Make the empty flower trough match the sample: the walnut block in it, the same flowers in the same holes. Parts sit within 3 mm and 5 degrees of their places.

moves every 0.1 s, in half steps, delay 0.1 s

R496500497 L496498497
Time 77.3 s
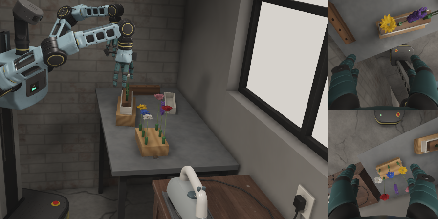C521 R468617622500600500517500599112t519434631i519566631m481566631r481434631e398590607 L442617743500600500483500401112t519566631i519434631m481434631r481566631e372579769

R496496497e502500502 L496494497
R496486497e502490500 L498484498e502486498
R494472499e502472500 L498470500e502470498
R494456499e503462505 L496454499e502458498
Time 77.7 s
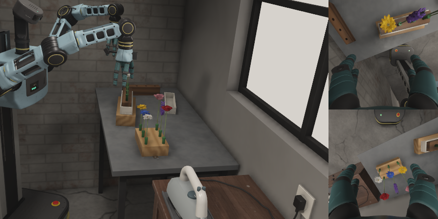C521 R468615622500600500517500599112t519434631i519566631m481566631r481434631e398588607 L442615743500600500483500401112t519566631i519434631m481434631r481566631e372577769

R494442497e507462516 L496440499e503448496
R496434497e512468523 L496434497e503444494
R496440499e510460514 L498438498e505444497
R496442499e506458511 L498442498e503444496
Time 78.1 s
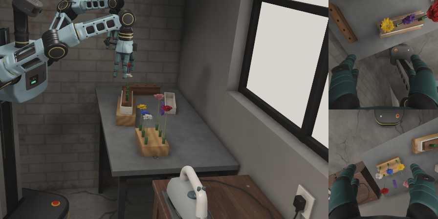C521 R468605622500600500517500599112t519434631i519566631m481566631r481434631e399581610 L442605743500600500483500401112t519566631i519434631m481434631r481566631e372568769

R496448497e500448500 L498448498e502446498
R496446497e502450502 L496444497e502446498
R494444497e502450502 L496442497e502444498
R494446497e502448500 L496444497e502446498
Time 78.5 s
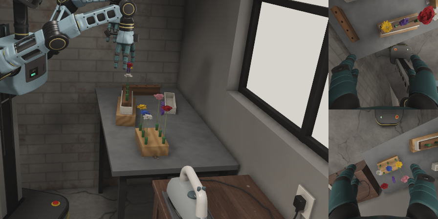C521 R468596622500600500517500599112t519434631i519566631m481566631r481434631e399572610 L442595743500600500483500401112t519566631i519434631m481434631r481566631e372559769

R496448497e500448500 L496446499e502446498
R496448497e500446500 L496446499e502446500
R496446499e500446500 L496444497e502446500
R494452499e496436489 L496450497e504446501
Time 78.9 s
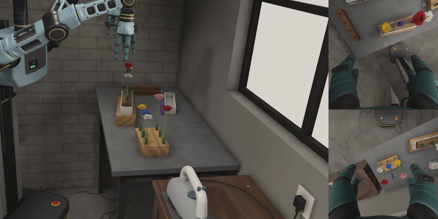C521 R468587622500600500517500599112t519434631i519566631m481566631r481434631e399563610 L442586743500600500483500401112t519566631i519434631m481434631r481566631e372550769

R494464497e493440482 L496464497e504456503
R494480497
hold
L498496500
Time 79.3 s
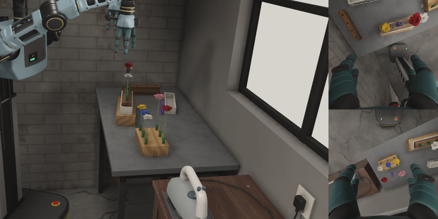C521 R468582621500600500517500599112t519434631i519566631m481566631r481434631e398555607 L442582743500600500483500401112t519566631i519434631m481434631r481566631e372544770

hold
hold
hold
hold
B505501498
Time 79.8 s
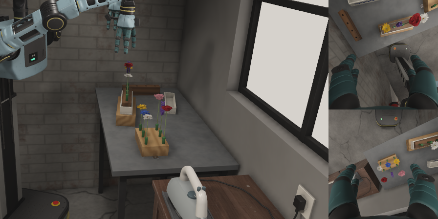C521 R468582622500600500517500599112t519434631i519566631m481566631r481434631e398555608 L442582743500600500483500401112t519566631i519434631m481434631r481566631e372544770

B514502496
B524503493
B533505490
B542506488
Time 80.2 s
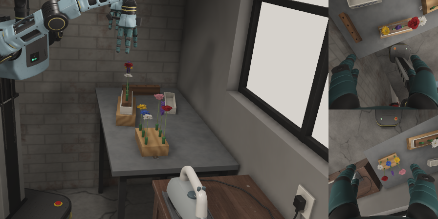C521 R473582620500600500518500598112t519434631i519566631m481566631r481434631e406556606 L449581742500600500482500402112t519566631i519434631m481434631r481566631e383544768

B548507486
B551507485
B553507484
B553507485
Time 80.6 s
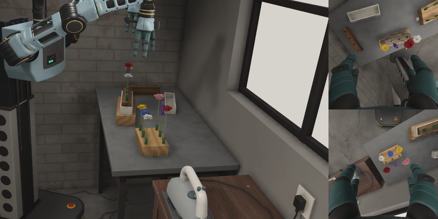C521 R493582613500600500522500597112t519434631i519566631m481566631r481434631e424555602 L474582736500600500478500402112t519566631i519434631m481434631r481566631e409544765

B551507485
B546507486
B540506488
B532504491
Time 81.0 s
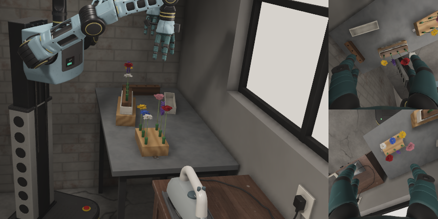C521 R512582605500600500526500596112t519434631i519566631m481566631r481434631e441555598 L498582729500600500474500404112t519566631i519434631m481434631r481566631e432544762

B524503494
L490496497 B514502496
hold
hold
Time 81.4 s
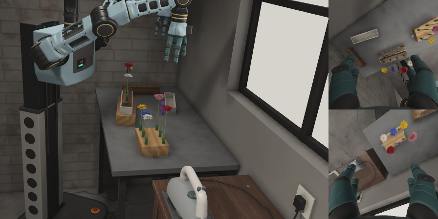C521 R520582602500600500528500596112t519434631i519566631m481566631r481434631e447554596 L508582725500600500472500404112t519566631i519434631m481434631r481566631e440544760

hold
hold
hold
hold
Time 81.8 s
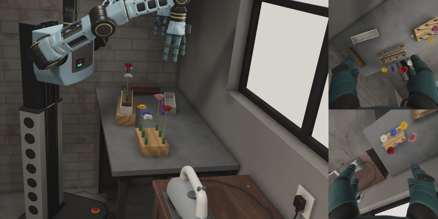C521 R518582602500600500528500596112t519434631i519566631m481566631r481434631e447555596 L506582726500600500472500404112t519566631i519434631m481434631r481566631e441544760

hold
hold
hold
hold
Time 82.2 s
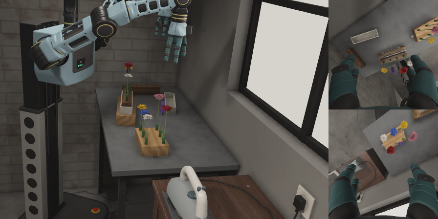C521 R519582602500600500528500596112t519434631i519566631m481566631r481434631e447555596 L507582726500600500472500404112t519566631i519434631m481434631r481566631e440544760

hold
hold
L498512506500506498500t500489500i500511500m500511500r500489500
L497530518500512498500t500488500i500512500m500512500r500488500
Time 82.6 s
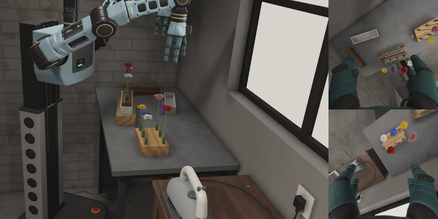C521 R519582602500600500528500596112t519434631i519566631m481566631r481434631e447555596 L507582726500600500472500404112t519566631i519434631m481434631r481566631e440544760

L496554534498522496500t500489500i500511500m500511500r500489500
L495576548498532496500t500489500i500511500m500511500r500489500
L494590560498540496500t500489500i500511500m500511500r500489500
L494596564498544496500t500489500i500511500m500511500r500489500
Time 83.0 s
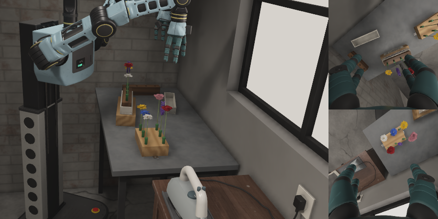C521 R519582602500600500528500596112t519434631i519566631m481566631r481434631e447555596 L507592732502600499459500409084t519549632i519449632m481449632r481551632e439554769

L492594564498546496500t500497500i500505500m500505500r500495500e487588555
L490592562500548498500t500486499i500522498m500522498r500478498e481576543
L486586559500548498500t500497500i500505500m500505500r500495500e472554530
L484580561500548498500t500484498i500524496m500524496r500476496
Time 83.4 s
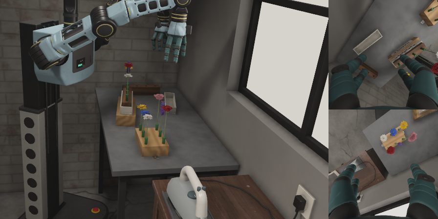C521 R519582602500600500528500596112t519434631i519566631m481566631r481434631e447555596 L506608743503600496436499423057t519537631i519464631m481464631r481536631e435568778

L482572561500548498500t500505500i500493500m500493500r500507500
L480566561502548500500
L478562559502548500500
L476556557504548500500
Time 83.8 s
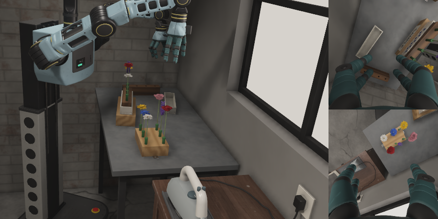C521 R518582602500600500528500596112t519434631i519566631m481566631r481434631e447555596 L504621753503600495417499444060t519539631i519463631m481463631r481537631e429569779

L476550557504548500500
L475544555504548500500
L473540552504548500500
L473540550504548500500
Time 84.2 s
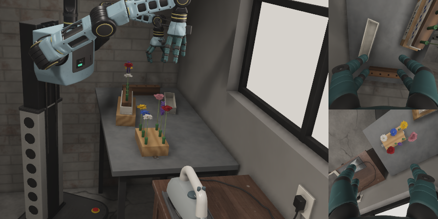C521 R519582602500600500528500596112t519434631i519566631m481566631r481434631e447555596 L500630763501600496405500470065t519541631i519460631m481460631r481540631e424569779

L473538550504548500500
L475538551504546500500
L475536549504546500500
L475536547502546500500
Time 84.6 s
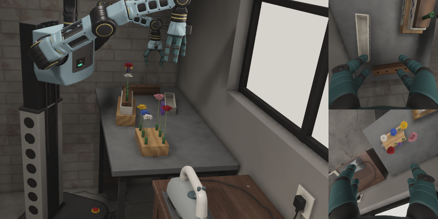C521 R519582602500600500528500596112t519434631i519566631m481566631r481434631e447555596 L496637772500600497400500498065t519541631i519459631m481459631r481541631e420569779

L475534547502548500500
L475534547502548500500
L475532545504548500500
L475532545502548500500
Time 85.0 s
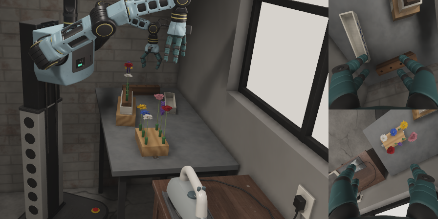C521 R519582602500600500528500596112t519434631i519566631m481566631r481434631e447555596 L493643780500600498403500526065t519541631i519459631m481459631r481541631e418569779

L477532543502548500500
L477532543502548500500
L477532541502548500500
L477532541502548498500
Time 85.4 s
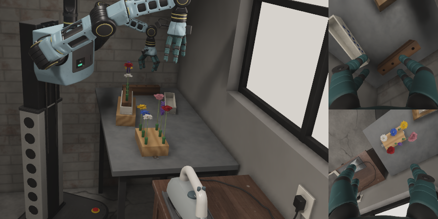C521 R519582602500600500528500596112t519434631i519566631m481566631r481434631e447555596 L489649788499600499415500552065t519541631i519459631m481459631r481541631e416571780

L477530541502546498500
L479530541502546498500
L479532541502548500500
L480534539502548500500
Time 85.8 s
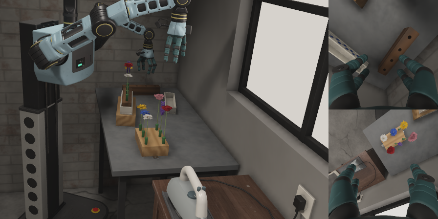C521 R518582602500600500528500596112t519434631i519566631m481566631r481434631e447555596 L486654795500600500432500574065t519541631i519459631m481459631r481541631e415572780

L480536539500548500500
L480540539500546500500
L480544539502544500500
L480548535502542498500
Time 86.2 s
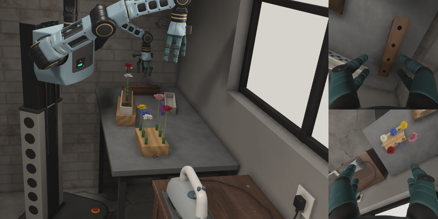C521 R519582602500600500528500596112t519434631i519566631m481566631r481434631e447555596 L483661802499600499455500590065t519541631i519459631m481459631r481541631e416575781

L484550527502532498500
L489546517502522498500
L493530510502512500500
hold
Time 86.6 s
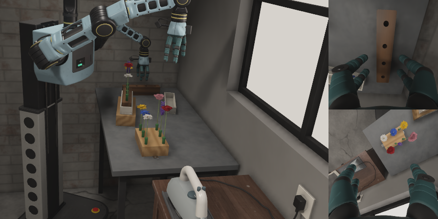C521 R519582602500600500528500596112t519434631i519566631m481566631r481434631e447555596 L480670807500600500473500596065t519541631i519459631m481459631r481541631e418578782

hold
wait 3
L496498498
hold
hold
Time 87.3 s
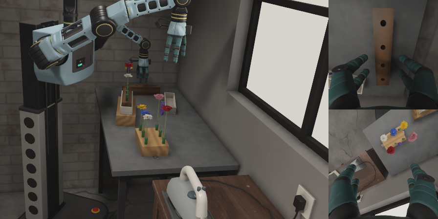C521 R519582602500600500528500596112t519434631i519566631m481566631r481434631e447555596 L480671807500600500474499597065t519541631i519459631m481459631r481541631e418578782

hold
L496518498
L498538498498500498500
L498556498
L500560498
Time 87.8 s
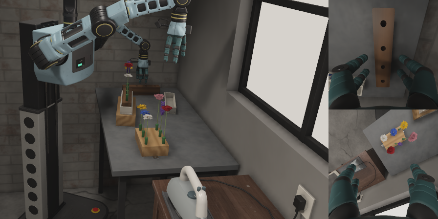C521 R518582602500600500528500596112t519434631i519566631m481566631r481434631e447555596 L480675807500600500474500597065t519541631i519459631m481459631r481541631e420579782

L498554500
L498544498
L496528498
hold
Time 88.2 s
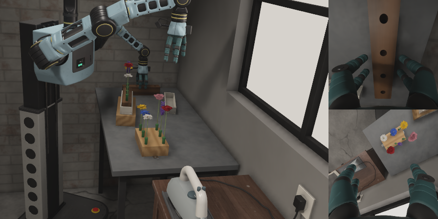C521 R519582602500600500528500596112t519434631i519566631m481566631r481434631e447555596 L480684807500600499474501597065t519541631i519459631m481459631r481541631e424582783

hold
hold
hold
Lt500495500i500505500m500505500r500495500
hold
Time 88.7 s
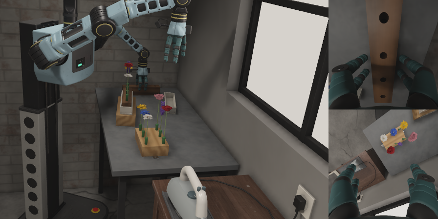C521 R519582602500600500528500596112t519434631i519566631m481566631r481434631e447555596 L480685807500600500474501597065t519541631i519460631m481460631r481540631e424583783

Lt500495500i500505500m500505500r500495500
Lt500495500i500505500m500505500r500495500
Lt500495500i500505500m500505500r500495500
Lt500495500i500505500m500505500r500495500
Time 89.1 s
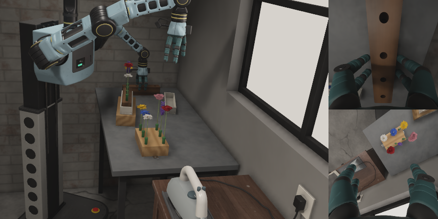C521 R519582602500600500528500596112t519434631i519566631m481566631r481434631e447555596 L480685807500600500474501597052t519534631i519465631m481465631r481535631e424583783

Lt500495500i500505500m500505500r500495500
Lt500501500i500505500m500505500r500495500
Lt500495499i500508499m500508499r500492499
Lt500485496i500522494m500522494r500479494
L498498500t500476493i500533488m500533488r500466488
Lt500475492i500535486m500535486r500464486
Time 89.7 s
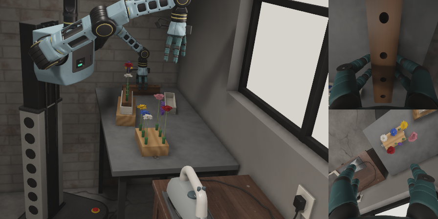C521 R519582602500600500528500596112t519434631i519566631m481566631r481434631e447555596 L480685807500600499474501597044t519530631i519470631m481470631r481530631e424583783

L498490498i500535486m500535486
L498476498
L498456498502498500500
L498432494502492500500t500477493
L499412490500482500500
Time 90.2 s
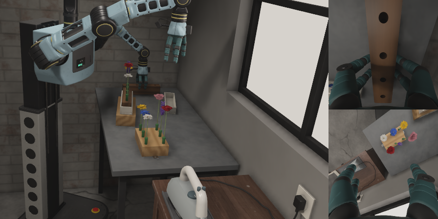C521 R519582602500600500528500596112t519434631i519566631m481566631r481434631e447555596 L480681807500600500473500596044t519530630i519470631m481470631r481530631e421580782

L499402484500468500500
L501404480500460500500
L501412478500454500500
L503422476498452500500
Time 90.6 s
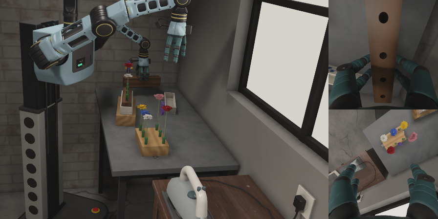C521 R518582602500600500528500596112t519434631i519566631m481566631r481434631e447555596 L481666804500600501457500590044t519530630i519470631m481470631r481530631e416574781

L504428474498452500500e480486493
L506430470500452500500e484486493
L508432466500452500500e490486493
L517434457500452500500e498482494
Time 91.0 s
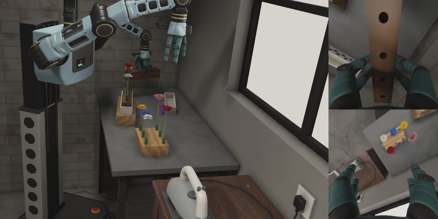C521 R519582602500600500528500596112t519434631i519566631m481566631r481434631e447555596 L482654800500600501433500574044t519530630i519470631m481470631r481530631e412571779

L525438447498452500500e508484495
L538448432498452500500
L551464419498454500500
L560488412500454500500
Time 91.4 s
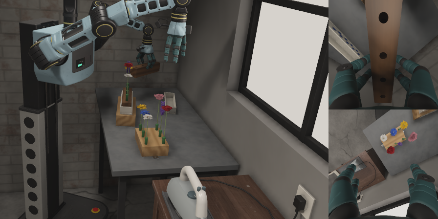C521 R519582602500600500528500596112t519434631i519566631m481566631r481434631e447556596 L487645791500600500415500552044t519530630i519470631m481470631r481530631e415568778

L564516412500454500500
L561544416500454498500
L559566422498454498500
L555578427498454498500
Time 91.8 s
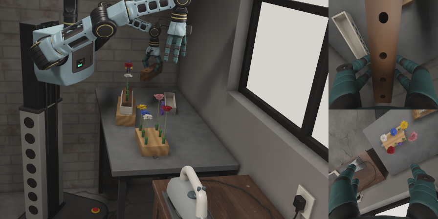C521 R519582602500600500528500596112t519434631i519566631m481566631r481434631e447556596 L498648777499600501404499528044t519530630i519470631m481470631r481530631e426572780

L550586435498456498500
L541580446500464498500
L529570460500474498500
L514548475500484498500
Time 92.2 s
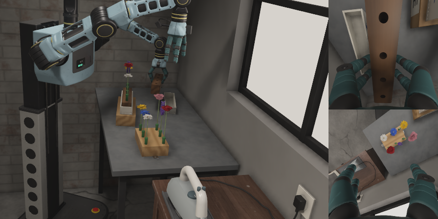C521 R519582602500600500528500596112t519434631i519566631m481566631r481434631e447555596 L507663766499600500400499504044t519530630i519470631m481470631r481530631e437581781

L505524488
hold
hold
hold
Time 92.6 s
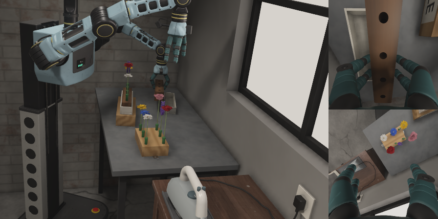C521 R519582602500600500528500596112t519434631i519566631m481566631r481434631e447555596 L508668764500600500400500498044t519530630i519470631m481470631r481530631e439583781

hold
L514496499502500494500
L532498498505500486500
L548500497507500480500
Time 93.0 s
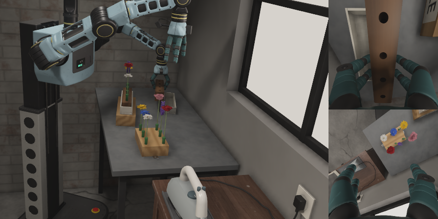C521 R519582602500600500528500596112t519434631i519566631m481566631r481434631e447555596 L511668764503600501400503498044t519530630i519470631m481470631r481530631e440584781

L556502497507500478500
L554502499507500480500
L550504497505502480500
L540506498505502484500
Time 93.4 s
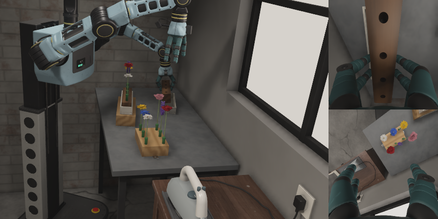C521 R519582602500600500528500596112t519434631i519566631m481566631r481434631e447555596 L521669764514599505401514499044t519530630i519470631m481470631r481530631e443588780

L530508498503500486500
L516504499502500492500
hold
hold
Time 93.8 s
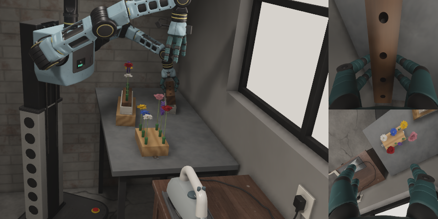C521 R519582602500600500528500596112t519434631i519566631m481566631r481434631e447555596 L525671764519598506402519500044t519530630i519470631m481470631r481530631e445590780

hold
L496496498
L496500498
L496504498
L498508498
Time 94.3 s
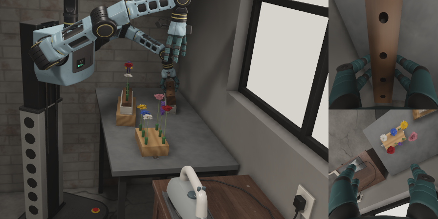C521 R519582602500600500528500596112t519434631i519566631m481566631r481434631e447555596 L525672764519598506402519500044t519530630i519470631m481470631r481530631e445590780

L498508496
L498508492
L498506492
L499504492498500498500
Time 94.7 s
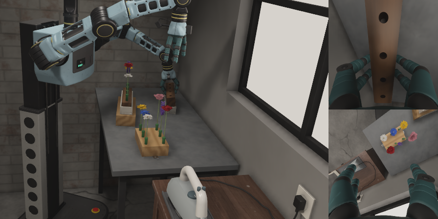C521 R519582602500600500528500596112t519434631i519566631m481566631r481434631e447555596 L525674764519598506402519500044t519530630i519470631m481470631r481530631e446591780

L494502496496500500500
L492502500492500500500
L488502501
L486500501496500502500
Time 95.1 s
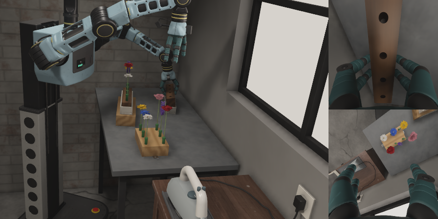C521 R519582602500600500528500596112t519434631i519566631m481566631r481434631e447555596 L525675764519598503402519499044t519530630i519470631m481470631r481530631e445591780

L490500499498500508500
L498500500499500516500
L506504500499500520500
L508506500501500522500
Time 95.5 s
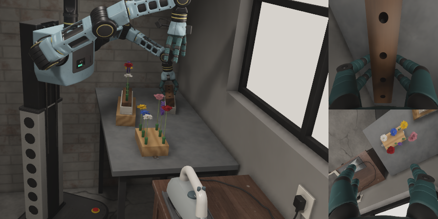C521 R519582602500600500528500596112t519434631i519566631m481566631r481434631e447555596 L524676764512599502401512499044t519530630i519470631m481470631r481530631e447594779

L508508498501500522500
L504508496501500516500
L502508496
L498510498
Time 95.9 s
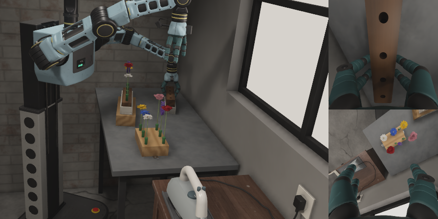C521 R519582602500600500528500596112t519434631i519566631m481566631r481434631e447555596 L526678764502600502400502499044t519530630i519470631m481470631r481530631e452600777

L498508500
L498510500
L498510500
L498510500
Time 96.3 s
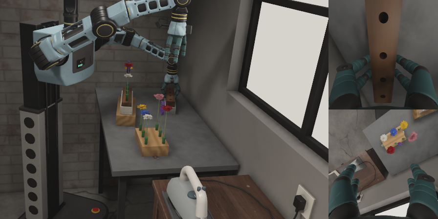C521 R519582602500600500528500596112t519434631i519566631m481566631r481434631e447555596 L526681764502600502400502499044t519530630i519470631m481470631r481530631e453601776

L498510500
L498508498
L498508498
hold
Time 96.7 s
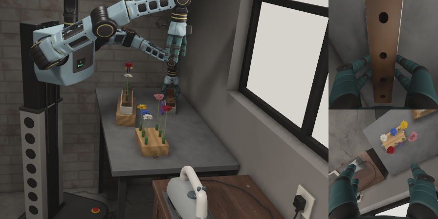C521 R519582602500600500528500596112t519434631i519566631m481566631r481434631e447555596 L526683764502600502400502499044t519530630i519470631m481470631r481530631e453602776

hold
Lt500479494i500534486m500534486r500467487
L498500498t500490498i500517496m500517496r500483496
L498500498500500500500t500501500i500499500m500499500r500501500
Lt500502500i500498500m500498500r500502500
Lt500504500i500496500m500496500r500504500
Lt500510500i500490500m500490500r500510500
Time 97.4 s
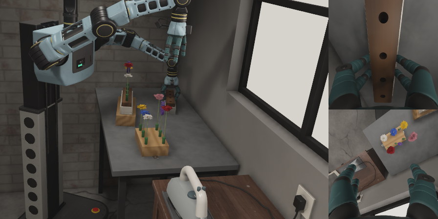C521 R519582602500600500528500596112t519434631i519566631m481566631r481434631e447555596 L526683764501600501400502499048t519532630i519467631m481467631r481532631e454603776

Lt500510501i500490500r500510500
Lt500506501i500494500m500494500r500507500
hold
L496490500
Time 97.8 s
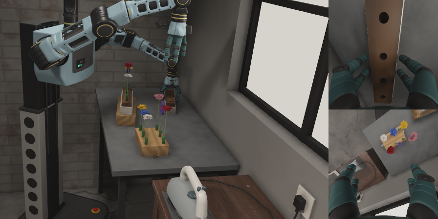C521 R519582602500600500528500596112t519434631i519566631m481566631r481434631e447555596 L526684764502600502400502499066t519541631i519459631m481459631r481541631e454603776

L496478500
L498460500
L498442498
L493424492496496500500
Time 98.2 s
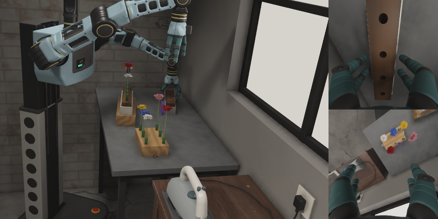C521 R519582602500600500528500596112t519434631i519566631m481566631r481434631e447555596 L526680764502600502400502499066t519541631i519459631m481459631r481541631e453600777

L487408479488492499500
L478402463478486499500
L469406448470482498500
L462418438464478498500
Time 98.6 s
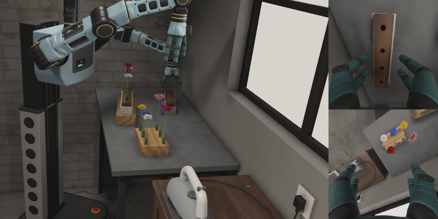C521 R519582602500600500528500596112t519434631i519566631m481566631r481434631e447555596 L524665760503600494400503493066t519541631i519459631m481459631r481541631e448593779

L460428433460476498500
L462434432458476495500
L468438432458476493500
L478440431458476491500e455472507
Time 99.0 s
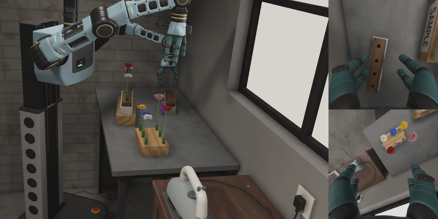C521 R519582602500600500528500596112t519434631i519566631m481566631r481434631e447555596 L518653749508596474402502479066t519541631i519459631m481459631r481541631e439584781

L488442427459476489500
L499440426459478489500
L507440424459478487500
L517440423459480485500
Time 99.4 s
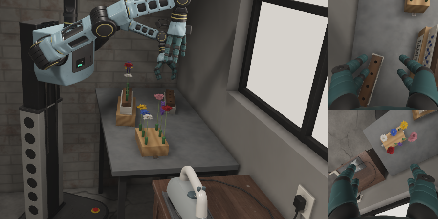C521 R518582602500600500528500596112t519434631i519566631m481566631r481434631e447555596 L517643736518587454406502466066t519541631i519459631m481459631r481541631e434581782

L525440423459480483500
L531440422459482481500
L537438422459482481500
L541440424461482482500
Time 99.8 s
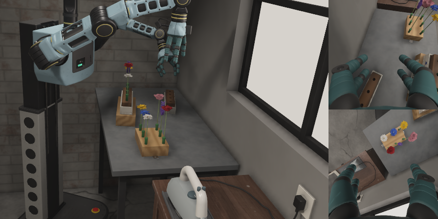C521 R519582602500600500528500596112t519434631i519566631m481566631r481434631e447555596 L522633723532572439411501455066t519541631i519459631m481459631r481541631e433581782

L540446430465484482500
L536456442473486484500
L527466456479490487500
L518476471487494489500
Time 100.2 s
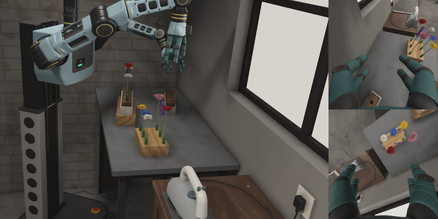C521 R519582602500600500528500596112t519434631i519566631m481566631r481434631e447555596 L529624712544557430415500447066t519541631i519459631m481459631r481541631e436584782

L507486484492496494500
hold
L498498498
hold
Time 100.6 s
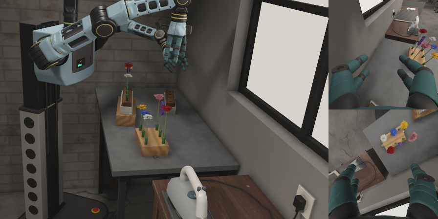C521 R519582602500600500528500596112t519434631i519566631m481566631r481434631e447555596 L531622709547552429416501445066t519541631i519459631m481459631r481541631e436584782

hold
hold
B498494500
B494485500
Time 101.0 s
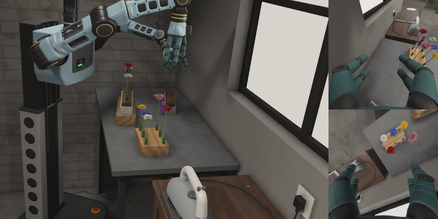C521 R519582602500600500528500596112t519434631i519566631m481566631r481434631e447555595 L531622709547552429417501445066t519541631i519459631m481459631r481541631e436584781

B489475500
B485467499
B481458499
B478451500
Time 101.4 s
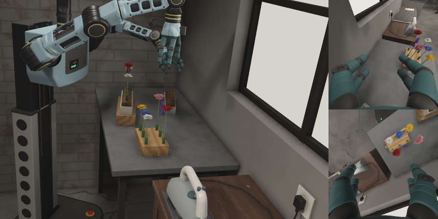C521 R509582590500600500528500596112t519434631i519566631m481566631r481434631e437554583 L521622697547552429416501445066t519541631i519459631m481459631r481541631e426584770

B476445500
B474441499
B472437499
B472436499
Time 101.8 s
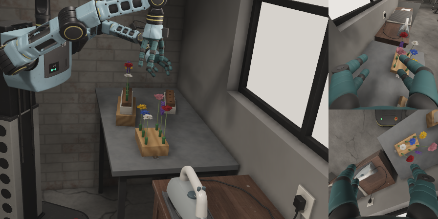C521 R492582570500600500528500596112t519434631i519566631m481566631r481434631e420555563 L504622677547552429416501445066t519541631i519459631m481459631r481541631e409584750

B472436499
B473438499
B474442500
B476447500
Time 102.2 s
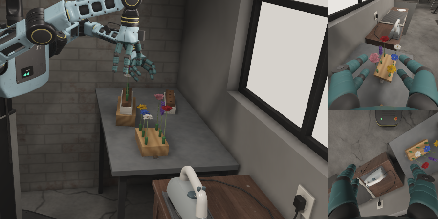C521 R472582547500600500529500596112t519434631i519566631m481566631r481434631e401555542 L485622654547552429416501445066t519541631i519459631m481459631r481541631e391584728

B479453500
B483460499
B487469499
B491479500
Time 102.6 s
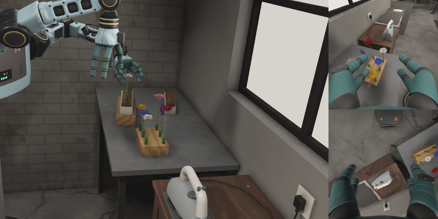C521 R460582532500600500529500596112t519434631i519566631m481566631r481434631e389555527 L473621639547552429416501446066t519541631i519459631m481459631r481541631e379584713

B495489500
hold
hold
hold
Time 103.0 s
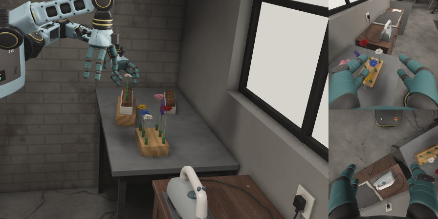C521 R458582530500600500529500596112t519434631i519566631m481566631r481434631e387555525 L472622638547552429416501445066t519541631i519459631m481459631r481541631e377584711

hold
hold
L495504490498496498500t500495500i500506500m500506500r500494500
L497516488494490496500t500489500i500512500m500512500r500488500
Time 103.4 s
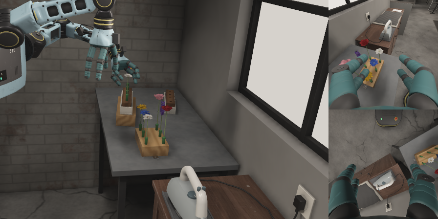C521 R458582530500600500529500596112t519434631i519566631m481566631r481434631e387555525 L471622637547552429416501445064t519540631i519460631m481460631r481541631e377584711

L495532480488482491500t500489500i500512500r500488500
L493544474485474487500t500488500i500512500m500512500r500488500
L492552466483470485500t500487500i500512500m500512500r500488500
R494500498 L492556460483468485500t500497499i500504499m500504499r500496499
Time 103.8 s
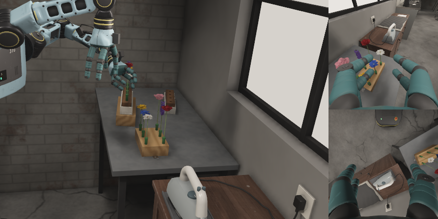C521 R458582531500600500529500596112t519434631i519566631m481566631r481434631e387555525 L472629634559543432424501435035t519525632i519474631m481474631r481526631e377584711

L491560451483468483500t500489496i500516495m500516495r500484495e553488485
L491568445483466481500t500496499i500504499m500505499r500496499e567522484
L491578443483462479500t500488497i500515495m500516495r500485495
L493588444485460479500t500503502i500497502m500497502r500503502
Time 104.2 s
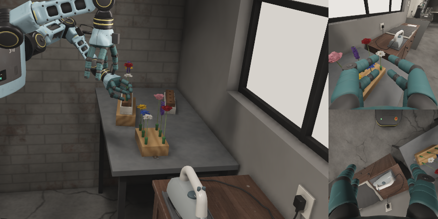C521 R458582530500600500529500596112t519434631i519566631m481566631r481434631e387555525 L471639625575529441438501422016t519516629i519484629m481485629r481516629e386586709

L493592442487458481500t500495499i500510498m500510498r500490498
L493594438489458481500t500504502i500494503m500493503r500506503
L496590436491456481500
L497586438493456482500
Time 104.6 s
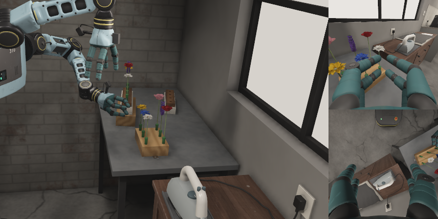C521 R458582531500600500529500596112t519434631i519566631m481566631r481434631e387555525 L472654616590516459459500409016t519517631i519485630m481485630r481516630e391617702

L499576444495456484500r500503501
L501566450497456486500t500501500
L502554458497454488500
L504544464499454490500
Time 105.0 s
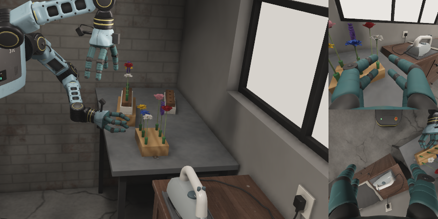C521 R458582530500600500529500596112t519434631i519566631m481566631r481434631e387555525 L473666608598507484484500401021t519519631i519481631m481481631r481519631e390642685

L510534472501454490500
L517528479500454492500
L527524487500458494500
L536522492500462496500
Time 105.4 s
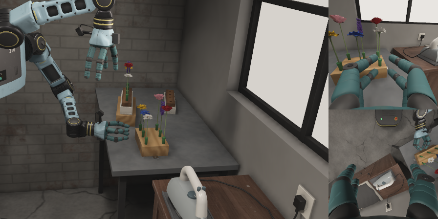C521 R458582530500600500529500596112t519434631i519566631m481566631r481434631e387555525 L476672605599501510510500401022t519519631i519481631m481481631r481519631e389652667

L542520498500472498500
L546518505500482498500
L536512506500490500500
hold
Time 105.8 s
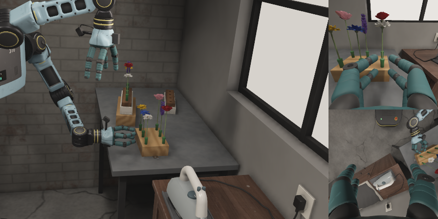C521 R458582530500600500529500596112t519434631i519566631m481566631r481434631e387555525 L483675606597500523523500403022t519519631i519481631m481481631r481519631e392654656

hold
L500498500
hold
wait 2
L502498500
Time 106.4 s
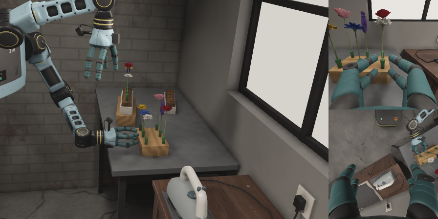C521 R458582530500600500529500596112t519434631i519566631m481566631r481434631e387555525 L484675606597500524524500403022t519519631i519481631m481481631r481519631e393654656

L516500505
L533502512e522490497
L545502515
L547502515
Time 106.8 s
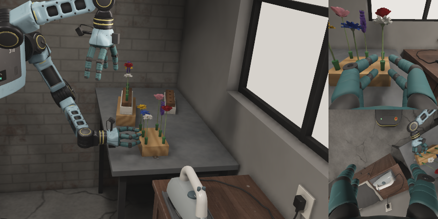C521 R458582530500600500529500596112t519434631i519566631m481566631r481434631e387555525 L489676607597500524524500403022t519519631i519481631m481481631r481519631e395653655

L541500512
L534498510
L520498505500502500500
hold
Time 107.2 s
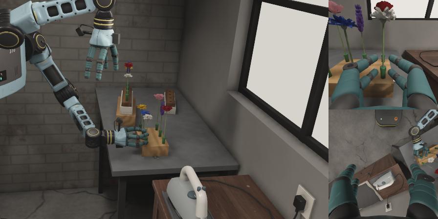C521 R458582530500600500529500596112t519434631i519566631m481566631r481434631e387555525 L495676609597500524524500403022t519519631i519481631m481481631r481519631e398652654

hold
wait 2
Lt500495500i500505500m500505500r500495500
hold
Lt500495500i500505500m500505500r500495500
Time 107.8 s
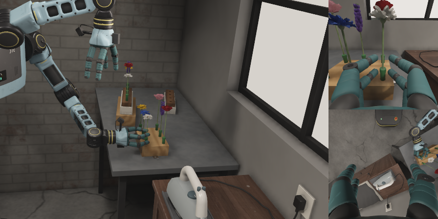C521 R458582530500600500529500596112t519434631i519566631m481566631r481434631e387555525 L496676609597500523523500403017t519517631i519483631m481483631r481517631e398652654

Lt500495500i500505500m500505500r500495500
Lt500495500i500505500m500505500r500495500
Lt500495500i500505500m500501500r500499500
Lt500495500i500505500r500500499
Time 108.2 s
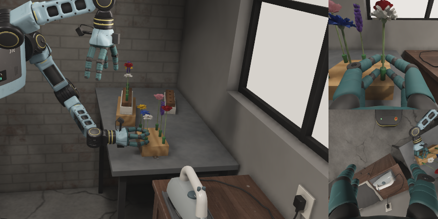C521 R458582530500600500529500596112t519434631i519566631m481566631r481434631e387555525 L496676609597500523523500403005t519510631i519489631m481486632r481513632e398652654

Lt500495500i500505500m500500499r500500499
Lt500499499i500502499m500505498r500495499
Lt500498498i500504497m500508497r500493498
Lm500507498
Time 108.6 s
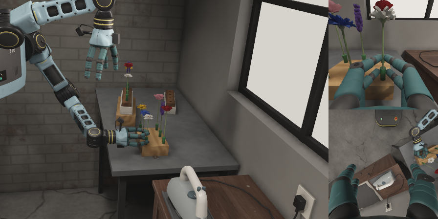C521 R458582530500600500529500596112t519434631i519566631m481566631r481434631e387555525 L496676609597500523523500403002t519508631i519491632m481486631r481513631e398652654

Li500504498r500495498
hold
hold
L498478500
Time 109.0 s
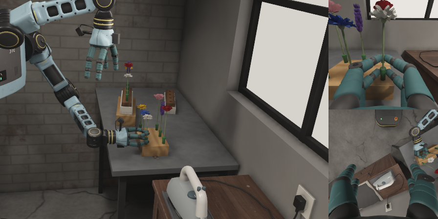C521 R458582530500600500529500596112t519434631i519566631m481566631r481434631e387555525 L496676609597500523523500403001t519508630i519491631m481487631r481512631e398652654

L498456500
L498430500
L496414500500500498500e509490525
L484408491500506496500e506488532
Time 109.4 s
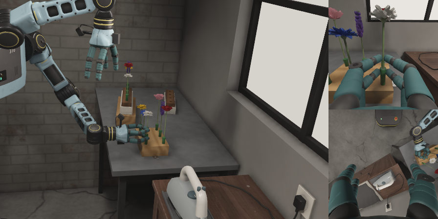C521 R458582530500600500529500596112t519434631i519566631m481566631r481434631e387555525 L496669609597501523523500403001t519508630i519491631m481487631r481513631e398651657

L471410482500516494500e502486540
L452420469501526490500e493488550
L438432461503536488500
L430444458501540488500
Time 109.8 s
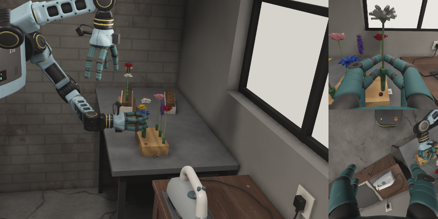C521 R458582530500600500529500596112t519434631i519566631m481566631r481434631e387555525 L491654606599498514514500401001t519508630i519491631m481487631r481513631e398649666

L432450460501542488500
L439444479499540488500
L448434501499538488500
L460418534498534492500
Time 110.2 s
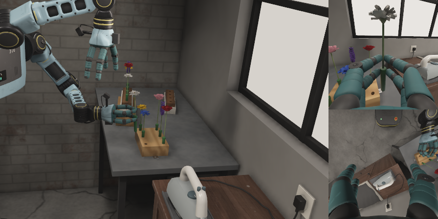C521 R458582530500600500529500596112t519434631i519566631m481566631r481434631e387555525 L480645600599491490490500400001t519508630i519491631m481487631r481513631e395644677

L471406558500530494500
L482398575500526494500e494378616
L489398584500522496500
L495398588500518496500
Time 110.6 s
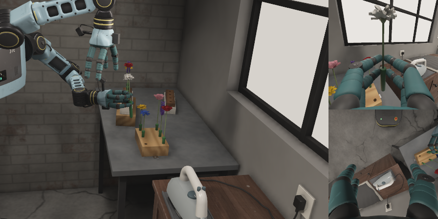C521 R458582531500600500529500596112t519434631i519566631m481566631r481434631e387555525 L475629609596488473473500404001t519508630i519491631m481487631r481513631e393626697

L499402590500516498500
L503402590500514498500
L505404590500512500500
L507406591500510500500
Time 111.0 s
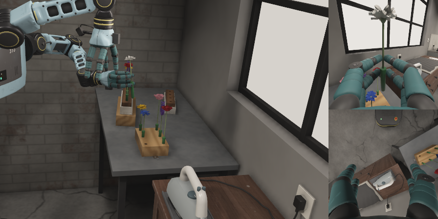C521 R458582531500600500529500596112t519434631i519566631m481566631r481434631e387555525 L475613624592487464464500407001t519508630i519491631m481487631r481513631e389590708

L509408593500508500500e429328486
L509418587500506500500
L508430577
L507450556500502500500
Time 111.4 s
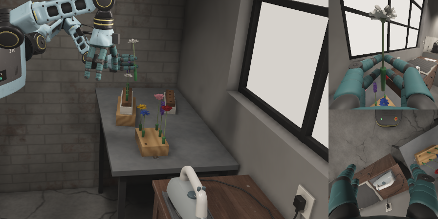C521 R458582530500600500529500596112t519434631i519566631m481566631r481434631e387555525 L477598639590488459458500409001t519508630i519491631m481487631r481513631e377565706

L504466540
L503480522
hold
hold
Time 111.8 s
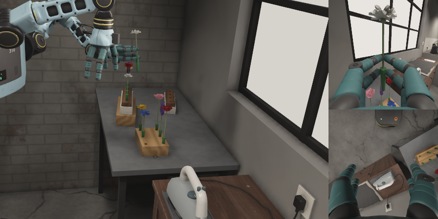C521 R458582531500600500529500596112t519434631i519566631m481566631r481434631e387555525 L478593646590488458458500409001t519508630i519491631m481487631r481513631e372562705

hold
hold
hold
B500505500
B501514500
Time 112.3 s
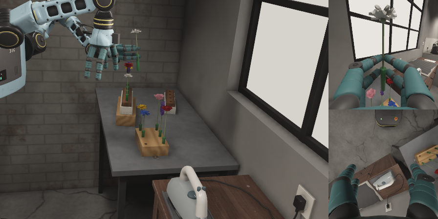C521 R458582531500600500529500596112t519434631i519566631m481566631r481434631e387555525 L478593646590488458458500409001t519508630i519491631m481487631r481513631e372562705

B502525500
B503535501
B503543501
B504550501
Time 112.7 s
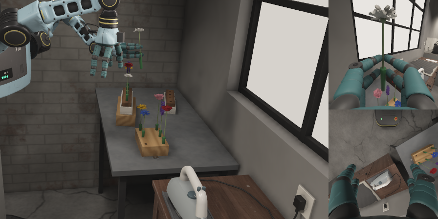C521 R463582543500600500529500596112t519434631i519566631m481566631r481434631e392555538 L483593659590488458458500409001t519508630i519491631m481487631r481513631e377562718

B504555500
B504557500
B504558501
B504557501
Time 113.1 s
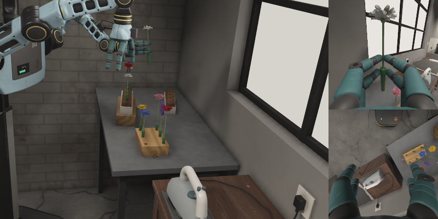C521 R472582567500600500528500596112t519434631i519566631m481566631r481434631e401555561 L491593682590488459458500409001t519508630i519491631m481487631r481513631e385562740

B504554501
B504549501
B504543501
L494496494 B503535500
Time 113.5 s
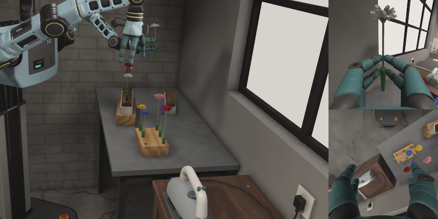C521 R480582587500600500528500596112t519434631i519566631m481566631r481434631e408555580 L499593702590488459459500409001t519508630i519491631m481487631r481513631e393562760

B502525500
B501514500
L494496494500500500500
hold
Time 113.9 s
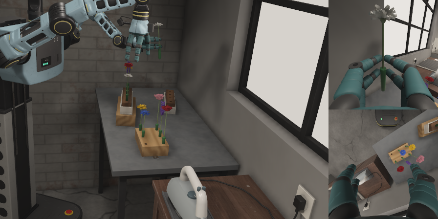C521 R483582594500600500528500596112t519434631i519566631m481566631r481434631e411554586 L501593709590488459458500409001t519508630i519491631m481487631r481513631e395562767

hold
hold
hold
hold
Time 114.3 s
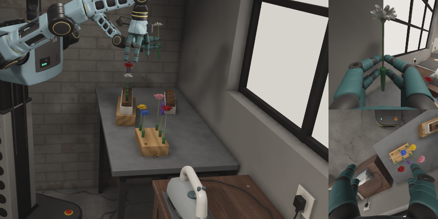C521 R482582593500600500528500596112t519434631i519566631m481566631r481434631e411555587 L501593708590488459458500409001t519508630i519491631m481487631r481513631e395562767

hold
hold
R494500496 L501498514500494496500
L510502537498488494500
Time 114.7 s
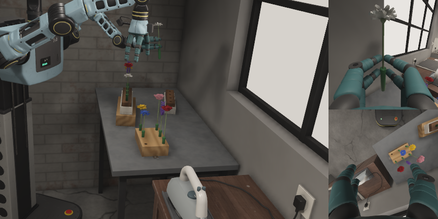C521 R482582593500600500528500596112t519434631i519566631m481566631r481434631e411555587 L501593709590487459459500409001t519508630i519491631m481487631r481513631e395562767

L522504567495480490500
L532506594495474486500
L539510613495470484500
L545514623495470484500
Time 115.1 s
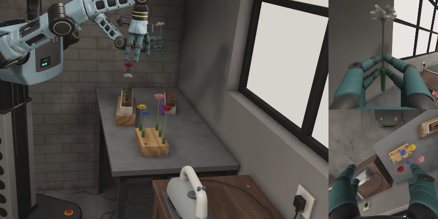C521 R482582593500600500528500596112t519434631i519566631m481566631r481434631e411555587 L507594723594480472471500404001t519508630i519491631m481487631r481513631e396565768

L546518627497476486500
L548526627497484488500
L545542623498492496500
L541560615500496502500
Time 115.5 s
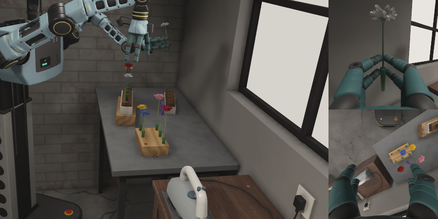C521 R482582593500600500528500596112t519434631i519566631m481566631r481434631e411555587 L515598745594473482481500402001t519508630i519491631m481487631r481513631e400572770

L534580606501494510500
L526594596503488514500
L519606587503482518500
L513612583503476518500
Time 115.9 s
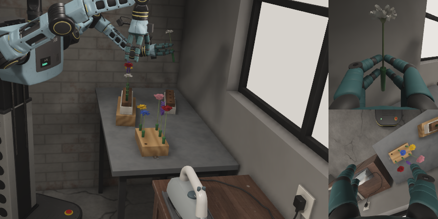C521 R482582593500600500528500596112t519434631i519566631m481566631r481434631e411555587 L521613762597479486486500401001t519508630i519491631m481487631r481513631e405580771

L509616579501474520500
L507618575501472520500
L508620571501472520500
L506622566499472520500
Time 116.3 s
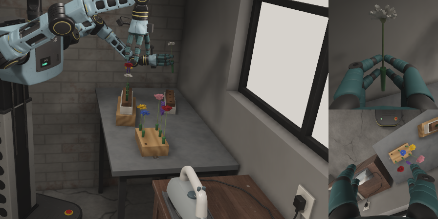C521 R482582593500600500528500596112t519434631i519566631m481566631r481434631e411555587 L523633776599490500500500400001t519508630i519491631m481487631r481513631e409590771

L506620559499474518500
L503614548499478514500
L502596532499484510500
L499574520
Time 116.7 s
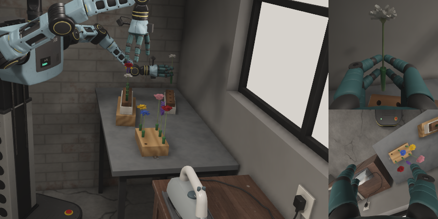C521 R482582593500600500528500596112t519434631i519566631m481566631r481434631e411555587 L525653785599498512512500401001t519508630i519491631m481487631r481513631e413603769

L498544508500494504500
hold
hold
hold
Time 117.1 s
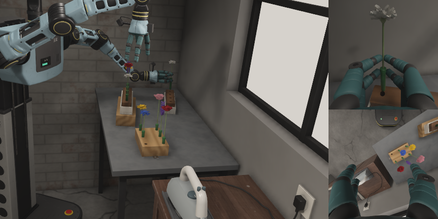C521 R482582593500600500528500596112t519434631i519566631m481566631r481434631e411555587 L525659786599500515515501401001t519508630i519491631m481487631r481513631e414607768

hold
L498502500500500502500t500499500m500504499
L498508502i500503499r500496499
L498514502500500502500i500502499m500503499
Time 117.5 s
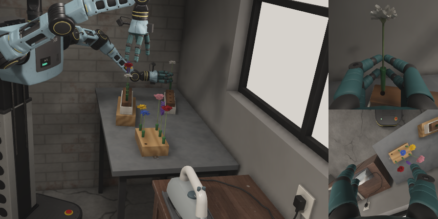C521 R482582593500600500528500596112t519434631i519566631m481566631r481434631e411555587 L525659787599501515515501401001t519509631i519491631m481487631r481513631e414608767

L496518500i500502500
L496524498i500501500r500496499
L496530498r500497499
L498536498t500499500m500503499
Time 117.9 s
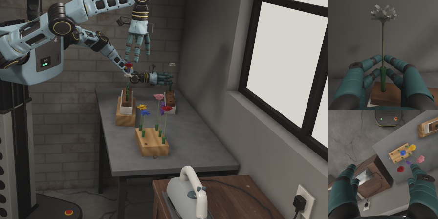C521 R482582593500600500528500596112t519434631i519566631m481566631r481434631e411555587 L525664787599501515515501401002t519509631i519491631m481487631r481513631e415611766

L498536498
L498536498
L496532498
L496520498
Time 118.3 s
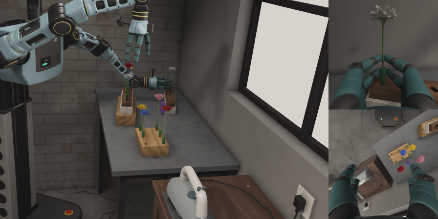C521 R482582593500600500528500596112t519434631i519566631m481566631r481434631e411555587 L525670787599501514514501401002t519509631i519491631m481487631r481513631e416617763

L496508500
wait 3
Lt500501500i500499500m500499500r500501500
hold
hold
Lt500501500m500499500r500501500
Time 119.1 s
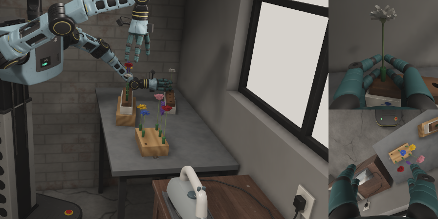C521 R482582593500600500528500596112t519434631i519566631m481566631r481434631e411555587 L525672787599501515515501401004t519510631i519490631m481486632r481514632e416618763

Li500499500
hold
Lt500501500
hold
Lr500501500
Lt500501500i500499500m500499500
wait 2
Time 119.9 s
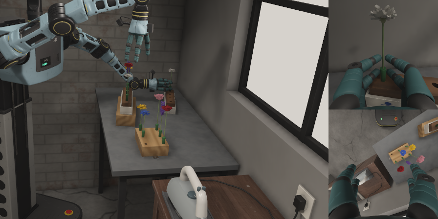C521 R482582593500600500528500596112t519434631i519566631m481566631r481434631e411555587 L525672787599501515515501401008t519512631i519488631m481484632r481516632e416618763

Lt500507500i500493500m500497500r500503500
hold
hold
hold
hold
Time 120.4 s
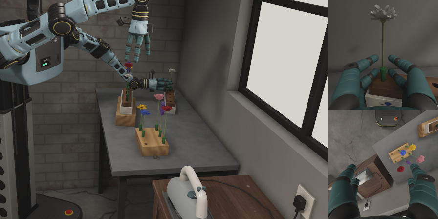C521 R482582593500600500528500596112t519434631i519566631m481566631r481434631e411555587 L525672787599501515515501401021t519519631i519481631m481482632r481518632e416618763

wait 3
L488498497
L476498495
L458498491
L447494489
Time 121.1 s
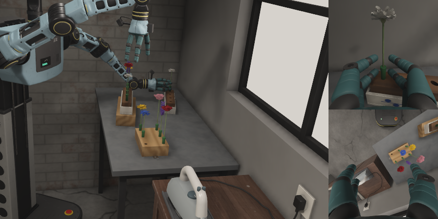C521 R482582593500600500528500596112t519434631i519566631m481566631r481434631e411555587 L522672786599501515515501401021t519519631i519481631m481482632r481518632e415616764

L437478486500500498500
L435456480500502494500
L439422474501502488500
L446394469501504482500
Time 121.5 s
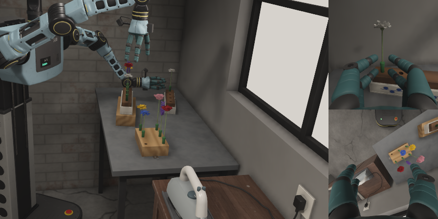C521 R482582593500600500528500596112t519434631i519566631m481566631r481434631e411555587 L511666783599499515515500401021t519519631i519481631m481482632r481518632e411605769

L456374465503504480500
L464366464503506478500
L472362464503506476500
L476360464503506476500
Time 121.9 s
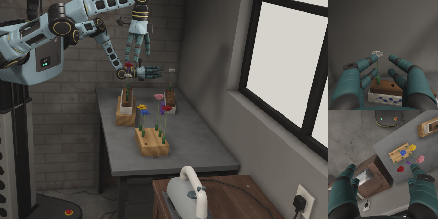C521 R482582593500600500528500596112t519434631i519566631m481566631r481434631e411555587 L505645778598488512512500401021t519519631i519481631m481482632r481518632e409587771

L480360461501506476500
L481362455501504478500
L481366443501502478500
L482370433503500480500
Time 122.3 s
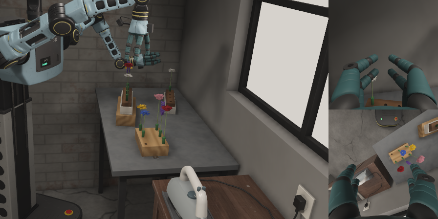C521 R482582593500600500528500596112t519434631i519566631m481566631r481434631e411555587 L502622771597476510511500401021t519519631i519481631m481482632r481518632e405571769

L483380417503496484500
L484390405503494488500
L483406389500490492500e481466489
L485418379500488494500e492486496
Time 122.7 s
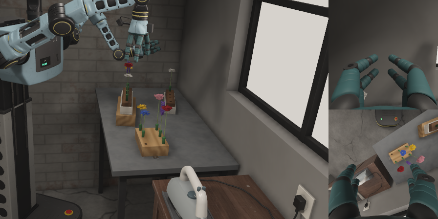C521 R482582593500600500528500596112t519434631i519566631m481566631r481434631e411555587 L499603756594469514515500401021t519519631i519481631m481482632r481518632e400562766

L486436369500486498500e510514505
L488450361500484502500e531552516
L491466355500484506500
L491478353500484508500
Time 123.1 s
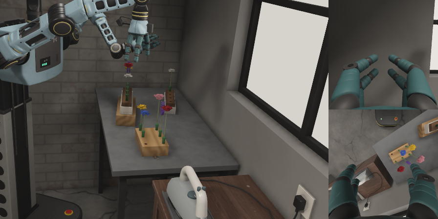C521 R482582593500600500528500596112t519434631i519566631m481566631r481434631e411555587 L498594733593470523524500403021t519519631i519481631m481481632r481519632e404569768

L490490367500484508500
L489498379498484508500e583794457
L487508383498486508500e582770401
L484518369498490508500e585712363
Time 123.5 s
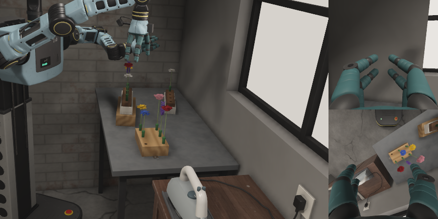C521 R483582593500600500528500596112t519434631i519566631m481566631r481434631e411555587 L497593712591477534534500406021t519519631i519481631m481481632r481519632e418613764

L479532356498496508500e575650354
L473546356498502508500e557606363
L468562368498508508500e531576388
L465578382497514510500e509560412
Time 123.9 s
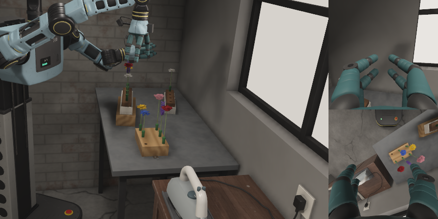C521 R482582593500600500528500596112t519434631i519566631m481566631r481434631e411554587 L493601689592483535536500407021t519519631i519481631m481481632r481519632e429635741

L462592398497518510500e492550439
L459602409498522508500e478542463
L457610419498526508500e469534486
L456618429498530508500
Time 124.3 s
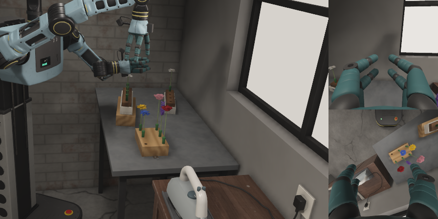C521 R482582593500600500528500596112t519434631i519566631m481566631r481434631e411554587 L487617673596488525525500403021t519519631i519481631m481481632r481519632e426643732

L456622439498534508500
L455626447500536508500
L455628453500536508500e466508528
L457630453499536510500
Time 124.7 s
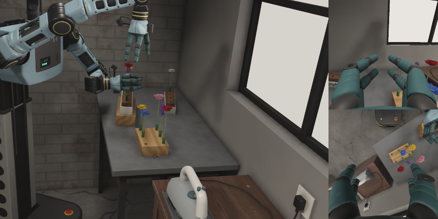C521 R482582593500600500528500596112t519434631i519566631m481566631r481434631e411554587 L480638662600492506506500400021t519519631i519481631m481481632r481519632e419646735

L461632454499536510500
L467630452502536508500
L475626452502536508500e490504501
L485620453502534508500e498504492
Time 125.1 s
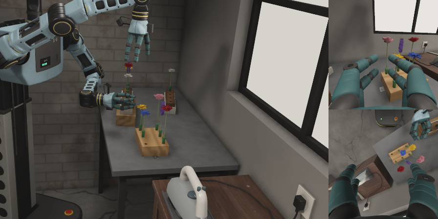C521 R482582593500600500528500596112t519434631i519566631m481566631r481434631e411555587 L475660654599497486486500401021t519519631i519481631m481481632r481519632e415647736

L498600460502528508500e505504486
L514574467502520506500e509506483
L519542479
L513520489
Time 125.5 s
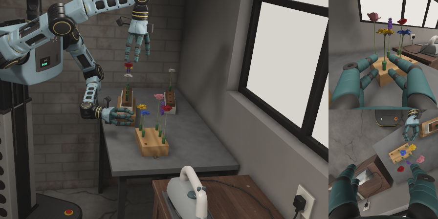C521 R482582593500600500528500596112t519434631i519566631m481566631r481434631e411555587 L476674647596500473473500404021t519519631i519481631m481481632r481519632e416649734

L504506496
hold
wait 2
L500498500
L514500495
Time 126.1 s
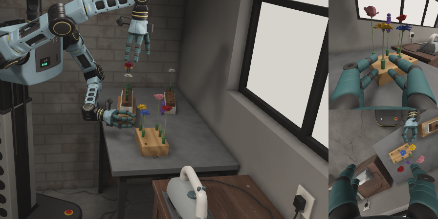C521 R482582593500600500528500596112t519434631i519566631m481566631r481434631e411555587 L477675647596500472472500404021t519519631i519481631m481481632r481519632e416649733

L531500490500500498500
L543500487
L547498487
L539498488
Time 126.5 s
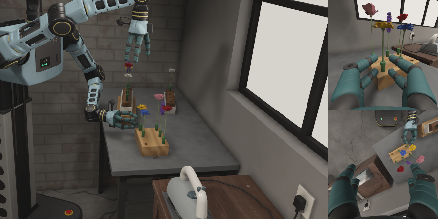C521 R482582593500600500528500596112t519434631i519566631m481566631r481434631e411555587 L482676645596500473473500404021t519519631i519481631m481481632r481519632e418649731

L531498490
L518498495
hold
hold
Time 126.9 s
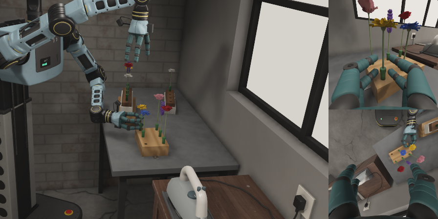C521 R482582593500600500528500596112t519434631i519566631m481566631r481434631e411555587 L487676644596500472472500404021t519519631i519481631m481481632r481519632e420649729

hold
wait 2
Lt500494500i500505500m500507500r500493500
hold
Lt500494500i500505500m500507500r500493500
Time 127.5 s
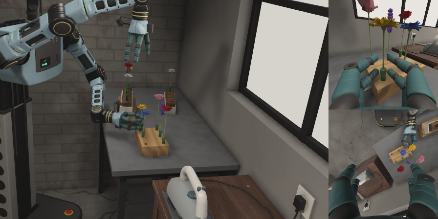C521 R482582593500600500528500596112t519434631i519566631m481566631r481434631e411555587 L487676644596500472472500404014t519514631i519484631m481486632r481514632e420649729

Lt500494500i500505500m500504499r500496499
Lt500494500i500505500m500502499r500498499
Lt500494500i500505500
Lt500495500i500505500
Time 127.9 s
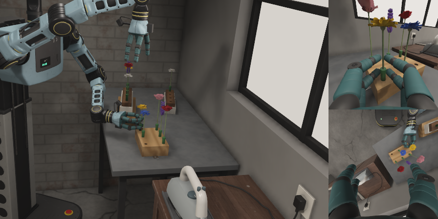C521 R482582593500600500528500596112t519434631i519566631m481566631r481434631e411555587 L487676644596500472472500404002t519508632i519490631m481486632r481513632e420649729

Lt500499499i500503500
Lt500496498i500505498m500508498r500493498
hold
hold
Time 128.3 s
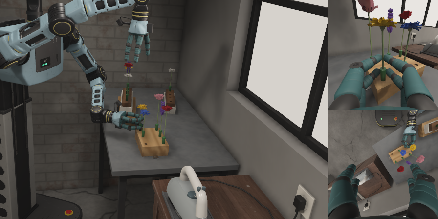C521 R482582593500600500528500596112t519434631i519566631m481566631r481434631e411555587 L487676644596500472472500404000t519507631i519491632m481487632r481513632e420649729

hold
L498480500
L498458500e511486513
L498430500
L498412500500502500500
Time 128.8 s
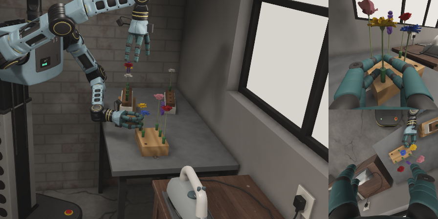C521 R482582593500600500528500596112t519434631i519566631m481566631r481434631e411554587 L487672644596500472472500404000t519507631i519491632m481487632r481512632e421647731

L498394504500506498500
L497380512498510494500
L499372520498514492500e523450555
L500368526497518490500e522438563
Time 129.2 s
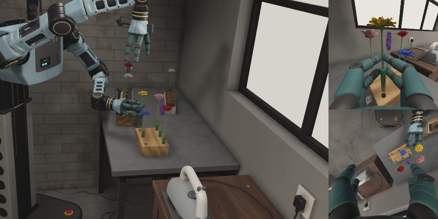C521 R482582593500600500528500596112t519434631i519566631m481566631r481434631e411554587 L487654645595499469469500405000t519507631i519490632m481487632r481513632e423641738

L500368530497520488500e520428567
L500366530495522488500
L498366532495524488500
L498368532493524488500
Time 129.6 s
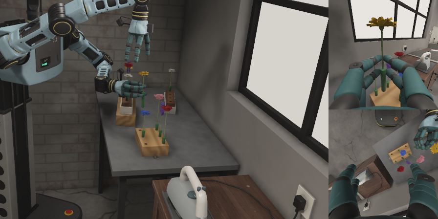C521 R482582593500600500528500596112t519434631i519566631m481566631r481434631e411555587 L488632650590493458458500409000t519507631i519490632m481487632r481513632e426628750

L502368538493524488500
L505372544495524490500
L512380559496522492500
L518392571496520494500
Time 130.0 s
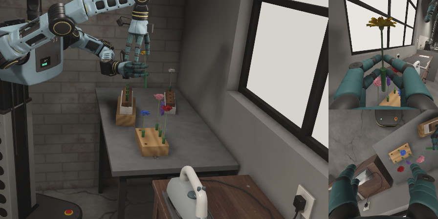C521 R482582593500600500528500596112t519434631i519566631m481566631r481434631e411555587 L488610657583486446445500416000t519507631i519490632m481487632r481513632e422611762

L529412590498516498500
L538434602502512502500
L547464613506504506500
L551492617507500508500
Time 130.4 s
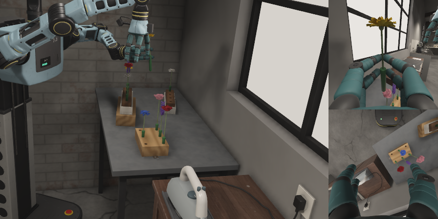C521 R482582593500600500528500596112t519434631i519566631m481566631r481434631e411555587 L494595672577485438438500422000t519507631i519490632m481487632r481513632e410589771

L555516618509494511500
L555534616509492513500
L555546614509490515500
L551552611509488515500
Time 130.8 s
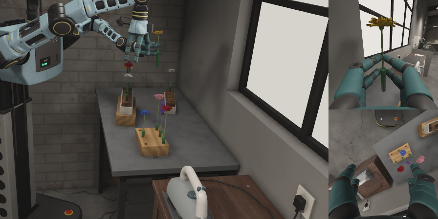C521 R482582593500600500528500596112t519434631i519566631m481566631r481434631e411555587 L503598692579493440439500420000t519507631i519490632m481487632r481513632e402582772

L549558609509488513500
L548564605509488511500
L546570601507490510500
L544576599506490508500
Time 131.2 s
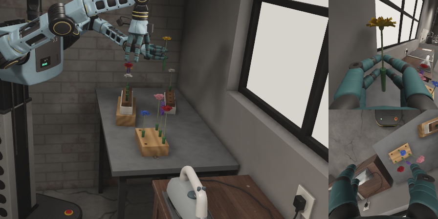C521 R482582593500600500528500596112t519434631i519566631m481566631r481434631e411555587 L512609710583502445444501417000t519507631i519490632m481487632r481513632e402582772

L540584593504492506500
L537590588502492502500
L531600580500494500500
L526608574498494496500
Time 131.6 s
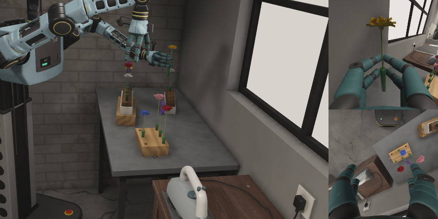C521 R482582593500600500528500596112t519434631i519566631m481566631r481434631e411555587 L520624727585506448448500415000t519507631i519490632m481487632r481513632e407587772

L520614565496494494500
L517616557496494494500
L513614547
L510606537498496496500
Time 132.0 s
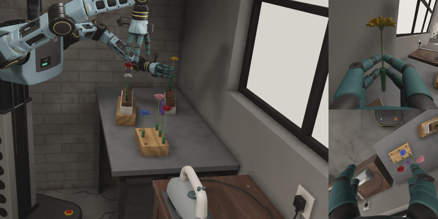C521 R482582593500600500528500596112t519434631i519566631m481566631r481434631e411555587 L524643738586502450450500414000t519507631i519490632m481487632r481513632e413600769

L507588524
L503564512
L500536504500498498500
L498516500
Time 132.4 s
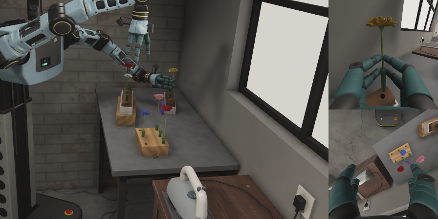C521 R483582593500600500528500596112t519434631i519566631m481566631r481434631e411555587 L525658743587501451451500413000t519507631i519490632m481487632r481513632e417610765

hold
L498498498500498500500
hold
hold
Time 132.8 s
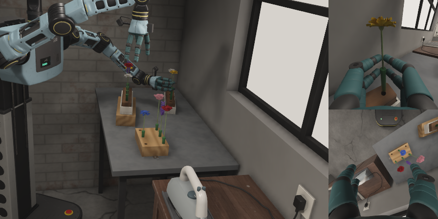C521 R482582593500600500528500596112t519434631i519566631m481566631r481434631e411555587 L525659743587500451451500413000t519507631i519490632m481487632r481513632e417610765

hold
L496502498504500498500t500498499m500506497r500495498
L494508496506500496500i500504498r500496498
L494514496506500496500t500499499m500505497
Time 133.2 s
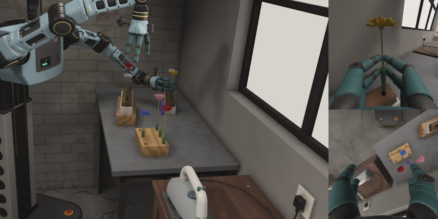C521 R482582593500600500528500596112t519434631i519566631m481566631r481434631e411555587 L525660742587500451451502413000t519507631i519490631m481487632r481513632e417611765

L496518498i500503498m500504498
L496524498m500503499r500496499
L498530498i500502499e515522483
L496534498
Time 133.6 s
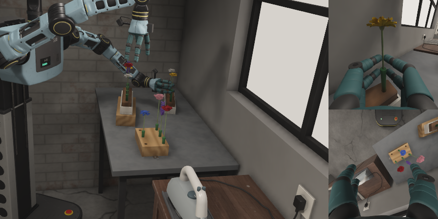C521 R482582593500600500528500596112t519434631i519566631m481566631r481434631e411555587 L525664742587500451451504413001t519507631i519490631m481487631r481513632e419614763

L498536498
L496536498t500498500
L496532498
L496520498
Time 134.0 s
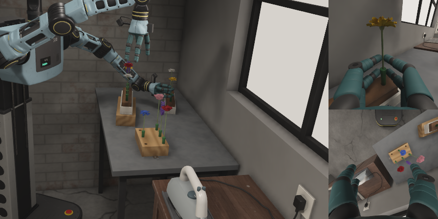C521 R482582593500600500528500596112t519434631i519566631m481566631r481434631e411554587 L525670742587500451451504413001t519507631i519490631m481487632r481513632e421618760

hold
L498502498
hold
hold
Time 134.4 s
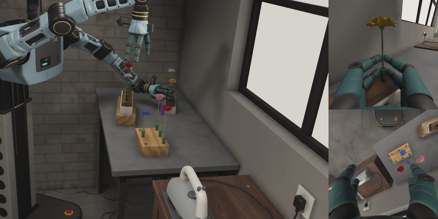C521 R482582593500600500528500596112t519434631i519566631m481566631r481434631e411554587 L525672742587500451451504413001t519507632i519490631m481487632r481513632e421619759

hold
Lt500501500i500499500m500499500r500501500
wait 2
Lt500501500i500499500r500501500
Lm500499500
hold
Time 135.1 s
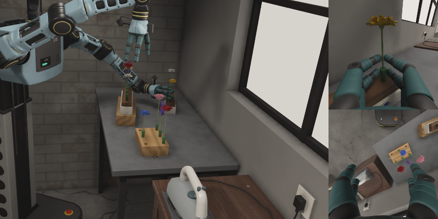C521 R482582593500600500528500596112t519434631i519566631m481566631r481434631e411554587 L525672742587500451451504413004t519509632i519489631m481486632r481514632e421619759

Lt500501500
hold
Li500499500r500501500
Lt500501500
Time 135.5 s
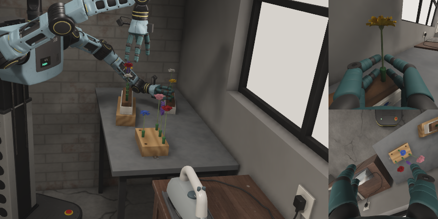C521 R482582593500600500528500596112t519434631i519566631m481566631r481434631e411554587 L525672742587500451451504413005t519510632i519488631m481485632r481515632e421619759

Lm500499500
hold
Lt500501500
hold
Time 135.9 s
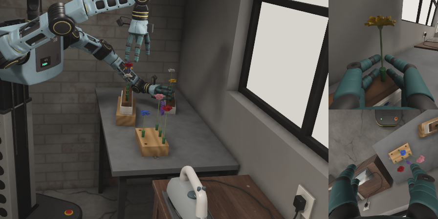C521 R482582593500600500528500596112t519434631i519566631m481566631r481434631e411554587 L525672742587500451451504413007t519510632i519488631m481484632r481515632e421619759

Lt500508499i500494500m500498499r500503499
Lt500508499m500497499
Lr500503499
Li500497500
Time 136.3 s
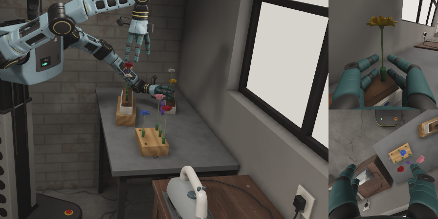C521 R482582593500600500528500596112t519434631i519566631m481566631r481434631e411554587 L525672742587500451451504413019t519518631i519482631m481482631r481518631e421619759

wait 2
L494496500
L488496503
L479498509
L465498516
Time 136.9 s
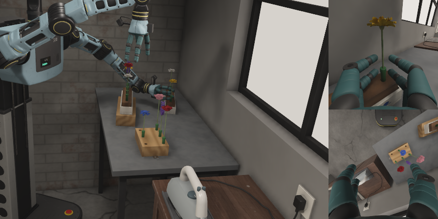C521 R482582593500600500528500596112t519434631i519566631m481566631r481434631e411554587 L524672743587501452452504413022t519519631i519481631m481481631r481519631e420619760

L453494523
L440480524
L437458520500502500500
L437424508
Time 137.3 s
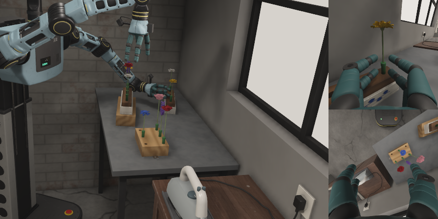C521 R482582593500600500528500596112t519434631i519566631m481566631r481434631e411554587 L517670747588501452452504412022t519519631i519481631m481481631r481519631e415612765

L442396496
L451374485500504498500
L457364477
L464360472498506498500
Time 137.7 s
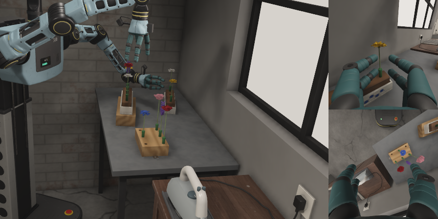C521 R482582593500600500528500596112t519434631i519566631m481566631r481434631e411554587 L508653746587501451451504413022t519519631i519481631m481481631r481519631e409592771

L468358470e452392501
L470358468496506496500
L472358470494506494500
L472358470493506490500
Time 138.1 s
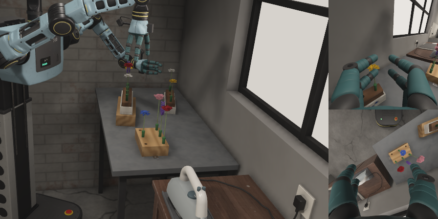C521 R482582593500600500528500596112t519434631i519566631m481566631r481434631e411555587 L503630742586500450450503414022t519519631i519481631m481481631r481519631e400573771

L474360470491508487500
L476366472489508483500
L477378477487510481500
L481402481487510481500
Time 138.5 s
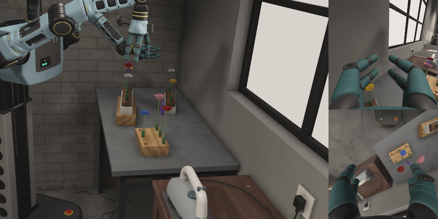C521 R482582593500600500528500596112t519434631i519566631m481566631r481434631e411555587 L499607737584491447447502415022t519519631i519481631m481481631r481519631e392563768

L487428487489508483500
L491458491
L494478496494502494500
hold
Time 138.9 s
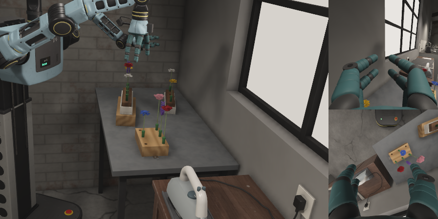C521 R482582593500600500528500596112t519434631i519566631m481566631r481434631e411555587 L497596735581481445444502417022t519519631i519481631m481481631r481519631e389561767

hold
L498498498500500498500
hold
hold
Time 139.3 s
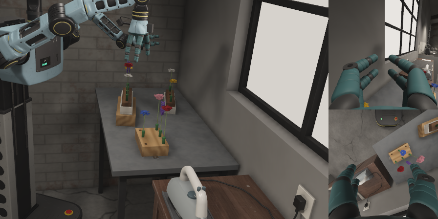C521 R482582593500600500528500596112t519434631i519566631m481566631r481434631e411555587 L497595735581480445444502417022t519519631i519481631m481481631r481519631e389562767

hold
B500498501
B502492503
B504483506
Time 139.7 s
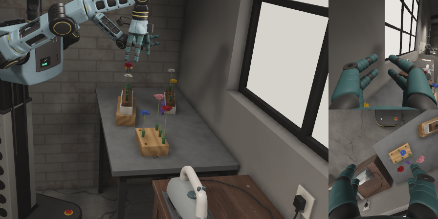C521 R482582593500600500528500596112t519434631i519566631m481566631r481434631e411555586 L496595735581480445444502417022t519519631i519481631m481481631r481519631e389562766

B507473510
B509464513
B510456516
B512449518
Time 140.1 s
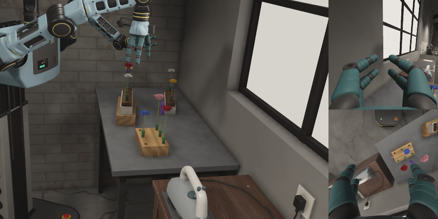C521 R484582582500600500524500597112t519434631i519566631m481566631r481434631e413555573 L493595725583480448447502415022t519519631i519481631m481481631r481519631e384562753

B514443520
B515439522
B516435524
B517432525
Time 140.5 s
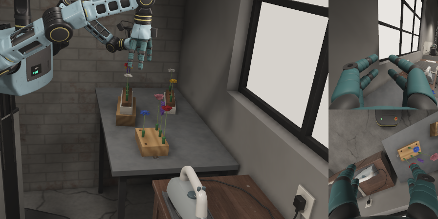C521 R487582565500600500518500598112t519434631i519566631m481566631r481434631e417555551 L487595708586480453453502412022t519519631i519481631m481481631r481519631e377562728

B518431525
B518431525
B517432525
B516435524
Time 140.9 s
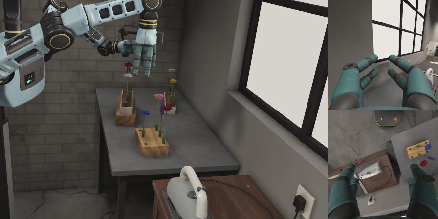C521 R493582545500600500511500599112t519434631i519566631m481566631r481434631e424555526 L482595687589480460459502409022t519519631i519481631m481481631r481519631e371562700

B515439522
B514444520
B512450518
B510457516
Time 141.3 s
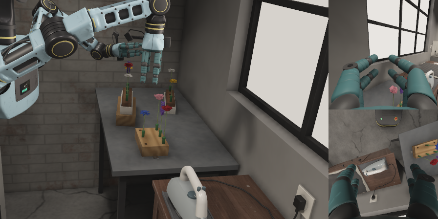C521 R499582528500600500505500600112t519434631i519566631m481566631r481434631e431555506 L479595670592480465465502406022t519519631i519481631m481481631r481519631e367562676

B508465513
B506474509
B504484506
B502493503
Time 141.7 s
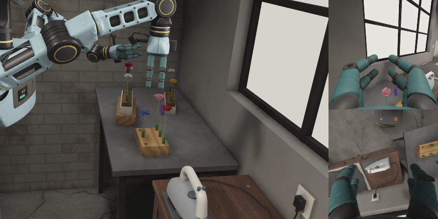C521 R502582520500600500502500600112t519434631i519566631m481566631r481434631e434555496 L478595661593480468468502405022t519519631i519481631m481481631r481519631e366562665

hold
hold
hold
hold
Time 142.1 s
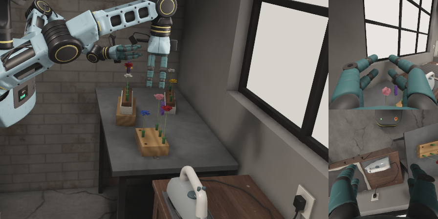C521 R502582522500600500502500600112t519434631i519566631m481566631r481434631e435555496 L478595662593480468468502405022t519519631i519481631m481481631r481519631e366562664

hold
L501508484501498498500
L503522472499496497500
L508542452498494495500
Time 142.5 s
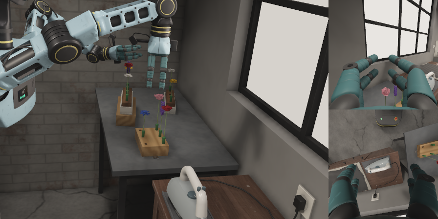C521 R502582521500600500502500600112t519434631i519566631m481566631r481434631e435555496 L479596660593479469469502405022t519519631i519481631m481481631r481519631e366563665

L513558432496492492500
L517570415498488493500
L519580403498484493500
L519582396498480493500
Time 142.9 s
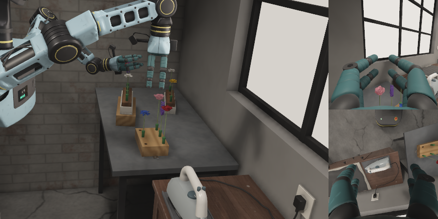C521 R502582521500600500502500600112t519434631i519566631m481566631r481434631e435555496 L482608648594475476475501403022t519519631i519481631m481481631r481519631e371573670

L517584396499476496500
L517584396499472497500
L517582394500468500500
L518582392502464501500
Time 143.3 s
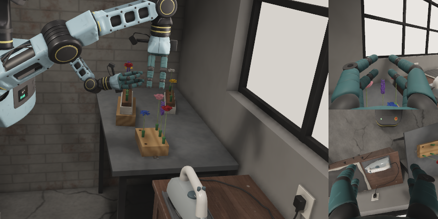C521 R502582521500600500502500600112t519434631i519566631m481566631r481434631e435555496 L485622631595471491491501400022t519519631i519481631m481481631r481519631e383593673

L518582392501462504500
L517584396500458506500
L517586400499458508500
L520588410499456510500
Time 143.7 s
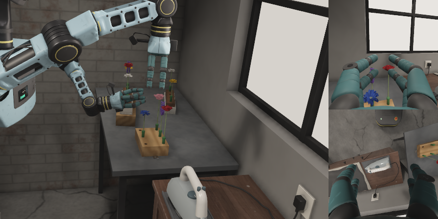C521 R502582521500600500502500600112t519434631i519566631m481566631r481434631e435555496 L489636614595474514515501401022t519519631i519481631m481481631r481519631e399620665

L521590420497458514500
R494500498 L525594434494458517500
L526600450491460520500e547584389
L532602469490462522500e539564397
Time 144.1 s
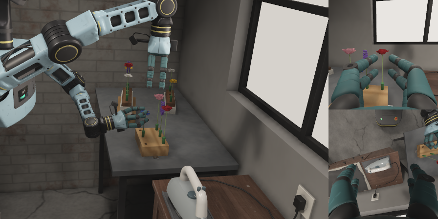C521 R502582521500600500502500600112t519434631i519566631m481566631r481434631e434555496 L493653603591482538539500408022t519519631i519481631m481481631r481519631e408640646

L537604485488466523500e532548405
L546596503488470523500e526534418
L550584515487474519500e524522430
L549560523489482513500e523510453
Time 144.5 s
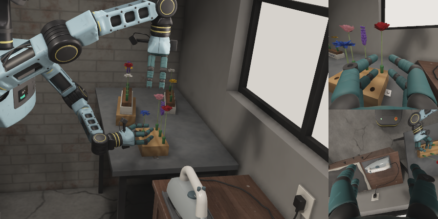C521 R502582521500600500502500600112t519434631i519566631m481566631r481434631e434554496 L501670603583495556556501417022t519519631i519481631m481481631r481519631e413647631

L542538525
L528518518
hold
hold
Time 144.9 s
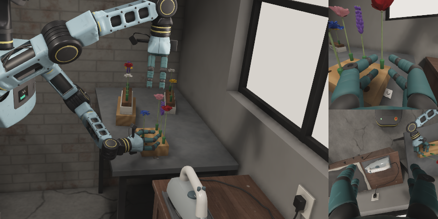C521 R502582521500600500502500600112t519434631i519566631m481566631r481434631e434555496 L506675606581499559559500419022t519519631i519481631m481481631r481519631e416647627

hold
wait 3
L497498501
hold
L497498501
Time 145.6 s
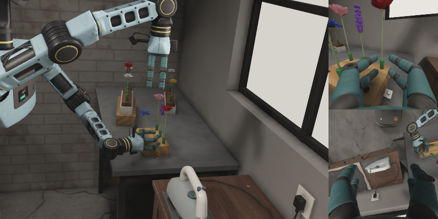C521 R502582521500600500502500600112t519434631i519566631m481566631r481434631e434555496 L506675606581500559559500419022t519519631i519481631m481481631r481519631e416647628

hold
hold
L513500513
L525500526499498502500
L537500534
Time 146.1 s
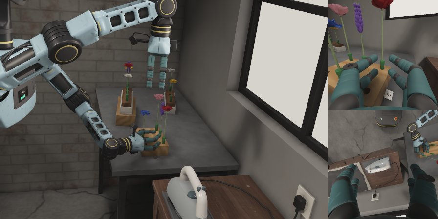C521 R502582521500600500502500600112t519434631i519566631m481566631r481434631e434555496 L508676608581500559559500419022t519519631i519481631m481481631r481519631e416646628

L538500532
L533498526
L524498521
L514498513
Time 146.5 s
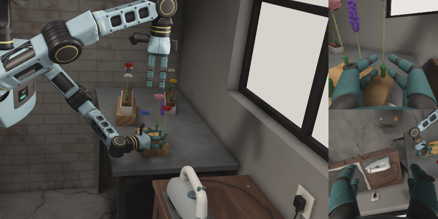C521 R502582521500600500502500600112t519434631i519566631m481566631r481434631e434555496 L514676613580501560560500420022t519519631i519481631m481481631r481519631e418645628

hold
hold
hold
Lt500496500i500505500m500504500r500495500
hold
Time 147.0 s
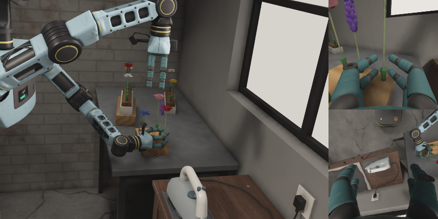C521 R502582521500600500502500600112t519434631i519566631m481566631r481434631e434555496 L515676614580501560560500420020t519518631i519482631m481482631r481518631e418645628

Lt500496500i500505500m500504500
Lt500496500i500505500m500504500r500495500
Lt500496500i500505500m500504500r500495500
Lt500496500i500505500m500504500r500500501
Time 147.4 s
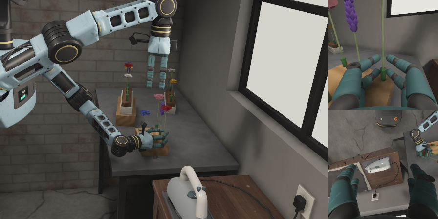C521 R502582521500600500502500600112t519434631i519566631m481566631r481434631e434555496 L515676614580501560560500420009t519513631i519488631m481486631r481513631e418645628

Lt500496500i500505500m500499500r500501500
Lt500496500i500505500m500499500
Lt500496500i500505500
Lt500499499i500503498m500503499r500495498
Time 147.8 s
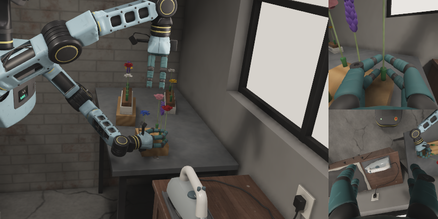C521 R502582521500600500502500600112t519434631i519566631m481566631r481434631e434555496 L515676614580501560560500420001t519509631i519492632m481486631r481515632e418645628

Lt500499499i500505497m500505498r500493498
hold
Lt500498499m500504499
Lm500503499r500495498
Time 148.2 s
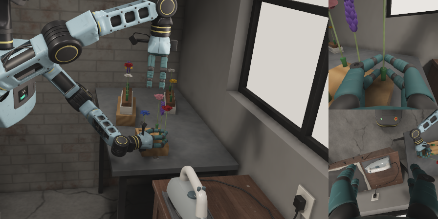C521 R502582521500600500502500600112t519434631i519566631m481566631r481434631e434555496 L515676614580501560560500420001t519509631i519492631m481487631r481514631e418645628

hold
hold
L498478499
L498458499e505486516
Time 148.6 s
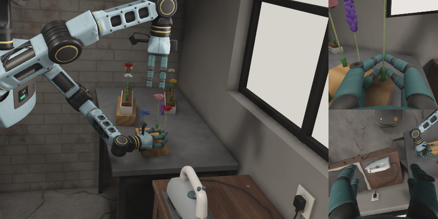C521 R502582521500600500502500600112t519434631i519566631m481566631r481434631e434555496 L515675614580501560560500420001t519509630i519492631m481487631r481513631e418645628

L498430499e505480527
L499414497503502499500e508476532
L506402489503510497500
L515398480506520494500
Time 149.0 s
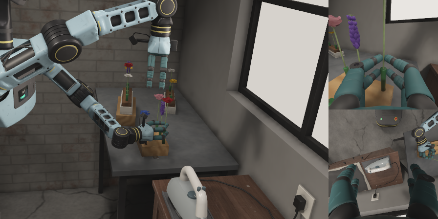C521 R502582521500600500502500600112t519434631i519566631m481566631r481434631e434554496 L516662613581500558558501419001t519509631i519492631m481487631r481513631e419641634

L524404468506530487500
L530414462508536484500
L531426458508542484500
L528430461508544484500e504464537
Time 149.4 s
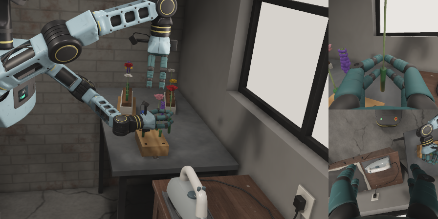C521 R502582521500600500502500600112t519434631i519566631m481566631r481434631e434555496 L521647607591492542542500409001t519509631i519492631m481487631r481513631e420637639

L517430470505546485500e496458549
L503422480504548489500e485450562
L484414492502548494500e469440578
L467406504501550498500e455428588
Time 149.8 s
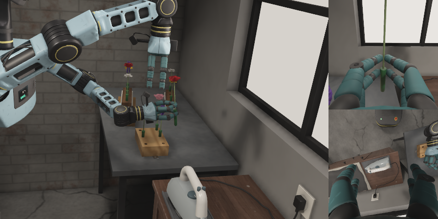C521 R502582521500600500502500600112t519434631i519566631m481566631r481434631e434554496 L523635603598485516516501401001t519509631i519492631m481487631r481513631e417629649

L452398515499550502500e438412595
L441392524501550504500e424398592
L432388532502548507500e409386585
L425390533502546507500r500496499e399382571
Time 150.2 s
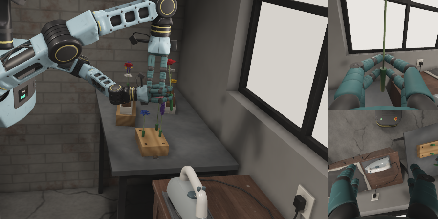C521 R502582521500600500502500600112t519434631i519566631m481566631r481434631e434554496 L514617606599488488488501401001t519509631i519492631m481487631r481513631e405613665

L427398534501540509500
L433412530503536510500
L447432524502528507500
L462452519502520505500
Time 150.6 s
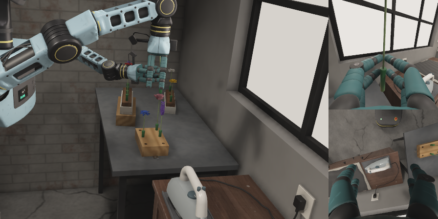C521 R502582521500600500502500600112t519434631i519566631m481566631r481434631e434554496 L503602611594492467467501406001t519509631i519492631m481487631r481513631e389595673

L479472512
L490486505501504503500
hold
hold
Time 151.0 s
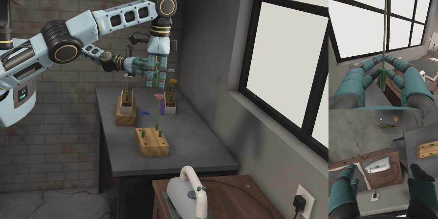C521 R502582521500600500502500600112t519434631i519566631m481566631r481434631e434554496 L500599612593494463463501407001t519509631i519492631m481487631r481513631e385591673

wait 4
L497498497
L498496495
hold
hold
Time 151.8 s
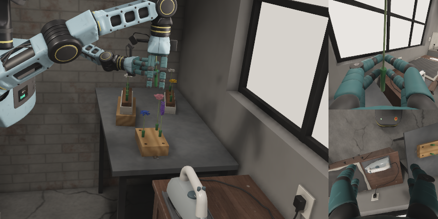C521 R502582521500600500502500600112t519434631i519566631m481566631r481434631e434554496 L500599612593494463463500407001t519509631i519492631m481487631r481513631e385591673

hold
hold
B501504502
B503511505
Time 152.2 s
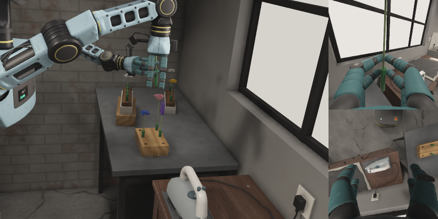C521 R502582521500600500501500600112t519434631i519566631m481566631r481434631e435554496 L500598612593494463463501407001t519509631i519492631m481487631r481513631e385591673

B505520508
L499502508 B507528511
B509536514
B511543516
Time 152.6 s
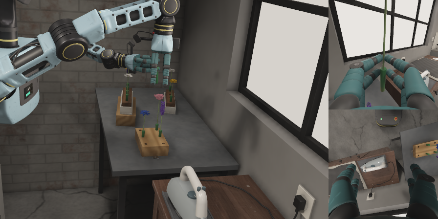C521 R505582536500600500498500600112t519434631i519566631m481566631r481434631e439555510 L501598627594495466466501406001t519509631i519492631m481487631r481513631e384591685

B513549518
B514553521
B514557523
B514560523
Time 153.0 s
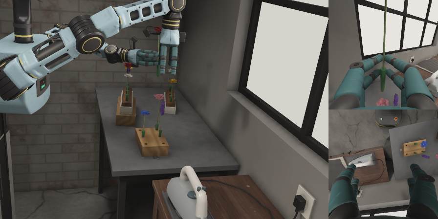C521 R512582567500600500492500600112t519434631i519566631m481566631r481434631e447554536 L502599658596495472472501404001t519509631i519492631m481487631r481513631e381591708

B515562524
B515562524
B515562524
B515560523
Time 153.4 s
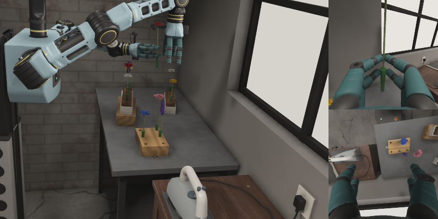C521 R516582605500600500485500599112t519434631i519566631m481566631r481434631e453554569 L500599694598494479479500402001t519509631i519492631m481487631r481513631e376591735

B514557522
B513552521
B512547519
B511541516
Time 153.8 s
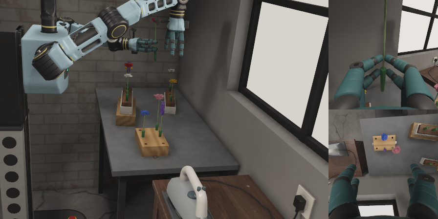C521 R518582637500600500479500598112t519434631i519566631m481566631r481434631e458554596 L496599725599494485485500401001t519509631i519492631m481487631r481513631e370591758

B509534513
B507526510
B504518507
B502510504
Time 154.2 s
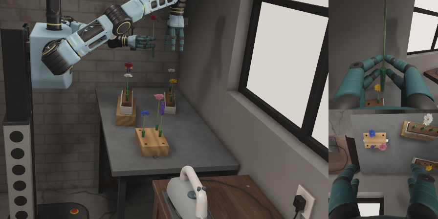C521 R518582653500600499476500597112t519434631i519566631m481566631r481434631e459554611 L493599741599494488488500401001t519509631i519492631m481487631r481513631e366591770

hold
hold
hold
hold
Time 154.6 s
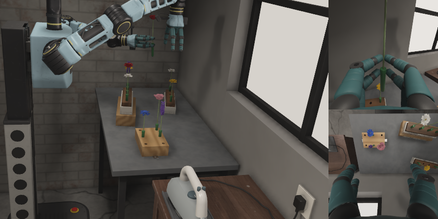C521 R518582653500600500476500597112t519434631i519566631m481566631r481434631e459554612 L493598741599494488488501401001t519509631i519492631m481487631r481513631e366591771

hold
hold
hold
hold
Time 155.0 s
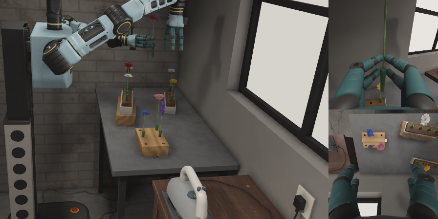C521 R518582654500600500476500597112t519434631i519566631m481566631r481434631e459554612 L493599742599494488488500401001t519509631i519492631m481487631r481513631e366591771

hold
hold
hold
L505512503
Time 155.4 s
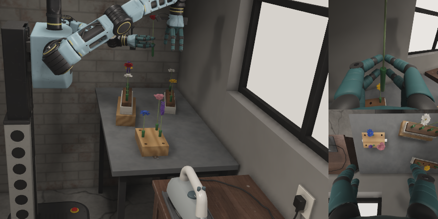C521 R518582654500600500476500597112t519434631i519566631m481566631r481434631e459554612 L493598742599494488488500401001t519509631i519492631m481487631r481513631e366591771

L512526511
L524550518501500503500
L533570527
L542590535
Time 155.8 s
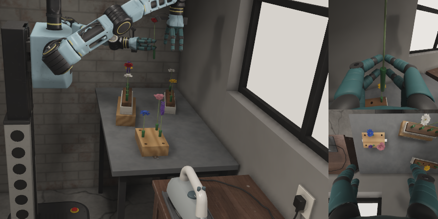C521 R518582654500600500476500597112t519434631i519566631m481566631r481434631e459554612 L497605745599495488488501401001t519509631i519492631m481487631r481513631e370594771

L545602537501502503500
L545610537
L542614535499500504500
L534608528501496503500
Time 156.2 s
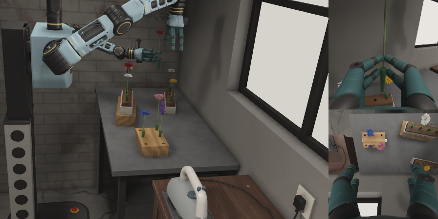C521 R518582654500600500476500597112t519434631i519566631m481566631r481434631e459554612 L505624751599496487487500401001t519509631i519492631m481487631r481513631e377605771

L529602522499494502500
L535592531500490500500
L548582547501486503500
L562570565501484503500
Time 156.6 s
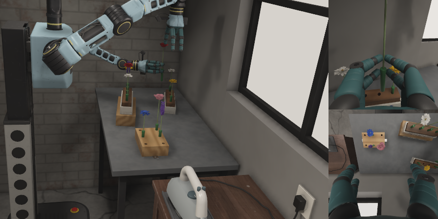C521 R518582654500600500476500597112t519434631i519566631m481566631r481434631e459554612 L512640757600497491491500400001t519509631i519492631m481487631r481513631e385615768

L568562574499484504500
L562562570499484504500
L550564558501486506500
L532560538
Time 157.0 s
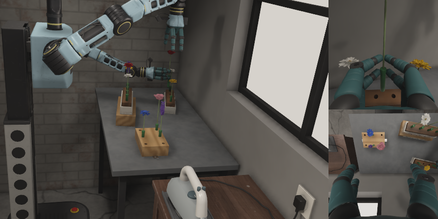C521 R518582654500600500476500597112t519434631i519566631m481566631r481434631e459554612 L522652769600499499499500400001t519509631i519492631m481487631r481513631e397621763

L517550521
L506530509500496500500
L502512501
hold
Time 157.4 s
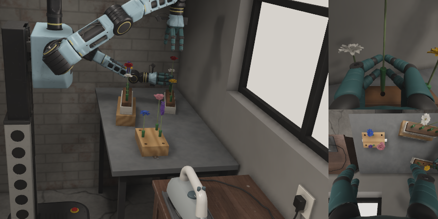C521 R518582654500600500476500597112t519434631i519566631m481566631r481434631e459554612 L525659772600500501501500400001t519509631i519492631m481487631r481513631e402624760

hold
hold
L498502499498498503500i500503499r500497499
L498508499i500502499
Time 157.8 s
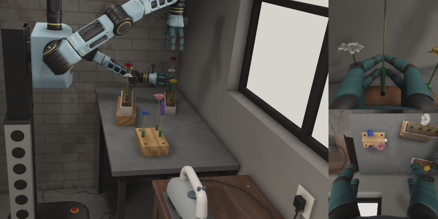C521 R518582654500600500476500597112t519434631i519566631m481566631r481434631e459554612 L525659772600500502502500400001t519509631i519492631m481487631r481513631e402624760

L498514499498500503500t500499500
L498518499m500502500r500498500
L498524499
L498530496i500502500
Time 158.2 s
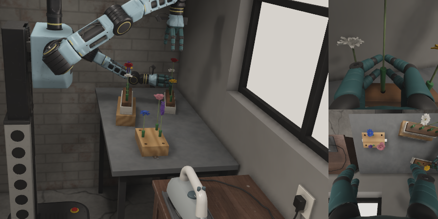C521 R518582654500600500476500597112t519434631i519566631m481566631r481434631e459554612 L525662772600501502502498400001t519509631i519492631m481487631r481514632e403625759

L498534496i500501500
L498536496
L498536496i500502499m500502499
L497532498r500498499
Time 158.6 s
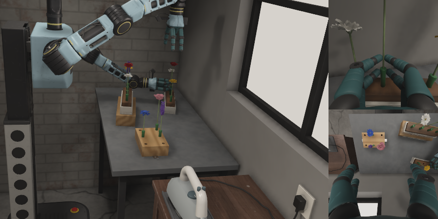C521 R518582654500600500476500597112t519434631i519566631m481566631r481434631e459554612 L525669772600501501501498400002t519509631i519492631m481487631r481514632e406627756

L497520498
L498510496
hold
hold
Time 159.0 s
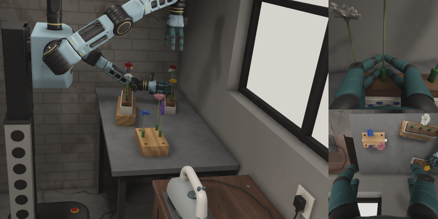C521 R518582654500600500476500597112t519434631i519566631m481566631r481434631e459554612 L525672772600501502502498400002t519509631i519492631m481487631r481514632e408629754

L498498499
hold
hold
Lm500499500r500501500
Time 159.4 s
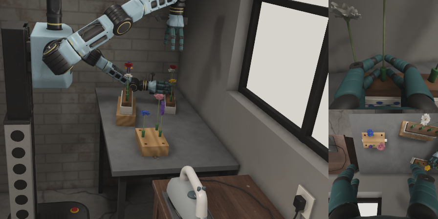C521 R518582654500600500476500597112t519434631i519566631m481566631r481434631e459554612 L525672772600502502502498400002t519509631i519492631m481487631r481514632e408629754

hold
hold
hold
Lr500501500
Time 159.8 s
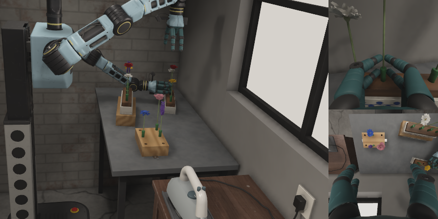C521 R518582654500600500476500597112t519434631i519566631m481566631r481434631e459554612 L525672772600502502502498400002t519509631i519492631m481486631r481515632e408629754

hold
hold
hold
hold
L496498495
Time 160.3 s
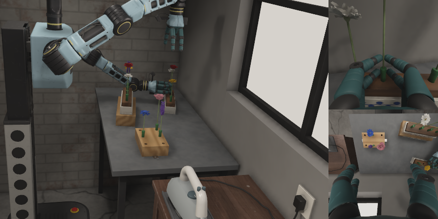C521 R518582654500600500476500597112t519434631i519566631m481566631r481434631e459554612 L525672772600502502502498400002t519509631i519492631m481486631r481515632e408629754

L494498494
hold
hold
hold
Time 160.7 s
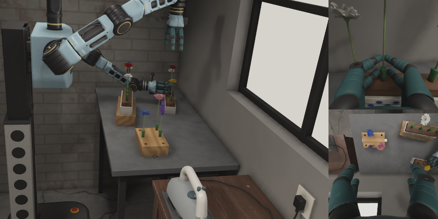C521 R518582654500600500476500597112t519434631i519566631m481566631r481434631e459554612 L525672772600502502502498400002t519509631i519492631m481486631r481516632e407629755

Lt500501500i500499500m500499500
hold
hold
Lt500501500i500499500r500501500
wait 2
Lt500501500m500499500
hold
Li500499500
Lt500501500r500501500
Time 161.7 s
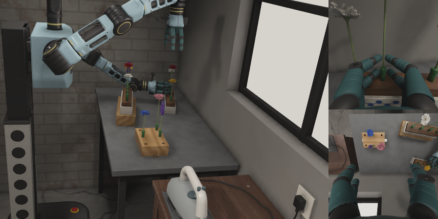C521 R518582654500600500476500597112t519434631i519566631m481566631r481434631e459554612 L525672772600502502502498400006t519512631i519490631m481484631r481516632e407629755

hold
hold
Lt500503500i500495500r500499499
Lt500507500i500492500m500497500r500502499
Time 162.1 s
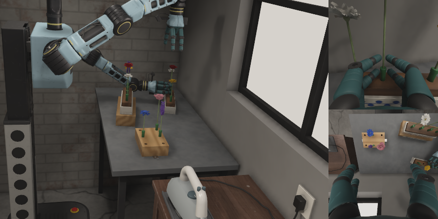C521 R518582654500600500476500597112t519434631i519566631m481566631r481434631e459554612 L525672772600502502502498400008t519513631i519489631m481484631r481517632e407629755

Lt500506500
Lr500502500
hold
hold
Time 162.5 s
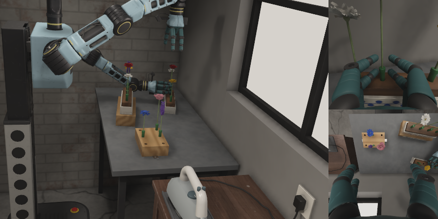C521 R518582654500600500476500597112t519434631i519566631m481566631r481434631e459554612 L525672772600502502502498400022t519519631i519481631m481481631r481519631e407629755

L498494499498500499500t500498500i500503500m500503500r500498500
L499494502496500499500t500495500i500506500m500505500r500495500
Lm500505500
L500496500t500495500i500506500m500505500r500495500
Lt500495500i500506500m500505500r500495500
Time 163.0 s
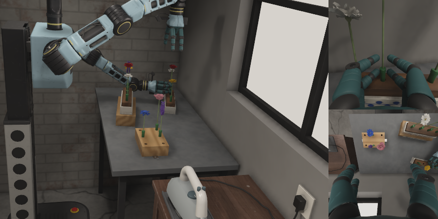C521 R518582654500600500476500597112t519434631i519566631m481566631r481434631e459554612 L525672772600502502502497400012t519515631i519486631m481486631r481515631e407629755

Lt500495500i500506500m500501500r500498500
Lt500495500i500506500r500500499
Lt500495500i500505499m500500499r500500499
Lt500499500i500502499m500504499r500496499
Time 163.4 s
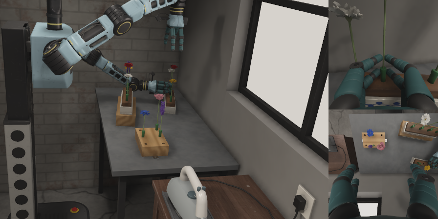C521 R518582654500600500476500597112t519434631i519566631m481566631r481434631e459554612 L525672772600501502502496400001t519509631i519492632m481486632r481514631e408628754

L498496496501500498500t500500499
L496498495504500498500
L496498492507500497500m500503499r500497499e507500497
L497498493507500497500i500502499e508498496
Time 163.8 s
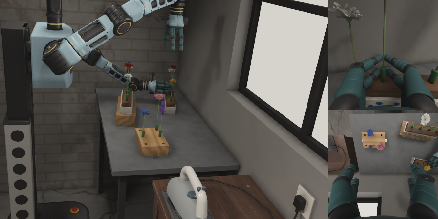C521 R518582654500600500476500597112t519434631i519566631m481566631r481434631e459554612 L525672772600501502502497400002t519510631i519492632m481487632r481513631e408629754

hold
hold
hold
Lm500499500r500501500
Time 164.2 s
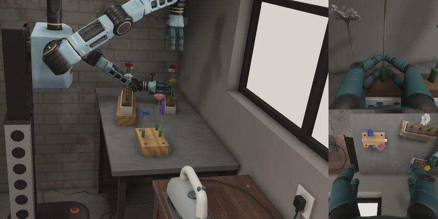C521 R518582654500600500476500597112t519434631i519566631m481566631r481434631e459554612 L525672772600500502502500400002t519510631i519492631m481487631r481514631e408628754

hold
hold
Lm500499500r500501500
hold
hold
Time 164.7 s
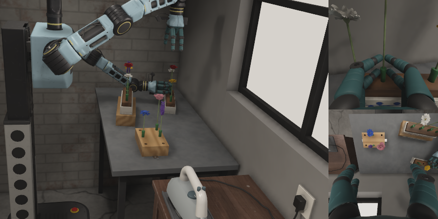C521 R518582654500600500476500597112t519434631i519566631m481566631r481434631e459554612 L525672772600500502502500400002t519510631i519492631m481486632r481515631e408628754

hold
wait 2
L496498499
L493498500
hold
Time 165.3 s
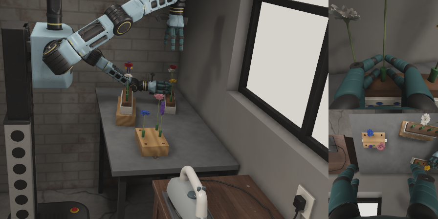C521 R518582654500600500476500597112t519434631i519566631m481566631r481434631e459554612 L525672772600500502502500400002t519510631i519492631m481485632r481515631e408628754

hold
hold
hold
L499496497
L501496498
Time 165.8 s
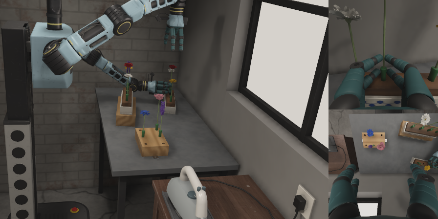C521 R518582654500600500476500597112t519434631i519566631m481566631r481434631e459554612 L524672772600500502502500400002t519510631i519492631m481485632r481515631e408628755

hold
hold
hold
Lt500501500i500499500r500501500
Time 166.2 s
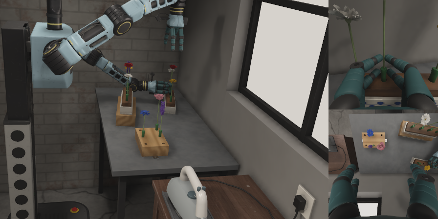C521 R518582654500600500476500597112t519434631i519566631m481566631r481434631e459554612 L525672772600500502502500400002t519510631i519492631m481485632r481515632e408628754

hold
hold
Lt500501500m500499500
Li500499500
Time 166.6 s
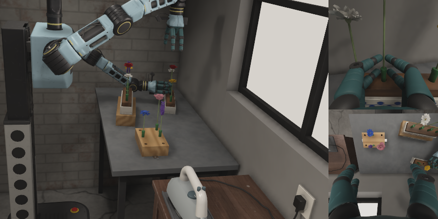C521 R518582654500600500476500597112t519434631i519566631m481566631r481434631e459554612 L525672772600500502502500400004t519511631i519491631m481485632r481516632e408628754

hold
Lt500501500r500501500
hold
hold
Lt500507500i500491500m500497500r500502500
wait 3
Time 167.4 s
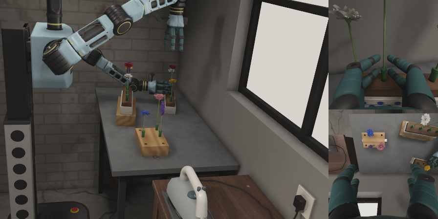C521 R518582654500600500476500597112t519434631i519566631m481566631r481434631e459554612 L525672772600500502502500400019t519518631i519483631m481482632r481518632e408628754

hold
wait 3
L488498497
L476498496
L459498497
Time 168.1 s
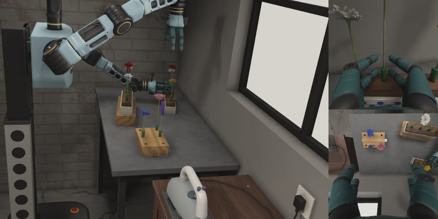C521 R518582654500600500476500597112t519434631i519566631m481566631r481434631e459554612 L524672772600500502502500400022t519519631i519481631m481482632r481519632e407628755

L446494498
L432482498501498498500
L422462498501496496500
L417436498500492493500
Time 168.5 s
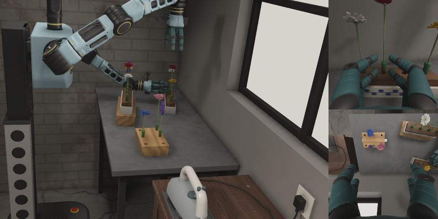C521 R518582654500600500476500597112t519434631i519566631m481566631r481434631e459554612 L515671772600500503503500400022t519519631i519481631m481482632r481519632e395626761

L418412501501490491500
L422396501501488491500e420432540
L427388502502488489500
L431386502501486488500
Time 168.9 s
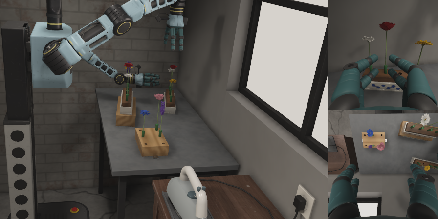C521 R518582654500600500476500597112t519434631i519566631m481566631r481434631e459554612 L501656773599496509509500400022t519519631i519481631m481482632r481519632e380616768

L434384502502486487500
L437382504502486487500
L439380505503486488500
L442378507502486489500
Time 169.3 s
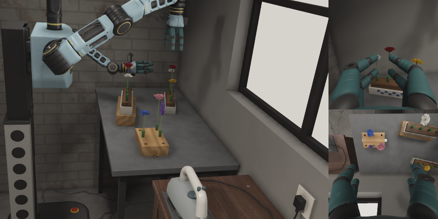C521 R518582654500600500476500597112t519434631i519566631m481566631r481434631e459554612 L490637774598490518518500402022t519519631i519481631m481482632r481519632e370600771

L447376508502488489500
L450374510503490492500
L455374513502492494500
L460372517501494496500
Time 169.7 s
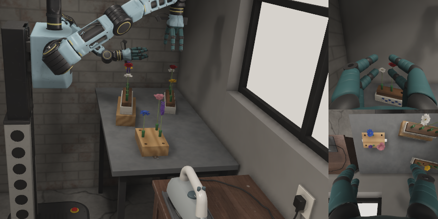C521 R518582654500600500476500597112t519434631i519566631m481566631r481434631e459555612 L481617776596485524524500403022t519519631i519481631m481482632r481519632e362583769

L465370520
L470370523500500500500
L476372525501502503500e447440457
L482380527499504504500
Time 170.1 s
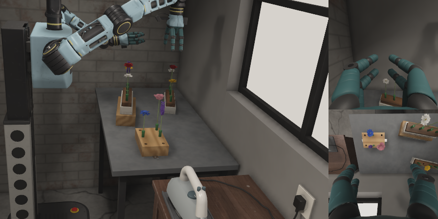C521 R518582654500600500476500597112t519434631i519566631m481566631r481434631e459555612 L476595780595485526526500403022t519519631i519481631m481482632r481519632e353569762

L491392525498506506500
L494414523498506506500
L499438516498506506500
L499462509
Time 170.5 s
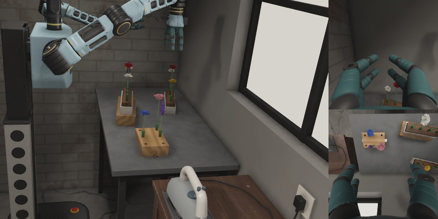C521 R518582654500600500476500597112t519434631i519566631m481566631r481434631e459555613 L474578785597489523523500403022t519519631i519481631m481482632r481519632e348565758

hold
hold
hold
hold
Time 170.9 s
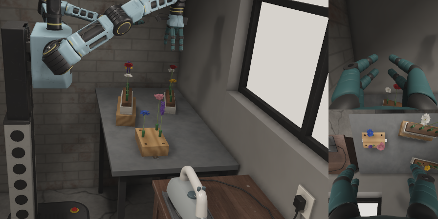C521 R518582654500600500476500597112t519434631i519566631m481566631r481434631e459555613 L474575786597490522522499402022t519519631i519481631m481482632r481519632e347566758

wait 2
B500498500
B500494500
B500487500
B500480500
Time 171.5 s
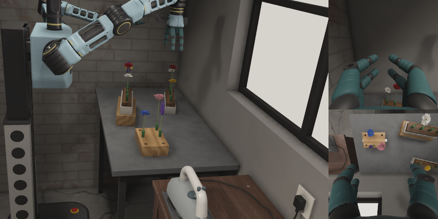C521 R518582652500600499476501597112t519434631i519566631m481566631r481434631e460555610 L475576784597490522522499402022t519519631i519481631m481482632r481519632e348565755

L499496490 B500472500
B500466500
B500460500
B500454500
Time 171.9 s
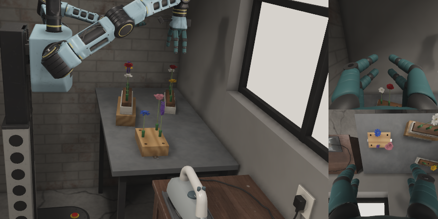C521 R522582638500600500476500597112t519434631i519566631m481566631r481434631e463555596 L478575770597490522522500402022t519519631i519481631m481482632r481519632e351565742

B500448500
B500443500
B500439500
B500435500
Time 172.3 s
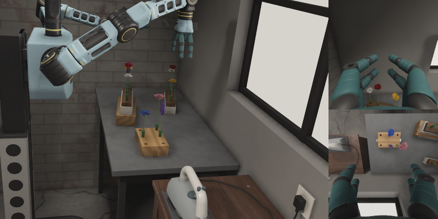C521 R527582616500600500476500597112t519434631i519566631m481566631r481434631e469555574 L484575747597490522522499402022t519519631i519481631m481482632r481519632e357565719

B500432500
B500429500
B500427500
B500426500
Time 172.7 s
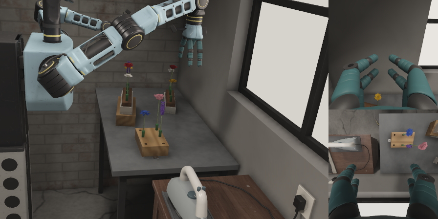C521 R534582587500600500476500597112t519434631i519566631m481566631r481434631e476555545 L491575718597490522522499402022t519519631i519481631m481482632r481519632e364566691

B500425500
B500425500
B500426500
B500428500
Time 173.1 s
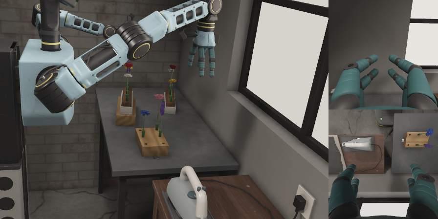C521 R542582556500600500476500597112t519434631i519566631m481566631r481434631e483555515 L499575687597490522522500402022t519519631i519481631m481482632r481519632e371566660

B500430500
B500433500
B500436500
B500440500
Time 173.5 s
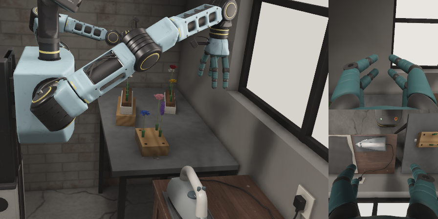C521 R549582528500600500476500597112t519434631i519566631m481566631r481434631e490555487 L506575660597490522522499402022t519519631i519481631m481482632r481519632e378566632

B500445500
B500450500
B500455500
B500462500
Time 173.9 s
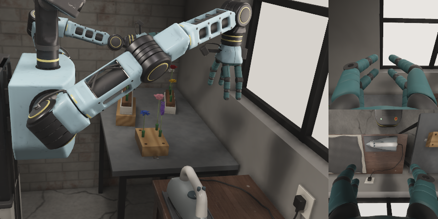C521 R554582507500600500476500597112t519434631i519566631m481566631r481434631e496555466 L511575638597490522522500402022t519519631i519481631m481482632r481519632e383566611

B500468500
B500475500
B500482500
B500489500
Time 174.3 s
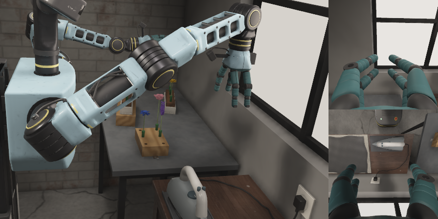C521 R557582496500600500476500597112t519434631i519566631m481566631r481434631e498555455 L514575627597490522522500402022t519519631i519481631m481482632r481519632e386566600

hold
hold
L497502501
L504512498501496498500
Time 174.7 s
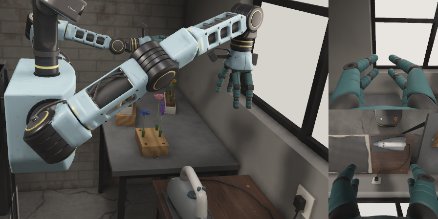C521 R557582495500600500476500597112t519434631i519566631m481566631r481434631e498555454 L514575627597490522522499402022t519519631i519481631m481482632r481519632e386566599

L516526491502490497500
L531550487502482494500
L543576486504474491500
L552600487505464489500
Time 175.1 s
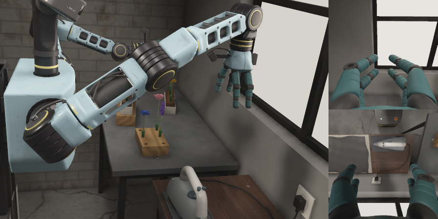C521 R557582495500600500476500597112t519434631i519566631m481566631r481434631e499555454 L518582626595486529530500405022t519519631i519481631m481482632r481519632e394565603

L557618487505458489500
L554628491505454489500
L549632492505452489500e580786517
L545632489505452489500
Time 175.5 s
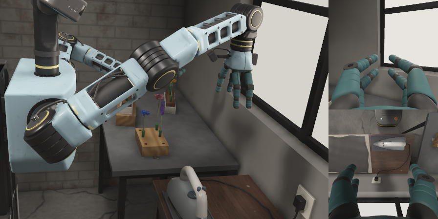C521 R557582496500600500476500597112t519434631i519566631m481566631r481434631e498555454 L528603625583479552553500415022t519519631i519481631m481482632r481519632e409597613

L545632480507454490500
L543632471508454491500
L535632466509454494500
L514626461505456496500
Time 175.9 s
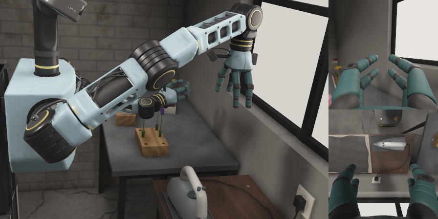C521 R557582495500600500476500597112t519434631i519566631m481566631r481434631e498555454 L534626624564473572574499433022t519519631i519481631m481482632r481519632e424633600

L491616463500456500500e564578418
L473606465496456502500e549558427
L463596468492456504500
L461588469488456507500
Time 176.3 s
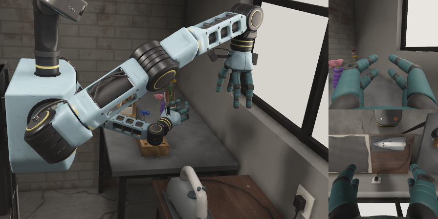C521 R557582495500600500476500597112t519434631i519566631m481566631r481434631e498554454 L531646619544475586589500455022t519519631i519481631m481482632r481519632e433644587

L458580472484454506500
L457574474482454505500
L458570477481456504500
L458566479479456503500
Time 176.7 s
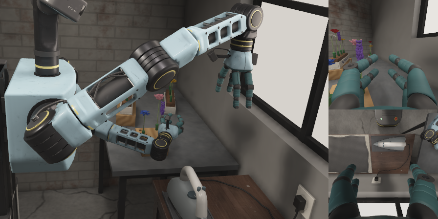C521 R557582495500600500476500597112t519434631i519566631m481566631r481434631e498555454 L524660615521484597598500479022t519519631i519481631m481482632r481519632e439650576

L457566488479456503500
L460562499480458501500e541502457
L462558513483464501500e537496470
L471546526486474500500
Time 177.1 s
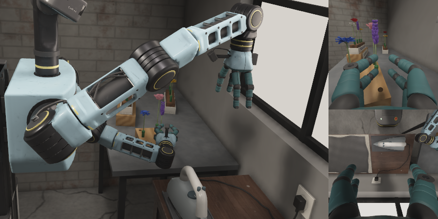C521 R557582495500600500476500597112t519434631i519566631m481566631r481434631e498555454 L516671614497496600600500503022t519519631i519481631m481482632r481519632e445652568

L479532534491484499500
L487518527494492498500
hold
L497500505
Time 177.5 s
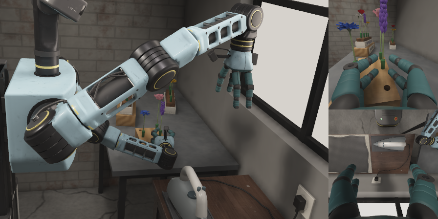C521 R557582495500600500476500597112t519434631i519566631m481566631r481434631e498554454 L514676619489500599599500511022t519519631i519481631m481482632r481519632e447651567

L498498499500500500500
hold
hold
L496498517
L494498534
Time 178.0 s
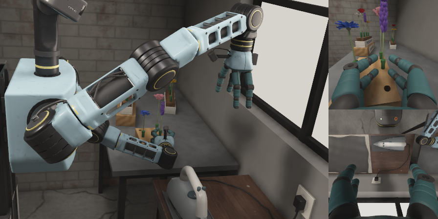C521 R557582495500600500476500597112t519434631i519566631m481566631r481434631e498554454 L514676619489500599599500511022t519519631i519481631m481482632r481519632e447651568

L493498546
L493498546
L494496542
L495496533
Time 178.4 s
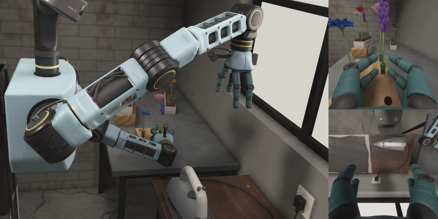C521 R557582495500600500476500597112t519434631i519566631m481566631r481434631e498554454 L513676627489500599599500511022t519519631i519481631m481482632r481519632e446650570

hold
L497498508
hold
hold
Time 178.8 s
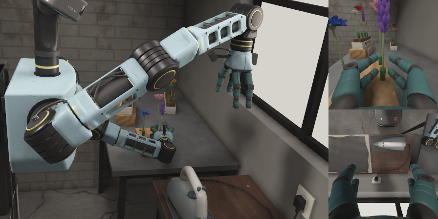C521 R557582495500600500476500597112t519434631i519566631m481566631r481434631e498554454 L512676630489500599599500511022t519519631i519481631m481482632r481519632e446650571

hold
Lt500495500i500506500m500506500r500494500
hold
Lt500495500i500506500m500507500r500494500
Lt500495500i500506499m500507499r500493499
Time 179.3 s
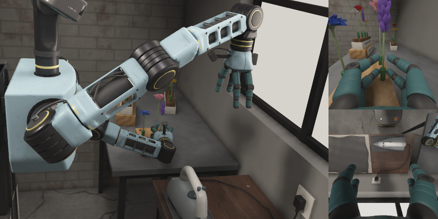C521 R557582495500600500476500597112t519434631i519566631m481566631r481434631e498554454 L512676630489500599599500511012t519514631i519486631m481486632r481514632e446650571

Lt500495500i500506499m500502499r500498499
Lt500495500i500506500m500501499
Lt500495500i500505500
Lt500495500i500499500
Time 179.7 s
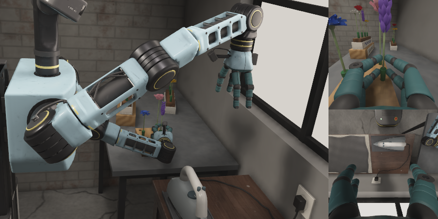C521 R557582495500600500476500597112t519434631i519566631m481566631r481434631e498554454 L512676630489500599599500511001t519509631i519492631m481486632r481514632e446650571

Lt500498499i500504498m500507498r500494498
Li500505497
hold
hold
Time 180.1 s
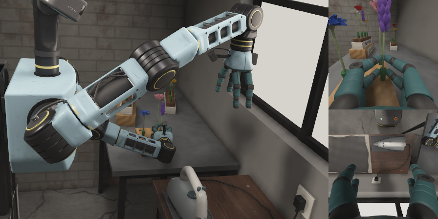C521 R557582495500600500476500597112t519434631i519566631m481566631r481434631e498554454 L512676630489500599599500511000t519509631i519492631m481487632r481513631e446650571

hold
L497478498
L497456498e492496519
L498430499e487494527
L501414496502500501500e487492530
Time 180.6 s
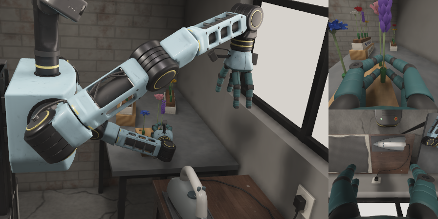C521 R557582495500600500476500597112t519434631i519566631m481566631r481434631e498554454 L512672630489500599599500511000t519509631i519493630m481488632r481513631e444649574

L506404484503504502500t500498499i500503500e488492526
L512402472506512502500
L525404452509522501500
L534406434513530499500
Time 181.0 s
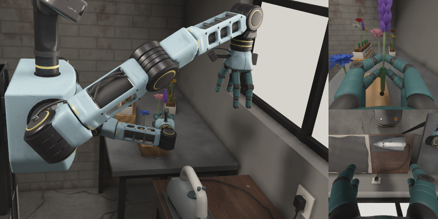C521 R557582495500600500476500597112t519434631i519566631m481566631r481434631e498555454 L514656628494499600600501506000t519508631i519492631m481488632r481513631e441648578

L542408420516534498500
L545412415518538498500e499492512
L544414416518540498500e499490516
L538410422517542497500e494488523
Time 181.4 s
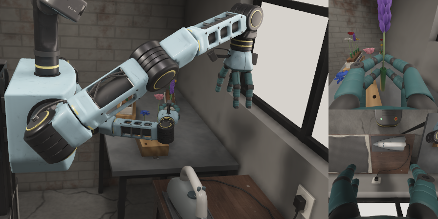C521 R557582495500600500476500597112t519434631i519566631m481566631r481434631e498555454 L522641615513491599599500486000t519508631i519493631m481488632r481513631e440648580

L526406436514544497500e484486530
L514398450512546496500e475480541
L501392467509546497500e463470552
L486386481508546496500e453460563
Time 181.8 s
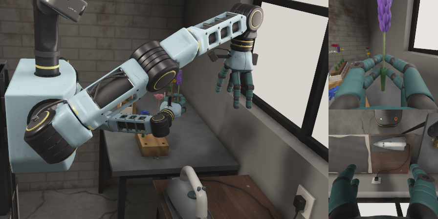C521 R557582495500600500476500597112t519434631i519566631m481566631r481434631e498555454 L527625605538484591592500462000t519508631i519493631m481488632r481513631e436645586

L473380497505544496500e441446574
L466380508504544498500
L460388517503538499500i500503498r500496499
L462400518503534499500
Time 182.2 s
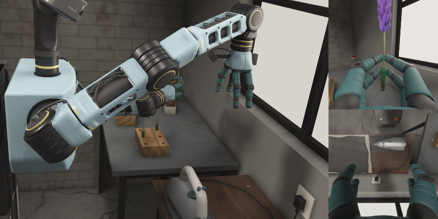C521 R557582495500600500476500597112t519434631i519566631m481566631r481434631e498554454 L523605604560482578580500439000t519508631i519493631m481488632r481513631e425634599

L467422514500524500500
L474444509500518500500
L485468504
L492484502
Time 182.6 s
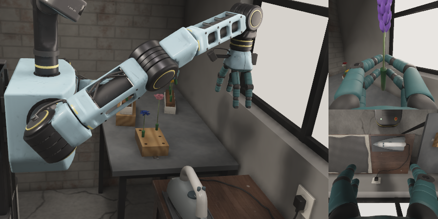C521 R557582495500600500476500597112t519434631i519566631m481566631r481434631e498555454 L518593607570482569570500428000t519508631i519493630m481488632r481513632e415623606

hold
Lr500495498
Lm500504498r500495498
Lt500498500r500496499
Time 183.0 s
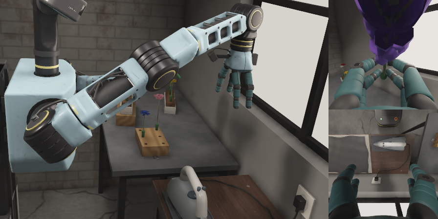C521 R557582495500600500476500597112t519434631i519566631m481566631r481434631e498555454 L518592607571482568569500428000t519508630i519494630m481492630r481510630e415622607

Lt500500501i500499501m500499501r500501501
Lt500496500i500502501m500502501r500498501
Lm500502501r500497501
Lt500497500m500504501
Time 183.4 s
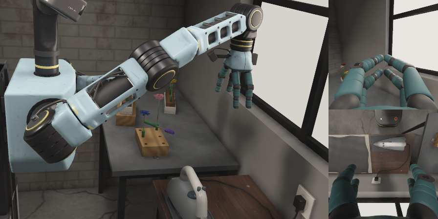C521 R557582495500600500476500597112t519434631i519566631m481566631r481434631e498555454 L518592607571482568569500428000t519507631i519493631m481493631r481508631e415622607

Lt500497499i500504498m500502499r500498499
Lt500495498i500506497m500504498r500496498
Li500507498m500504498r500495498
Li500506498
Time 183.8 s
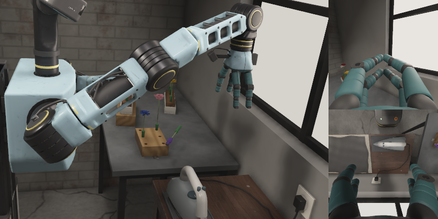C521 R557582495500600500476500597112t519434631i519566631m481566631r481434631e498555454 L518592607571482568569500428000t519506632i519493631m481494631r481507631e415622607

hold
hold
Lt500496498
Lr500496498
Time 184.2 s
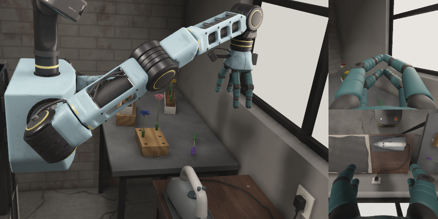C521 R557582495500600500476500597112t519434631i519566631m481566631r481434631e498555454 L518592607571482568569500428000t519506632i519494632m481494631r481507631e415622606

Li500505497
Lt500497498
hold
Li500505498
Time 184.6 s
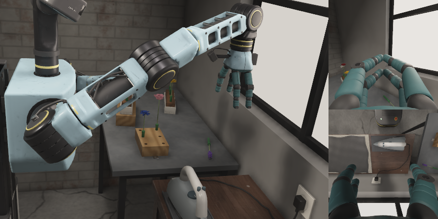C521 R557582495500600500476500597112t519434631i519566631m481566631r481434631e498555454 L518592607571482568569500428000t519506631i519493631m481494631r481507631e415622606

Lt500497499
hold
hold
Li500504498
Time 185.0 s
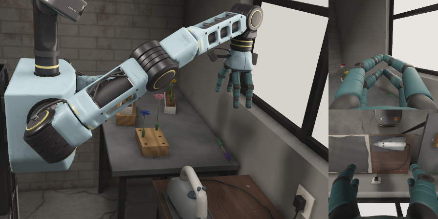C521 R557582495500600500476500597112t519434631i519566631m481566631r481434631e498555454 L518592607571482568569500428000t519506631i519494631m481494631r481507631e415622606

hold
Lr500497498
B500501498
B501504490
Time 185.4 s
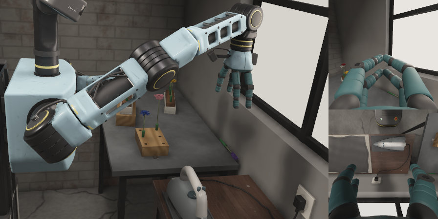C521 R557582495500600500476500597112t519434631i519566631m481566631r481434631e498555454 L518592607571482568569500428000t519506631i519493631m481494631r481507631e415622607

Lt500498499 B502508478
Lr500496499 B503513465
B505518453
B506522442
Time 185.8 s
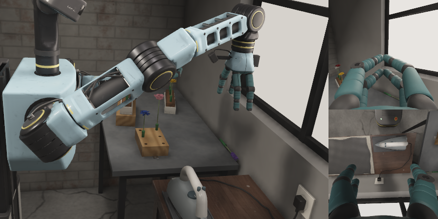C521 R558582488500600500483500599112t519434631i519566631m481566631r481434631e495555451 L527592603576482563564500423000t519506631i519493631m481494631r481507631e427623611

B507525434
B508527428
B509528423
B509529421
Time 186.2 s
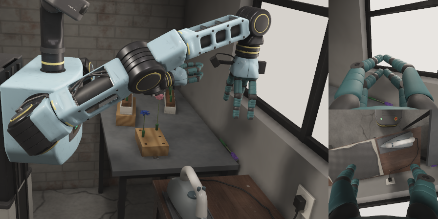C521 R557582472500600500503500600112t519434631i519566631m481566631r481434631e488555447 L549592590587482546547500412000t519506631i519493631m481494631r481507631e454623618

B509529422
Li500503498 B508528426
B507526431
B507523439
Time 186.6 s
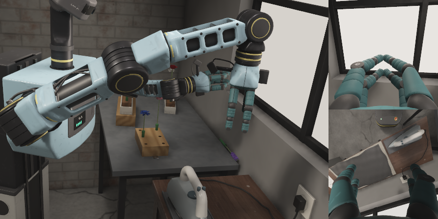C521 R552582453500600500525500597112t519434631i519566631m481566631r481434631e479555444 L571592570595482526527500404000t519506631i519493631m481494631r481507631e484623618

B506519448
B504515460
B502510472
B501505485
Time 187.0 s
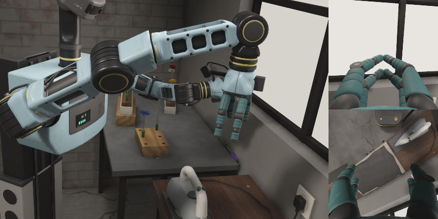C521 R547582441500600500539500592112t519434631i519566631m481566631r481434631e474554443 L582592555598482512513500401000t519506631i519493630m481494631r481507631e500623615

hold
hold
hold
hold
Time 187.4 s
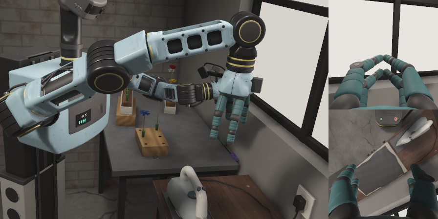C521 R546582440500600500540500592112t519434631i519566631m481566631r481434631e474554443 L583592553598482511511500401000t519506631i519493630m481494631r481507631e501623615

L498500500
L500506494500504500500t500505502i500497502m500496501r500503501
L499516488500508502500t500530506i500471507m500472506r500528506
L503530480500514504500t500549504i500447503m500447503r500552503
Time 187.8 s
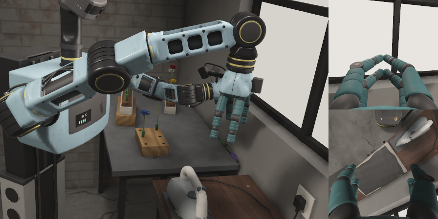C521 R546582440500600500540500592112t519434631i519566631m481566631r481434631e474555443 L583593553598482510510500401002t519509632i519491632m481492632r481509632e501623615

L506544474500520506500t500552497i500445498m500446498r500554498
L514566463501530508500t500534494r500537494
L517582455501538510500i500482495
L519594451501542512500i500494497
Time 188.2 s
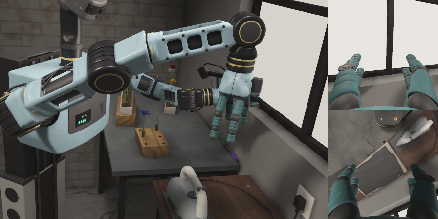C521 R546582440500600500540500592112t519434631i519566631m481566631r481434631e474555443 L585601548599485497497501400112t519565632i519436633m481438633r481562633e498622617

L517600449501544514500t500501499r500502499
L517602449503546514500i500500499
L517602451505546516500
L515600455507546518500t500499500i500501500
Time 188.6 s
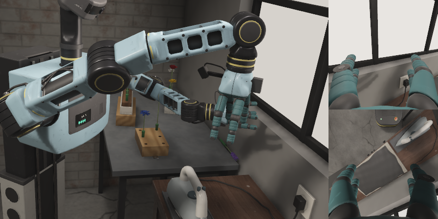C521 R546582440500600500540500592112t519434631i519566631m481566631r481434631e474555443 L589618538596492473472500404112t519567631i519433631m481434631r481566631e495623618

L515600459507544518500
L512596463509544517500
L512596467511544519500
L508592473513542521500
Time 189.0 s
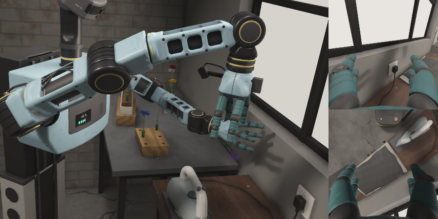C521 R546582440500600500540500592112t519434631i519566631m481566631r481434631e474555443 L592635531586503449449501414112t519566631i519434631m481434631r481566631e496625617

L507588480515542521500
L503582488517540521500
L500578496522538523500
L493572511526534522500e540452499
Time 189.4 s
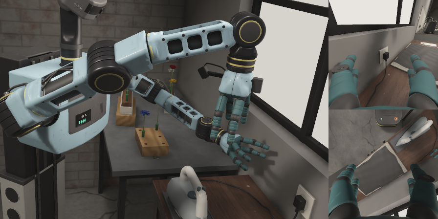C521 R546582440500600500540500592112t519434631i519566631m481566631r481434631e474554443 L593651527570517431430500429112t519566631i519434631m481434631r481566631e500623616

L488562525528530524500e532444506
L481550541532524526500
L474536558536518528500
L465520577538512527500
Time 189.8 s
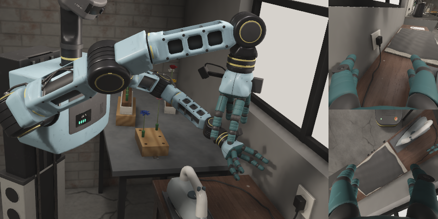C521 R546582440500600500540500592112t519434631i519566631m481566631r481434631e474554443 L591662531554538425419500442112t519566631i519434631m481434631r481566631e505612617

L460506595540504527500
L455494605540500527500
L453486611540498527500
L452482614540498527500
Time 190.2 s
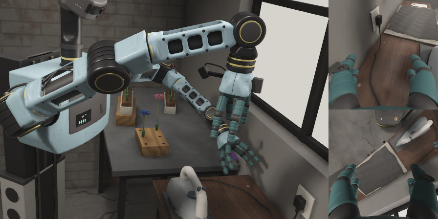C521 R546582440500600500540500592112t519434631i519566631m481566631r481434631e474554443 L584664547544561435417500444112t519566631i519434631m481434631r481566631e501598623

L454484613540498527500
L456486615540500527500
L458490619540502527500
L460492621540506525500
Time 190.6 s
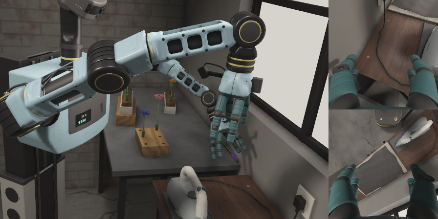C521 R546582440500600500540500592112t519434631i519566631m481566631r481434631e474554443 L577662567534581452418500443112t519566631i519434631m481434631r481566631e494588627

L462498625540510525500
L469504626538516525500
L474512626538520524500
L482520625536524522500
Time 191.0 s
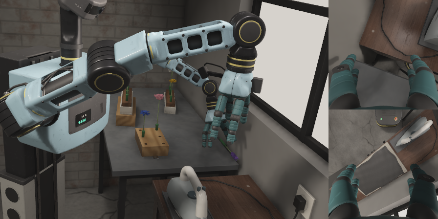C521 R546582440500600500540500592112t519434631i519566631m481566631r481434631e474554443 L571663589519593470415500447112t519566631i519434631m481434631r481566631e491584628

L488530623535528518500
L496538623533532516500
L502548618531534512500
L509556608529530510500
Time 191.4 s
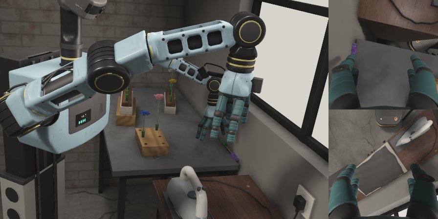C521 R546582440500600500540500592112t519434631i519566631m481566631r481434631e474554443 L569668611505599487408500462112t519566631i519434631m481434631r481566631e494588627

L514560589524526506500
L518558561518518505500
L519550537510512501500
L513532515
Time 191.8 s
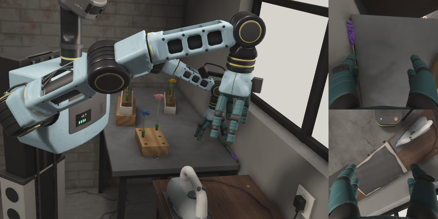C521 R546582440500600500540500592112t519434631i519566631m481566631r481434631e474554443 L571678627499600498403499474112t519566631i519434631m481434631r481566631e500596624

L506516504
hold
hold
hold
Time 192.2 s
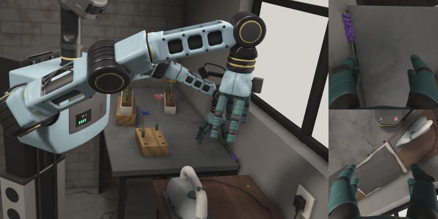C521 R546582440500600500540500592112t519434631i519566631m481566631r481434631e474554443 L573681628500600500403499476112t519566631i519434631m481434631r481566631e501598623

hold
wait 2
L500498498
hold
hold
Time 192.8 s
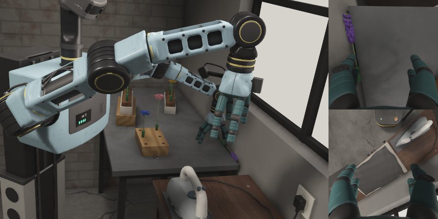C521 R546582440500600500540500592112t519434631i519566631m481566631r481434631e474554443 L573681628500600500403500476112t519566631i519434631m481434631r481566631e501599623

L498498498
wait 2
L508514501
L519530507498500498500
L524542506
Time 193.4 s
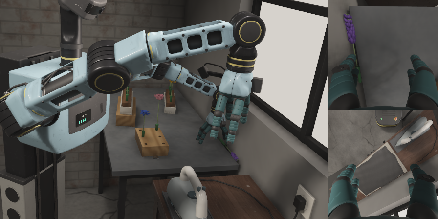C521 R546582440500600500540500592112t519434631i519566631m481566631r481434631e474554443 L575683628500600499403500476112t519566631i519434631m481434631r481566631e503601622

L520544507498500498500
L512538503
L506528502
hold
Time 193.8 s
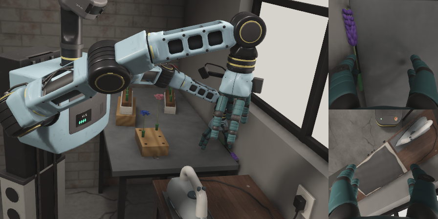C521 R546582440500600500540500592112t519434631i519566631m481566631r481434631e474554443 L578691629500600498403500476112t519566631i519434631m481434631r481566631e507608617

L498506500
L498500500
hold
hold
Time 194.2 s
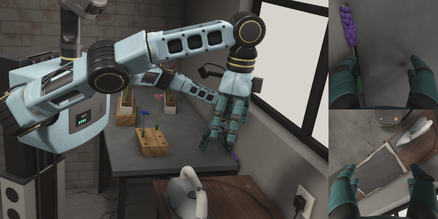C521 R546582440500600500540500592112t519434631i519566631m481566631r481434631e474554443 L578692629501600498403500476112t519566631i519434631m481434631r481566631e507608617

hold
L498498498
L498500498
hold
L498502498
hold
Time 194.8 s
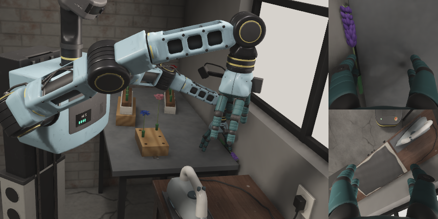C521 R546582440500600500540500592112t519434631i519566631m481566631r481434631e474554443 L578692629501600498403500476112t519566631i519434631m481434631r481566631e507609617

L498502500
hold
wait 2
L496500498
L494500498
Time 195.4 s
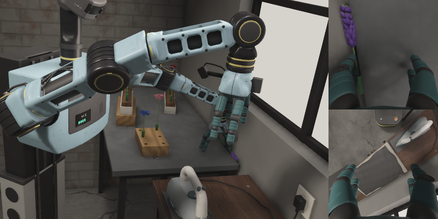C521 R546582440500600500540500592112t519434631i519566631m481566631r481434631e474554443 L579692629501600498403501476112t519566631i519434631m481434631r481566631e508609616

L490500497
L488498497
L486498495m500501500
L484498497
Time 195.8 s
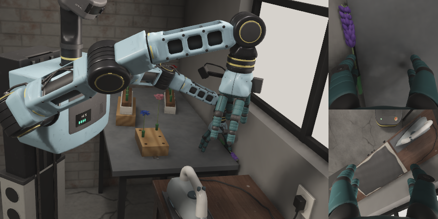C521 R546582440500600500540500592112t519434631i519566631m481566631r481434631e474554443 L577692629501600498403501476112t519566631i519433631m481433631r481566631e506608618

L484500497
L484500495
L486500497
L488498497
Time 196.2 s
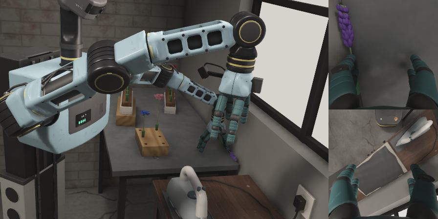C521 R546582440500600500540500592112t519434631i519566631m481566631r481434631e474554443 L575692628501600498403501476112t519566631i519433631m481434631r481566631e505606619

L490498497
L490498497
L490496497
Li500502501
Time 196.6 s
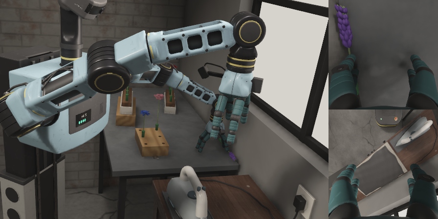C521 R546582440500600500540500592112t519434631i519566631m481566631r481434631e474554443 L574692628501600498403501476112t519566631i519434631m481434631r481566631e504605620

L494494498i500501500
L496494498
L496492498
L496490498i500499500
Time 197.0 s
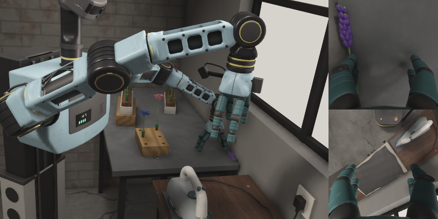C521 R546582440500600500540500592112t519434631i519566631m481566631r481434631e474554443 L574692628501600498403500476112t519566631i519435631m481434631r481566631e504604621

hold
hold
hold
hold
L504498500
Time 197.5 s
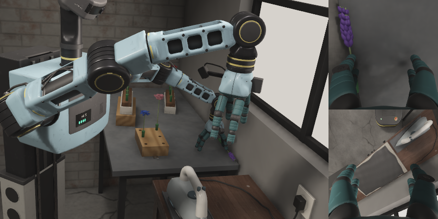C521 R546582440500600500540500592112t519434631i519566631m481566631r481434631e474554443 L573691628501600498403500476112t519566631i519434631m481434631r481566631e503604621

L508498501
L514498503
L518498505
L518498505
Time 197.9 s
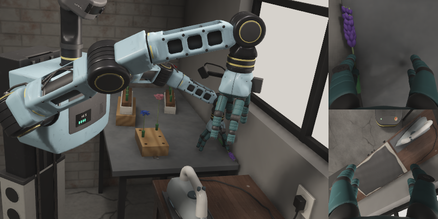C521 R546582440500600500540500592112t519434631i519566631m481566631r481434631e474554443 L576691629500600498403500476112t519566631i519434631m481434631r481566631e505606619

L514500501
L508502501
L504504500
L502506500
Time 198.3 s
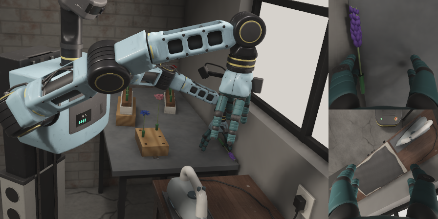C521 R546582440500600500540500592112t519434631i519566631m481566631r481434631e474554443 L578692629500600498403500476112t519566631i519434631m481434631r481566631e507609617

L500508498
L498506500
L496506500
L496506498
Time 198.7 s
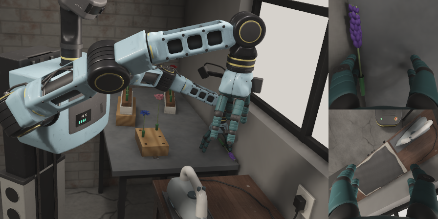C521 R546582440500600500540500592112t519434631i519566631m481566631r481434631e474554443 L579693629501600498403500476112t519566631i519434631m481434631r481566631e508610616

L496506498
hold
hold
hold
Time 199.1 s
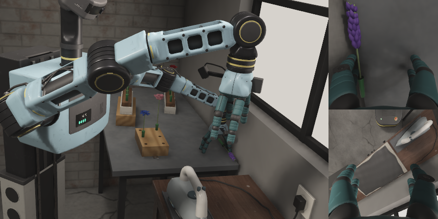C521 R546582440500600500540500592112t519434631i519566631m481566631r481434631e474554443 L579694629501600498403500476112t519566631i519434631m481434631r481566631e508610616

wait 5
L496496498t500488500i500512500m500512500r500488500
hold
Lt500489500m500511500r500489500
Lt500490499i500509499m500511499r500490499
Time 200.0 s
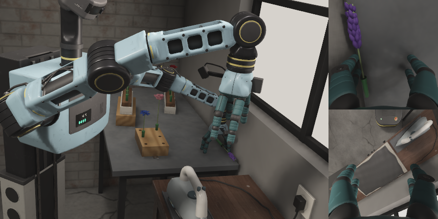C521 R546582440500600500540500592112t519434631i519566631m481566631r481434631e474554443 L578694629501600498403500476095t519555631i519444632m481444631r481556632e508610616

Lt500489500i500510500m500511500r500489500
Lt500489500i500511500m500511500r500489500
Lt500488500i500511500m500512500r500488500
Lt500489500i500511500m500512500r500489500
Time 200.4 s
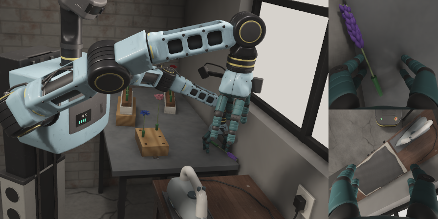C521 R546582440500600500540500592112t519434631i519566631m481566631r481434631e474554443 L578694629501600498403500476071t519542631i519455632m481456631r481544631e508610616

Lt500488500i500511500m500512500r500489500
Lt500488500i500511500m500512500r500488500
Lt500488500i500512500m500512500r500488500
Lt500494500i500512500m500511500r500488500
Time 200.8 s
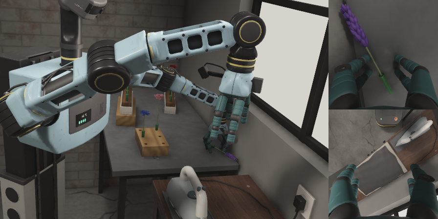C521 R546582440500600500540500592112t519434631i519566631m481566631r481434631e474554443 L578694629501600498403500476044t519527631i519467632m481470631r481531631e508610616

Lt500495500i500506500m500506500r500494500
Li500506500m500504500r500495500
L496498500t500496499i500505499m500505499r500495499
Lt500499500m500501500r500498500
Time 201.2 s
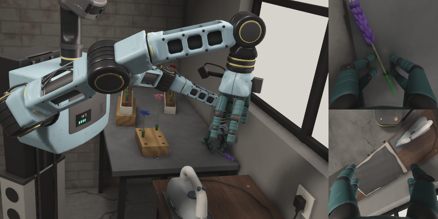C521 R546582440500600500540500592112t519434631i519566631m481566631r481434631e474554443 L578694629501600498403500476028t519521631i519477632m481479631r481522631e508610616

Li500502500r500499500
L496498498m500499500
L494498498
hold
L492498499
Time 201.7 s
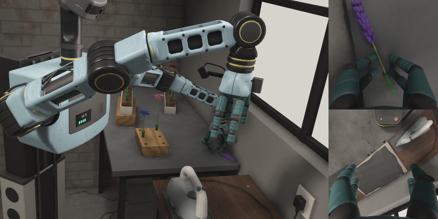C521 R546582440500600500540500592112t519434631i519566631m481566631r481434631e474554443 L578694629501600498403500476025t519520631i519479631m481479631r481520631e508610616

L492498499
L492498499r500501500
L492496499
L492496497
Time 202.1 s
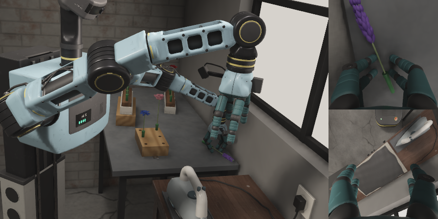C521 R546582440500600500540500592112t519434631i519566631m481566631r481434631e474554443 L577694629501600498403500476025t519520631i519479631m481479631r481520631e507609617

L490498497
L490498499
L490498499
L490498499
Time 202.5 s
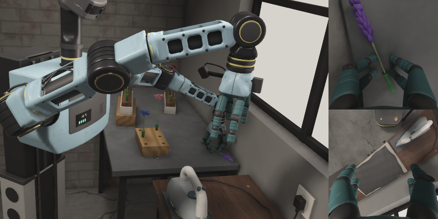C521 R546582440500600500540500592112t519434631i519566631m481566631r481434631e474554443 L576694629501600498403500476025t519520631i519479631m481479631r481521631e506608618

L490498499
L490498497
L490498497
L490498499
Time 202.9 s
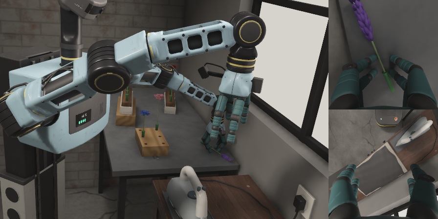C521 R546582440500600500540500592112t519434631i519566631m481566631r481434631e474554443 L575694629501600498403500476025t519520631i519479631m481479631r481521631e505607619

L490496499
L490496499
L490498499
L492498499
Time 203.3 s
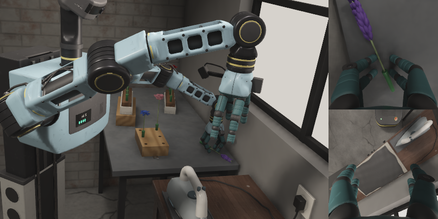C521 R546582440500600500540500592112t519434631i519566631m481566631r481434631e474554443 L574694629501600498403500476025t519520631i519479631m481479631r481521631e504606620

L492498499
L492498499
L492498499
hold
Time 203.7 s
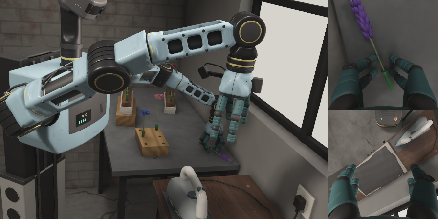C521 R546582440500600500540500592112t519434631i519566631m481566631r481434631e474554443 L573694629501600498403500476025t519520631i519479631m481479631r481521631e504605620

L494496498
hold
hold
L496498498
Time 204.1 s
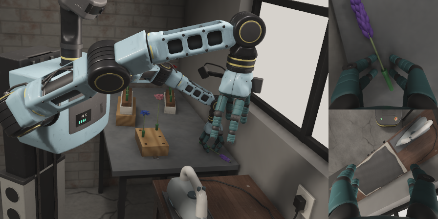C521 R546582440500600500540500592112t519434631i519566631m481566631r481434631e474554443 L572694629501600498403500476025t519520631i519479631m481479631r481521631e503605621

hold
hold
hold
L498498498500498500500
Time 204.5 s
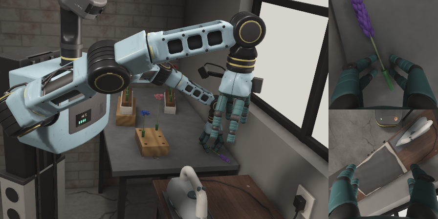C521 R546582440500600500540500592112t519434631i519566631m481566631r481434631e474554443 L572694629501600498403500476025t519520631i519479631m481479631r481521631e503605621

L498498498500492500500
L498498500500486500500
L496498502500478500500
L496498502500472498500
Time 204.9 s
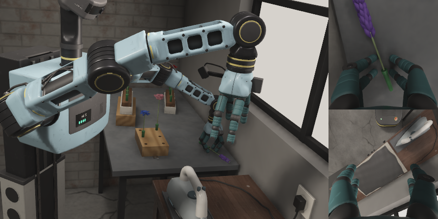C521 R546582440500600500540500592112t519434631i519566631m481566631r481434631e474554443 L572694629501600498404500471025t519520631i519479631m481479631r481521631e503605621

L496498502500470498500
L496500502498472500500
L496500502498476500500
L496500502500478500500
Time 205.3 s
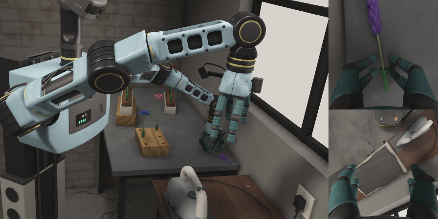C521 R546582440500600500540500592112t519434631i519566631m481566631r481434631e474554443 L572694629501600498410500456025t519520631i519479631m481479631r481520631e503605621

L496500502500482500500
L496500502500486500500
hold
hold
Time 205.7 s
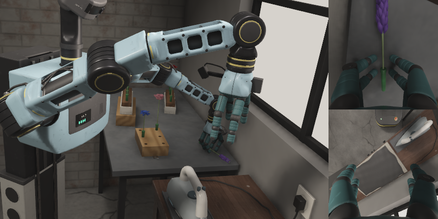C521 R546582440500600500540500592112t519434631i519566631m481566631r481434631e474554443 L572694630501600498415500447025t519520631i519479631m481479631r481520631e503605621

hold
Lt500494499i500506499m500504500r500496500
Lt500494499
Lt500495500i500506500m500505500r500495500
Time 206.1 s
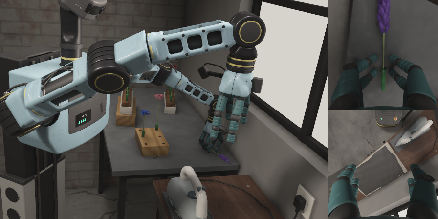C521 R546582440500600500540500592112t519434631i519566631m481566631r481434631e474554443 L572694630501600498416500446017t519516631i519483631m481481631r481518631e503605621

Lt500496500i500505500m500505500r500495500
Lt500496500i500504500r500495500
Lt500495500i500505500m500505500r500495500
Lt500496500i500505500m500505500r500495500
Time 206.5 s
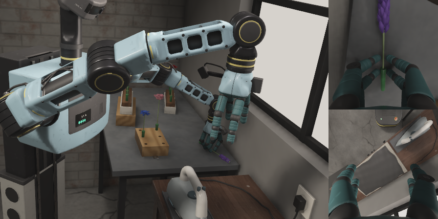C521 R546582440500600500540500592112t519434631i519566631m481566631r481434631e474554443 L572694630501600498416500446007t519511631i519488631m481485631r481514631e503605621

Lt500496500i500505500m500499500r500499500
Lt500496500i500505500m500499500r500500499
Lt500499500i500501499m500502499r500498499
Lt500498499i500504498m500507498r500494498
Lm500506499
hold
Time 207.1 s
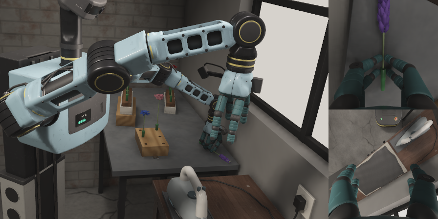C521 R546582440500600500540500592112t519434631i519566631m481566631r481434631e474555443 L572694630501600498416500446001t519508631i519491631m481486631r481513631e503605621

Lr500495499
hold
hold
L498486498
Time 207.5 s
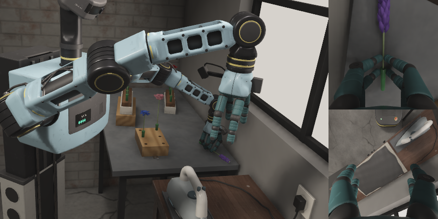C521 R546582440500600500540500592112t519434631i519566631m481566631r481434631e474554443 L572694630501600498416500446001t519508631i519491631m481486631r481513631e503605621

L498470498
L498444498
L496422498m500505498
L493402488498498498500
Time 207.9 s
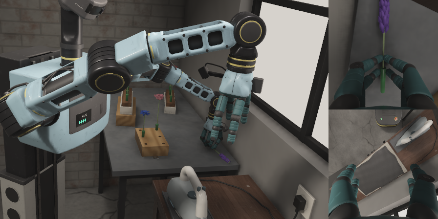C521 R546582440500600500540500592112t519434631i519566631m481566631r481434631e474554443 L572687630502600498416500446000t519507630i519493630m481487631r481513631e501600623

L492388476494496496500
L489380461492494495500
L489396459490494495500
L490434471
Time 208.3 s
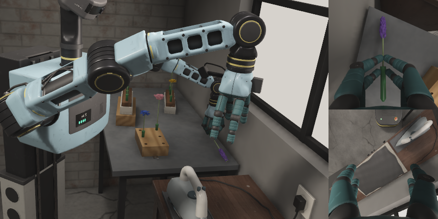C521 R546582440500600500540500592112t519434631i519566631m481566631r481434631e474554443 L571668625505600495417501444000t519507630i519493630m481488631r481512631e496588626

hold
Li500503499m500503499r500497498
Lr500498499
L498498498t500497501i500503501m500502501r500498501
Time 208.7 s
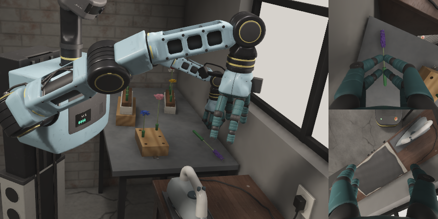C521 R546582440500600500540500592112t519434631i519566631m481566631r481434631e474555443 L571665623505600493418500443000t519507630i519494630m481491630r481508629e494587626

hold
Lt500497500m500502501r500498501
Lm500504500r500497500
Lt500495498i500506497m500503499r500497499
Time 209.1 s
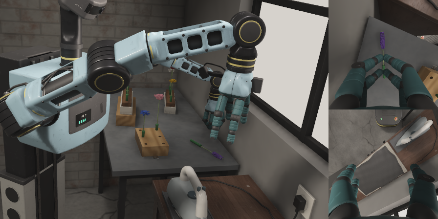C521 R546582440500600500540500592112t519434631i519566631m481566631r481434631e474554443 L571665623505600493418500443000t519506632i519493632m481493631r481507631e494587626

Li500507497m500503498r500496498
Lm500503498
L492506505t500496498i500506497r500497498
L483526517504498502500t500502499i500500499m500498500r500503500
L474550530506496502500t500509499i500491499m500491500r500510500
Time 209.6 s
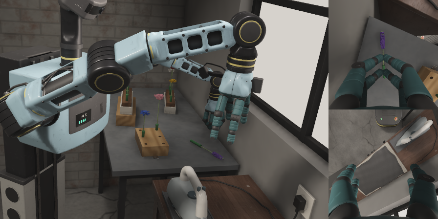C521 R546582440500600500540500592112t519434631i519566631m481566631r481434631e474554443 L571665623505600493418500443000t519506632i519494632m481493631r481506630e494586626

L465574540508494503500t500512500i500488500m500489501r500512501
L461586545508492503500t500510500i500489500
L465588542508494503500
L472582532506496502500
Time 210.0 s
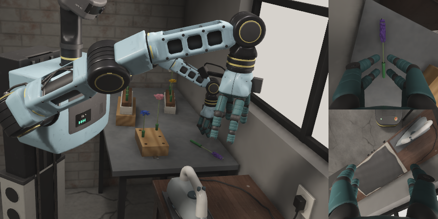C521 R546582440500600500540500592112t519434631i519566631m481566631r481434631e474554443 L565678630503600497420501440019t519518631i519483631m481483631r481517631e495589626

L481572517504498502500
L490560507
L494546500
L496532498
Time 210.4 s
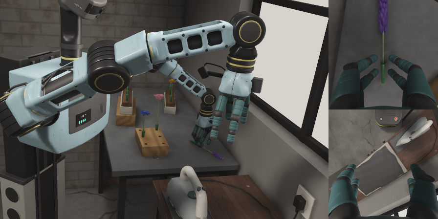C521 R546582440500600500540500592112t519434631i519566631m481566631r481434631e474554443 L563690634502600499421501439022t519519631i519481631m481482631r481518631e498595625

hold
hold
hold
L498498500
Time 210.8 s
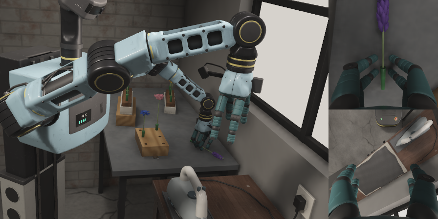C521 R546582440500600500540500592112t519434631i519566631m481566631r481434631e474554443 L563694634502600499421501439022t519519631i519481631m481482631r481518631e498596625

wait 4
L498498498
L498500498
hold
hold
hold
Lm500503499r500501500
Lr500497499
hold
Lm500503499
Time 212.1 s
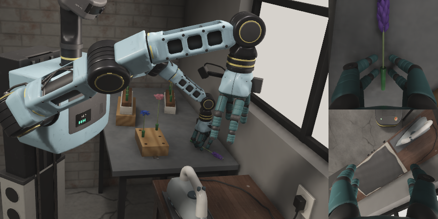C521 R546582440500600500540500592112t519434631i519566631m481566631r481434631e474554443 L563694634502600499421501439022t519519631i519481631m481484631r481518631e498596625

Lr500499500
Lm500503499
hold
Lm500502499
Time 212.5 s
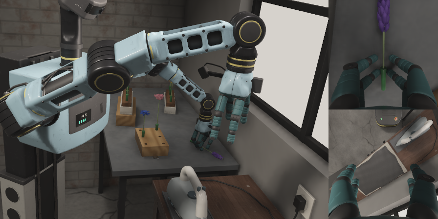C521 R546582440500600500540500592112t519434631i519566631m481566631r481434631e474554443 L563694634502600499421501439022t519519631i519481631m481486630r481516631e498596625

Lm500502499
hold
hold
Lr500499500
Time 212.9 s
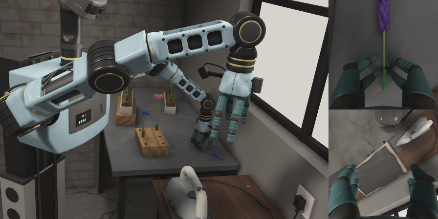C521 R546582440500600500540500592112t519434631i519566631m481566631r481434631e474554443 L563694634502600499421501439022t519519631i519481631m481488629r481516631e498596625

Lt500495500i500506500m500501502r500496500
hold
Lt500495500i500506500m500497502r500501500
Lt500495500i500506500m500497500r500501500
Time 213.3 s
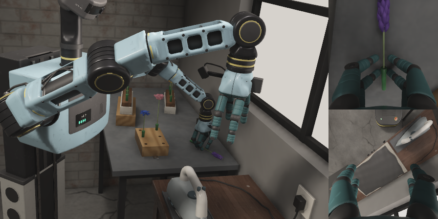C521 R546582440500600500540500592112t519434631i519566631m481566631r481434631e474554443 L563694634502600499421501439013t519515631i519486631m481487631r481515631e498596625

Lt500495500i500506500
Lt500495500i500506500
Lt500495500i500506500m500499500
Lt500499500i500501499r500499500
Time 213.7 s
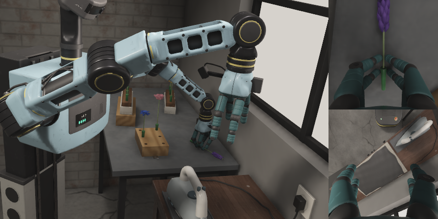C521 R546582440500600500540500592112t519434631i519566631m481566631r481434631e474554443 L563694634502600499421501439001t519509632i519491632m481485631r481516631e498596625

Lt500497499i500505498m500504499r500496499
Li500505497
Li500506498m500505499r500495499
Lt500497498r500496499
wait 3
Lt500501500i500499500
Lm500502499r500498499
Lt500501500
Lt500501500i500499500
hold
Lt500501500
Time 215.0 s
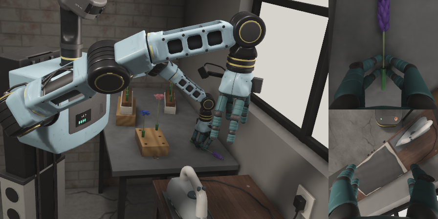C521 R546582440500600500540500592112t519434631i519566631m481566631r481434631e474554443 L563694634502600499421501439005t519511631i519490632m481487630r481514631e498596625

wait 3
L498496498506500504500
L498496498511500507500
L500494496513500509500
L500494496513500509500
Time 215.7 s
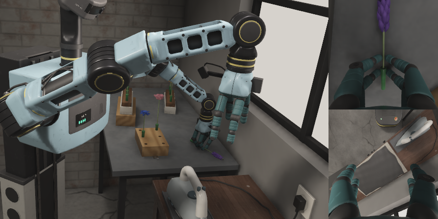C521 R546582440500600500540500592112t519434631i519566631m481566631r481434631e474554443 L563694634499600504421501439005t519511631i519490632m481487630r481514631e499597624

L498496498511500507500
hold
hold
hold
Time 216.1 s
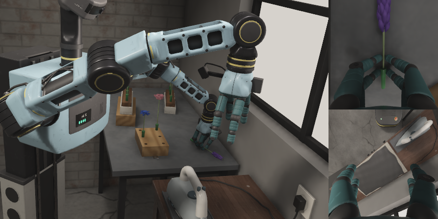C521 R546582440500600500540500592112t519434631i519566631m481566631r481434631e474554443 L563693634495600508421501439005t519511631i519490632m481487630r481514631e500599624

hold
L498496498498500498500
hold
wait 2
Lt500495500i500506499m500499500r500501500
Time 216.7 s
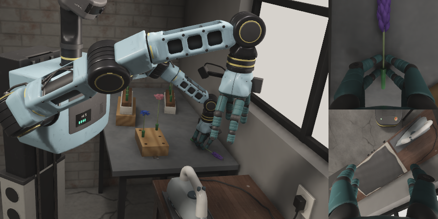C521 R546582440500600500540500592112t519434631i519566631m481566631r481434631e474554443 L563693633496600507421501439005t519511631i519490632m481487630r481514631e499598624

hold
Lt500495500i500503499
Lt500498498i500505497m500504499r500496499
Li500506497
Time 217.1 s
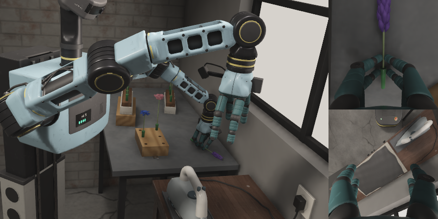C521 R546582440500600500540500592112t519434631i519566631m481566631r481434631e474554443 L563693633496600507421501439001t519508631i519491632m481486631r481514631e499598624

hold
Lt500498499i500505498m500502499
hold
Lm500499500r500501500
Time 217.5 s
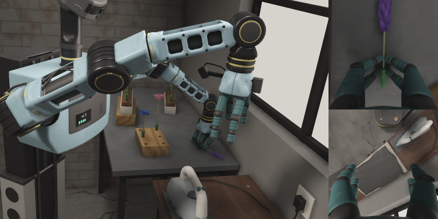C521 R546582440500600500540500592112t519434631i519566631m481566631r481434631e474554443 L563693633496600507421501439001t519509631i519492631m481487630r481513631e499598624

hold
Lm500499500
Lr500501500
Lm500499500
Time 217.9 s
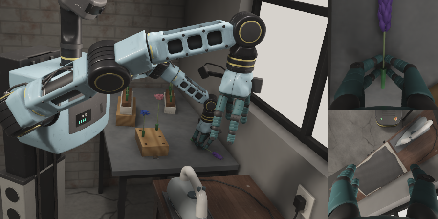C521 R546582440500600500540500592112t519434631i519566631m481566631r481434631e474554443 L563693633496600507421501439001t519509631i519492631m481486630r481515631e499598624

hold
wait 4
L496498500496500496500
L496498500491500493500
hold
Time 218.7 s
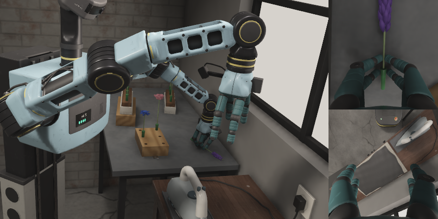C521 R546582440500600500540500592112t519434631i519566631m481566631r481434631e474554443 L563693633497600506421501439001t519509631i519492631m481485630r481515631e499598624

L496498500
L496498500498500498500
hold
hold
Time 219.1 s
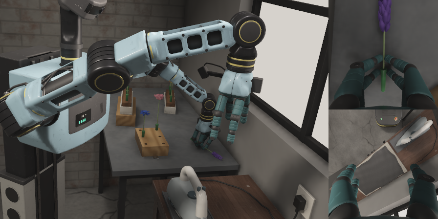C521 R546582440500600500540500592112t519434631i519566631m481566631r481434631e474554443 L563693634499600503421501439001t519509631i519492631m481485630r481515631e498597625

L498498498
Lt500501500i500501500m500504500r500496500
hold
hold
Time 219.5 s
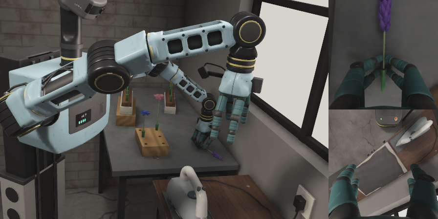C521 R546582440500600500540500592112t519434631i519566631m481566631r481434631e474554443 L563693634499600503421501439002t519510631i519492631m481487631r481514631e498597625

Lt500498499i500504498m500501499r500498499
Lt500497499i500505498m500502499r500497498
hold
Lm500503499
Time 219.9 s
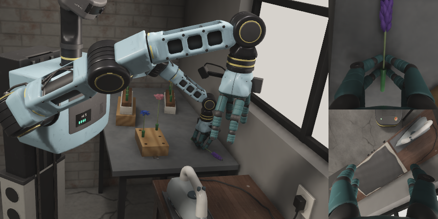C521 R546582440500600500540500592112t519434631i519566631m481566631r481434631e474554443 L563693634499600503421501439001t519510630i519493631m481487631r481513631e498597625

hold
L496496498
L496484498
L496468500
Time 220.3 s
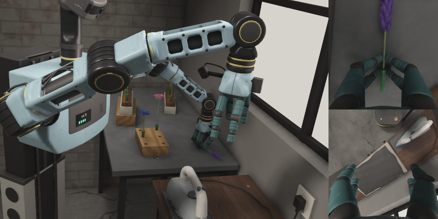C521 R546582440500600500540500592112t519434631i519566631m481566631r481434631e474554443 L563693633499600503421501439001t519510631i519493631m481487631r481513630e498596625

L498444500
L498424498
L499406488498496498500
L500394476494494496500
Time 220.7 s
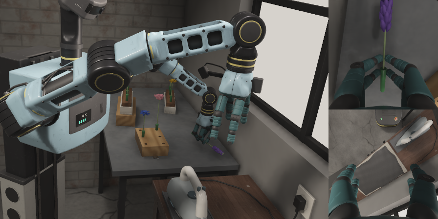C521 R546582440500600500540500592112t519434631i519566631m481566631r481434631e474554443 L563682633500600503421502439001t519510631i519493631m481487631r481513630e496589626

L503386462491490493500
L505386450487488491500
L508388437485486489500
L507390429483484487500
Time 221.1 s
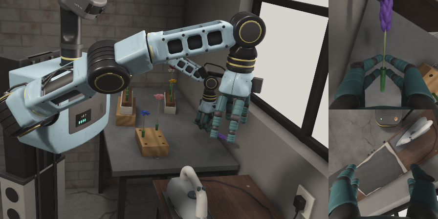C521 R546582440500600500540500592112t519434631i519566631m481566631r481434631e474555443 L564663626505600498425502434001t519510631i519493631m481487631r481513630e490579627

L511392425481484485500
L511396421481486483500
L513398419479486481500
L515400419479488479500
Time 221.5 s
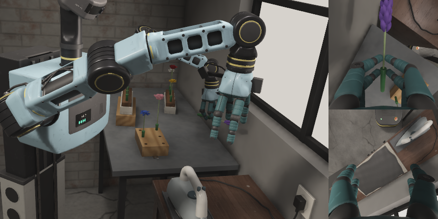C521 R546582440500600500540500592112t519434631i519566631m481566631r481434631e474555443 L567646612515598489431502427001t519510631i519493631m481487631r481513630e484572627

L517400419476490478500
L516402417474492474500
L518404415474494472500
L518406415472494470500
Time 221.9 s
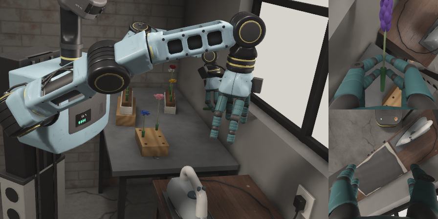C521 R546582440500600500540500592112t519434631i519566631m481566631r481434631e474555443 L570629599530593477436502424001t519510631i519493631m481487631r481513630e479570628

L519414421474496472500
L517426429476498474500
L514442445481498479500
L509458459485498485500
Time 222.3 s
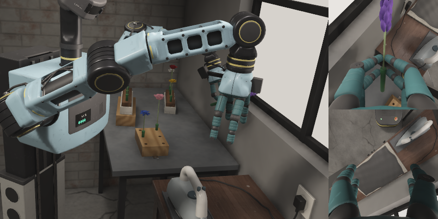C521 R546582440500600500540500592112t519434631i519566631m481566631r481434631e474555443 L574616586544583466437501422001t519510631i519493631m481487631r481513630e476570628

L504474476491500491500
hold
hold
hold
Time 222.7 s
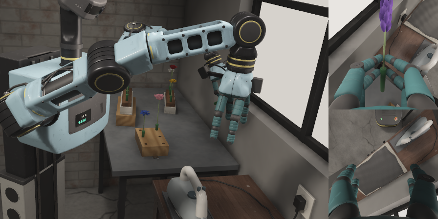C521 R546582440500600500540500592112t519434631i519566631m481566631r481434631e474555443 L575613583547580463438501422001t519510631i519493631m481487631r481513630e476570628

hold
B496500500
B486498500
B472496500
B458494500
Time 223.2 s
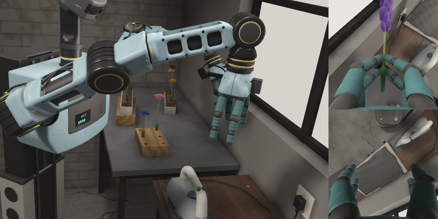C521 R544583441499600500540500592112t519434631i519566631m481566631r481434631e468554444 L573614584547581463437501422001t519510631i519493631m481487631r481513630e470570630

B447493500
B441492500
B440492500
B443493500
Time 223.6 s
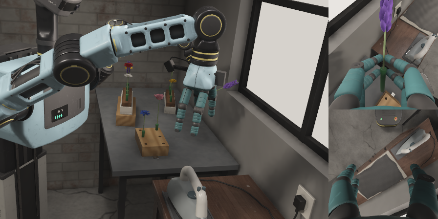C521 R519581448500600500540500592112t519434631i519566631m481566631r481434631e445554451 L548613591547580463438501422001t519510631i519493631m481487631r481513630e447570637

B452494500
B464495500
B478497500
hold
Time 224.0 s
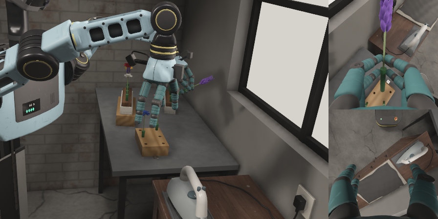C521 R501582453500600500540500592112t519434631i519566631m481566631r481434631e430555456 L531613596547580463438501422001t519510631i519493631m481487631r481513630e432570641

B499504503
B500511507
B497518512
B496524517
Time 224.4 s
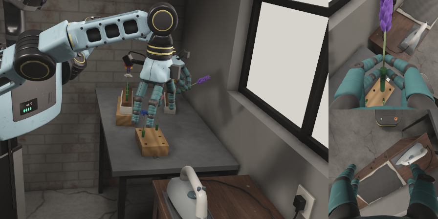C521 R504583456500600500539500592112t519434631i519566631m481566631r481434631e432555461 L531613599547581464439501421001t519510631i519493631m481487631r481513630e431570646

B494529521
B493535525
B492540528
B492544532
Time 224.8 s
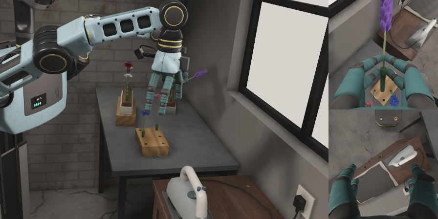C521 R510582478500600500533500594112t519434631i519566631m481566631r481434631e440555479 L528613623550580467444501417001t519510631i519493631m481487631r481513630e425570663

B490549535
B489553538
B488556540
B488558542
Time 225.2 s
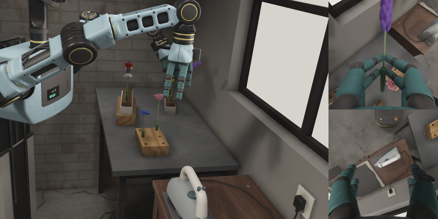C521 R520582513500600500523500597112t519434631i519566631m481566631r481434631e449554507 L522613659553580473453501412001t519510631i519493631m481487631r481513630e415570689

B488561543
B487562544
L498498498 B487563545
B487563545
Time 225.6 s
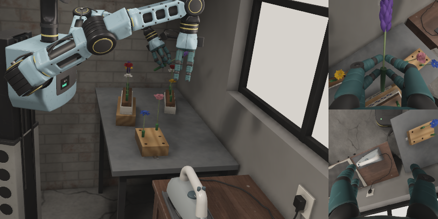C521 R526582557500600500510500599112t519434631i519566631m481566631r481434631e457554542 L510613702556580480464501407001t519510631i519493631m481487631r481513630e399570718

B487562544
B487560543
B488559542
B489557541
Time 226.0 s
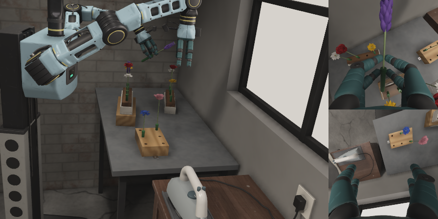C521 R526582602500600500497500600112t519434631i519566631m481566631r481434631e459554577 L491613743558580487477501403001t519510631i519493631m481487631r481513630e380570745

B489553538
B490549536
B491546533
B492541529
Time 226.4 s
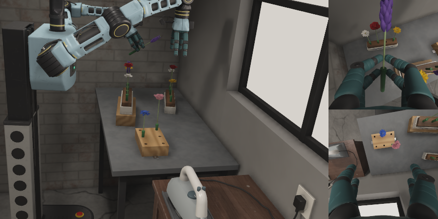C521 R521582639500600500486500599112t519434631i519566631m481566631r481434631e458554607 L471613776559580493488501401001t519510631i519493631m481487631r481513630e361570764

B493536525
B494530521
B495524517
B497518513
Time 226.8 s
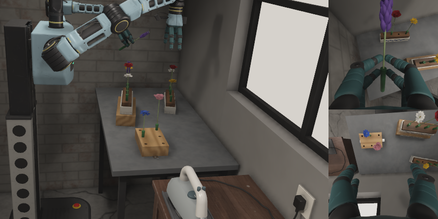C521 R516582663500600500479500598112t519434631i519566631m481566631r481434631e456554624 L456613796560580498495501400001t519510631i519493631m481487631r481513630e349570776

B498512509
hold
hold
hold
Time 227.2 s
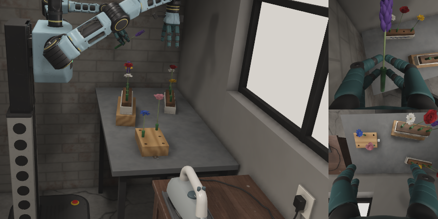C521 R514582670500600500477500597112t519434631i519566631m481566631r481434631e455555629 L452613802560580499497501400001t519510631i519493631m481487631r481513630e346570778

L506510487501502496500
L513528480499504490500
L524554463498508484500
L534572448499512480500
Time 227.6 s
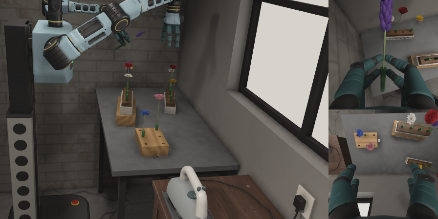C521 R514582670500600500477500597112t519434631i519566631m481566631r481434631e455555629 L454616799562578498496501400001t519510631i519493631m481487631r481513630e346571778

L545586434497514475500
L550594427497514472500
L552600424496514469500
L552602424496514469500
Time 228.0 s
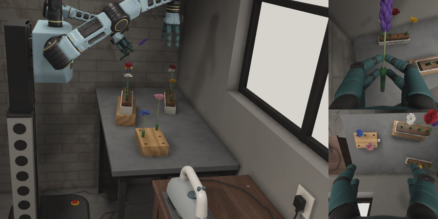C521 R514582669500600500477500597112t519434631i519566631m481566631r481434631e455555629 L462630789572569492488501401001t519510631i519493631m481487631r481513630e349576782

L555602423496514469500
L556600422495512468500
L557600423494510470500
L559600424494510470500
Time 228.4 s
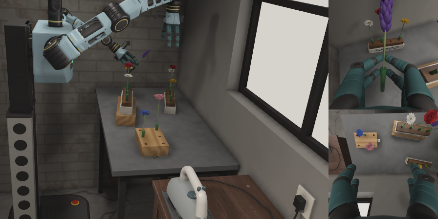C521 R514582670500600500477500597112t519434631i519566631m481566631r481434631e455554629 L472648777582554484480501402001t519510631i519493631m481487631r481513630e358586787

L566594424493508467500
L576584423492508464500
L590562427491508463500
L605540437491506463500e599604481
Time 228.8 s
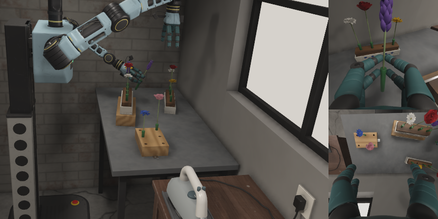C521 R514582670500600500477500597112t519434631i519566631m481566631r481434631e455554629 L484663764590537477476501403001t519510631i519493631m481487631r481513630e372604788

L616504454490504465500e596588474
L621474469490500467500e593568470
L621452483492498471500
L617442493493496474500
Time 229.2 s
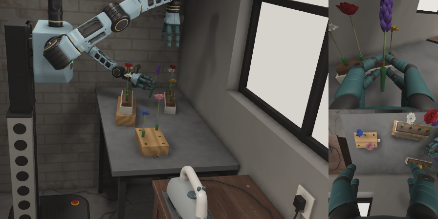C521 R515582670500600500477500597112t519434631i519566631m481566631r481434631e455554629 L504663757595516473473500404001t519510631i519493631m481487631r481513630e388617784

L605450497494494477500
L591468499496494481500
L565494499497496486500
L540514500498496492500
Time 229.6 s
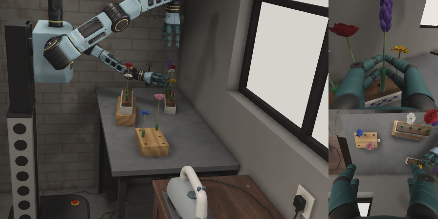C521 R514582670500600500477500597112t519434631i519566631m481566631r481434631e455554629 L521656756597503475475500403001t519510631i519493631m481487631r481513630e401621778

L519518500
hold
hold
hold
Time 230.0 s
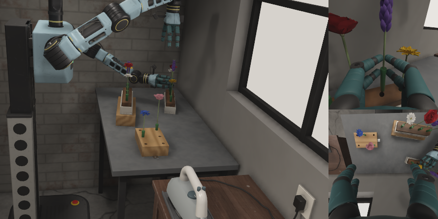C521 R514582670500600500477500597112t519434631i519566631m481566631r481434631e455554629 L525659756597500476476500403001t519510631i519493631m481487631r481513630e403623776

hold
hold
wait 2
L497498501
hold
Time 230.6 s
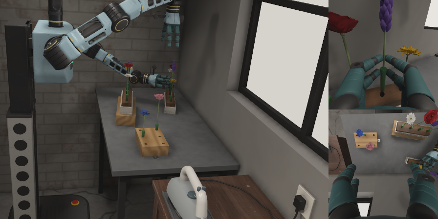C521 R514582670500600500477500597112t519434631i519566631m481566631r481434631e455554629 L525659757597500476476500403001t519510631i519493631m481487631r481513630e404623776

hold
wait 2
L497504498497500501500i500503499r500498500
L498510499494500501500t500499500m500502499r500499500
L498516499i500502499m500501499
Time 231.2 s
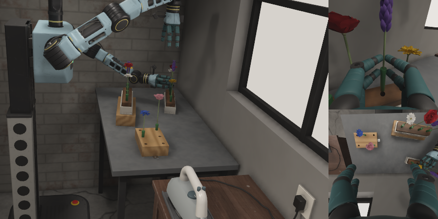C521 R514582670500600500477500597112t519434631i519566631m481566631r481434631e455554629 L525659757597500476476499403001t519510631i519493631m481487631r481514631e404623776

L498520499m500501500
L498526496r500499500
L497530498m500501500
L497534498
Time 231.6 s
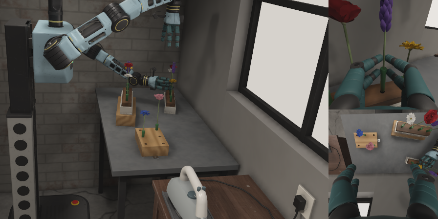C521 R514582670500600500477500597112t519434631i519566631m481566631r481434631e455554629 L525663757597500476476497403002t519510631i519493631m481487631r481514631e405625774

L498536496
L498536496
L498532496i500502500
L497522498m500501500
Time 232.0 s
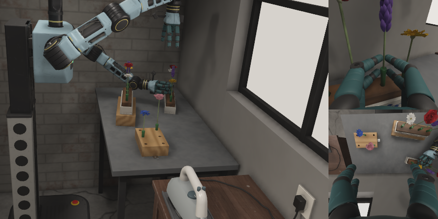C521 R514582670500600500477500597112t519434631i519566631m481566631r481434631e455554629 L525669757597500476476497403002t519510631i519493631m481487631r481514631e407628771

hold
hold
hold
hold
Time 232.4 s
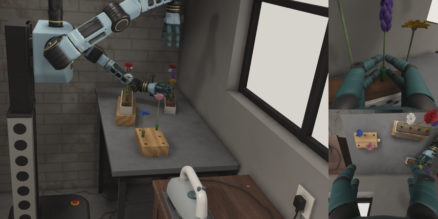C521 R514582670500600500477500597112t519434631i519566631m481566631r481434631e455554629 L525672757597500476476497403003t519511631i519492632m481486631r481515631e408628770

Lt500501500i500499500m500499500r500501500
hold
hold
Lt500501500i500499500
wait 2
Lt500501500m500499500r500501500
hold
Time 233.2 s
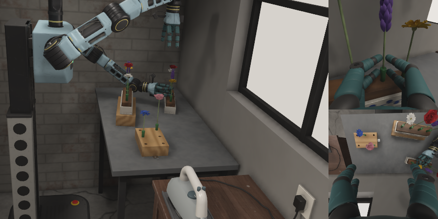C521 R514582670500600500477500597112t519434631i519566631m481566631r481434631e455554629 L525672757597500476476497403005t519512631i519491632m481485631r481515631e408628770

Li500499500
Lt500501500
hold
hold
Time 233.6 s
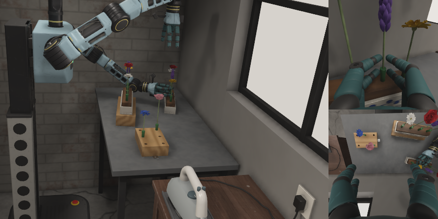C521 R514582670500600500477500597112t519434631i519566631m481566631r481434631e455554629 L525672757597500476476497403007t519513631i519490632m481485631r481516631e408628770

Lt500502500i500495499
Lt500506500i500491499m500496500r500503500
hold
Lm500497500
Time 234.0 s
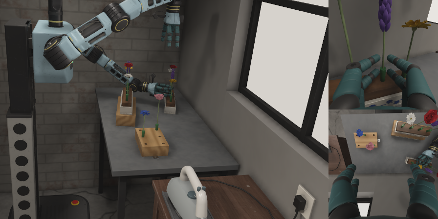C521 R514582670500600500477500597112t519434631i519566631m481566631r481434631e455554629 L525672757597500476476497403019t519518631i519483631m481482631r481517631e408628770

Lt500501500
Lr500501500
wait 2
L490498501
L479498503
L461498508
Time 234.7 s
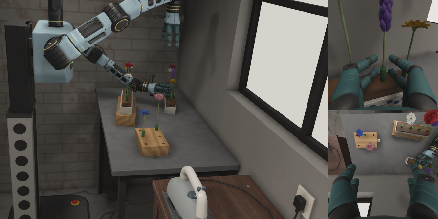C521 R515582670500600500477500597112t519434631i519566631m481566631r481434631e455554629 L524672757597500476476497403022t519519631i519481631m481481631r481519631e407628771

L449496509
L442492512
L443488511
L443482511e459476530
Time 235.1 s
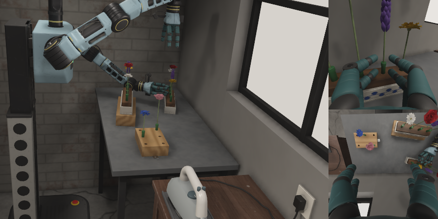C521 R514582670500600500477500597112t519434631i519566631m481566631r481434631e455554629 L516671760597501477477497403022t519519631i519481631m481481631r481519631e399627776

L441478510
L437476512
L434474514
L439476513
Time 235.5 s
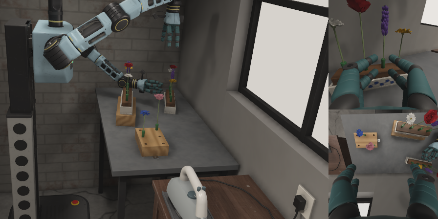C521 R514582670500600500477500597112t519434631i519566631m481566631r481434631e455554629 L506668762597501477477497403022t519519631i519481631m481481631r481519631e390622782

L451482509
L471488505
hold
hold
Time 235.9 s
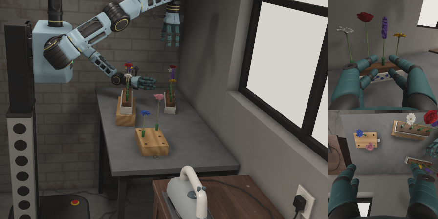C521 R514582670500600500477500597112t519434631i519566631m481566631r481434631e455554629 L499666764597501477477497403022t519519631i519481631m481481631r481519631e385618784

hold
hold
hold
hold
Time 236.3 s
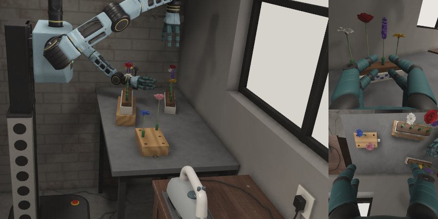C521 R514582670500600500477500597112t519434631i519566631m481566631r481434631e455554629 L499666764597500476476497403022t519519631i519481631m481481631r481519631e385618784

hold
hold
hold
hold
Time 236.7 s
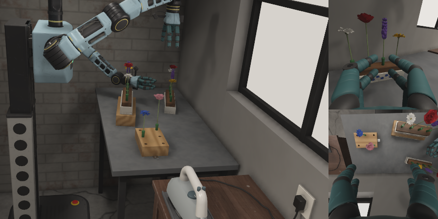C521 R514582670500600500477500597112t519434631i519566631m481566631r481434631e455554629 L499665764597500476476497403022t519519631i519481631m481481631r481519631e385618784

hold
hold
hold
hold
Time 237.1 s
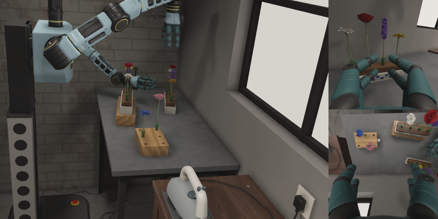C521 R514582670500600500477500597112t519434631i519566631m481566631r481434631e455554629 L499665764597500476476497403022t519519631i519481631m481481631r481519631e385618784

done
